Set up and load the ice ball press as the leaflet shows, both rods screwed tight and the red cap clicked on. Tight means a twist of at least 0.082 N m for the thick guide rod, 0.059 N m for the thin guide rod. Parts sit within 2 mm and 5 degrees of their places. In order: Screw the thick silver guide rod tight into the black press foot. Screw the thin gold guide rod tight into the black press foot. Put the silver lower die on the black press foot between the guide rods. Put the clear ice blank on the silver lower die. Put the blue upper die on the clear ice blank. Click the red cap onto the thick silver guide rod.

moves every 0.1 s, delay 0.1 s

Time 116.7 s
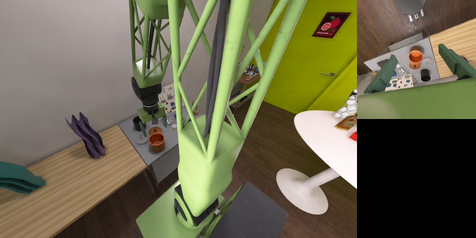C543 R468617353500600500418500443104e509464292

hold
B497500496
B489500486
B478500472
B467500457
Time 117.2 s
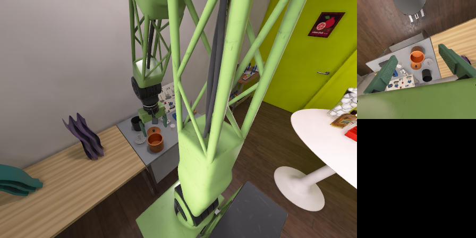C543 R468617353501600500418500443104e509464292

B458498445
B451496437
B445494430
B443490426
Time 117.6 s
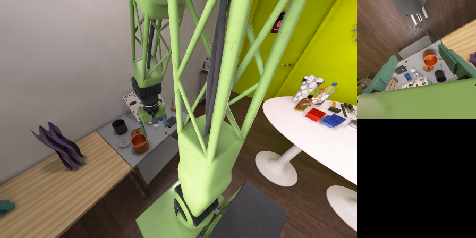C543 R468617353500600499418500443104e509464292

B443487426
B446485429
B452483434
B459483442
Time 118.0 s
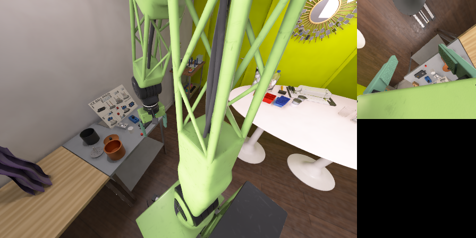C543 R468617353500600500418500443104e509464293

B467485452
B477488465
B487492479
hold
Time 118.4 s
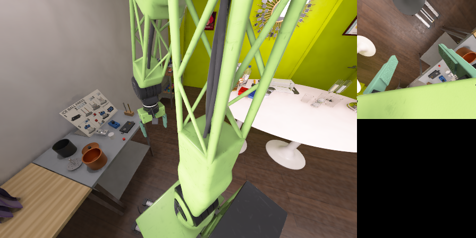C543 R468617353500600500418500443104e508464292

hold
hold
hold
hold
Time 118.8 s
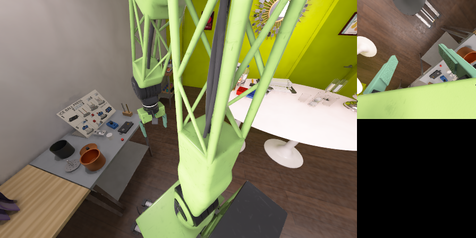C543 R468617353500600500418500443104e509464292

hold
hold
R493503509498498499460
R485507519497495498460
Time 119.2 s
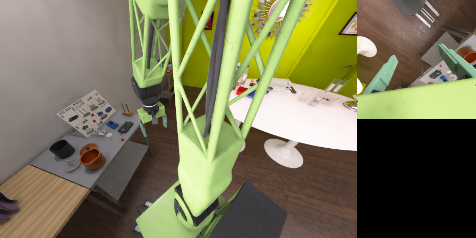C543 R467617354501600499418500442104e507464295

R475512532495492497460
R470514538494489497460
R466515544494488497460
R465517547494488497472
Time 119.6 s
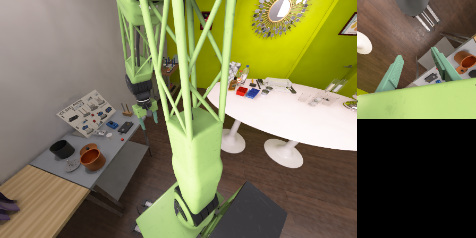C543 R457622367506600492426499432064e496467310

R464517547495488498500
R463517548495488499500
R463516548496488500500
R463517548497488500500
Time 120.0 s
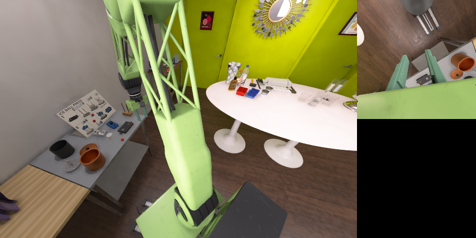C543 R439630390511598484442494419040e475478340

R463517548497488501500
R463517548497488501500
R463517549498488501500
R462517549498489502500
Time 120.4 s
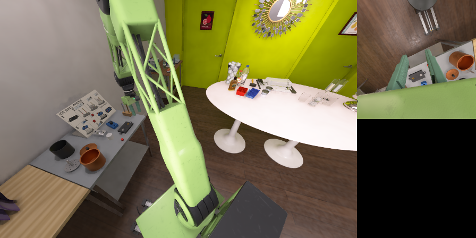C543 R423637411514597482457489410040e461491359

R462517549498489502500
R463517549499488502500
R462516548499488503500
R462516549499489503500
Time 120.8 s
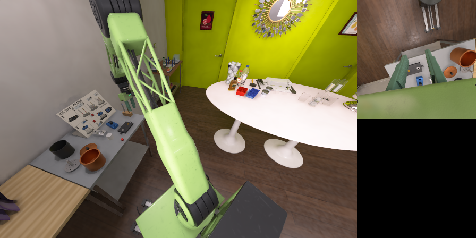C543 R407644432514597481474485405040e449506375

R462517550500489503500
R462518549501488504500
R462517549501488504500
R462517550501489504500
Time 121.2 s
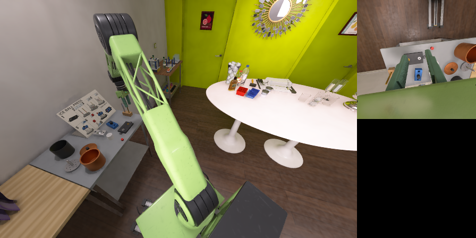C543 R392651451513598482489484402040e440518385

R461517550501489504500
R462517550502488504500
R462517550503488504500
R461517550503489505500
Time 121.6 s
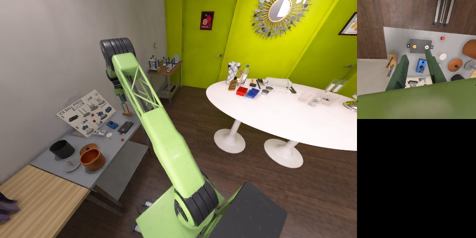C543 R376658472511598485507484401040e430538398

R461516550504489505500
R462516550505489505500
R464516547506489506500
R467516544506490506500
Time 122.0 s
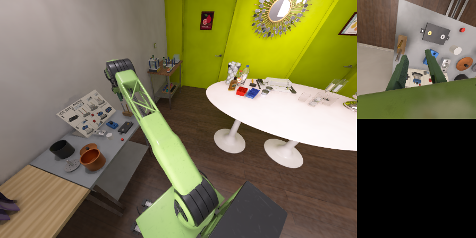C543 R357666495506600492526491404040e420569411

R473518537506492505500
R478522529505494504500
R486520518504496503500
R494516508
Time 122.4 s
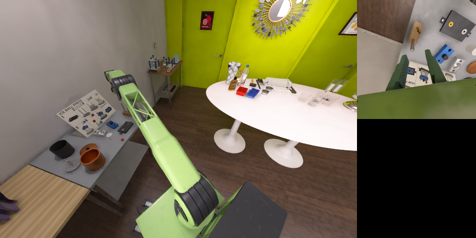C543 R348674507501600498535498407040e416587416

R499508502
R500505501
hold
hold
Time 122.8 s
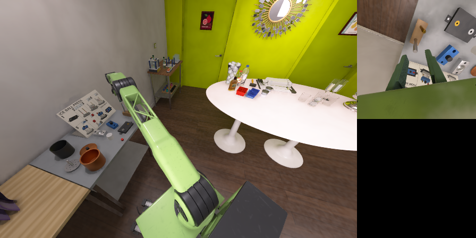C543 R348678508500600500536500407040e415592417

hold
hold
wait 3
R499500500
hold
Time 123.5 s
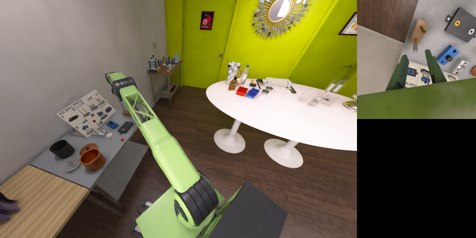C543 R348677508500600500536500407040e415592417

hold
hold
R498509500
R496518501
R495525502
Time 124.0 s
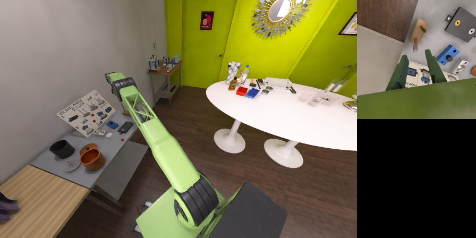C543 R347679508500600500536500407040e415593418

R497525502
R498526500
R499526500
R500520500
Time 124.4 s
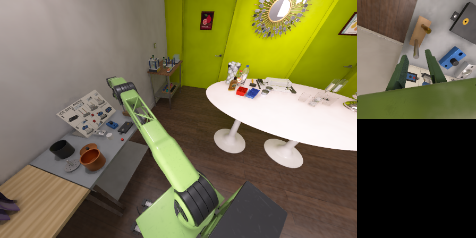C543 R345691509500600500536500407040e413602419

R501515500
R500509500
R500504500
hold
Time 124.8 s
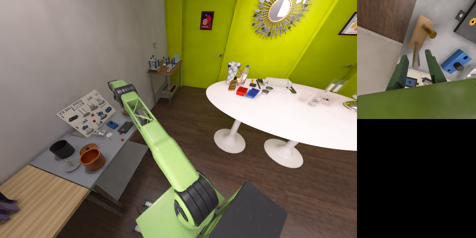C543 R346697509500600500536500407040e413605419

R500500500
hold
hold
R500500500500500500460
hold
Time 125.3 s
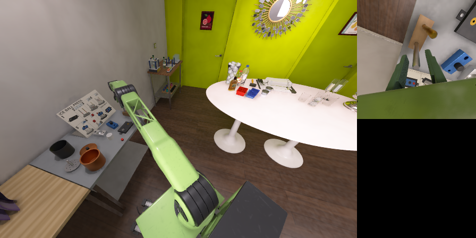C543 R345697509500600500536500407038e413605419

hold
hold
hold
hold
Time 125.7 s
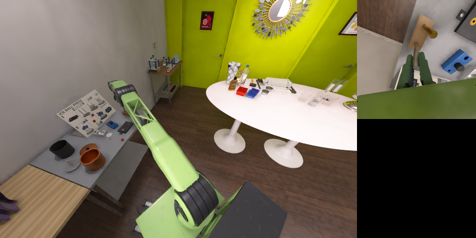C543 R345697509500600500536500407013e413605419

hold
hold
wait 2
R500487500
R500474499
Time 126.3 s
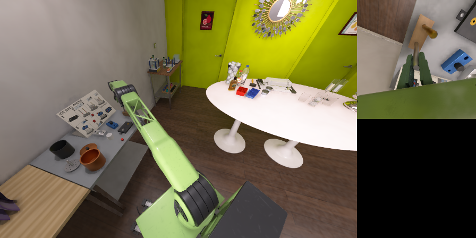C543 R346697509500600500536500407013e413605419

R501462496500497500500
R503462491499493499500
R506472479498485499500
R509487467498477499500
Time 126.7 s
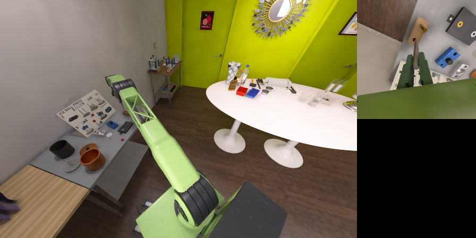C543 R347681504501600499547498412013e414590416

R511497460498472499500
R511500457498469499500
R512501456498468500500
R512501457498468500500
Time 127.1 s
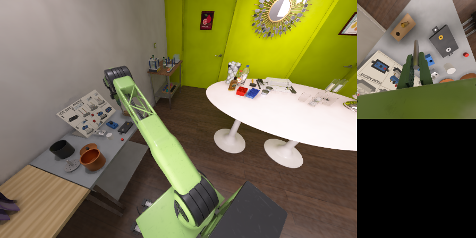C543 R352681486502600497581497441013e416568407

R512501457498468500500
R511502457499468501500
R511501457500468502500
R511501458500468501500
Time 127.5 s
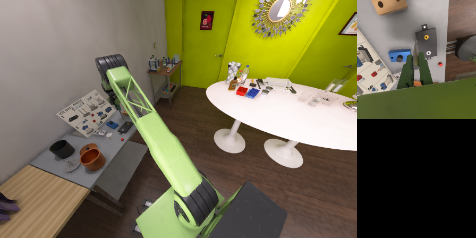C543 R357682468502600498599498485013e417552398

R511501458500468501500
R510502458501468501500
R510505462501471502500
R508510469501476501500
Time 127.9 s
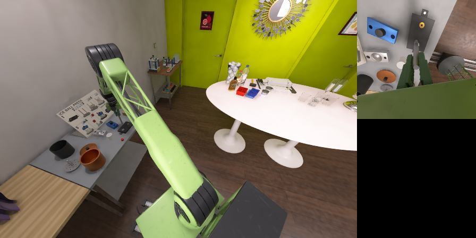C543 R361684450500600500595500531013e418540389

R505514481500485500500
R502513491500493500500
R501509498
R500504500
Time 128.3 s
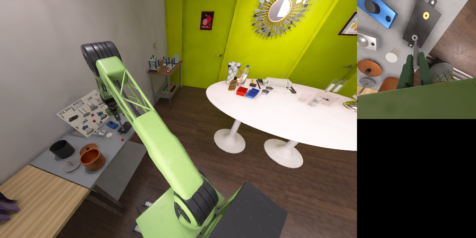C543 R363689445500600500589500545013e417540388

hold
hold
R500500500
hold
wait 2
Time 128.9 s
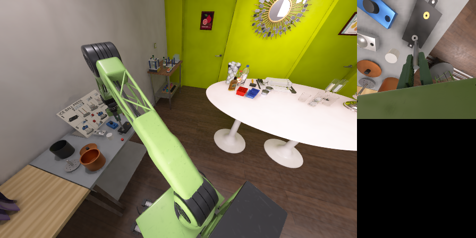C543 R363690445500600500589500545013e416541388

R497499502
R494499504
R495499503
R498500502
hold
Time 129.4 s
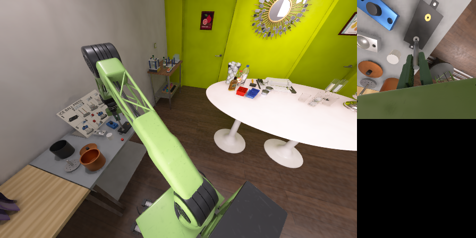C543 R361690446500600500589500545013e415542388

hold
hold
hold
R500499500
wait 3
R500501499
R500503499
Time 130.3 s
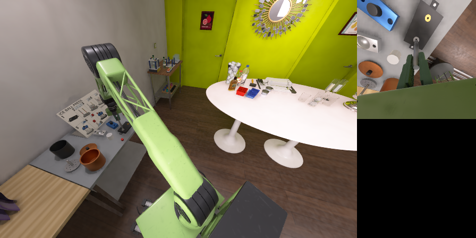C543 R361690446500600500589500545013e415542389

R500505499
R500505500
R500505500
R500505500
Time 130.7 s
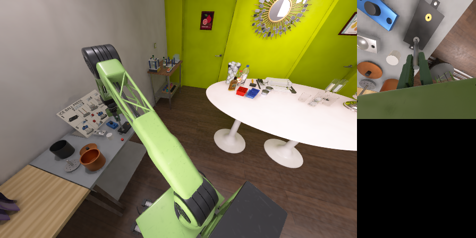C543 R361692446500600500589500545013e415544389

R500505500
R500504500
R500505500
R500505500
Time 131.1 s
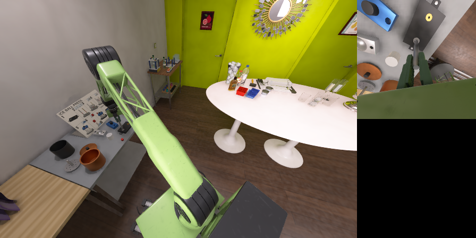C543 R361695446500600501589500545013e414545390

R500504500
R500499499
hold
hold
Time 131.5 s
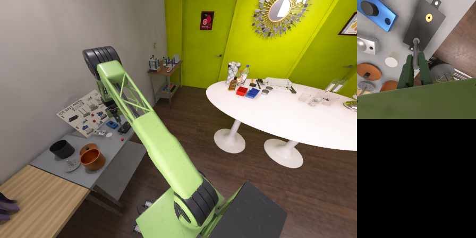C543 R361695446500600500589500545013e414545390

hold
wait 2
R499499499500517500500
R499500499500534500500
R499500499500541500500
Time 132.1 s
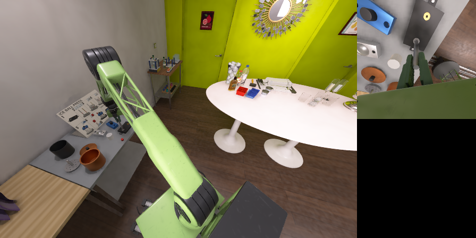C543 R361695446500600500598500522013e414545390

R500500499500542500500
R500500499500542500500
R500500499500542500500
R500500499500542500500
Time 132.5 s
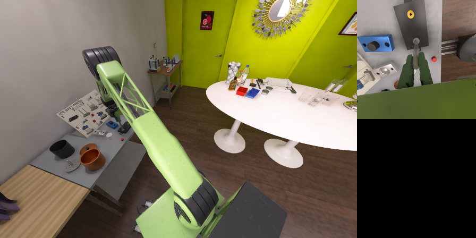C543 R361695446500600500592500461013e414545390

R501500499500542500500
R501500499500542500500
R501500499500542500500
R501500498500542500500
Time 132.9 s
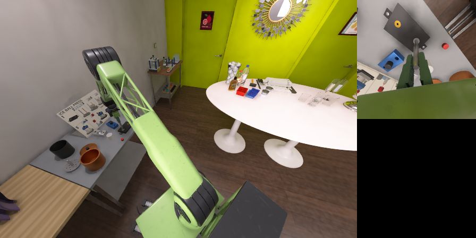C543 R360695446500600500552500415013e414546390

R502500498500542500500
R502500498500542500500
R502500498500542500500
R502500497500543500500
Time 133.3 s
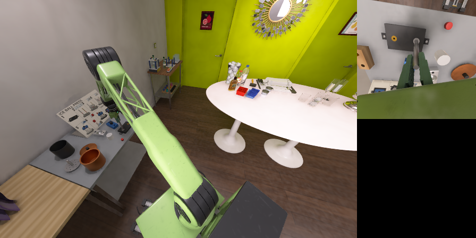C543 R360695447500600500493500400013e414546390

R502500497500543500500
R502500497500542500500
R502500497500542500500
R502500496500542500500
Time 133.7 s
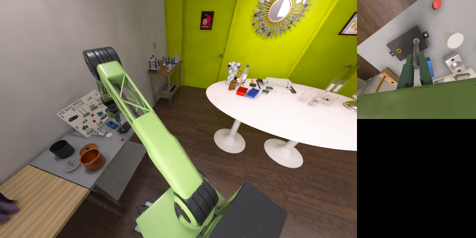C543 R360695447500600500436500423013e414546390

R502500496500542500500
R502500496500542500500
R501500496500542500500
R501500495500542500500
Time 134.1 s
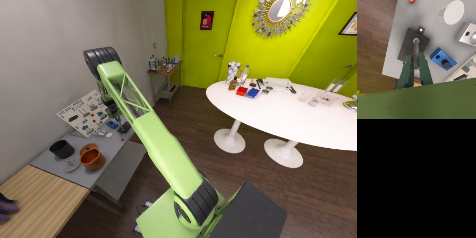C543 R360695447500600500403500475013e414546390

R501500495500542500500
R501500495500542500500
R500500495500542500500
R500500495500542500500
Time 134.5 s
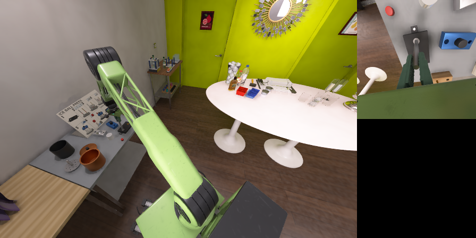C543 R361695447500600500407500536013e414546390

R500500495500542500500
R499500496500542500500
R499500496500542500500
R499500496500542500500
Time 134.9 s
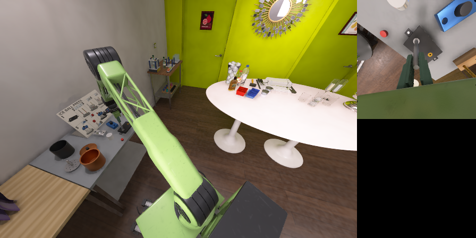C543 R361695447500600500446500584013e414546390

R498500496500542500500
R498500496500542500500
R498500497500542500500
R498500497500539500500
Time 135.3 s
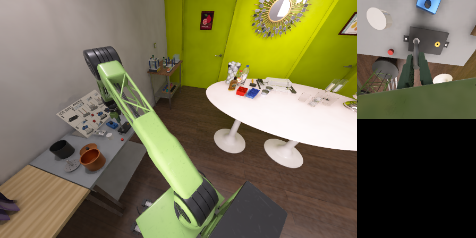C543 R361695447500600500497500600013e414545390

R498500497500524500500
R498500497500509500500
hold
hold
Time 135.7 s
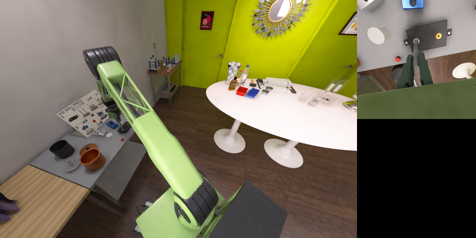C543 R361695446500600500526500596013e414545390

R500499500
hold
hold
hold
R500499500
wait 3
R500499500500500500514
R500500500500500500509
hold
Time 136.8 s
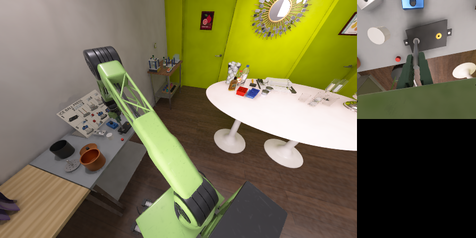C543 R361695447500600500526500596021e414545390

hold
hold
R500500499500489500500
R499500499500472500500
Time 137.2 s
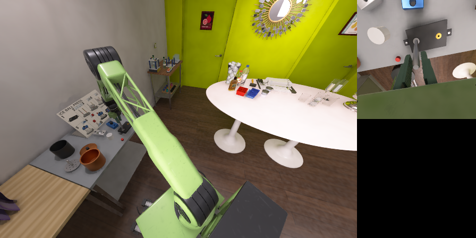C543 R361695447500600500526500596022e414545391

R498500499500462500500
R499500499500459500500
R500500499500459500500
R500500500500459500500
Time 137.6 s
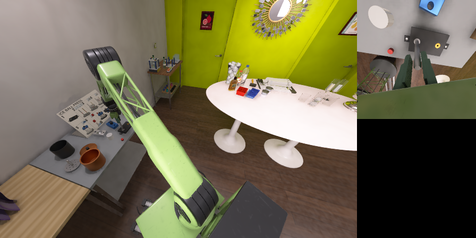C543 R361695446500600500469500595022e414545390

R500500500500459500500
R500500500500458500500
R500500500500458500500
R500500500500459500500
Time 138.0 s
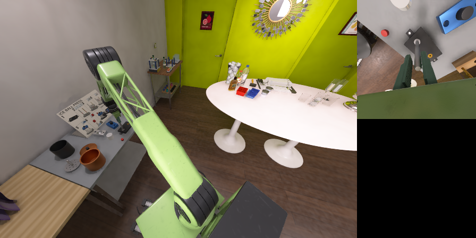C543 R361695446500600500424500566022e414545390

R500500500500459500500
R500500500500459500500
R500500500500459500500
R500500500500458500500
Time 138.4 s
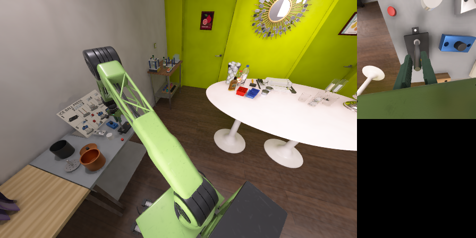C543 R361695446500600500400500502022e414545390

R500500500501458500500
R500500500501459500500
R500500500500459500500
R500500500500459500500
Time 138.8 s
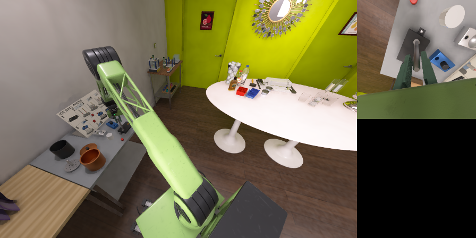C543 R361695446500600501418500443022e414545390

R500500500500459500500
R500500500500459499500
R500500500500458499500
R500500500500458500500
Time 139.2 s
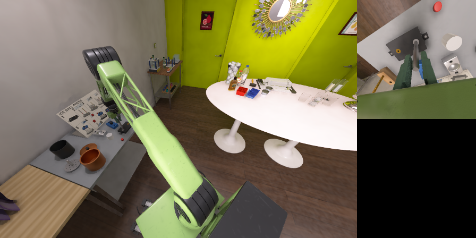C543 R361695446500600500466500406022e414545390

R500500500500459500500
R500500500500459500500
R500500500500459500500
R500500500500459500500
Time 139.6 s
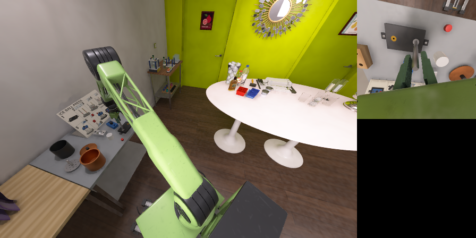C543 R361695446500600500527500404022e414545390

R500500500500458500500
R500500500500458500500
R500500500500459500500
R500500500500459500500
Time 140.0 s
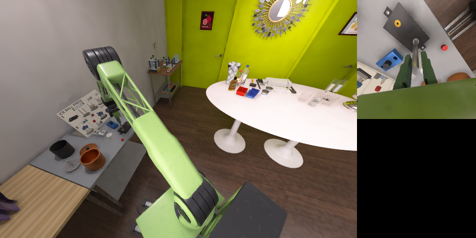C543 R361695446500600500578500438022e414545390

R500500500500459500500
R500500500500459500500
R500500500500462500478
R500500500500477500500
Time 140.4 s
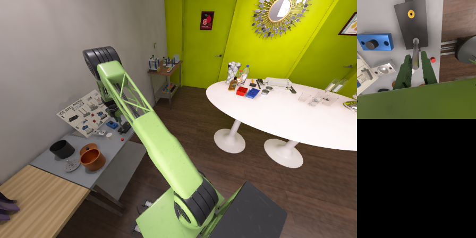C543 R361695446500600500600500494022e414546390

R500500500
hold
hold
hold
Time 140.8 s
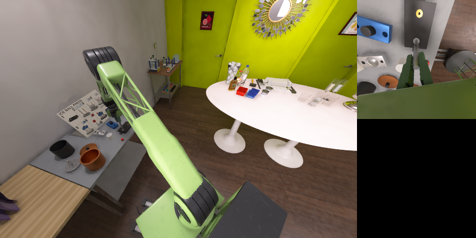C543 R361695446500600500600500507013e414546390

R500500500500504500500
R500500500500519500500
R501500500500534500500
R501500500500540500500
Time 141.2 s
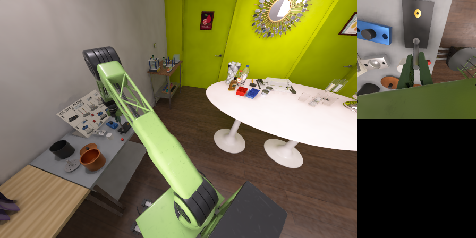C543 R361695446500600500599500488013e414546390

R501500500500541500500
R501500500500542500500
R502500500500542500500
R502500500500542500500
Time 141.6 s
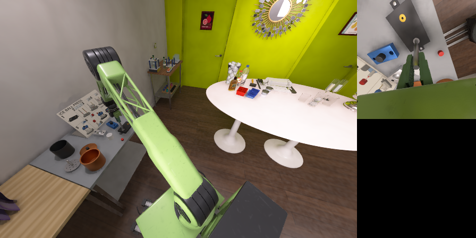C543 R360695446500600500574500433013e414546390

R502500499500542500500
R502500499500542500500
R503500499500542500500
R503500499500542500500
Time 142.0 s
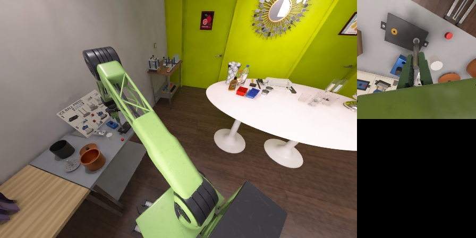C543 R360695446500600500521500402013e414546390

R503500498500542500500
R503500498500541500500
R503500497500541500500
R503500497500542500500
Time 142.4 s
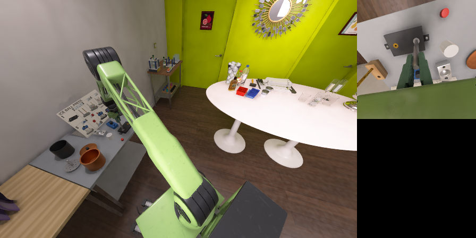C543 R360695447500600500468500405013e414546390

R503500497500542500500
R503500497500542500500
R503500496500542500500
R502500496500542500500
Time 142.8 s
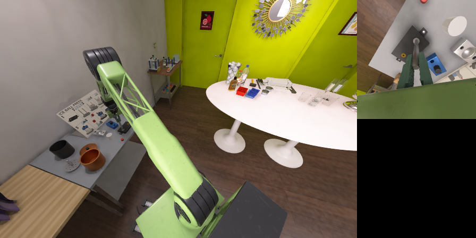C543 R360695447500600500414500449013e414546390

R502500496500542500500
R502500496500541500500
R502500496500541500500
R501500496500542500500
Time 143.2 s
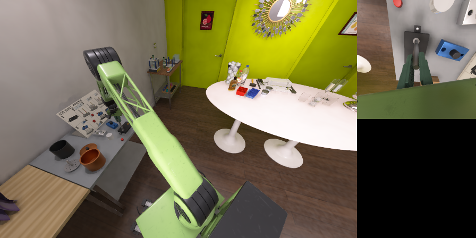C543 R361695447500600500400500508013e414546390

R501500496500542500500
R500500496500542500500
R500500496500541500500
R500500496500541500500
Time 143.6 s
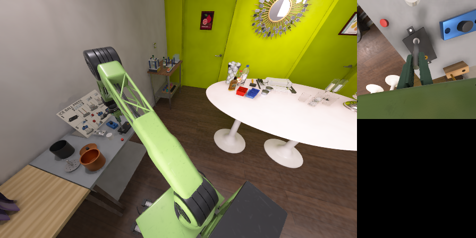C543 R361695447500600500424500565013e414546390

R499500496500542500500
R499500496500542500500
R499500497500541500500
R499500497500541500500
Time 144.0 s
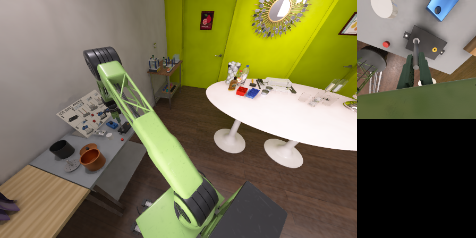C543 R361695447500600500468500595013e414546390

R498500497500542500500
R498500498500531500500
R498500498500514500500
hold
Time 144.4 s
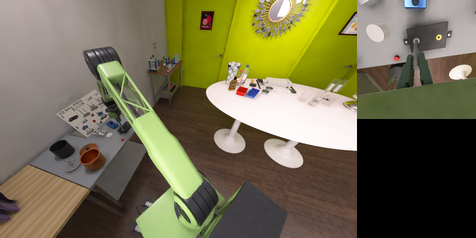C543 R361695447500600500526500597013e414546390

hold
R500500500
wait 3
R499500499500500500514
R499500500500500500509
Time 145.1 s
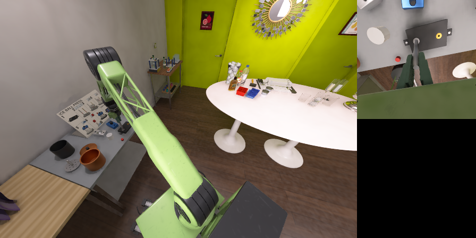C543 R361695447500600500527500596013e414546390

hold
R500500500
R500500500500498500500
R500500499500486500500
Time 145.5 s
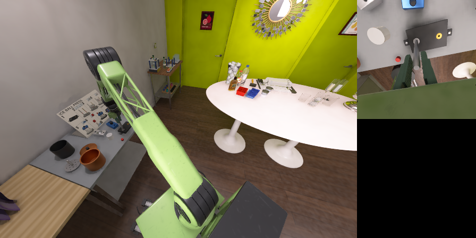C543 R361695447500600500525500597022e414546390

R499500499500471500500
R499500499500463500500
R499500499500460500500
R500500499500459500500
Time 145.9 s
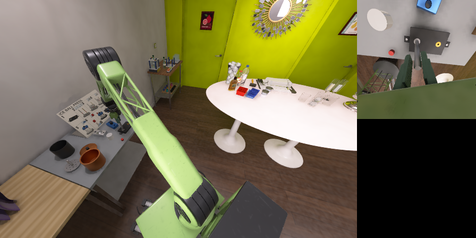C543 R361695446500600500476500597022e414546390

R500500500500458500500
R500500500500458500500
R500500500500459500500
R500500500500459500500
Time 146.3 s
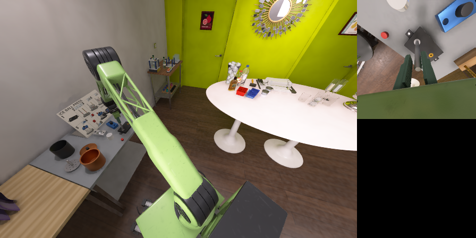C543 R361695446500600500429500570022e414546390

R500500500500459500500
R500500500500459500500
R500500500500459500500
R500500500500458500500
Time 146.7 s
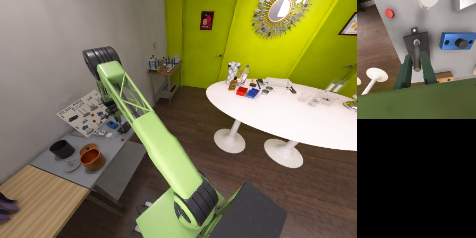C543 R361695446500600500400500508022e414546390

R500500500500458500500
R500500500500459500500
R500500500500459500500
R500500500500459499500
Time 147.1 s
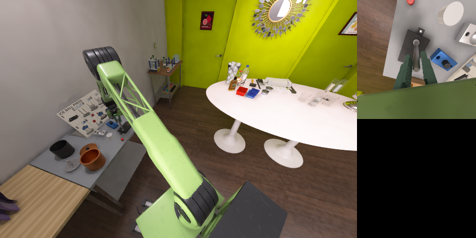C543 R361695446500600500411500455022e414546390

R500500500500459499500
R500500500500458500500
R500500500500458500500
R500500500500459500500
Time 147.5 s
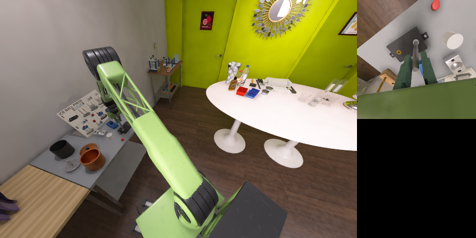C543 R361695446500600500454500411022e414546390

R500500500500459500500
R500500500500459500500
R500500500500459500500
R500500500500459500500
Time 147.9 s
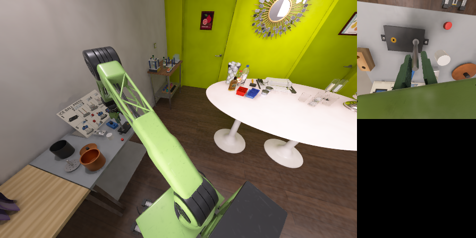C543 R361695446500600500521500402022e414546390

R500500500500458500500
R500500500500458500500
R500500500500459500500
R500500500500459500500
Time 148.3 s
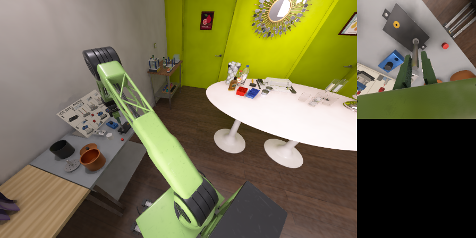C543 R361695446500600500569500427022e414546390

R500500500500459500500
R500500500500459500500
R500500500500458500500
R500500500500463500478
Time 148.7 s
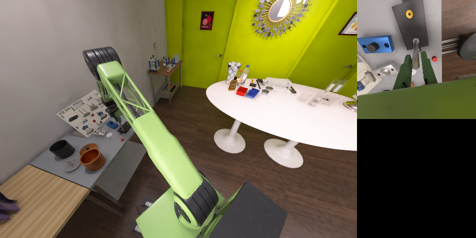C543 R361695446500600500599500489022e414546390

R500500500500479500500
hold
hold
hold
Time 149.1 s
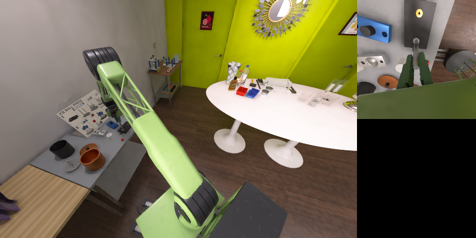C543 R361695446500600500600500507013e414546390

hold
R500500500500505500500
R500500500500521500500
R500500500500535500500
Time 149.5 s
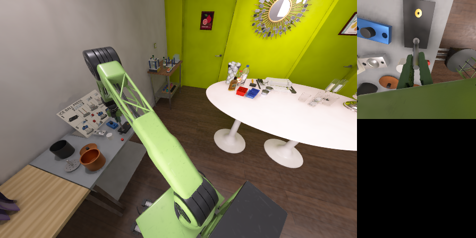C543 R361695446500600500600500494013e414546390

R500500500500541500500
R500500500500541500500
R501500500500541500500
R501500500500542500500
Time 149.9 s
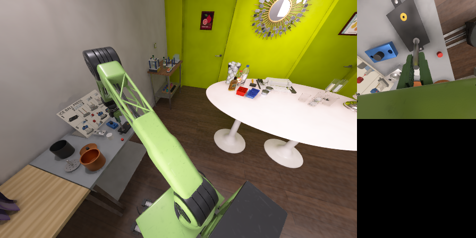C543 R360695446500600500578500438013e414546390

R502500499500542500500
R502500499500541500500
R502500499500541500500
R502500499500542500500
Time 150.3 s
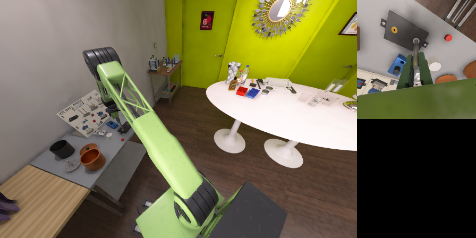C543 R360695446500600500528500404013e414546390

R503500498500542500500
R503500498500542500500
R503500497500542500500
R503500497500542500500
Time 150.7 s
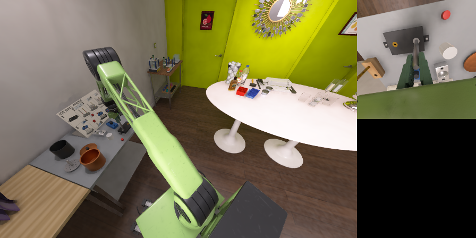C543 R360696447500600500466500406013e414546390

R503500497500541500500
R503500496500541500500
R503500496500542500500
R502500496500542500500
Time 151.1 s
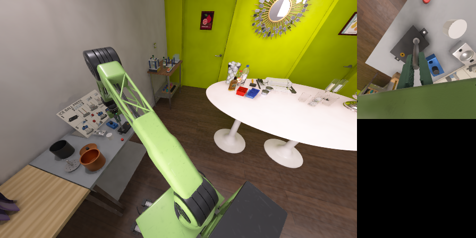C543 R360696447500600500418500443013e414546390

R502500495500541500500
R502500495500541500500
R501500495500542500500
R501500495500542500500
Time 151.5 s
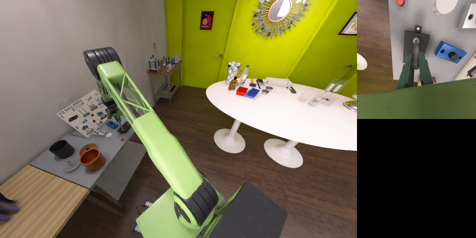C543 R361696447500600500400500502013e414546390

R501500495500541500500
R500500495500541500500
R500500495500541500500
R499500495500542500500
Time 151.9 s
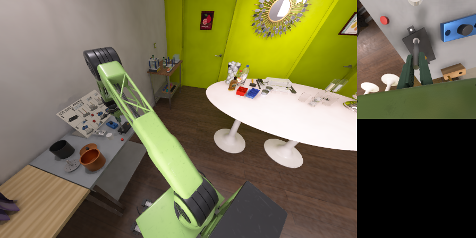C543 R361696447500600500420500560013e414546390

R499500495500542500500
R498500495500541500500
R498500496500541500500
R498500496500541501500
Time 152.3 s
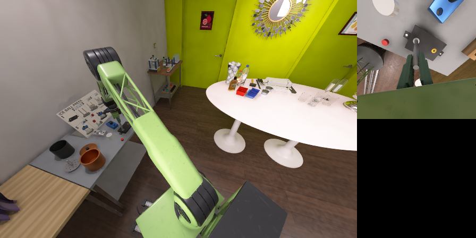C543 R361696447500600500470500595013e414546390

R498500497500541501500
R497500497500541501500
R497500497500529501500
R497500497500512501500
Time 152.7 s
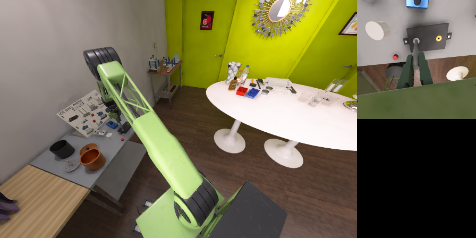C543 R361696446500600500524500597013e414546390

hold
hold
R500500500500500500500
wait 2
R499500499
R500500500500500500500
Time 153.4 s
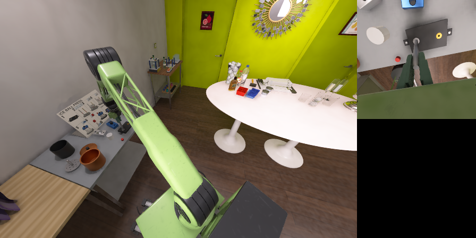C543 R362696447500600500527500596013e414546391

hold
hold
hold
R500500500500500500514
R500500500500500500509
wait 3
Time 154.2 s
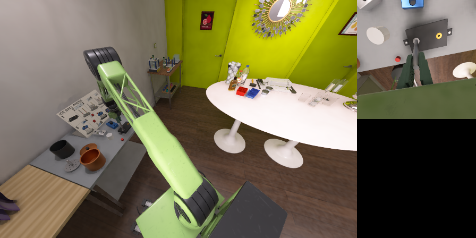C543 R361696447500600500527500596015e414546391

hold
R500500500500499500500
R499500500500487500500
R498500499500472500500
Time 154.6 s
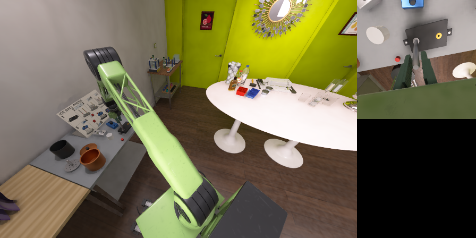C543 R361696447500600500519500598022e414546391

R498500498500464500500
R499500499500462500500
R500500500500460500500
R500500500500459500500
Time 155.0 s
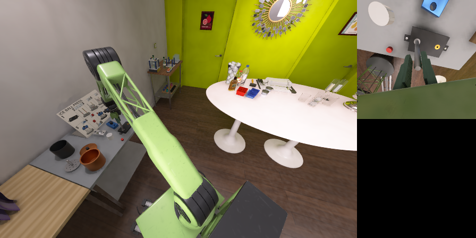C543 R361696446500600500464500593022e414546390

R500500500500459500500
R500500500500458500500
R500500500500458500500
R500500500500459500500
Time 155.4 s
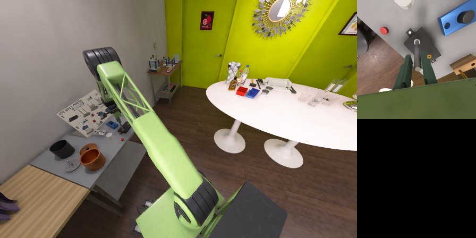C543 R361696446500600500416500554022e414546390

R500500500500459500500
R500500500500459500500
R500500500500459500500
R500500500500458500500
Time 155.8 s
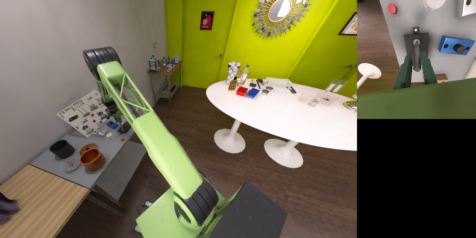C543 R361696446500600500400500496022e414546390

R500500500500458500500
R500500500500459500500
R500500500500459500500
R500500500500459500500
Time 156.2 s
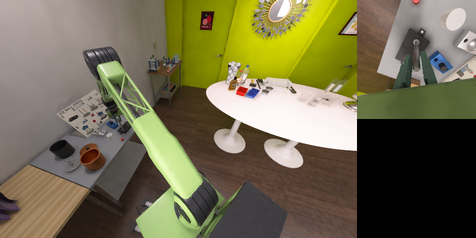C543 R361696446500600500421500438022e414546390

R500500500500459499500
R500500500500458499500
R500500500500458500500
R500500500500459500500
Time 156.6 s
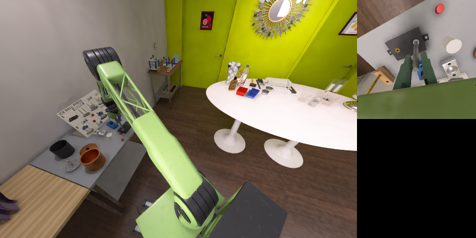C543 R361696446500600500465500406022e414546390

R500500500500459500500
R500500500500459500500
R501500500500459500500
R500500500500459500500
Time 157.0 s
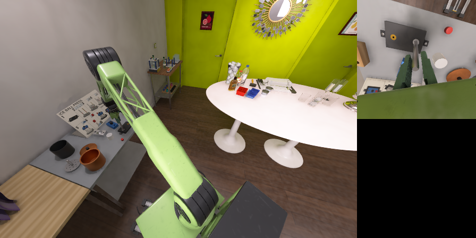C543 R361696446500600500533500406022e414546390

R499500500500458500500
R500500500500458500500
R500500500500459500500
R500500500500459500500
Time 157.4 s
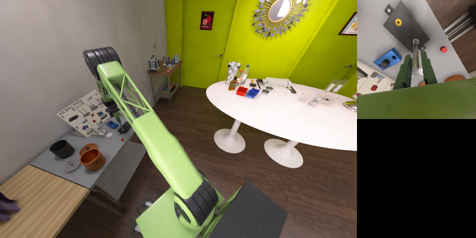C543 R361696446500600500582500443022e414546390

R500500500500459500500
R500500500500459500500
R500500500500461500478
R500500500500476500500
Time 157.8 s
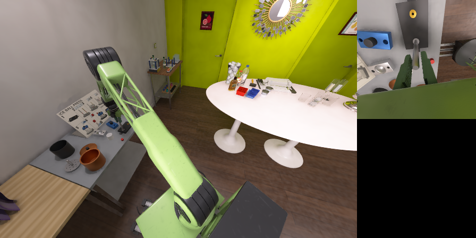C543 R361696446500600500600500500022e414546390

R500500500500491500500
hold
hold
hold
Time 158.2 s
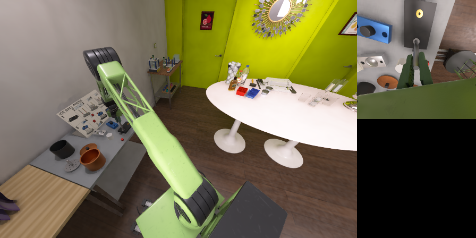C543 R361696446500600500600500508013e414546390

R501500500500504500500
R501500500500518500500
R500500500500533500500
R501500500500540500500
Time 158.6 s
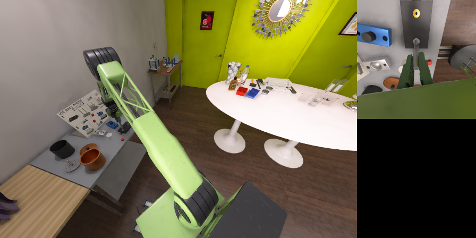C543 R361696446500600500599500490013e414546390

R501500500500542500500
R501500500500542500500
R501500499500542500500
R502500499500542500500
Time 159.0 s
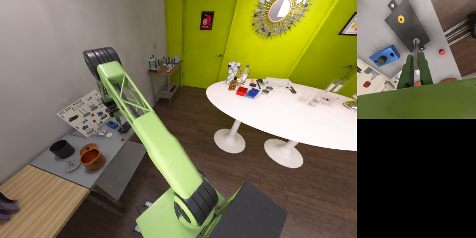C543 R360696446500600500570500429013e414546390

R502500499500542500500
R502500499500542500500
R503500499500542500500
R503500499500542500500
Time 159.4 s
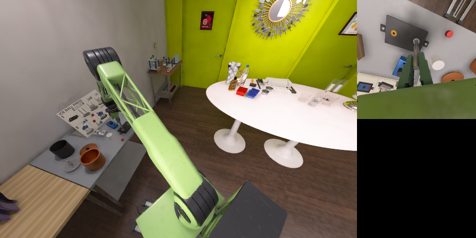C543 R360696447500600500516500401013e414546390

R503500498500542500500
R503500498500542500500
R503500498500542500500
R503500497500542500500
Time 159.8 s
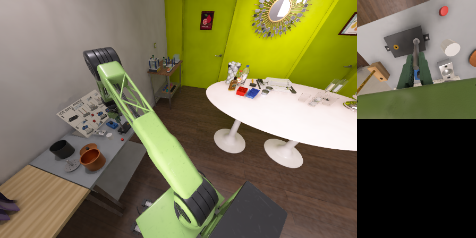C543 R360696447500600500455500411013e414546390

R503500497500542500500
R503500497500542500500
R503500497500542500500
R502500496500542500500
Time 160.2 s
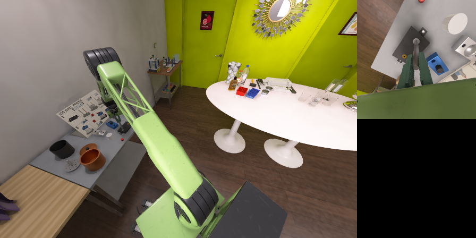C543 R361696447500600500412500453013e414546390

R502500496500542500500
R502500496500542500500
R502500496500542500500
R501500496500542500500
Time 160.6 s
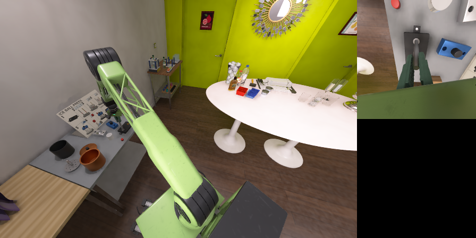C543 R361696447500600500400500506013e414546390

R501500496500542500500
R501500496500542500500
R500500496500542500500
R500500496500542500500
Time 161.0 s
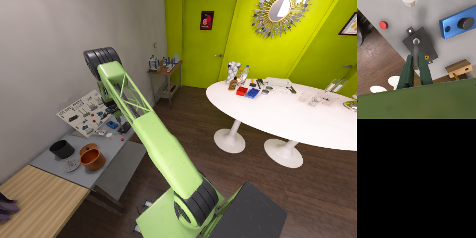C543 R361696447500600500428500569013e414546391

R500500496500542500500
R499500497500542500500
R499500497500542500500
R499500497500542500500
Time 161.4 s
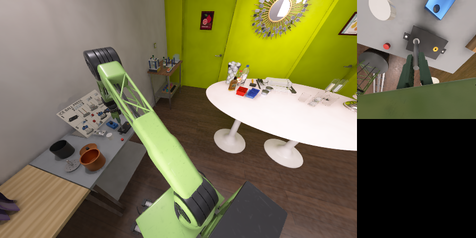C543 R361696447500600500481500598013e414546391

R499500497500542500500
R499500498500532500500
R499500498500516500500
hold
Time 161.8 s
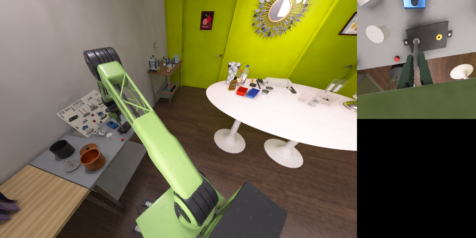C543 R361696447500600500526500597013e414546391

hold
R500500500
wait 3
R500500500500500500514
R500500500500500500509
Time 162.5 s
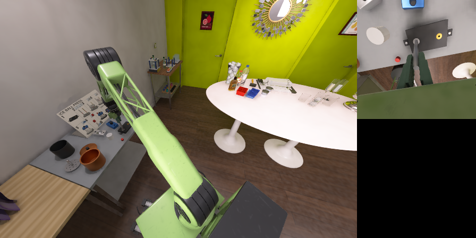C543 R361696447500600500526500597013e414546391

hold
hold
R500500500500499500500
R499500499500487500500
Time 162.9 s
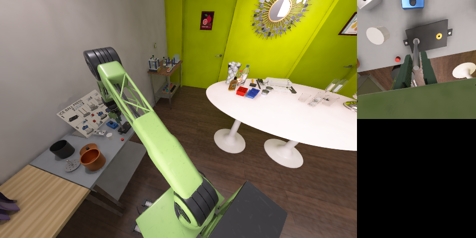C543 R361696447500600500526500597022e414546391

R499500498500472500500
R499500498500463500500
R499500499500460500500
R499500500500459500500
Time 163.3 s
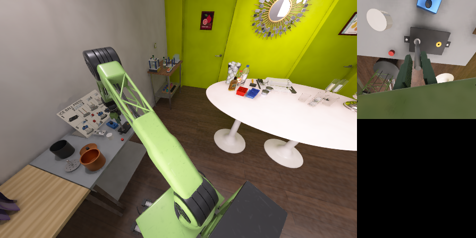C543 R361696446500600500484500599022e414546390

R500500500500459500500
R500500500500459500500
R500500500500459500500
R500500500500459500500
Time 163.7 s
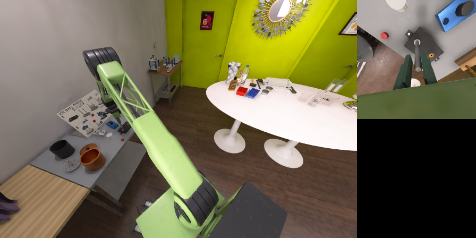C543 R361696446500600500430500571022e413546390

R500500500500459500500
R500500500500458500500
R500500500500458500500
R500500500500459500500
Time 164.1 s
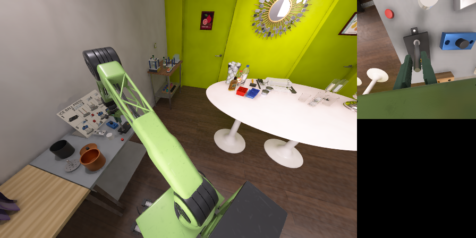C543 R361696446500600500400500509022e414546390

R500500500500459500500
R500500500500459500500
R500500500500459500500
R500500500500458500500
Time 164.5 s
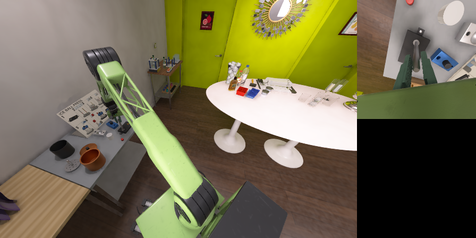C543 R361696446500600500414500450022e414546390

R500500500500458500500
R500500500500459500500
R500500500500459500500
R500500500500459500500
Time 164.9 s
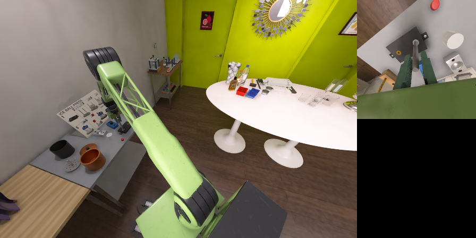C543 R361696446500600500459500409022e414546390

R500500500501459500500
R500500500501458500500
R500500500500458499500
R500500500500459499500
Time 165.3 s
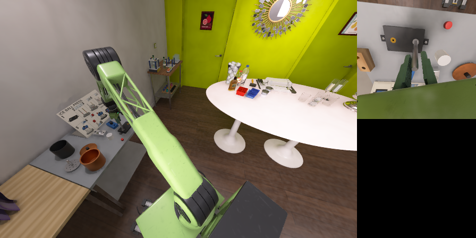C543 R361696446500600500520500402022e413546390

R500500500500459500500
R500500500500459500500
R500500501500459500500
R500500500500458500500
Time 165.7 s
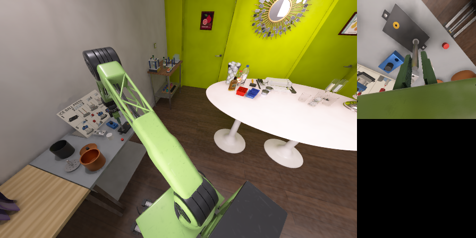C543 R361696446500600500573500432022e414546390

R501500500500458500500
R500500500500459500500
R500500500500459500500
R500500500500463500478
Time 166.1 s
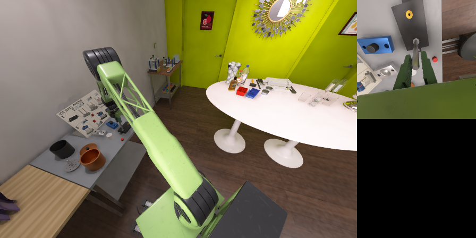C543 R361696446500600500599500488022e414546390

R500500500500478500500
R500500500500492500500
hold
hold
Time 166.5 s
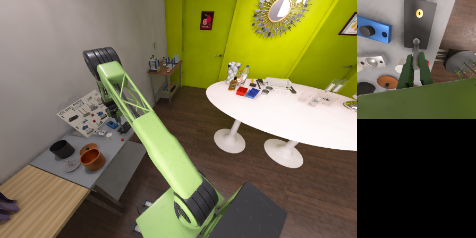C543 R361696446500600500600500508013e414546390

hold
R500500500500504500500
R500500500500519500500
R500500500500534500500
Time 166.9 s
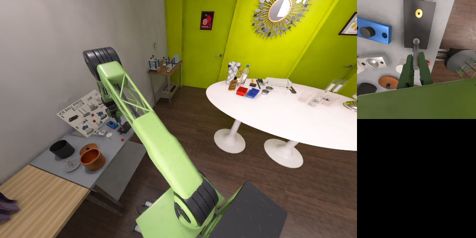C543 R361696446500600500600500496013e414546390

R500500500500540500500
R500500500500541500500
R501500500500541500500
R501500499500541500500
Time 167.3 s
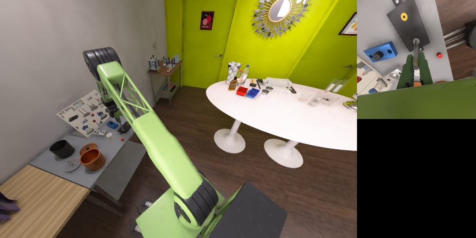C543 R360696446500600500584500446013e414546390

R501500499500541500500
R502500499500542500500
R502500499500542500500
R502500498500541500500
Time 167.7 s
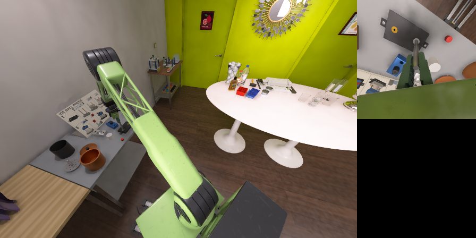C543 R360696446500600500530500404013e414546390

R502500498500541500500
R503500498500541500500
R503500498500541500500
R503500497500541500500
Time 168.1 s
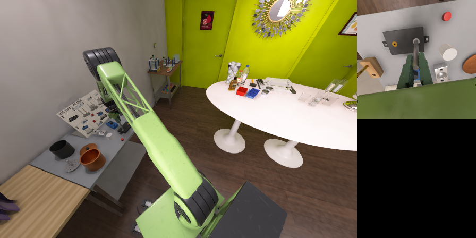C543 R360696447500600500469500405013e414547390

R503500497500541500500
R502500496500541500500
R502500496500542500500
R502500496500542500500
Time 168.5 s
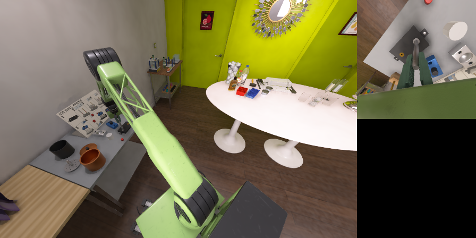C543 R360696447500600500425500434013e413547390

R502500496500541500500
R502500496500541500500
R501500495500541500500
R501500495500541500500
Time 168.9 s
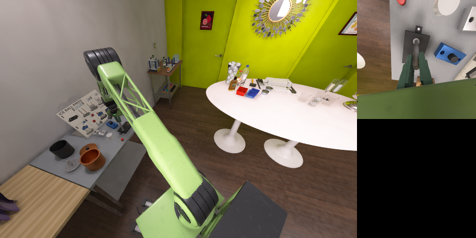C543 R361696447500600500400500498013e414547391

R501500495500540500500
R500500495500529500500
hold
R500500495500502500500
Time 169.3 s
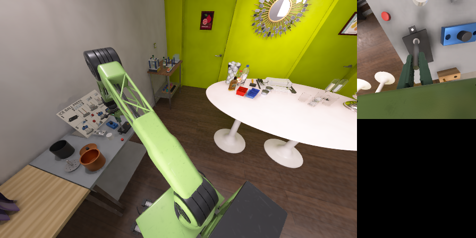C543 R361696447500600500408500538013e414547391

R500500495500500500500
hold
R499500495500500500500
R499500495500507500500
R499500495500517500500
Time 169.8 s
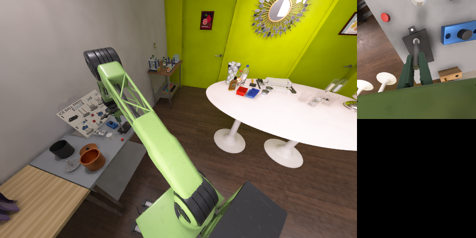C543 R361696447500600500409500540013e414547391

R499500495500523500500
R499500495500525500500
R499500495500526500500
R499500496500526500500
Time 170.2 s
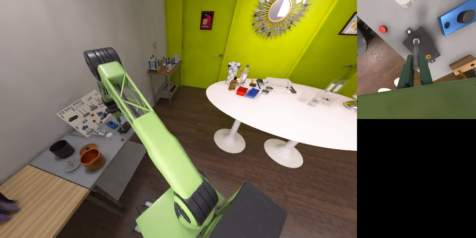C543 R361696447500600500431500573013e414546391

R499500496500525500500
R498500496500525500500
R498500496500526500500
R498500496500526500500
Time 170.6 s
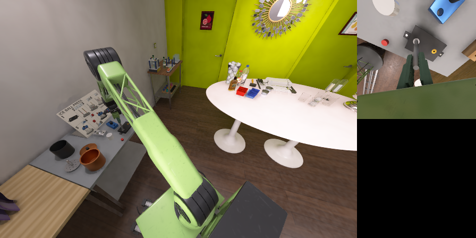C543 R361696447500600500464500593013e414546391

R498500496500526500500
R498500497500526500500
R498500497500526500500
R499500497500526500500
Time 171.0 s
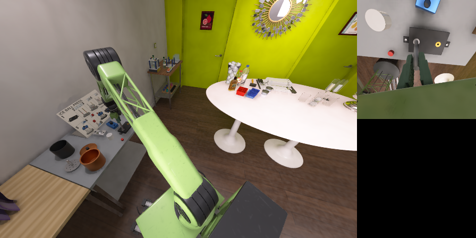C543 R361696447500600500502500600013e414546391

R499500497500526500500
R499500497500526500500
R500500497500518500500
R500500497500508500500
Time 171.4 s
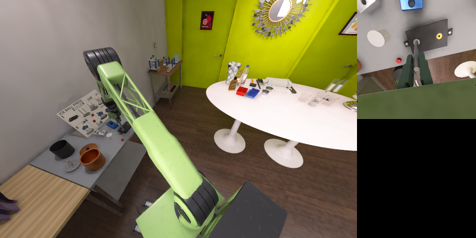C543 R361696447500600500535500594013e414546390

hold
hold
R500500500
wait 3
R500500499500500500527
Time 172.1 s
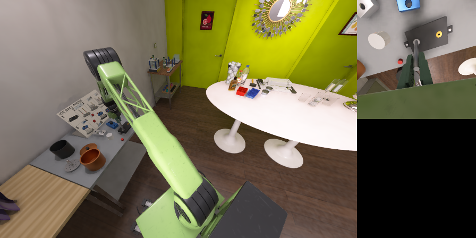C543 R361696447500600500536500593013e414547391

hold
hold
hold
hold
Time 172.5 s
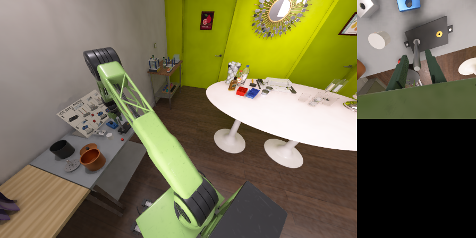C543 R361696447500600500536500593040e414546391

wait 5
R501488499
R501475499500499500500
R500467504500494500500
R499468510500487500500
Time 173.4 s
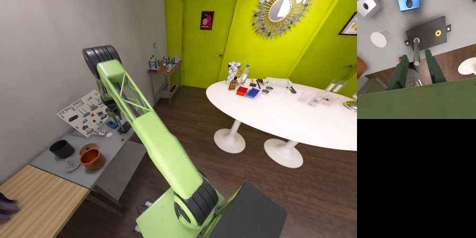C543 R361689447500600500535500594040e416541389

R499478518499479499500
R500488523499472499500
R500496527499469500500
R500496527499468500500
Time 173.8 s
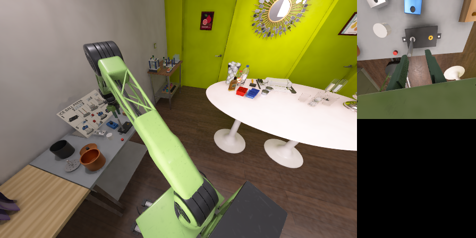C543 R361681455501600499501501600040e419542391

R499495526500468500500
R498496526500468500500
R499496527499468500500
R500495527499469500500
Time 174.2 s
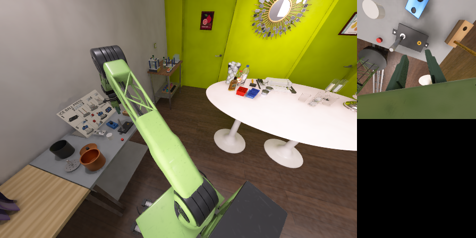C543 R360679466501600499455502589040e420547397

R500497527499469501500
R499496526500468501500
R499496526500468501500
R499496526500468501500
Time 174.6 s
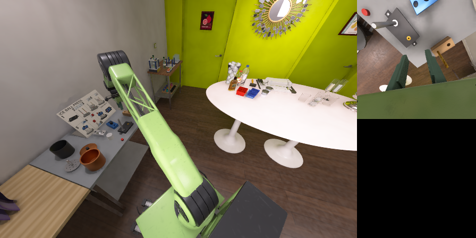C543 R360677478501600498419502558040e420554403

R499496527500468501500
R499495526500468500500
R498496526500469500500
R499496526500469501500
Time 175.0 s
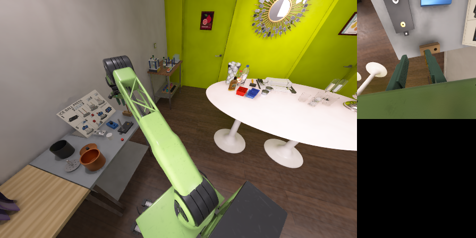C543 R359675488501600498402502520040e421560407

R500497526501468502500
R499498526501469501500
R499503523501472501500
R499511520501476501500
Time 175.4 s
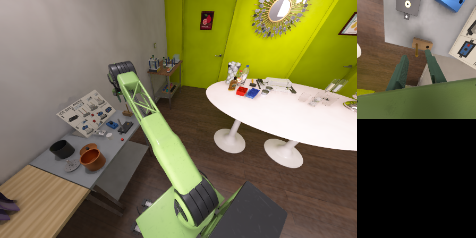C543 R359674500501600499405500468040e422571414

R500513512501485500500
R499514506500494500500
R499509501500498500500
R501506501
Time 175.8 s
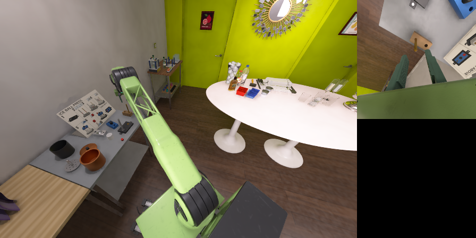C543 R359679505500600499413500451040e421577416

hold
hold
hold
hold
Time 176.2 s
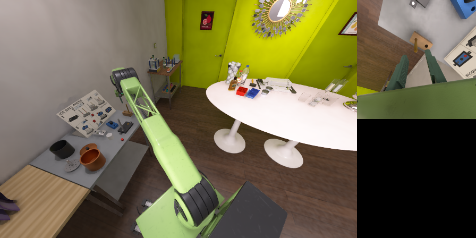C543 R359680505500600500413500451040e421577416

hold
R500511501
R501522501
R501529502
R500528501501500501500
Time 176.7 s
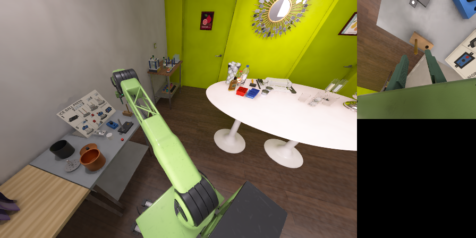C543 R359687505500600500413500451040e421581417

R500525500
R500519500
R500510500
R500505500
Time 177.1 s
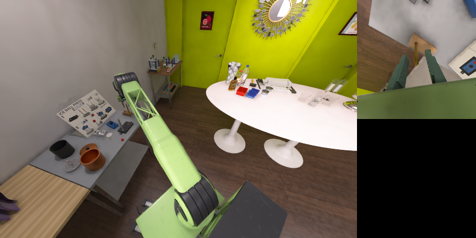C543 R359695505500600500413500451040e420585418

hold
hold
hold
R500500500500500500460
R500500500
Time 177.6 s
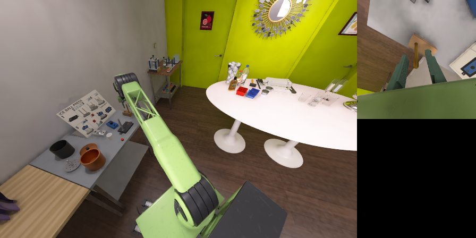C543 R359697505499600500413500451040e420586419

hold
hold
hold
hold
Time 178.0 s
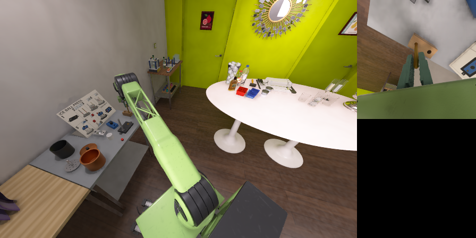C543 R359697505499600500413500451010e420586419

hold
hold
hold
hold
R500487500
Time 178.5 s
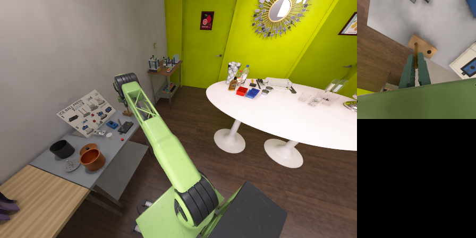C543 R359697505499600500413500451009e420586419

R500474500
R500462498500496500500
R501462496500491500500
R502474491499482499500
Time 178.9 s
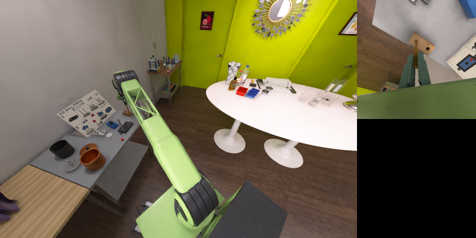C543 R359685505499600501415500447009e422577416

R502487487499473499500
R502498486499469499500
R503500485500468500500
R503501485500467500500
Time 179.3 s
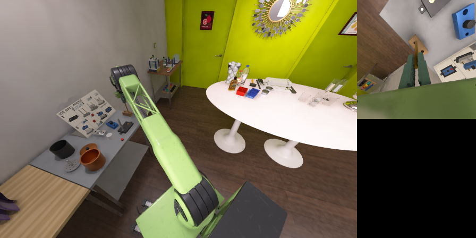C543 R360680499500600500442500418009e422570413

R503501485499467500500
R503501485499467500500
R503501485499467500500
R502501485500467500500
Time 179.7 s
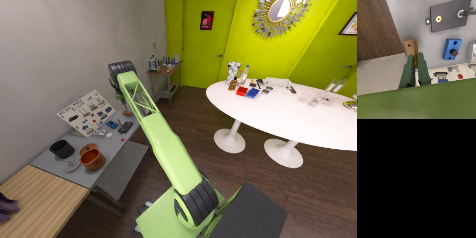C543 R362681493500600499489499401009e422564410

R503501485500467500500
R503500485500468500500
R503501485499468500500
R503501485499467500500
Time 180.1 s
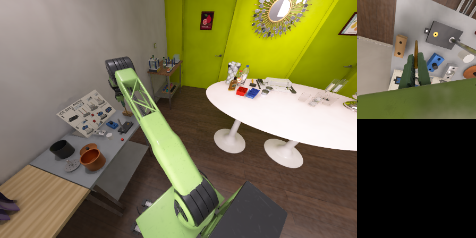C543 R363681487501600499531499405009e422560408

R503500485500467500500
R503500485500467500500
R503501485500468500500
R503501486500468500500
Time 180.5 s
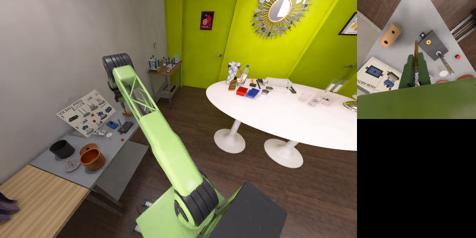C543 R364682481501600499573499431009e422555405

R502500485500467501500
R502501485499467501500
R503502485500467500500
R503501485500467500500
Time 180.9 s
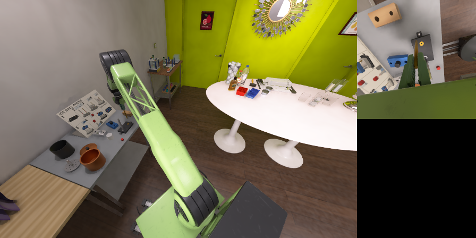C543 R365683474500600499598500480009e422550401

R503501486500468500500
R503505487500470500500
R502510488500473500500
R501513492500482500500
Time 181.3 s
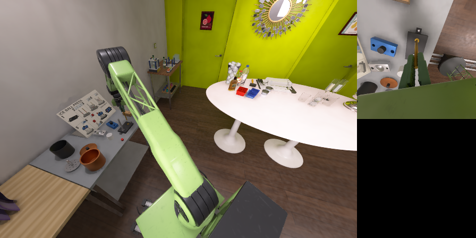C543 R366684468500600500597500526009e422547398

R501513496500491500500
R501510499
R500505500
R500501500
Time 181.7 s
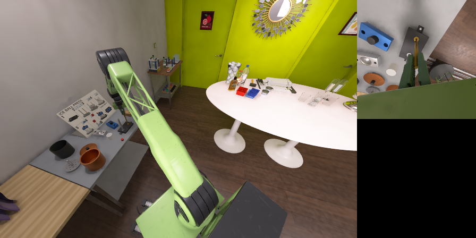C543 R367689466500600500592500538009e421549399

hold
hold
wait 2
R500501500
R500503501
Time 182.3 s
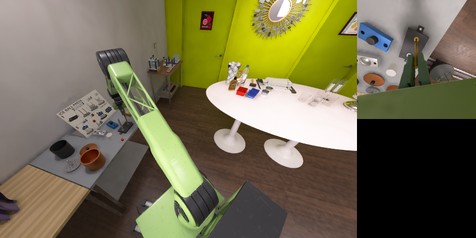C543 R367690466500600500593500538009e421549399

R500505501
R500505501
R500505500
R500506500
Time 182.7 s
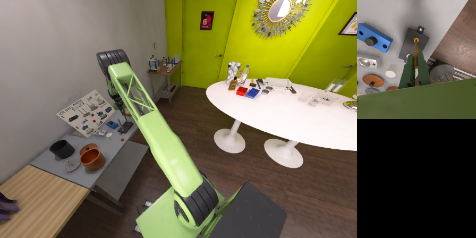C543 R367692466500600500593500538009e420551400

R500506500
R500506500
R500505500
R500505500
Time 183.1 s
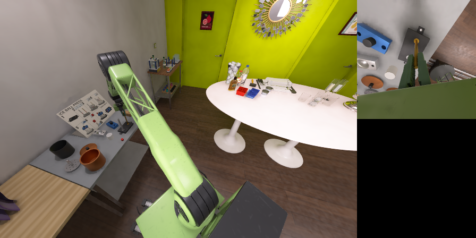C543 R367694466500600500593500538009e420552401

R500504500
R500500500
hold
hold
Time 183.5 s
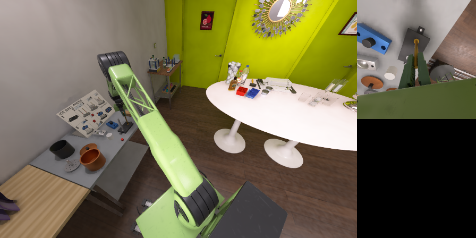C543 R367695466500600500593500538009e420552401

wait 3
R500500500500517500500
R500500500500534500500
R500500500500541500500
R500500500500542500500
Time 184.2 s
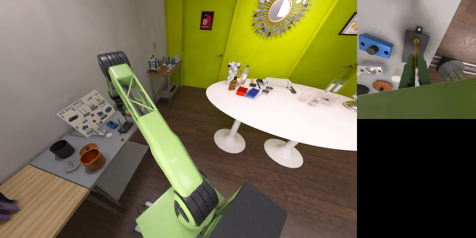C543 R367695466500600500599500514009e420552401

R500500500500541500500
R500500500500541500500
R500500499500542500500
R501500499500542500500
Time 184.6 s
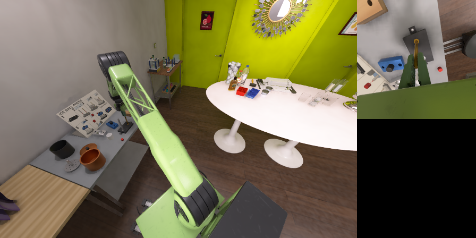C543 R367695466500600500585500447009e420552401

R501500499500541500500
R501500499500541500500
R501500499500541500500
R501500499500542500500
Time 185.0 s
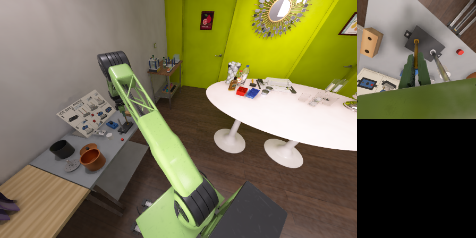C543 R367695466500600500538500407009e420552401

R501500499500542500500
R501500499500541500500
R501500499500541500500
R501500498500542500500
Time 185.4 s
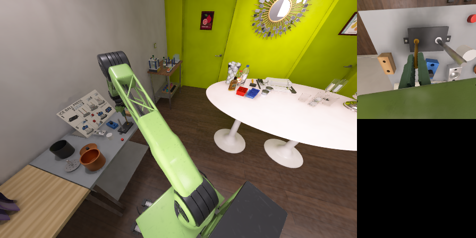C543 R366695467500600500477500403009e420552401

R501500498500542500500
R501500498500541500500
R501500498500541500500
R501500498500541500500
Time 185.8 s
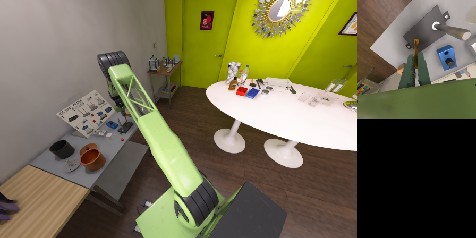C543 R366695467500600500424500434009e420552401

R501500498500542500500
R501500498500542500500
R501500498500541500500
R501500498500541500500
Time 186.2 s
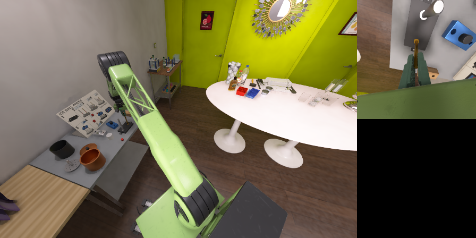C543 R367695467500600500400500491009e420552401

R500500498500541500500
R500500498500542500500
R500500498500542500500
R500500498500541500500
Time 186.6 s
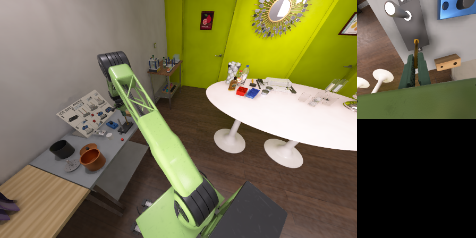C543 R367695467500600500410500544009e420552401

R500500498500541500500
R500500498500541500500
R500500498500541500500
R499500498500542500500
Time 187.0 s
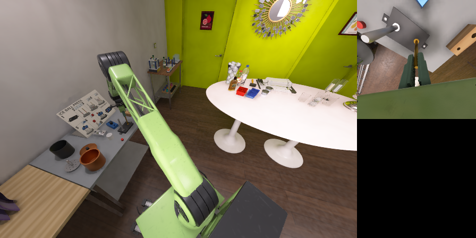C543 R367695467500600500459500591009e420552401

R499500498500542500500
R499500498500541500500
R499500499500538500500
R499500499500524500500
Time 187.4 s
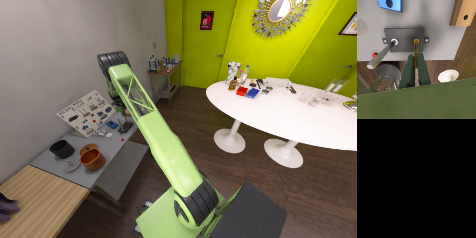C543 R367695466500600500513500599009e420552401

R499500499500509500500
hold
hold
R500500500500500500500
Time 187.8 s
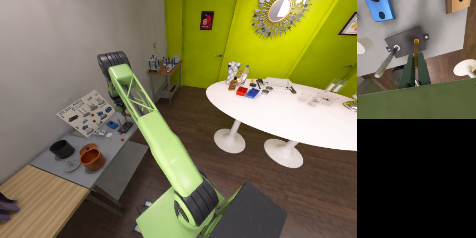C543 R367695466500600500535500594009e420553401

hold
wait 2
R500500500500500500514
R500500500500500500509
hold
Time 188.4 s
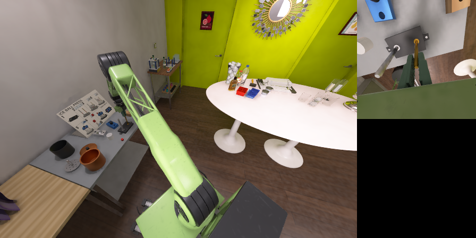C543 R367695467500600500535500594018e420553401

hold
R500500500500499500500
R499500500500487500500
R499500499500474500500
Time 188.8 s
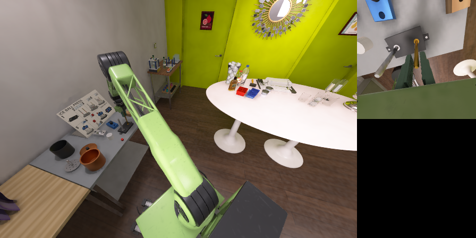C543 R367695467500600500532500595018e420553401

R500500499500467500500
R500500499500463500500
R500500500500460500500
R500500500500459500500
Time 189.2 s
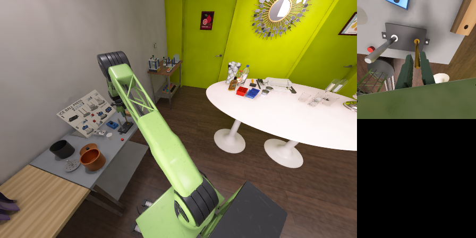C543 R367695466500600500474500596018e420552401

R500500500500459500500
R500500500500459500500
R500500500500459500500
R500500500499459500500
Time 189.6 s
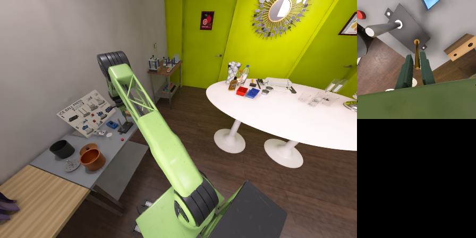C543 R367695466500600500423500564018e420552401

R500500500499458500500
R500501500500458500500
R500500500500459500500
R500500500500459500500
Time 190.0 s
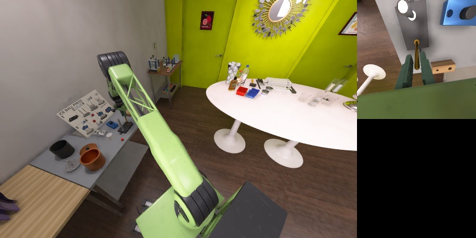C543 R367695466500600500400500506018e420552401

R500500500500459500500
R500500500500459500500
R500500500500458500500
R500500500500458500500
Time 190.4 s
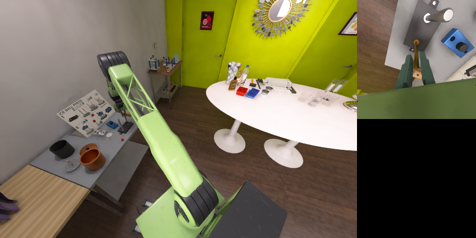C543 R367695466500600500415500447018e420552401

R500500500500459500500
R500500500500459500500
R500500500500459500500
R500500500500459500500
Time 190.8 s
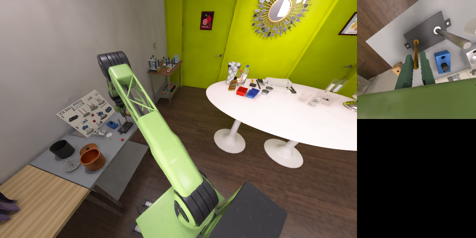C543 R367695466500600500462500408018e420552401

R500500500500459500500
R500500500500458500500
R500500500500458500500
R500500500500459500500
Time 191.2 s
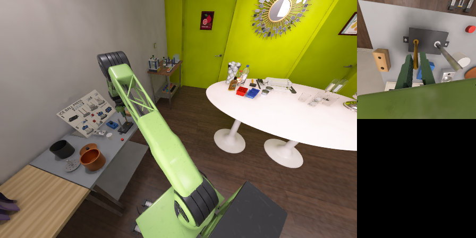C543 R367695466500600500523500403018e420552401

R500500500500459500500
R500500500500459500500
R500500500500459500500
R500500500500458500500
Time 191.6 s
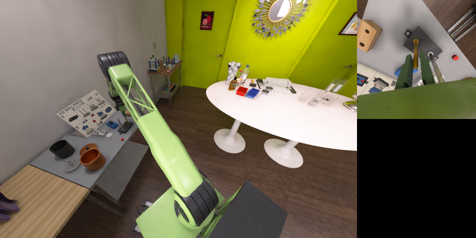C543 R367695466500600500570500428018e420552401

R500500500500458500500
R500500500500459500500
R500500500500460500482
R500500500500473500500
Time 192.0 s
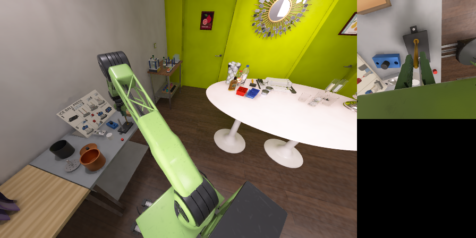C543 R367695466500600500598500482018e420552401

R500500500500489500500
hold
hold
hold
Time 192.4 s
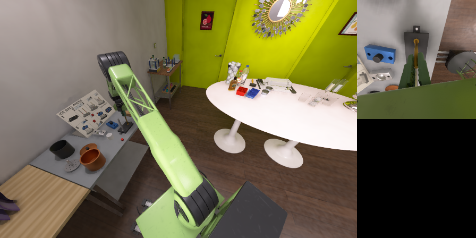C543 R367695466500600500600500500009e420553401

R500500500500501500500
R500500500500514500500
R500500500500531500500
R500500500500539500500
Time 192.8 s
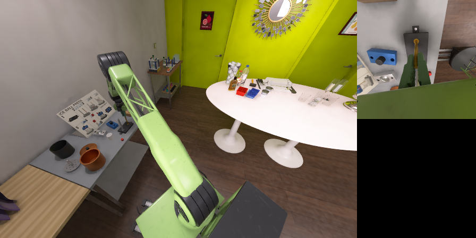C543 R367695466500600500599500485009e420553401

R501500500500541500500
R501500500500541500500
R501500500500541500500
R501500500500541500500
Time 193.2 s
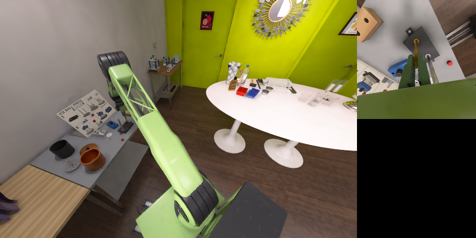C543 R367695466500600500567500425009e420553401

R501500500500542500500
R501500499500542500500
R502500499500541500500
R502500499500541500500
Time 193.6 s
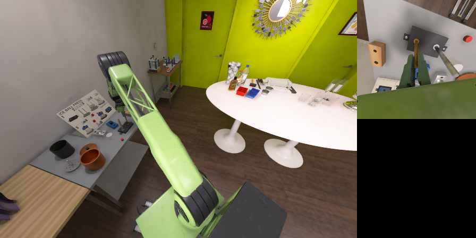C543 R366695466500600500518500402009e420553401

R502500499500541500500
R502500499500541500500
R502500498500542500500
R502500498500542500500
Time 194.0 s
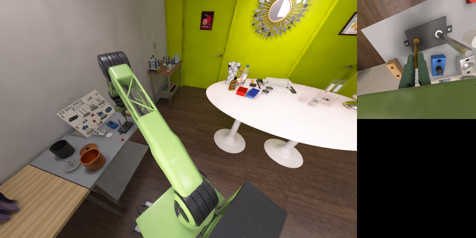C543 R366695467500600500451500413009e420553401

R502500498500541500500
R502500498500541500500
R502500498500541500500
R501500497500541500500
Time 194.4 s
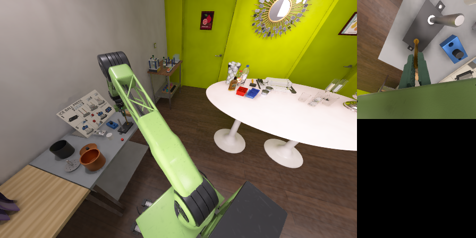C543 R367695467500600500409500458009e420553401

R501500497500542500500
R501500497500542500500
R501500497500541500500
R501500497500541500500
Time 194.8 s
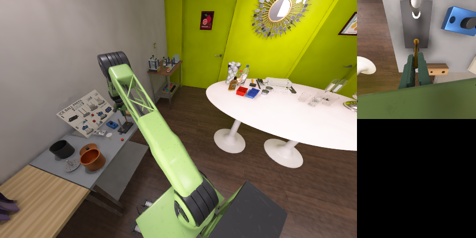C543 R367695467500600500402500519009e420553401

R500500497500541500500
R500500497500541500500
R500500497500541500500
R500500498500541500500
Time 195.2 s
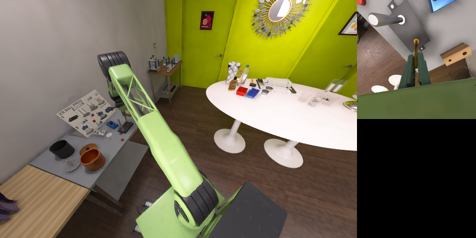C543 R367695467500600500425500567009e420553401

R499500498500541500500
R499500498500541500500
R499500498500541500500
R499500498500542500500
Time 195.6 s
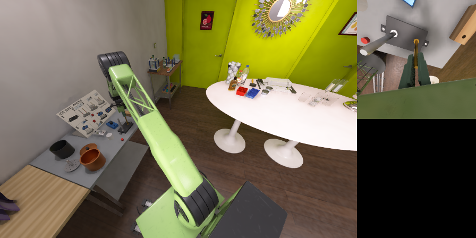C543 R367695467500600500485500599009e420553401

R499500498500542500500
R499500499500535500500
R499500499500519500500
hold
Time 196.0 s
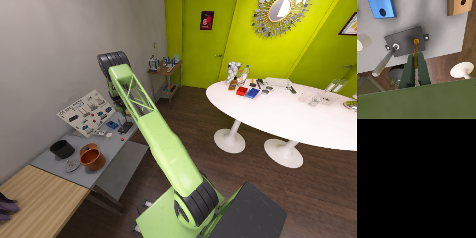C543 R367695466500600500533500594009e420553401

hold
R499500499500499500514
R499500499500499500509
hold
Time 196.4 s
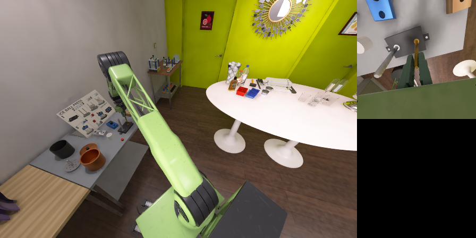C543 R367695466500600500533500594018e420553401

hold
R500500500500499500500
R500500500500486500500
R500500500500470500500
R500500500500461500500
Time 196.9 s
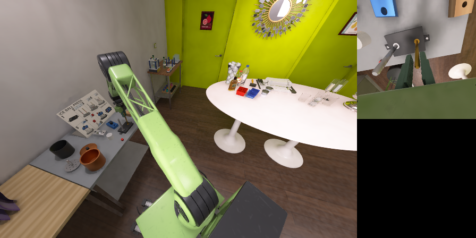C543 R367695466500600500512500599018e420553401

R500500500500458500500
R500500500500458500500
R500500500500459500500
R500500500500459500500
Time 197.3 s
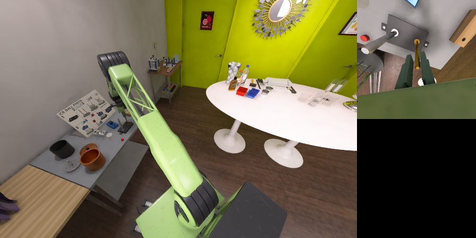C543 R367695466500600500452500588018e420552401

R500500500500459500500
R500500500500458500500
R500500500500458500500
R500500500499459500500
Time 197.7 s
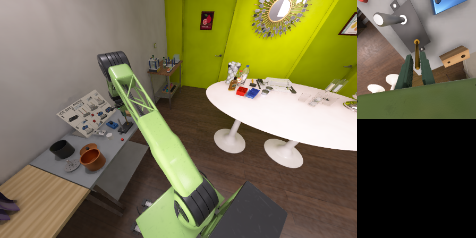C543 R367695466500600500413500550018e420552401

R500500500499459500500
R500500501500459500500
R500500500500459500500
R500500500500458500500
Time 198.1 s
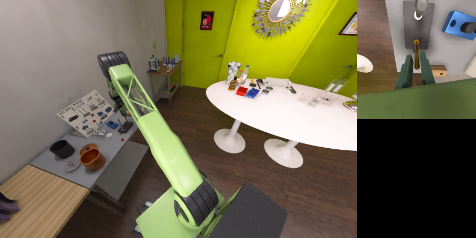C543 R367695466500600500400500490018e420553401

R500500500500458500500
R500500500500459500500
R500500500500459500500
R500500500500459500500
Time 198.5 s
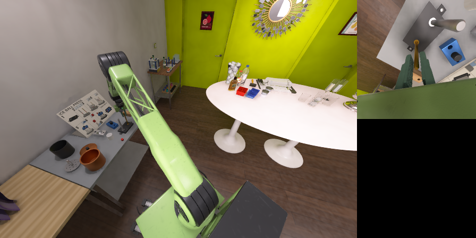C543 R367695466500600500430500428018e420553401

R500500500500459500500
R500500500500459500500
R500500500500458500500
R500500500500458500500
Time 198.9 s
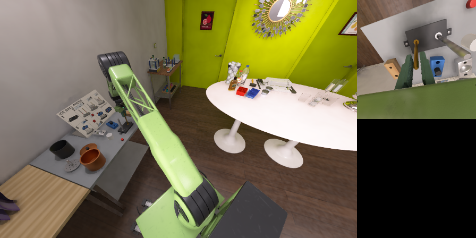C543 R367695466500600500477500403018e420553401

R500500500500459500500
R500500500500459500500
R500500500500459500500
R500500500500459500500
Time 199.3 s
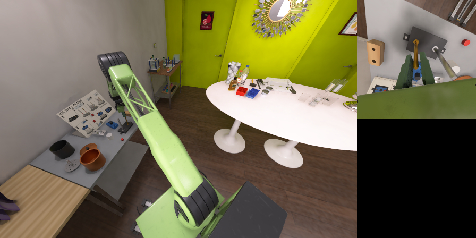C543 R367695466500600500538500408018e420553401

R500500500500458500500
R500500500500458500500
R500500500500459500500
R500500500500459500500
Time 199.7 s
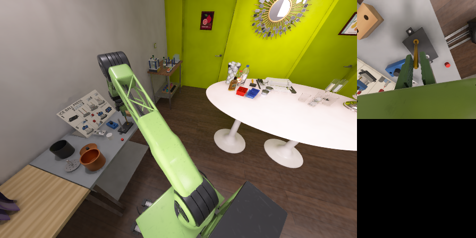C543 R367695466500600500585500447018e420553401

R500500500500459500500
R500500500500465500482
R500500500500481500500
hold
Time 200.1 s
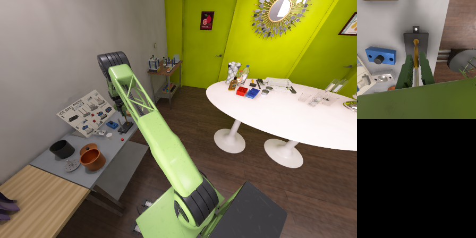C543 R367695466500600500600500500010e420553401

hold
R500500500500500500500
hold
R500500500500507500500
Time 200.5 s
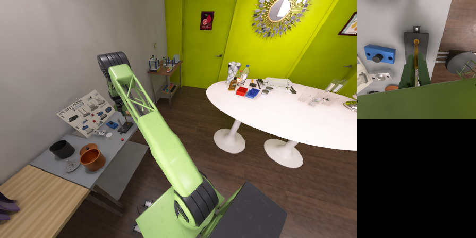C543 R367695466500600500600500500009e420553401

R500500500500523500500
R500500500500536500500
R500500500500540500500
R500500500500541500500
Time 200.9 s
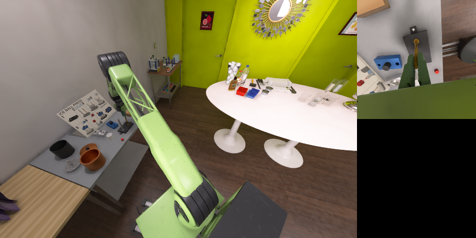C543 R367695466500600500590500456009e420553401

R501500500500541500500
R501500500500541500500
R501500499500542500500
R501500499500542500500
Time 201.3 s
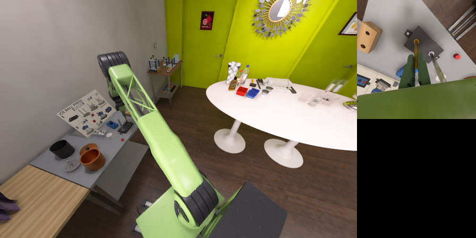C543 R367695466500600500548500412009e420553401

R501500499500541500500
R501500499500541500500
R501500499500542500500
R501500499500542500500
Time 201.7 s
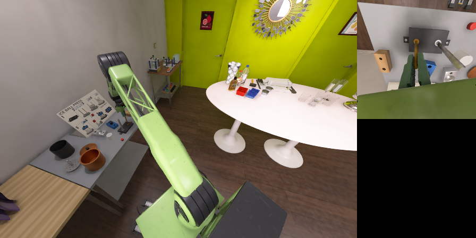C543 R366695467500600500487500401009e420553401

R502500499500541500500
R502500498500541500500
R501500498500541500500
R501500498500541500500
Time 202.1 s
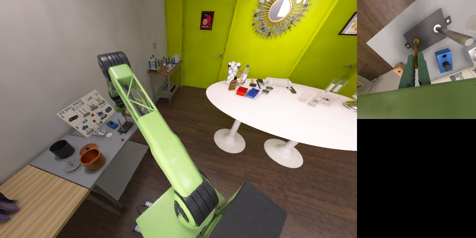C543 R367695467500600500438500421009e420553401

R501500498500542500500
R501500498500542500500
R501500498500541500500
R501500498500541500500
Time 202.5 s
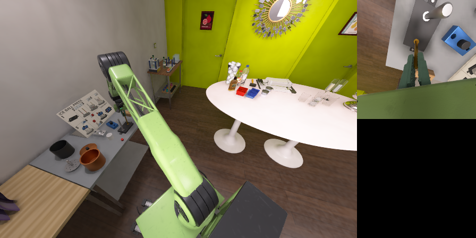C543 R367695467500600500404500472009e420553401

R501500498500541500500
R501500498500542500500
R500500498500542500500
R500500498500541500500
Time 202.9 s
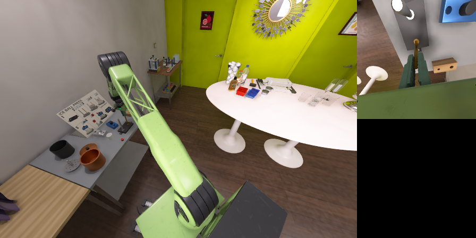C543 R367695467500600500409500541009e420553401

R500500498500541500500
R500500498500541500500
R500500498500541500500
R500500498500542500500
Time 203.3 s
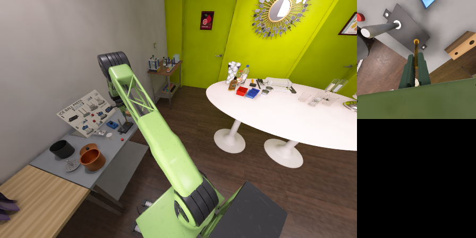C543 R367695467500600500449500586009e420553401

R499500498500542500500
R499500498500541500500
R499500498500541500500
R499500499500540500500
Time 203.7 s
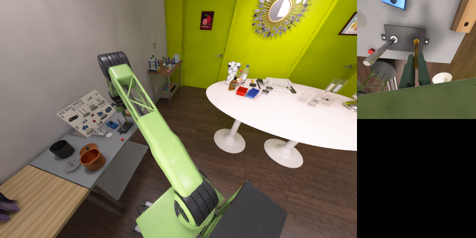C543 R367695466500600500509500600009e420553401

R499500499500527500500
R499500499500511500500
hold
hold
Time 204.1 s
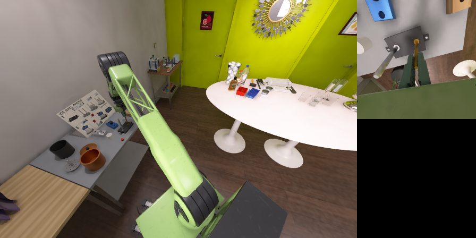C543 R367695466500600500534500594009e420553401

R500500500500500500500
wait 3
R500500500500500500514
R500500500500500500509
hold
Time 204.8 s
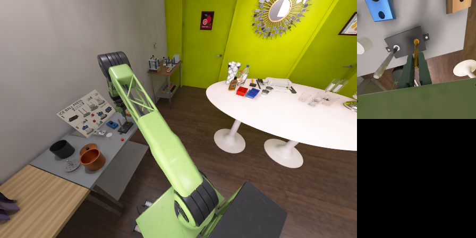C543 R367695467500600500534500594018e420553401

hold
R500500500500496500500
R499500499500482500500
R499500499500469500500
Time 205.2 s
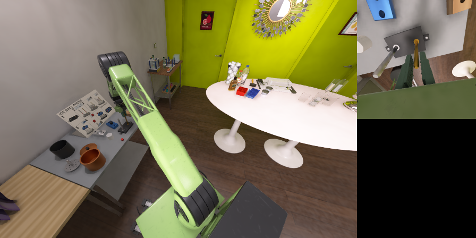C543 R367695466500600500529500596018e420553401

R500500500500463500500
R500500500500461500500
R500500500500460500500
R500500500500459500500
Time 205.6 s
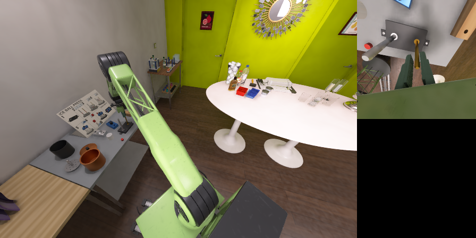C543 R367696466500600500473500596018e420553401

R500500500500458500500
R500500500500458500500
R500500500500459500500
R500500500500459500500
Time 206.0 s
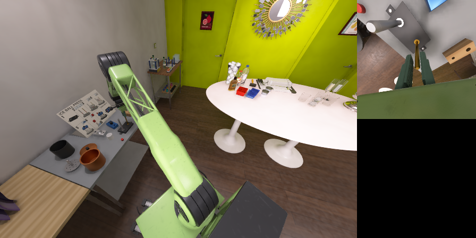C543 R367695466500600500422500563018e420553401

R500500500500459500500
R500500500500459500500
R500500500500459500500
R500500500500458500500
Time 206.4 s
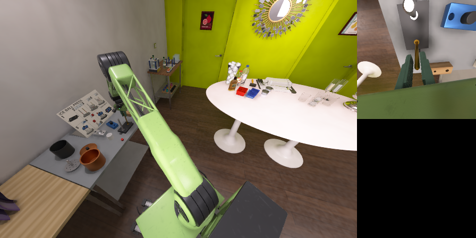C543 R367696466500600500400500498018e420553401

R500500500500458500500
R500500500500459500500
R500500500500459500500
R500500500500459500500
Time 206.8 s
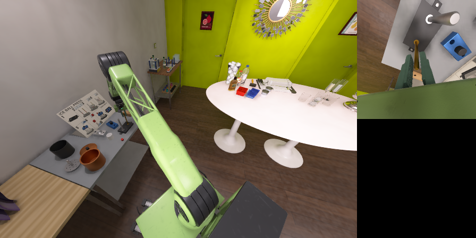C543 R367695466500600500420500440018e420553401

R500500500500459500500
R500500500500458500500
R500500500500458500500
R500500500500459500500
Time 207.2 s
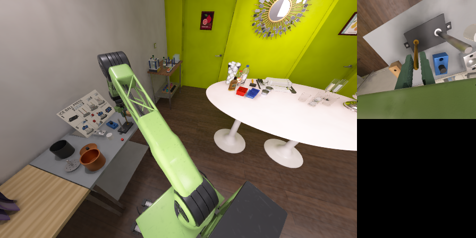C543 R367695466500600500463500407018e420553401

R500500500500459500500
R500500500500459500500
R500500500500459500500
R500500500501458500500
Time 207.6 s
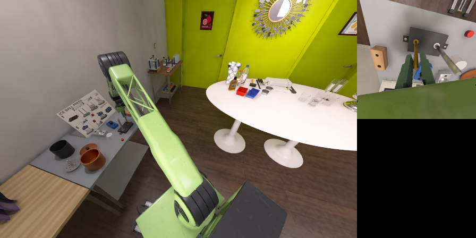C543 R367695466500600499531500405018e420553401

R500500500501458500500
R500500500500459500500
R500501500500459500500
R500500500500459500500
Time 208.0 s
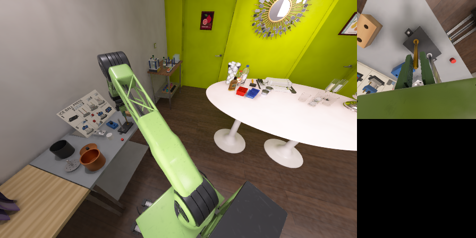C543 R367696466500600500580500441018e420553401

R500499500500459500500
R500500500500459500500
R500501500500465500482
R500500500500481500500
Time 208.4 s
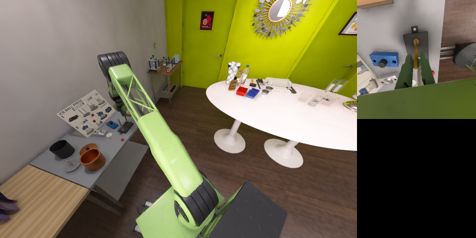C543 R367696466500600500600500495018e420553401

R500500500500494500500
hold
hold
hold
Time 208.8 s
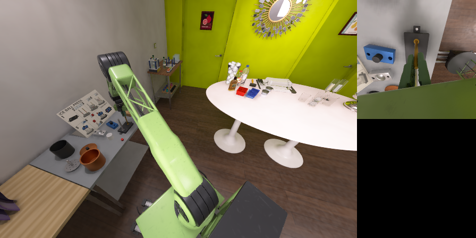C543 R367696466500600500600500500009e420553401

R500500500500507500500
R500500500500523500500
R500500500500536500500
R500500500500540500500
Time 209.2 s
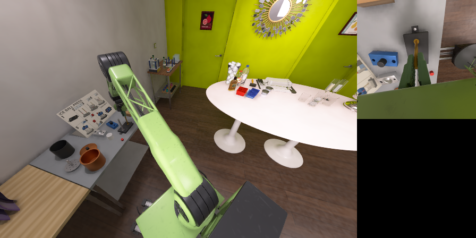C543 R367696466500600500596500470009e420553401

R501500500500541500500
R501500500500542500500
R501500500500542500500
R501500500500541500500
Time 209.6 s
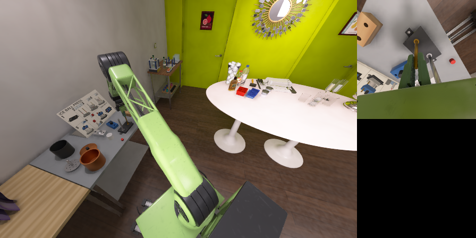C543 R367696466500600500560500420009e420553401

R501500499500541500500
R501500499500541500500
R501500499500541500500
R502500499500542500500
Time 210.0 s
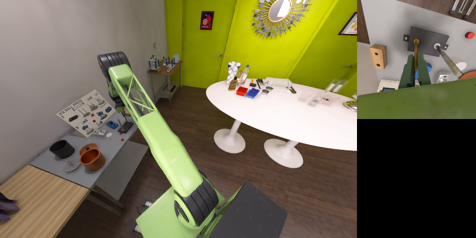C543 R366696466500600500511500401009e420553401

R502500499500542500500
R502500499500541500500
R502500498500541500500
R502500498500542500500
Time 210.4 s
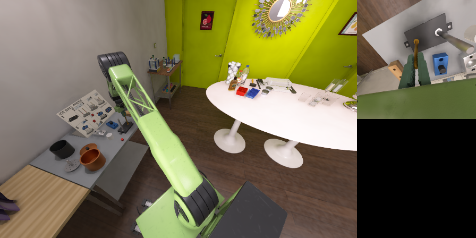C543 R366696467500600500444500417009e420553401

R501500498500542500500
R501500498500541500500
R501500498499541500500
R501500498499541500500
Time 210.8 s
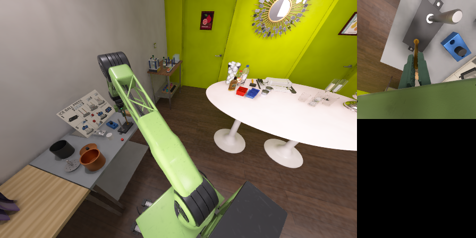C543 R366696467500600500406500465009e420553401

R501500497500541500500
R501500497499542500500
R501500497499542500500
R500500497499541500500
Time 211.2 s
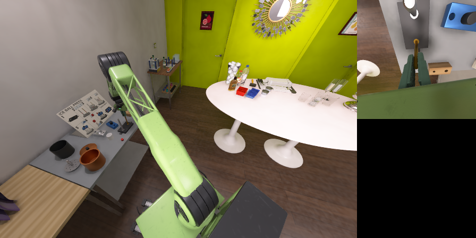C543 R367696467500600500404500527009e420553401

R500500497500541500500
R500500497500541500500
R500500498500541500500
R500500498500541500500
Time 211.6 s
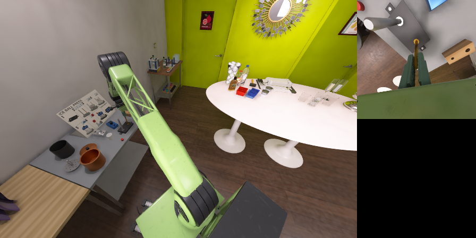C543 R367696467500600500437500577009e420553401

R499500498500542500500
R499500498500542500500
R499500498500541500500
R499500498500541500500
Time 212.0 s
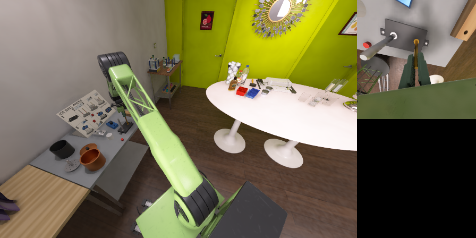C543 R367696467500600500494500600009e420553401

R499500499500540500500
R499500499500527500500
R499500499500511500500
hold
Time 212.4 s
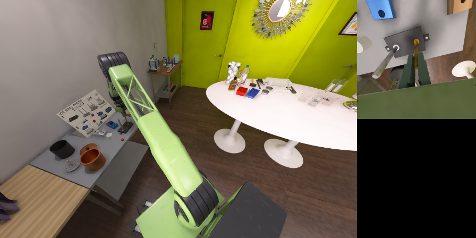C543 R367696466500600500533500594009e420553401

hold
R500500500500500500500
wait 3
R500500500500500500514
R500500500500500500509
hold
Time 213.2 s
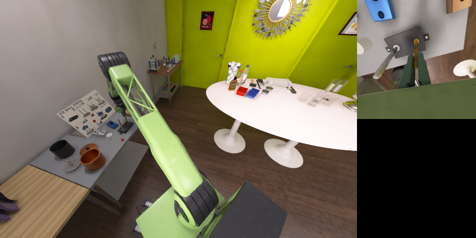C543 R367696467500600500534500594015e420553401

hold
R500500500500496500500
R499500500500482500500
R499500499500469500500
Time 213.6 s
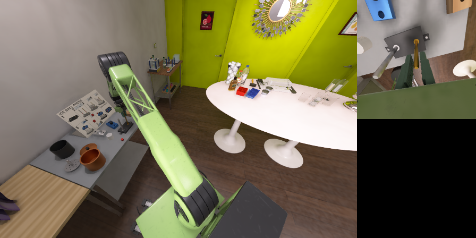C543 R367696467500600500532500595018e420553401

R499500499500463500500
R500500500500461500500
R500500500500460500500
R500500500500459500500
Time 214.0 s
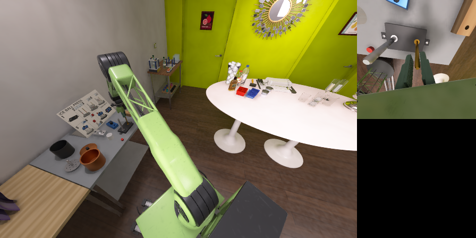C543 R367696466500600500481500598018e419553401

R500500500500458500500
R500500500500458500500
R500500500500459500500
R500500500500459500500
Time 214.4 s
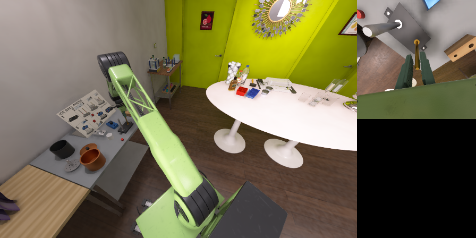C543 R367696466500600500422500563018e420553401

R500500500499459500500
R500500500499459500500
R500500500500459500500
R500500500500458500500
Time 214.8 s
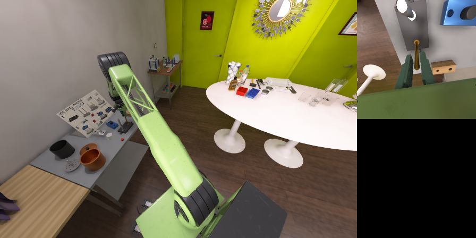C543 R367696466500600500400500506018e420553401

R500500500500458500500
R500500500500459500500
R500500500500459500500
R500500500500459500500
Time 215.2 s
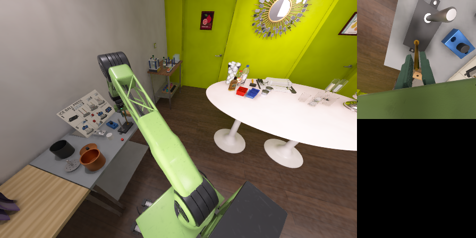C543 R367696466500600500415500447018e420553401

R500500500500459500500
R500500500500459500500
R500500500500458500500
R500500500500458500500
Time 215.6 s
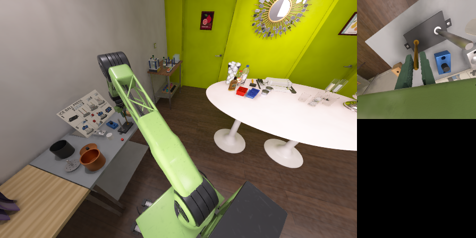C543 R367696466500600500462500408018e420553401

R500500500500459500500
R500500500500459500500
R500500500500459500500
R500500500500459500500
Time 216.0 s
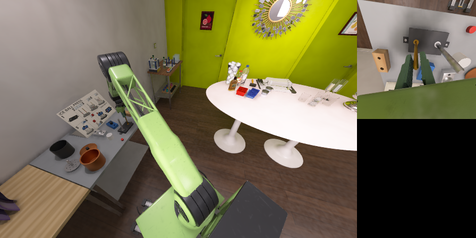C543 R367696466500600500523500403018e420553401

R500500500500458500500
R500500500500458500500
R500500500500459500500
R500500500500459500500
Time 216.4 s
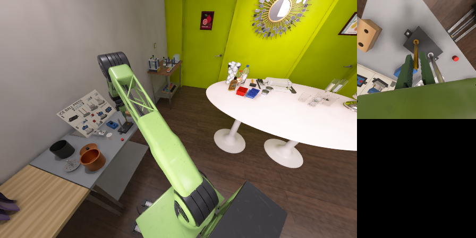C543 R367696466500600500576500435018e420553401

R500500500500459500500
R500500500500459500500
R500500500500465500482
R500500500500481500500
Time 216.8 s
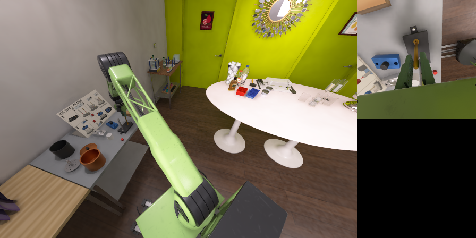C543 R367696466500600500599500489018e419553401

R500500500500494500500
hold
hold
hold
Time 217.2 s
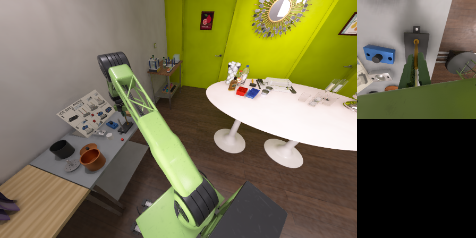C543 R367696466500600500600500500009e420553401

R500500500500507500500
R500500500500522500500
R500500500500535500500
R500500500500541500500
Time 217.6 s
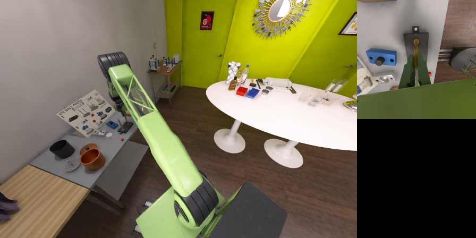C543 R367696466500600500599500485009e420553401

R501500500500541500500
R501500500500541500500
R501500500500541500500
R501500499500541500500
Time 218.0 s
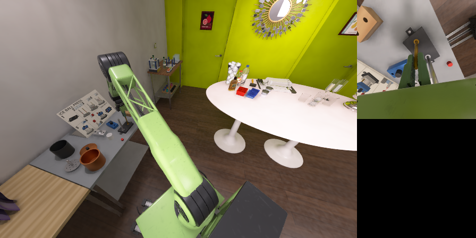C543 R367696466500600500567500426009e420553401

R501500499500541500500
R501500499500541500500
R501500499500541500500
R502500499500541500500
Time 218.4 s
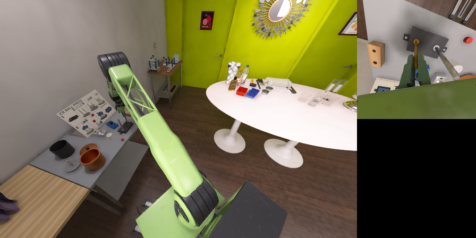C543 R366696466500600500520500402009e420553401

R502500499500541500500
R502500499500541500500
R502500498500541500500
R501500498500541500500
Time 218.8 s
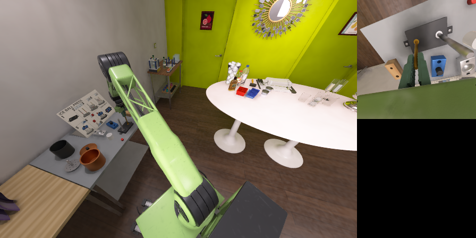C543 R366696467500600500452500412009e420553401

R501500498500541500500
R501500498500541500500
R502500498500541500500
R501500498500541500500
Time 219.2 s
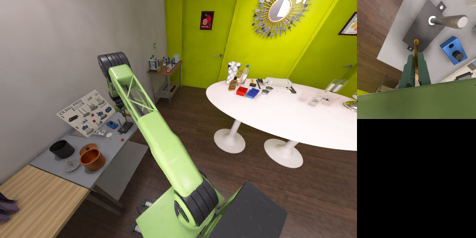C543 R366696467500600500414500449009e420553401

R501500498500541500500
R501500498500541500500
R501500498500541500500
R500500498500539500500
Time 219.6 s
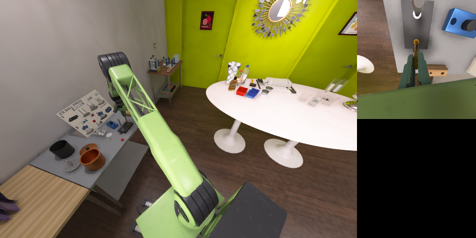C543 R367696467500600500401500516009e420553401

R500500498500525500500
R500500498500510500500
hold
hold
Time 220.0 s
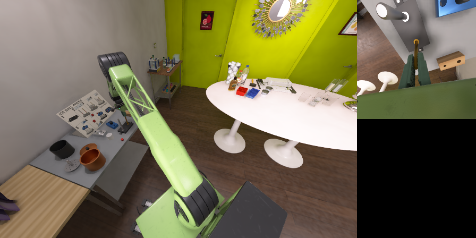C543 R367696467500600500411500545009e420553401

R500500498500510500500
R500500498500521500500
R500500498500525500500
R500500498500525500500
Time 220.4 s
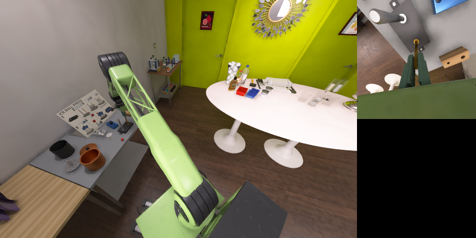C543 R367696467500600500422500562009e420553401

R500500498500525500500
R499500498500525500500
R499500498500526500500
R499500498500526500500
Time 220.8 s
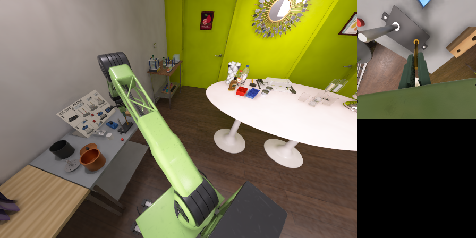C543 R367696467500600500447500585009e420553401

R499500498500525500500
R499500498500525500500
R499500498500526500500
R499500499500526500500
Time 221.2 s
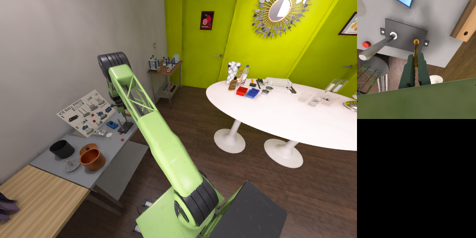C543 R367696467500600500487500599009e420553401

R500500499500526500500
R500500499500526500500
R500500499500526500500
R500500499500524500500
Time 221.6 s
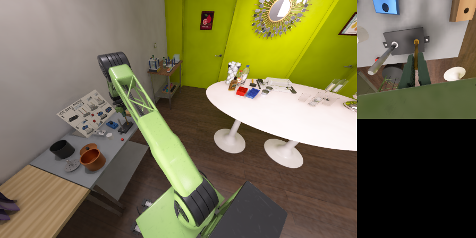C543 R367696467500600500526500597009e420553401

R500500499500515500500
R500500499500506500500
hold
hold
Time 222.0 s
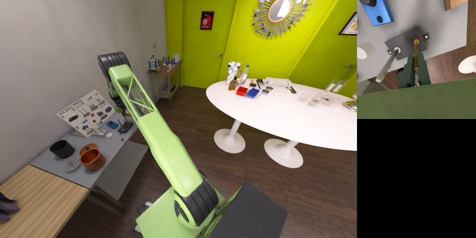C543 R367696466500600500543500590009e420553401

R500500499500500500531
hold
hold
hold
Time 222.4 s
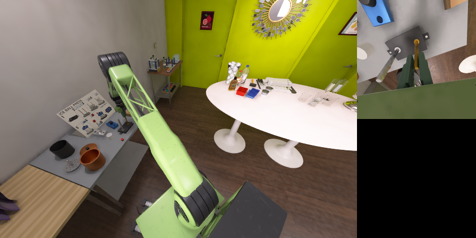C543 R367696466500600500543500590025e420553401

hold
hold
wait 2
R500500500500483500478
R500500500500466500500
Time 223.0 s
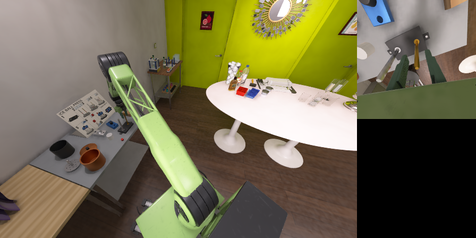C543 R367696466500600500543500590040e420553401

R500500500500460500500
R500500500500460500500
R500500500500460500500
R500500500500459500500
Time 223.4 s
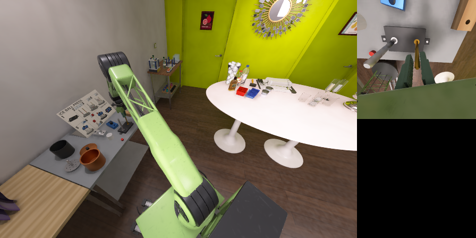C543 R367696466500600500490500599018e420553401

R500500500500467500482
R500500500500483500500
hold
hold
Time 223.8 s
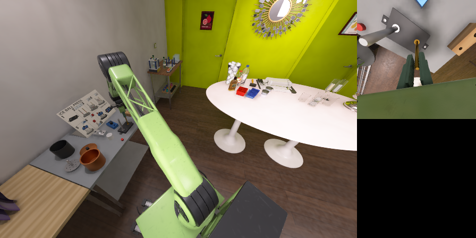C543 R367696466500600500447500585010e420553401

hold
hold
R500499499500506500500
R500499499500516500500
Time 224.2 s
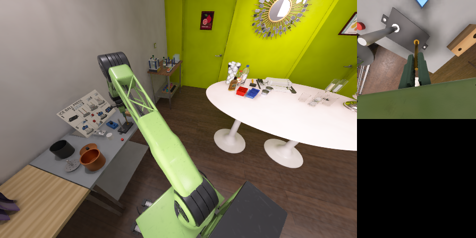C543 R367696466500600500447500585009e420553401

R501499499500524500500
R501499499500527500500
R501499499500528500500
R501499499500529500500
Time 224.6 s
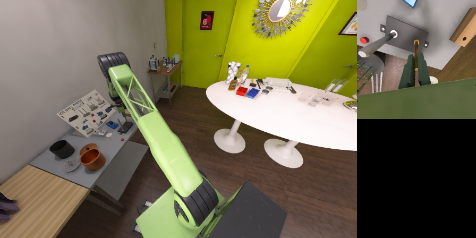C543 R367696466500600500478500598009e420553401

R501499499500528500500
R500499499500528500500
R500499499500528500500
R500499499500528500500
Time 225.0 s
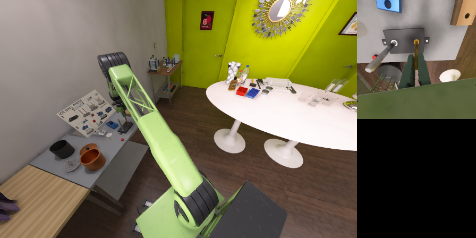C543 R367696466500600500518500598009e419553401

R501499499500523500531
R500499499500513500500
R500499499
hold
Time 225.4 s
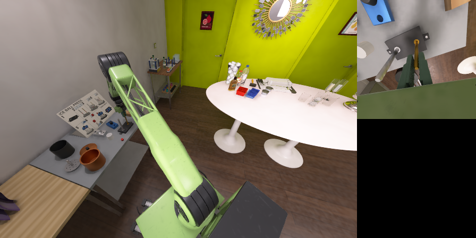C543 R367696466500600500542500591024e419553401

hold
hold
hold
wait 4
R500500500500483500478
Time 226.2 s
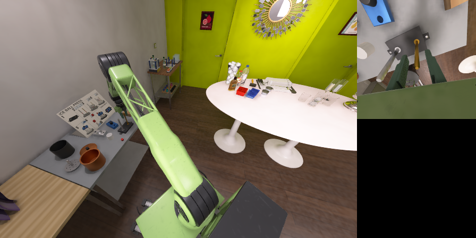C543 R367696466500600500543500590040e420553401

R500500500500466500500
R500500500500466500500
R500500500500482500500
hold
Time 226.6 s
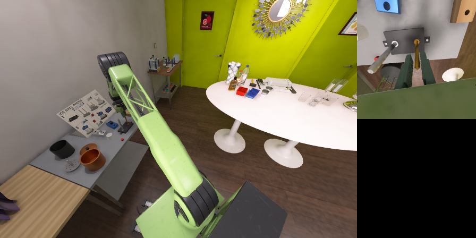C543 R367696466500600500505500600018e420553401

hold
R500500500500500500482
hold
hold
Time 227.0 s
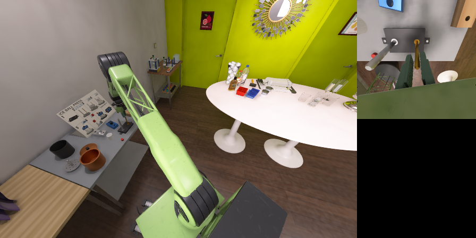C543 R367696466500600500503500600011e420553401

hold
hold
hold
R500500499500504500500
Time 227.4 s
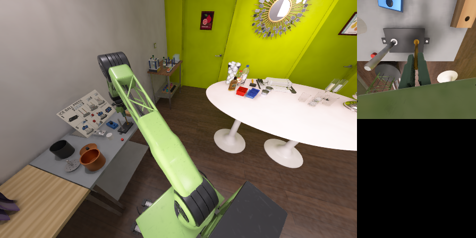C543 R367696466500600500503500600009e420553401

R500500499500512500500
R500500499500519500500
R500500499500522500500
R500500499500523500500
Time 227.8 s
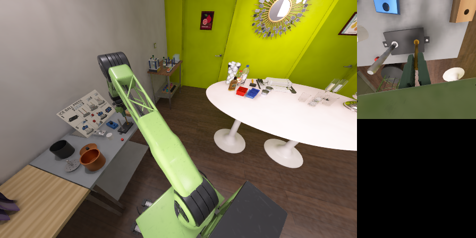C543 R367696467500600500522500598009e420553401

R500500499500524500500
R500500499500520500500
R500500499500511500500
hold
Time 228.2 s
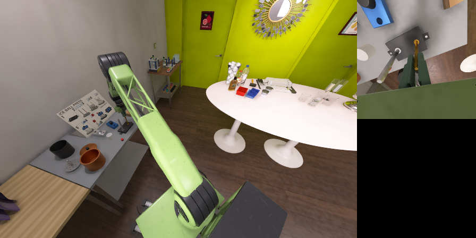C543 R367696467500600500549500587009e420553401

hold
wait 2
R500500499500501500531
hold
hold
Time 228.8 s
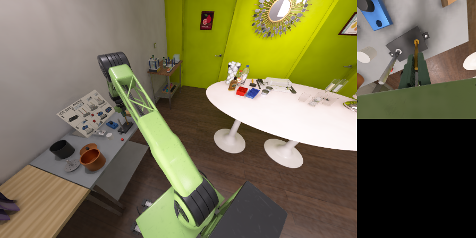C543 R367696466500600500551500586014e419553401

hold
hold
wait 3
R500500500500500500460
hold
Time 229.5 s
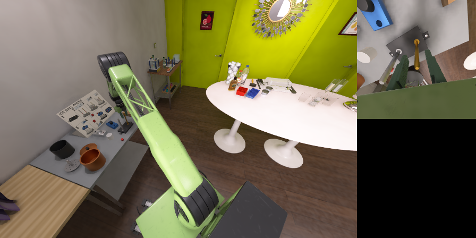C543 R367696466500600500551500586040e419553401

hold
hold
hold
hold
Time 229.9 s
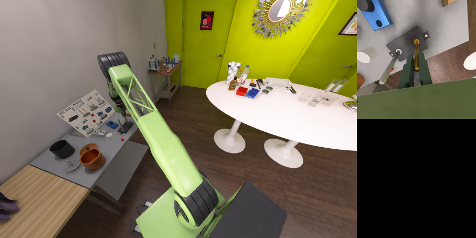C543 R367696466500600500551500586009e420553401

hold
hold
R500499500
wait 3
R500500500500500500514
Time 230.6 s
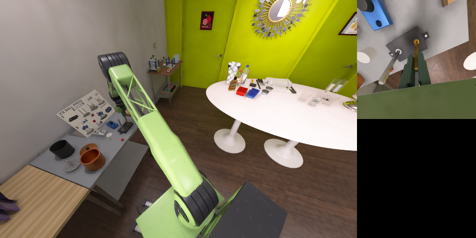C543 R367696466500600500551500586009e420553401

R500500500500500500507
hold
hold
hold
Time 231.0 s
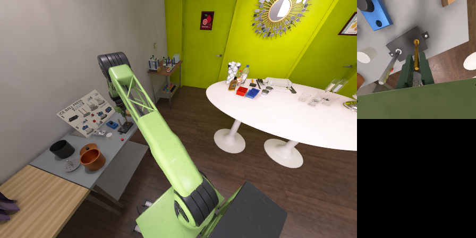C543 R367696467500600500551500586016e420553401

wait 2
R500500500500495500500
R500500500500481500500
R500500500500469500500
R500500500500465500500
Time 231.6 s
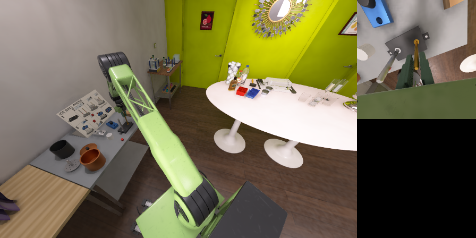C543 R367696467500600500534500594016e420553401

R500500500500465500500
R500500500500465500500
R500500500500465500500
R500500500500465500500
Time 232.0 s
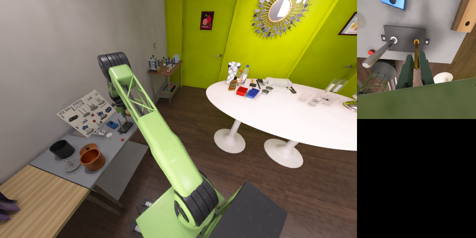C543 R367696466500600500482500598016e420553401

R500500500500465500500
R500500500500465500500
R500500500500465500500
R500500500500465500500
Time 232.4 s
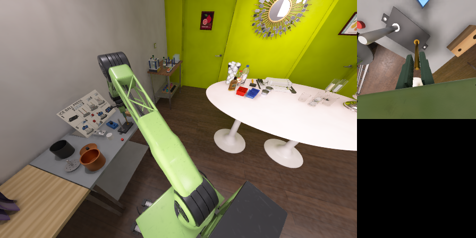C543 R367696466500600500435500576016e420553401

R500500500500465500500
R500500500500465500500
R500500500500465500500
R500500500500465500500
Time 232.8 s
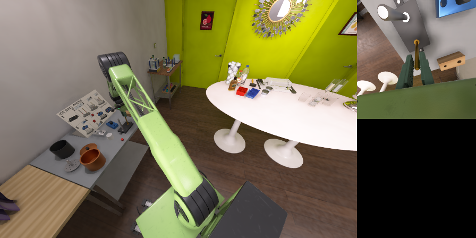C543 R367696466500600500405500533016e420553401

R500500500500470500500
R500500500500484500500
hold
hold
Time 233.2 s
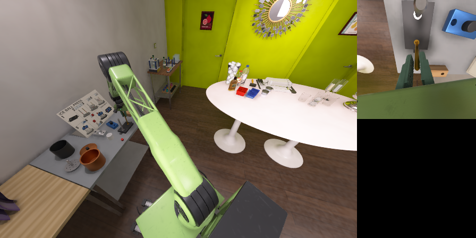C543 R367696466500600500400500499016e420553401

R499500501500500500500
hold
R500500500
hold
hold
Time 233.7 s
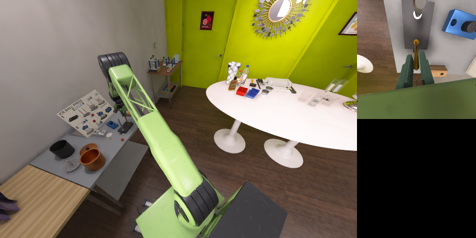C543 R367696467500600500400500499016e420553401

R500500500500500500484
hold
hold
hold
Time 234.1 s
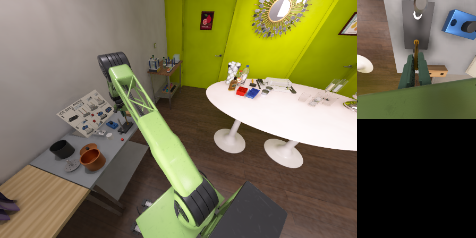C543 R367696467500600500400500499010e420553401

hold
hold
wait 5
R500500500500502500500
R500500500500508500500
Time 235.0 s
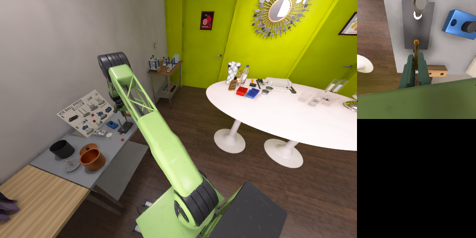C543 R367696467500600500400500499009e420553401

R500500500500500500500
hold
hold
hold
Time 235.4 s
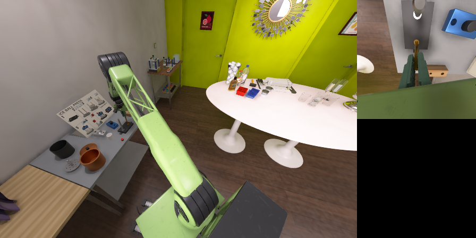C543 R367696467500600500400500500009e420553401

hold
R500500500500500500515
R500500500500500500508
hold
hold
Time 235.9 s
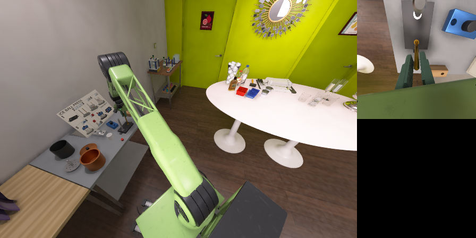C543 R367696467500600500400500500017e419553401

hold
hold
R500500500500498500500
hold
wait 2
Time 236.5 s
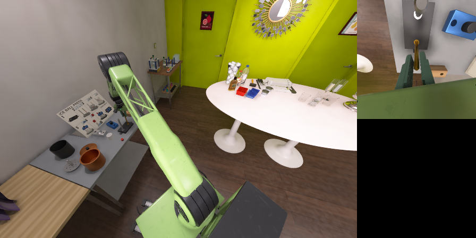C543 R367696467500600500400500498017e419553401

R501500500
hold
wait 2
R500500500500500500483
hold
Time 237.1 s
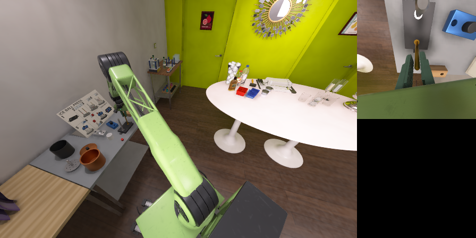C543 R367696467500600500400500498014e420553401

hold
hold
R500500500
hold
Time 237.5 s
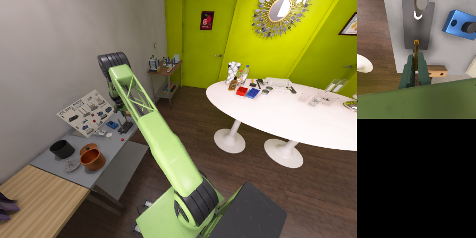C543 R367697467500600500400500498009e420553401

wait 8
R500500500500501500500
R500500500500505500500
R500500500500510500500
R500500500500498500500
hold
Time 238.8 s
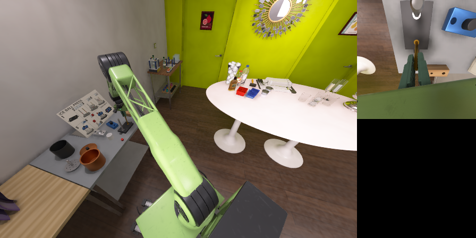C543 R367697467500600500400500505009e419554401

hold
hold
hold
R500500500500499500515
R500500500500499500508
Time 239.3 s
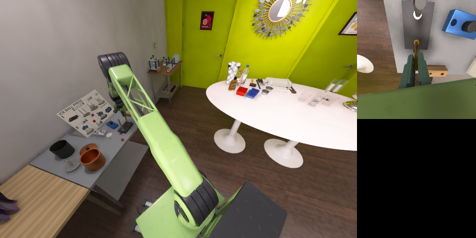C543 R367697467500600500400500499009e419554401

hold
hold
hold
hold
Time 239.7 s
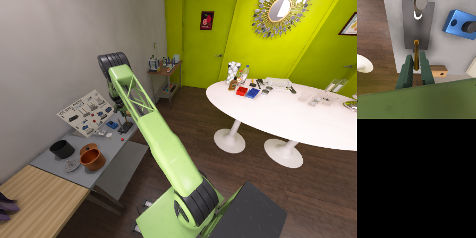C543 R367697467500600500400500499017e419554401

hold
R500487500
R500475499499501501500
R498469490497506503500
R495476481495511506540
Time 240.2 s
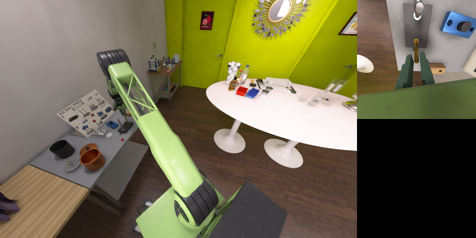C543 R366688465498600498400498502017e422548399

R491489469492518509540
R490503460488525511540
R488510456487528511540
R487512457487529510533
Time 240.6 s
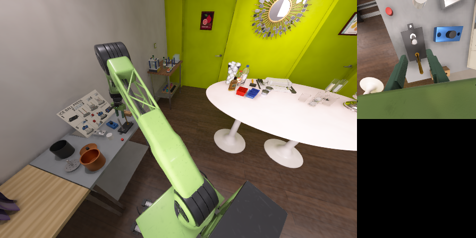C543 R362687449481597487408487536060e424541395

R484511460487530509500
R480512466488531509500
R474511473489531508500
R469511480490531507500
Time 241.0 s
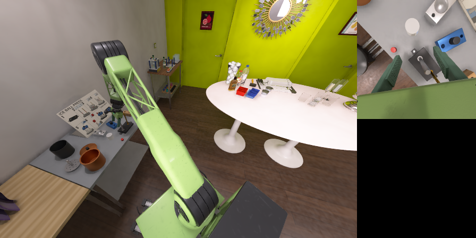C543 R353692435462591484435486575078e421540393

R462513489491531507500
R456513496492532507500
R452513500493532507500
R452513503494531507500
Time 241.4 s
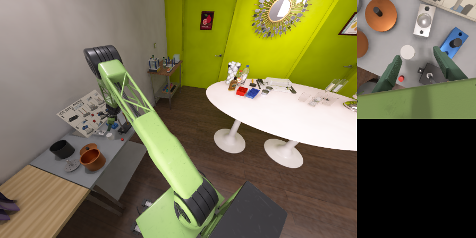C543 R336697432448586495478493597078e412546389

R456517504494527506500
R462521503495522504500
R474520503497514503500
R486516501499506502500
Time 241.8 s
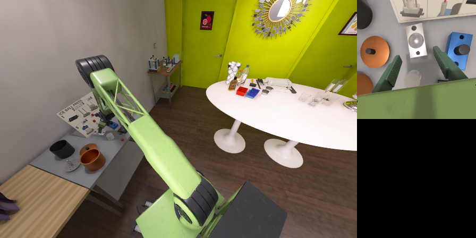C543 R320705433443582506510500599078e403556387

R494510502500502501500
R497507501
hold
hold
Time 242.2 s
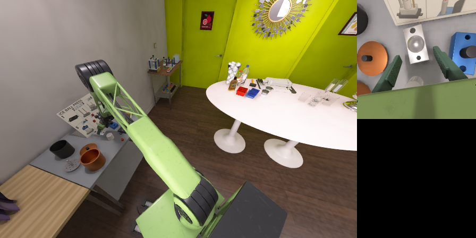C543 R318708433443582507512500599078e401559387

hold
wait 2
R497508500
R494517501
R492524501
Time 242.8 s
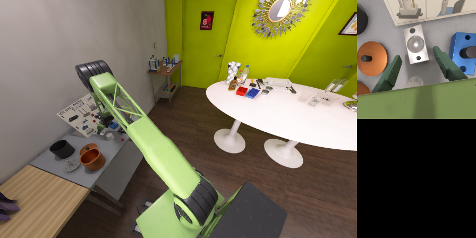C543 R317710433443582507512500599078e399562388

R493524501
R494519501
R495514501
R497508500501500500500
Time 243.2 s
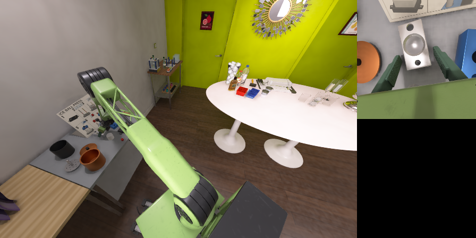C543 R315719434443582507512500599078e396569389

R498504500
hold
hold
hold
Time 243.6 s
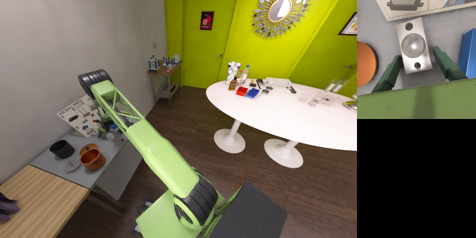C543 R314721434443582507512500599078e395570389

R500500500500500500466
hold
hold
hold
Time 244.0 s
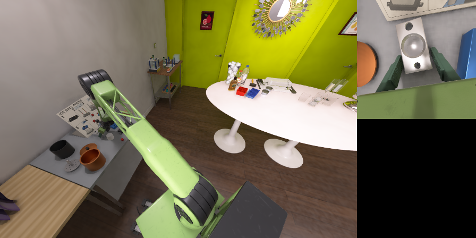C543 R314721434443582507512500599058e395570389

hold
hold
hold
hold
R500488500
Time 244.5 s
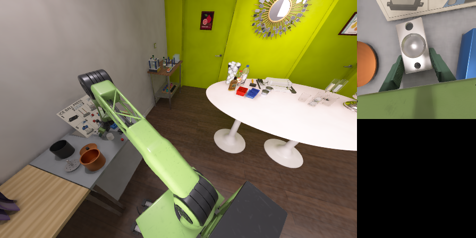C543 R314721434443582507512500599058e395570389

R501476501500499500500
R506464507501494501500
R512460515501489502500
R518464523502483502500
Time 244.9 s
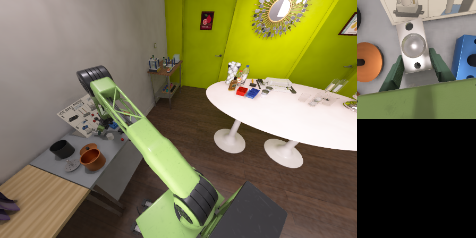C543 R316711436443582504506499600058e401562390

R523468528503478502500
R527470532502474502500
R532468532501472502500
R539466529501470501500
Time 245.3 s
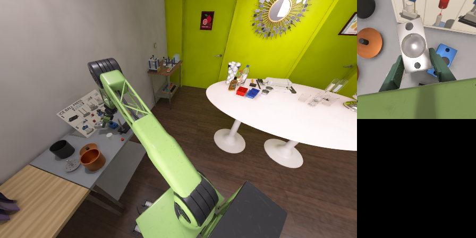C543 R324699445442581490477496597058e411559397

R544466525500469500500
R547467519500468499500
R548469513499468498500
R546472509499469498500
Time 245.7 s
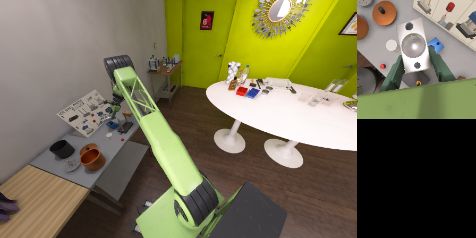C543 R344683456456582463432496573058e426557408

R542476507499469499500
R536485506498472499500
R529494504498477498500
R518504503499486499500
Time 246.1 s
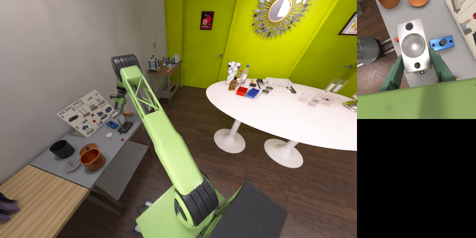C543 R361675459478582447407499538058e429560413

R508508501499494500500
R503508500499498500500
R501505500
R500500500
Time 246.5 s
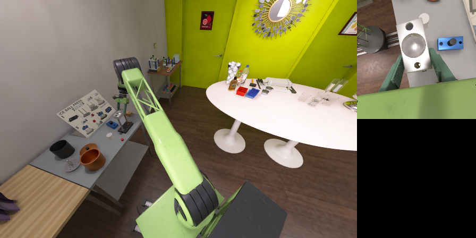C543 R365679460483582445404500529058e429563414

hold
R500498500499500500500
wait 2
R500500500
R500502500
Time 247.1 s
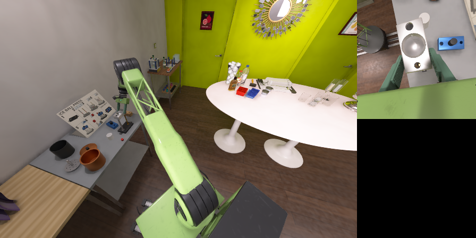C543 R365679460484582445404500529058e429563414

R500503500
R501503500
R501503500
R500503500
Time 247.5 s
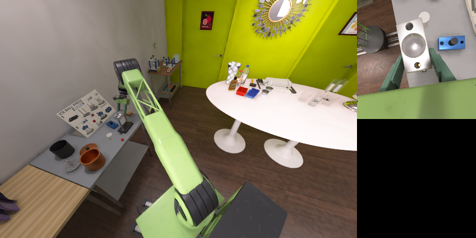C543 R365681460484582445404500529058e428565415

R500503500
R500504500
R500504499
hold
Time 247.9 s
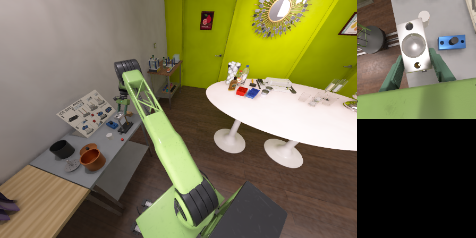C543 R365682460483582445404500529058e428566415

hold
R501512499
R501525499
R500537499
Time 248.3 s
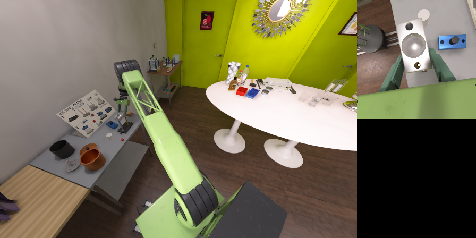C543 R365686460483582445404500529058e427569416

R500542498
R500545498
R500544498
R501537498
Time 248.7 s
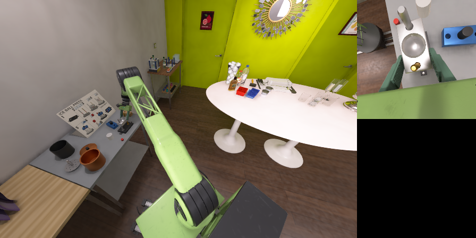C543 R365704460483582445404500529058e425582420

R501529498
R500519498
R500512498
R501506498
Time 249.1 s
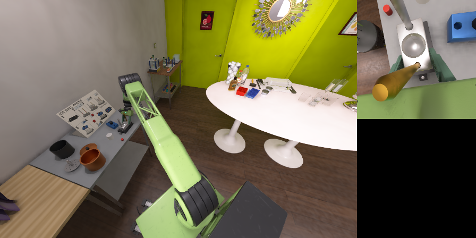C543 R365715460483582445404500529058e424587422

hold
R500501498
hold
hold
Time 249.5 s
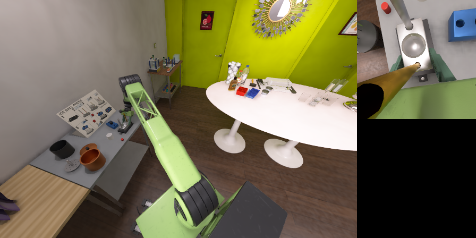C543 R365717460483582445404500529058e423589422

R500499500
hold
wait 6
R500500500500500500515
R500500500500500500512
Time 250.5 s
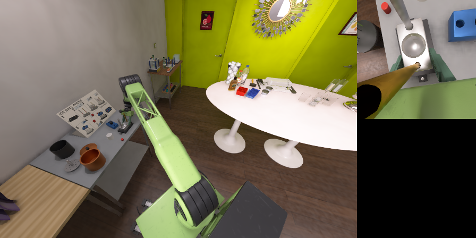C543 R365717460483582445404500529061e423589422

hold
hold
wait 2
R500488499
R501475498
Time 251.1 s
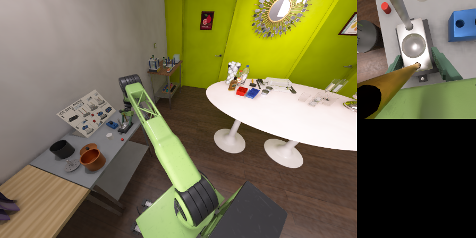C543 R365716460483581444404500529070e424588422

R501462498
R500456499
R500451500
R500452499501498499500
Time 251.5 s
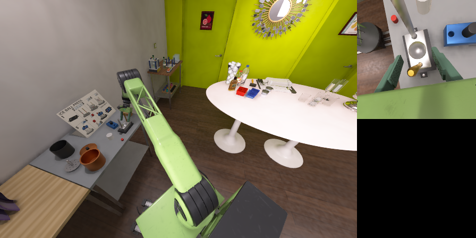C543 R365699460483582445404500529070e426574418

R499465497505491496500
R498480494510482493505
R496494491513476490500
R497502491514474489500
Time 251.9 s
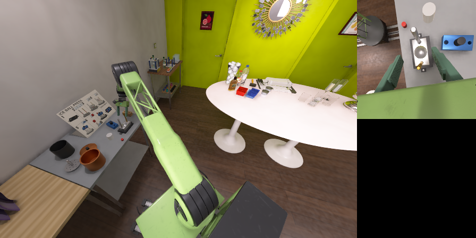C543 R365686458498588452401505512075e421565410

R496506492513472488497
R496505492513472487500
R496505493512471487500
R496504493511471487500
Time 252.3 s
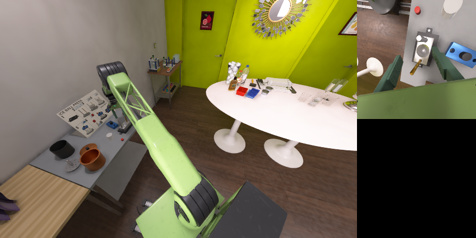C543 R364688455526592471404520479072e411564401

R495504494511471487500
R493503493510471486500
R493502493509471486500
R492503494508470485500
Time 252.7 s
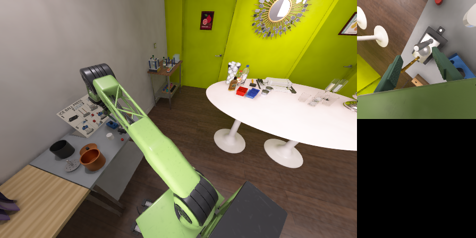C543 R361689452551586505430545444072e396564386

R493502494507470485500
R491501493506471485500
R492501493505471484500
R491501492505471484500
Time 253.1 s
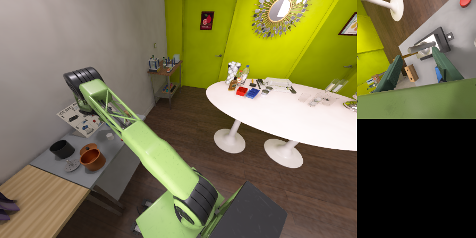C543 R359690450558574533465560428072e389564378

R491502492504471484500
R492501491503471483500
R493501490502472483500
R492501490501472483500
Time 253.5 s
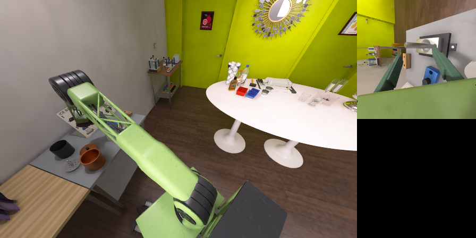C543 R355690446552556564518567428072e382564366

R493502489501472483500
R493502488500472483500
R494503487499472483500
R495503486499472484500
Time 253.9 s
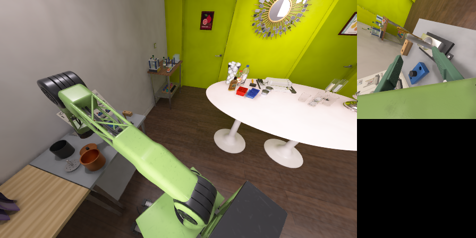C543 R352690441534544583562557445072e379561360

R495504485499472484500
R494504484499472484500
R493505483498472484500
R494505483498472484500
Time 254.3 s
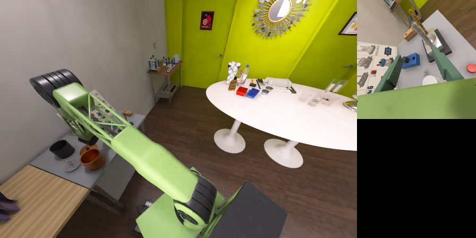C543 R350692435510541591588540473072e380558358

R494505481498472485500
R494507480497471486500
R494507479497471486500
R494507479498471487500
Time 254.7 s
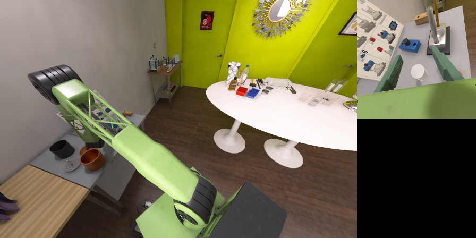C543 R347694427481544588598517512072e383554358

R493512482498473489500
R493517488498476491500
R493518495499484494500
R495515501499493498500
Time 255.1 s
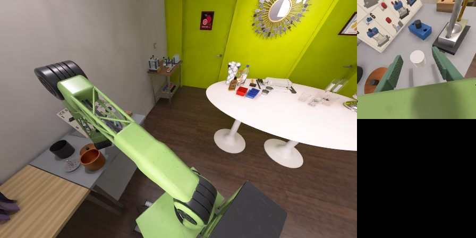C543 R344700418456552573586501552072e386554364

R496510504500498500500
R498505503500499500500
R500502501
hold
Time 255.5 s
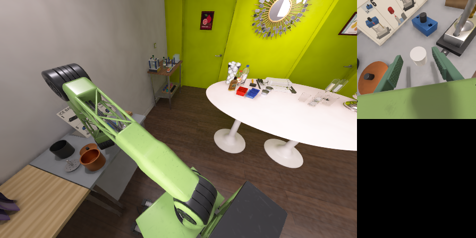C543 R342704419453553571584500555072e386556365

hold
hold
hold
R497509506
R494519511
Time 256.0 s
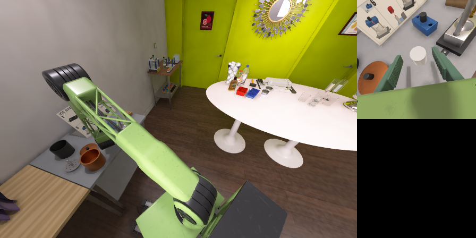C543 R342704419453553571584500555072e386556366

R491526514
R491525513
R493522511
R495517509
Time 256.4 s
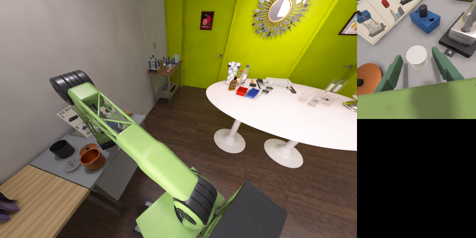C543 R339715425454553571584500555072e383568371

R497510505
R499505502
hold
hold
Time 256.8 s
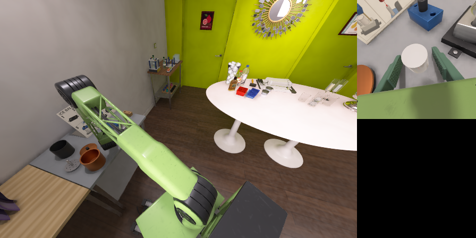C543 R337719427453553571584500555072e382571372

hold
R500500500500500500471
hold
hold
hold
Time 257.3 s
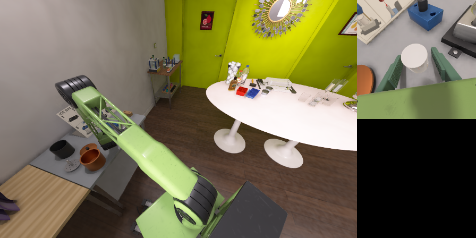C543 R338719427453553571584500555056e382571372

hold
hold
R500500500500500500492
hold
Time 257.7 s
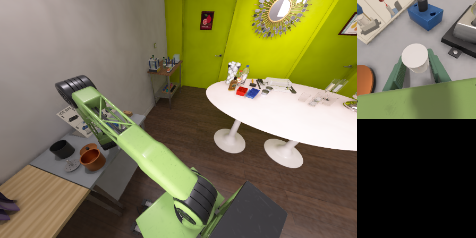C543 R338719427453553571584500555049e382571372

hold
hold
hold
R500489500
R500476500
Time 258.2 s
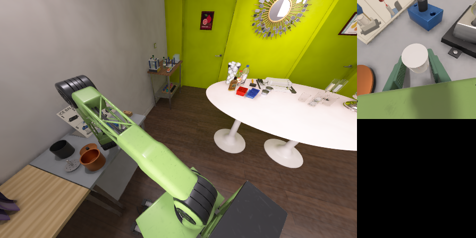C543 R338719427453553571584500555048e382571372

R500462500500502500500
R501455501500504499500
R502448504501507499500
R504445511501510500500
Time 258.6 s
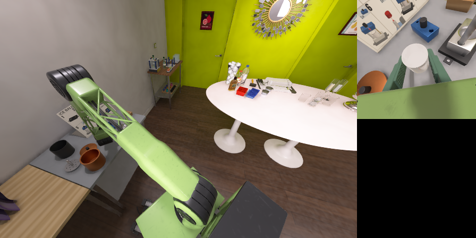C543 R338699428458553574586499550048e388553366

R506452526500512501500
R509461541500513501500
R516470549501514502500
R524474548501515502500
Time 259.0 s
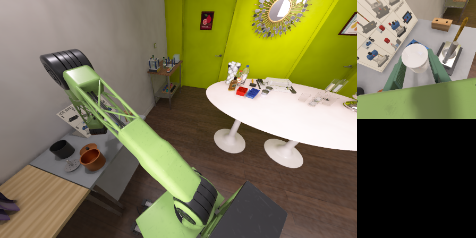C543 R342681443471552580594501533048e397542367

R535477542500516500500
R543479535499516499500
R542489525499514499500
R534504517500511499500
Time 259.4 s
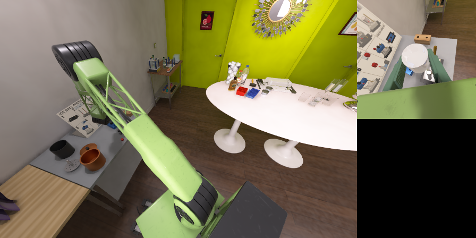C543 R358673459490553584599501511048e405537373

R519522510500507498500
R507533503
R501538500
R500538500
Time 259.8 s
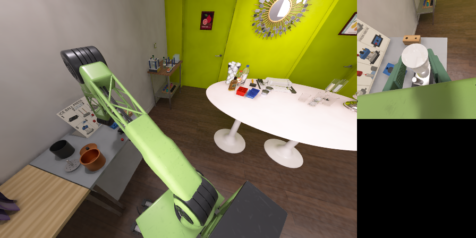C543 R364685461496553585600499505048e402546378

R500537500
R500536499
R500528499
R500519500
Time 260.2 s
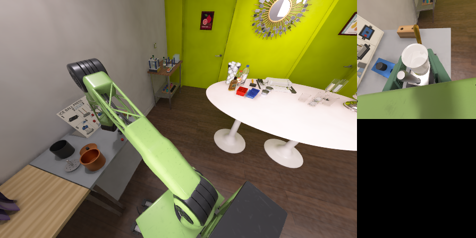C543 R364700461496553585600499505048e397558382

R500511500500500501500
R500505500
hold
hold
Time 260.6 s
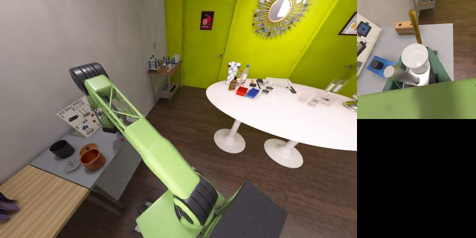C543 R364703461495553585600500505048e396560383

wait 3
R500503500
R499506500
R499508500
R500507500
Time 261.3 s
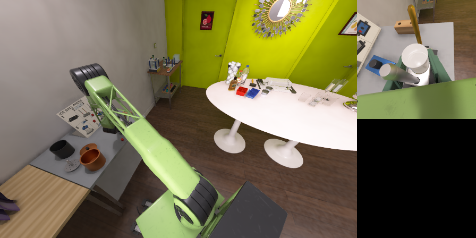C543 R363705461495553585600500505048e396561383

R500505500
R500504500
R500503500
R500501500
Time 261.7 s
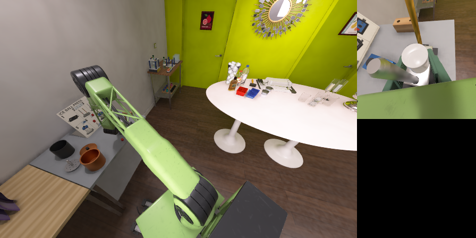C543 R363707461495553585600500505048e395564384

hold
hold
R500501500500500500515
R500501500500500500513
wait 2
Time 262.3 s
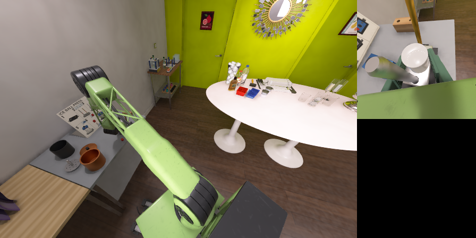C543 R363707461495553585600500505062e394564384

hold
hold
R500488500
R500474500
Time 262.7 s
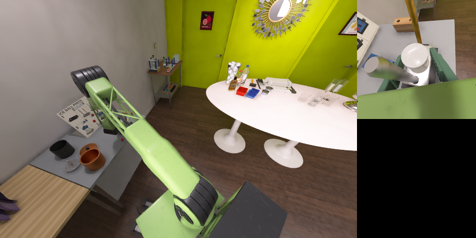C543 R364706461495553585600500505062e395563383

R501462499
R500457500
R500453500
R499453500499499499500
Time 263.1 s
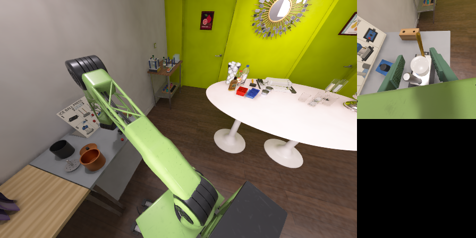C543 R363688461495553585600500506062e401548379

R493467501494495495500
R487483502490489491486
R482501503486483489500
R479512502484479488500
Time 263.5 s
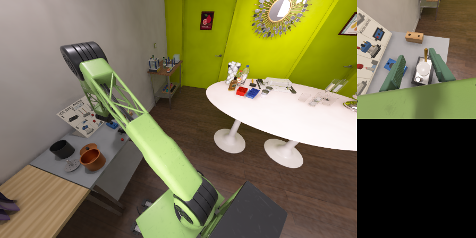C543 R358679462490564576597490521047e408538377

R479515502485478490500
R481515501487479492500
R484513500489481494500
R486511501491484497500
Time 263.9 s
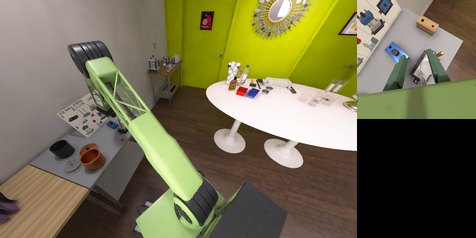C543 R350685462479579557584485551048e411539381

R488508501494486499500
R490507500495486500500
R490507500495486499500
R485509501494482500500
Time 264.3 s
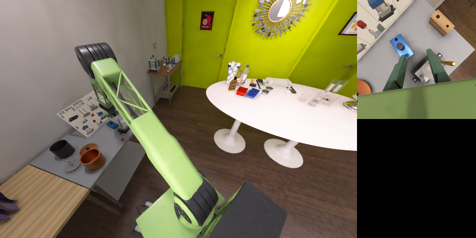C543 R346688462470584545572488569048e413542386

R479512501493475502500
R480513501494474503500
R483509502496478505500
R484506500498481506500
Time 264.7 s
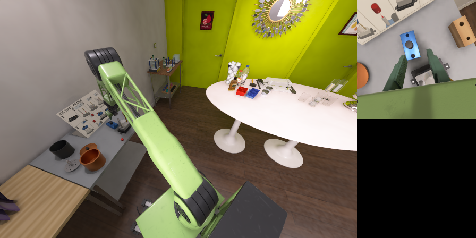C543 R338693462455585526544497590048e415548393

R485509501499482506500
R481515502500480507500
R480520502500481508500
R485520502500488506500
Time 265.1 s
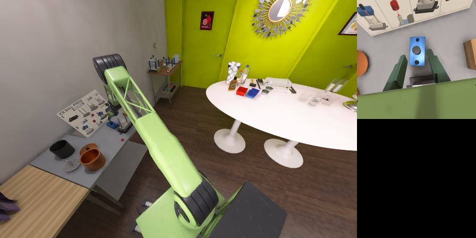C543 R331698463443581512521499598048e415555398

R492515501500495503500
R496509500500498501500
R498506500
hold
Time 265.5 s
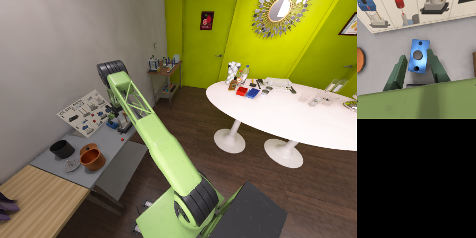C543 R328704463439579507512500599048e413564403

hold
hold
hold
hold
R497507500
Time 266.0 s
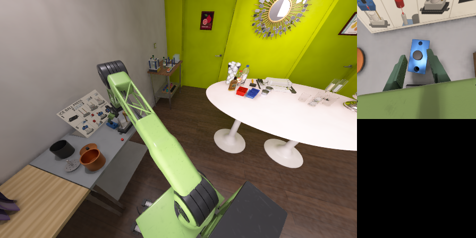C543 R328703463439579507513500599048e413564403

R494514500500501501500
R492520500
R493521501
R494517501
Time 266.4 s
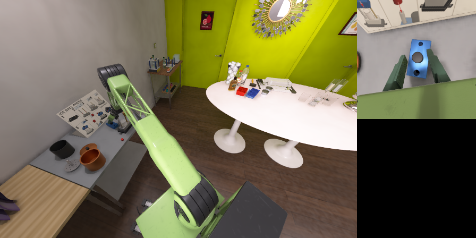C543 R325711463439579508513500599048e410570404

R496512501
R498507500
R499504500
hold
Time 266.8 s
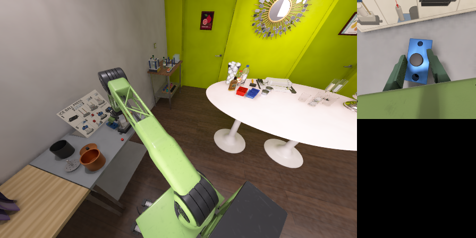C543 R324715463439579508513500599048e409573405

hold
hold
hold
R500500500501500500466
hold
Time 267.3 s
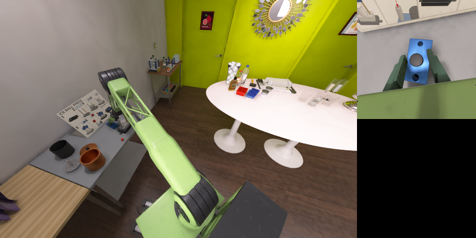C543 R323715463439578508513500599044e409573405

hold
hold
hold
hold
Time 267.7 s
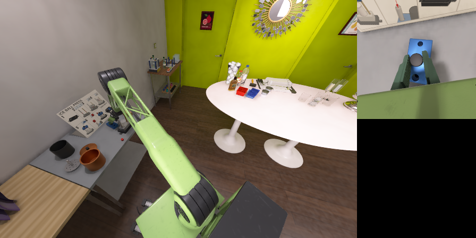C543 R323715463439578509513500599027e409573405

hold
hold
R500488500
R500475500500501500500
R500460501499507500500
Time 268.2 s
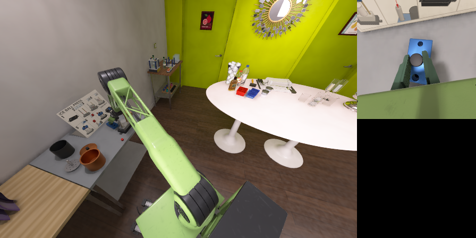C543 R324713463439579509513500599027e410572404

R501454502498515499500
R502453503498522498500
R505457504499528498500
R509464504500531498500
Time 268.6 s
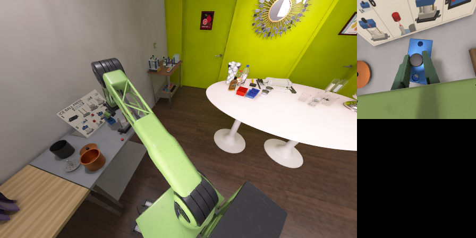C543 R324693465444580522538501593027e411553394

R514470502500531498500
R520475500501530498500
R524478499502529498500
R530480497502528499500
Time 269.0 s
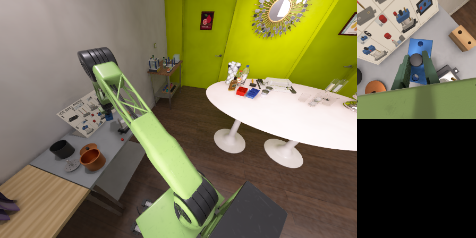C543 R331682465462581544574499567027e410542383

R535481496503527501500
R542480494502527501500
R549477491502528501500
R551478490501526502500
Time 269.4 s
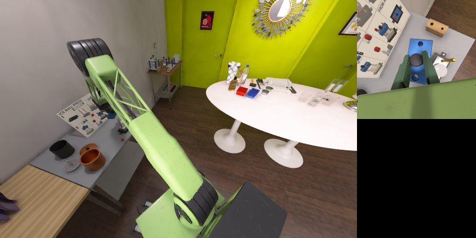C543 R344675464479580557593498537027e412535378

R543488492501520501500
R530499495500514500500
R516508497500507500500
R507509498500503500500
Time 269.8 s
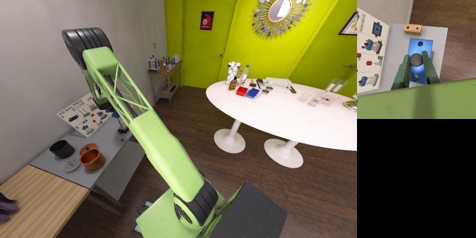C543 R363670461496579562600500507027e416528375

R502507500
R500503500
hold
hold
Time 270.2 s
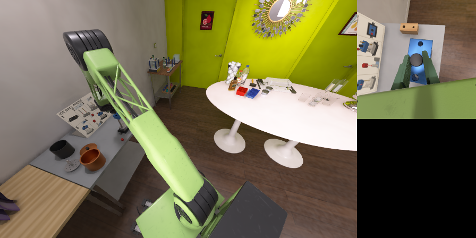C543 R363673461497579562600500505027e416529375

R500499499
hold
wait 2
R500501500501499500500
R500503500
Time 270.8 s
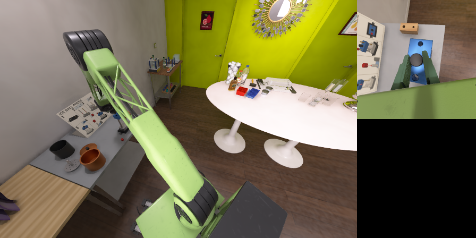C543 R363673461497579562600500506027e415529375

R500504500500499500500
R500503500
R500503500
R500504500
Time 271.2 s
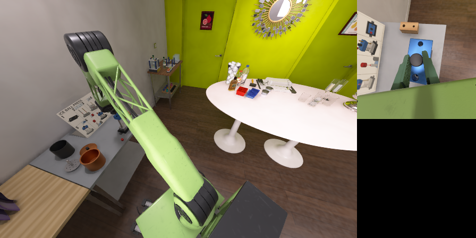C543 R363675461496579562600500507027e415531376

R500504500
R501503500
R500501499
hold
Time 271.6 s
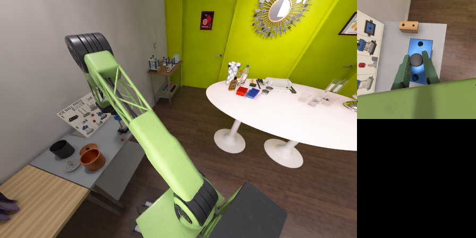C543 R363677461496579562600500507027e414532377

hold
hold
R501511500
R500523500
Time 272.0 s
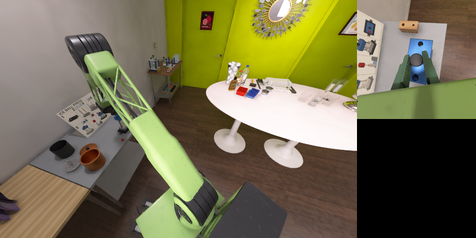C543 R363679461496578562600500507027e413533378

R500530500
R500526499
R500517499
R500510500
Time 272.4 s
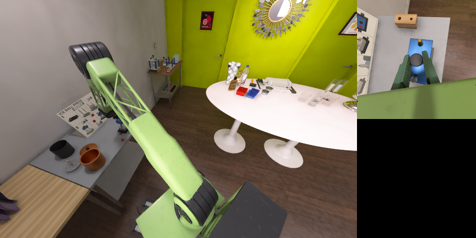C543 R363690461496578562600500507027e410541381

R501504499
hold
R500501500
R500501500
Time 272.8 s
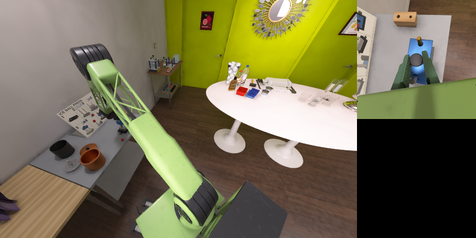C543 R363691461495578562600501507027e409542382

hold
hold
hold
R500499500500500500500
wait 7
R500500500500500500514
R500500500500500500511
hold
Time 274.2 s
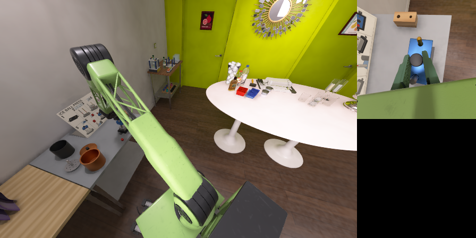C543 R363691461495578562600501507030e409542382

hold
hold
hold
R501491493500500499500
R501482486
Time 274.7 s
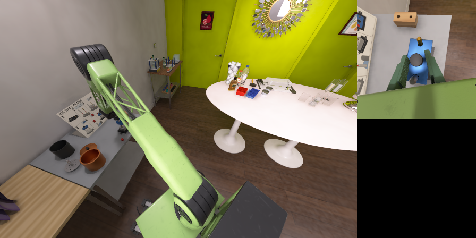C543 R363691461495578562600501507038e409542382

R500477475502499499500
R498483468504498498500
R493501459507496497500
R491519453509494496500
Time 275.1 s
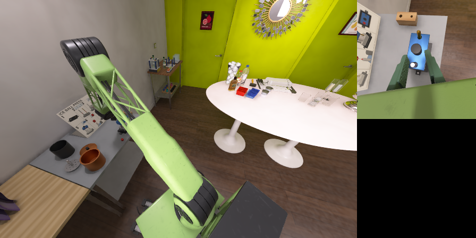C543 R363683449496576565600498509038e407534371

R496530450510492497500
R504530450509491500500
R515530452506491503500
R522531457504492504500
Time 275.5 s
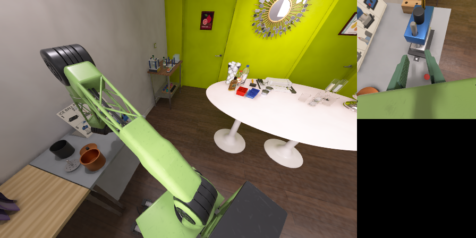C543 R363695428488566574598494520038e394542364

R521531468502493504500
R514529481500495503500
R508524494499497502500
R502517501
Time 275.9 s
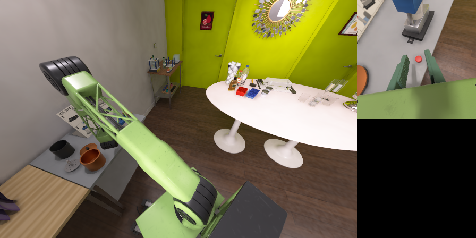C543 R370707416478564574596499529038e389552366

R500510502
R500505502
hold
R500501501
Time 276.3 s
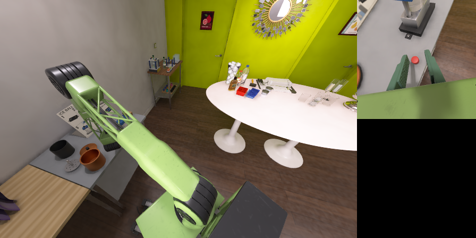C543 R371711416477564573595499530038e388555368

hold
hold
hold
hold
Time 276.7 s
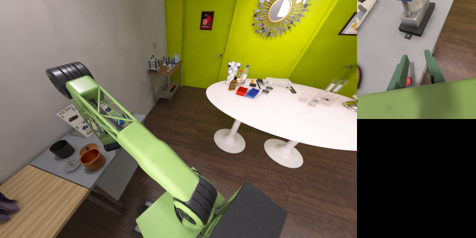C543 R371711417477564573595499530038e388555368

R495500487497496499500
R490500476495491498500
R489499474495491498500
R491501480495493499500
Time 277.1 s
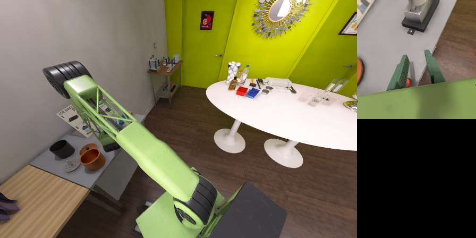C543 R368711410473568568593499537038e387552365

R494501487497495499500
R497500493
R498500497499499500500
hold
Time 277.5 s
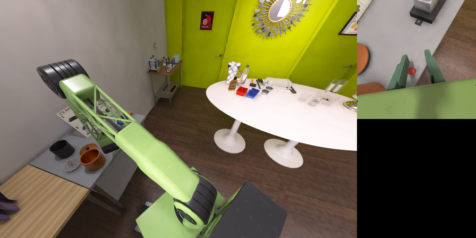C543 R366711405470570565591499543038e387551363

hold
hold
hold
R498500489500496500500
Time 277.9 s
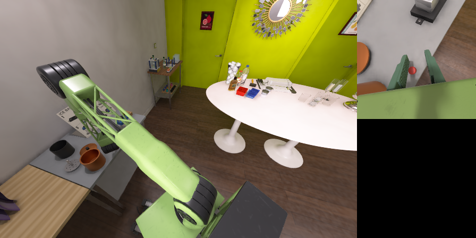C543 R366711405470571564590500543038e387551363

R496500478500492500500
R495500476500491500500
R496500482500492500500
R498501488500495500500
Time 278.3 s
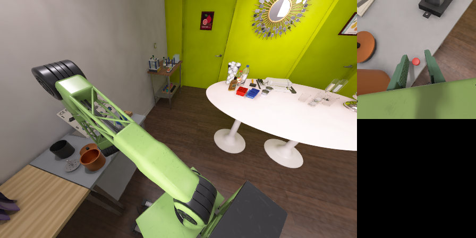C543 R364711396463571560585500553038e385551359

R498500493
R499500498500499500500
R500500500
hold
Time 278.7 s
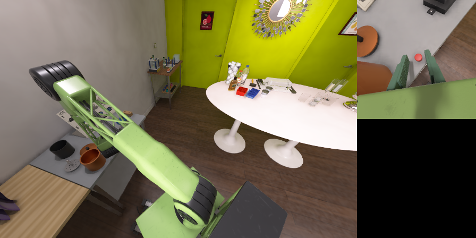C543 R364712395461571559584500555038e385551359

hold
hold
hold
R498507503
R496515505499500501500
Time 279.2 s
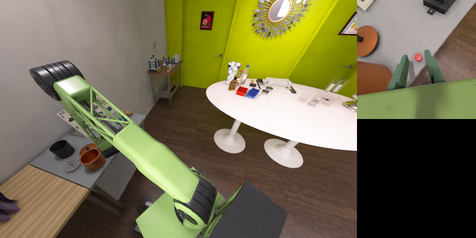C543 R363712395461571559583500555038e385551359

R494520507
R495519507500500500500
R496517506
R497513505
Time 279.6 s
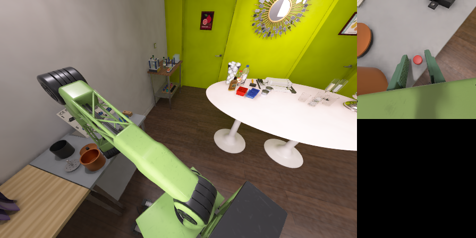C543 R361720398461571559584500555038e382558362

R498507502
R499503500
hold
hold
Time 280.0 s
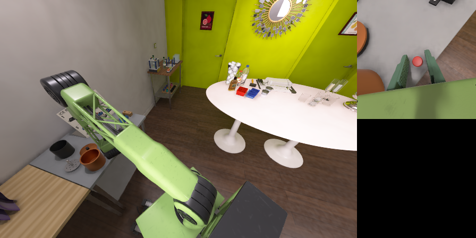C543 R361723398461571559584500555038e381562364

hold
R500500500500500500472
hold
hold
hold
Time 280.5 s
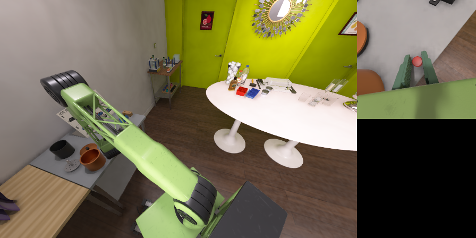C543 R361723398461571559584500555022e381562364

hold
hold
hold
hold
R500488500
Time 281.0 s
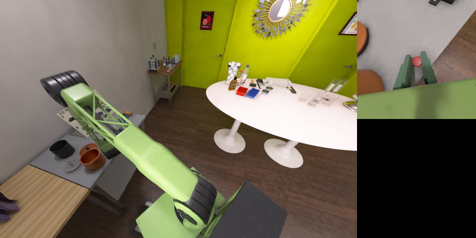C543 R361723398461571559584500555022e381562364

R500476502
R501466510500502500500
R500462521500503499500
R499461535500505499500
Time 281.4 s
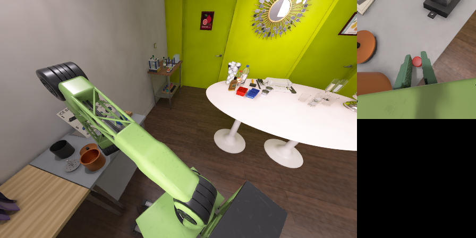C543 R361710403463571560585500553022e389549362

R499463545500506499500
R499465549500506499500
R499464550501506500500
R498463550501505501500
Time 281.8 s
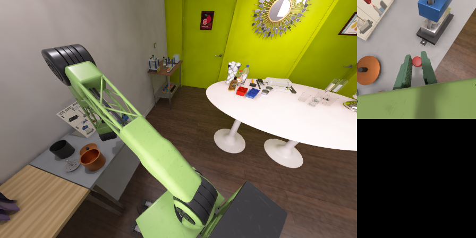C543 R360696420468571562589499546022e398539366

R498464549500504501500
R498463549500504501500
R498466547500503501500
R498480538500502500500
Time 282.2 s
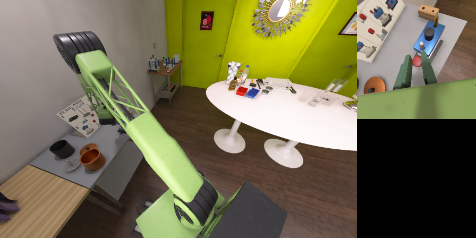C543 R359679444471571564592500540022e413528372

R499495527
R499506514
R500511505
R500509501
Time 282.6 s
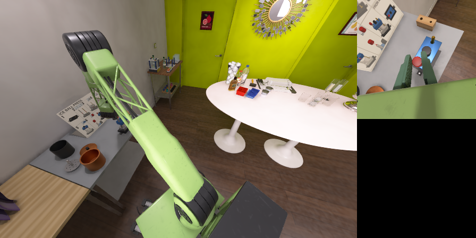C543 R359679452472571565592500540022e414531376

R500505500
R500502500
hold
hold
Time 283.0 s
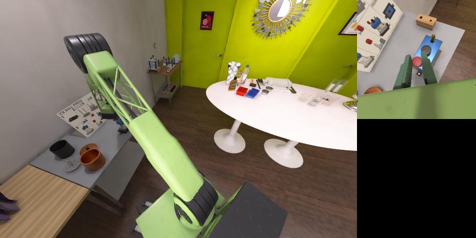C543 R359681452472571565592500540022e414532376

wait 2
R500501499
R499503499
R499505499
R500506500
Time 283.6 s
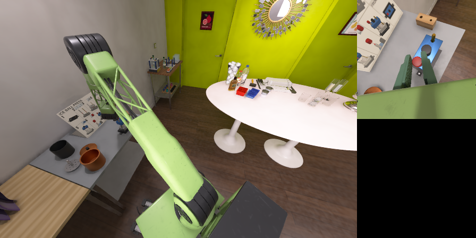C543 R358681452472571565592500540022e413532377

R500506500
R500506500
R500506500
R500506500
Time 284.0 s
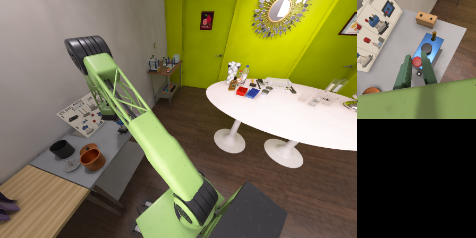C543 R358684451472571565592500540022e412535378

R500506500
R500506500
R500507500
hold
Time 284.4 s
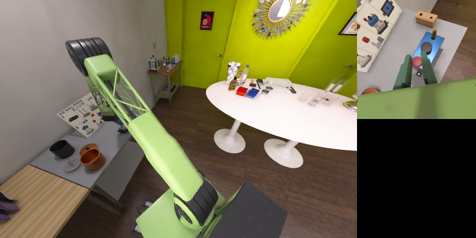C543 R358685452472570565592500539022e411536378

hold
R500504500
R499501500
R499500500
hold
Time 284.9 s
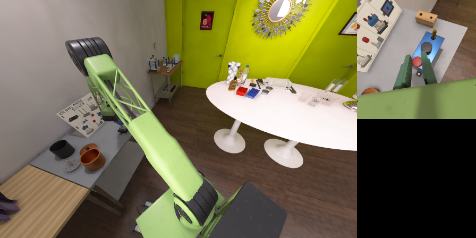C543 R358685452472571565592500540022e411535378

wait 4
R500500499500500500516
hold
hold
R500500501
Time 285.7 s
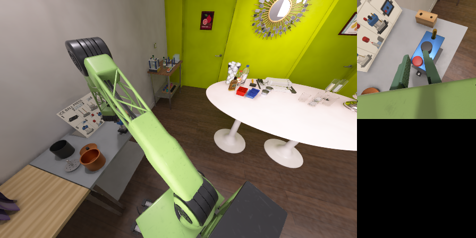C543 R358685451472571565592500540038e412535378

hold
hold
hold
R502489494
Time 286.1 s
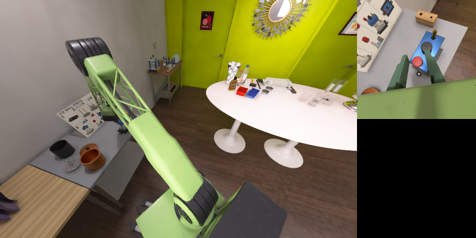C543 R358685452472571565592500540038e412535378

R505477488500500500532
R508465482
R509460480
R509457479
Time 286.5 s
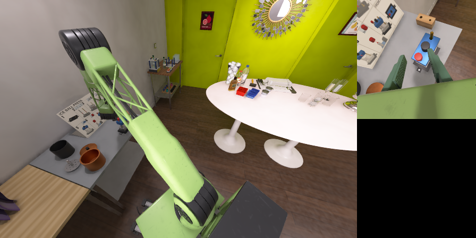C543 R361672445472571565592500540065e417523370

R509459479
R507470484
R504480491
R502490496
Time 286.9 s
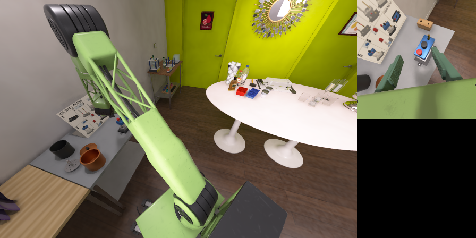C543 R364658438472571565592500540070e424512361

R501495498
hold
hold
hold
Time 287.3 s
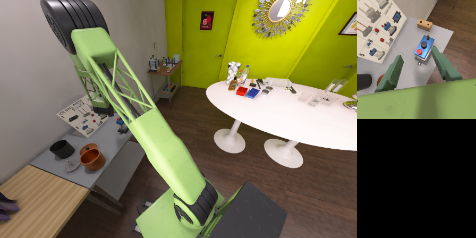C543 R365657437472571565592500540070e425511360

hold
hold
hold
hold
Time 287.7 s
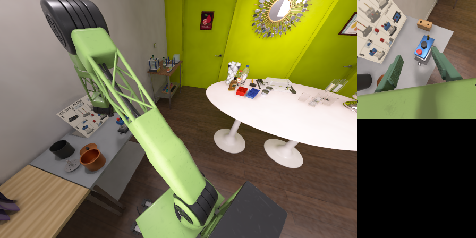C543 R365657437472571565592500540070e425511360

hold
hold
hold
hold
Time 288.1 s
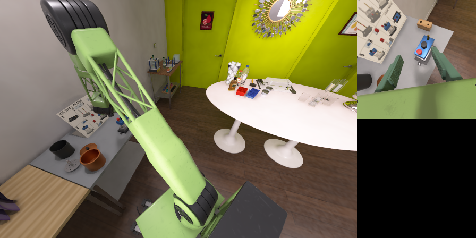C543 R365657437472571565592500540070e425511360

done
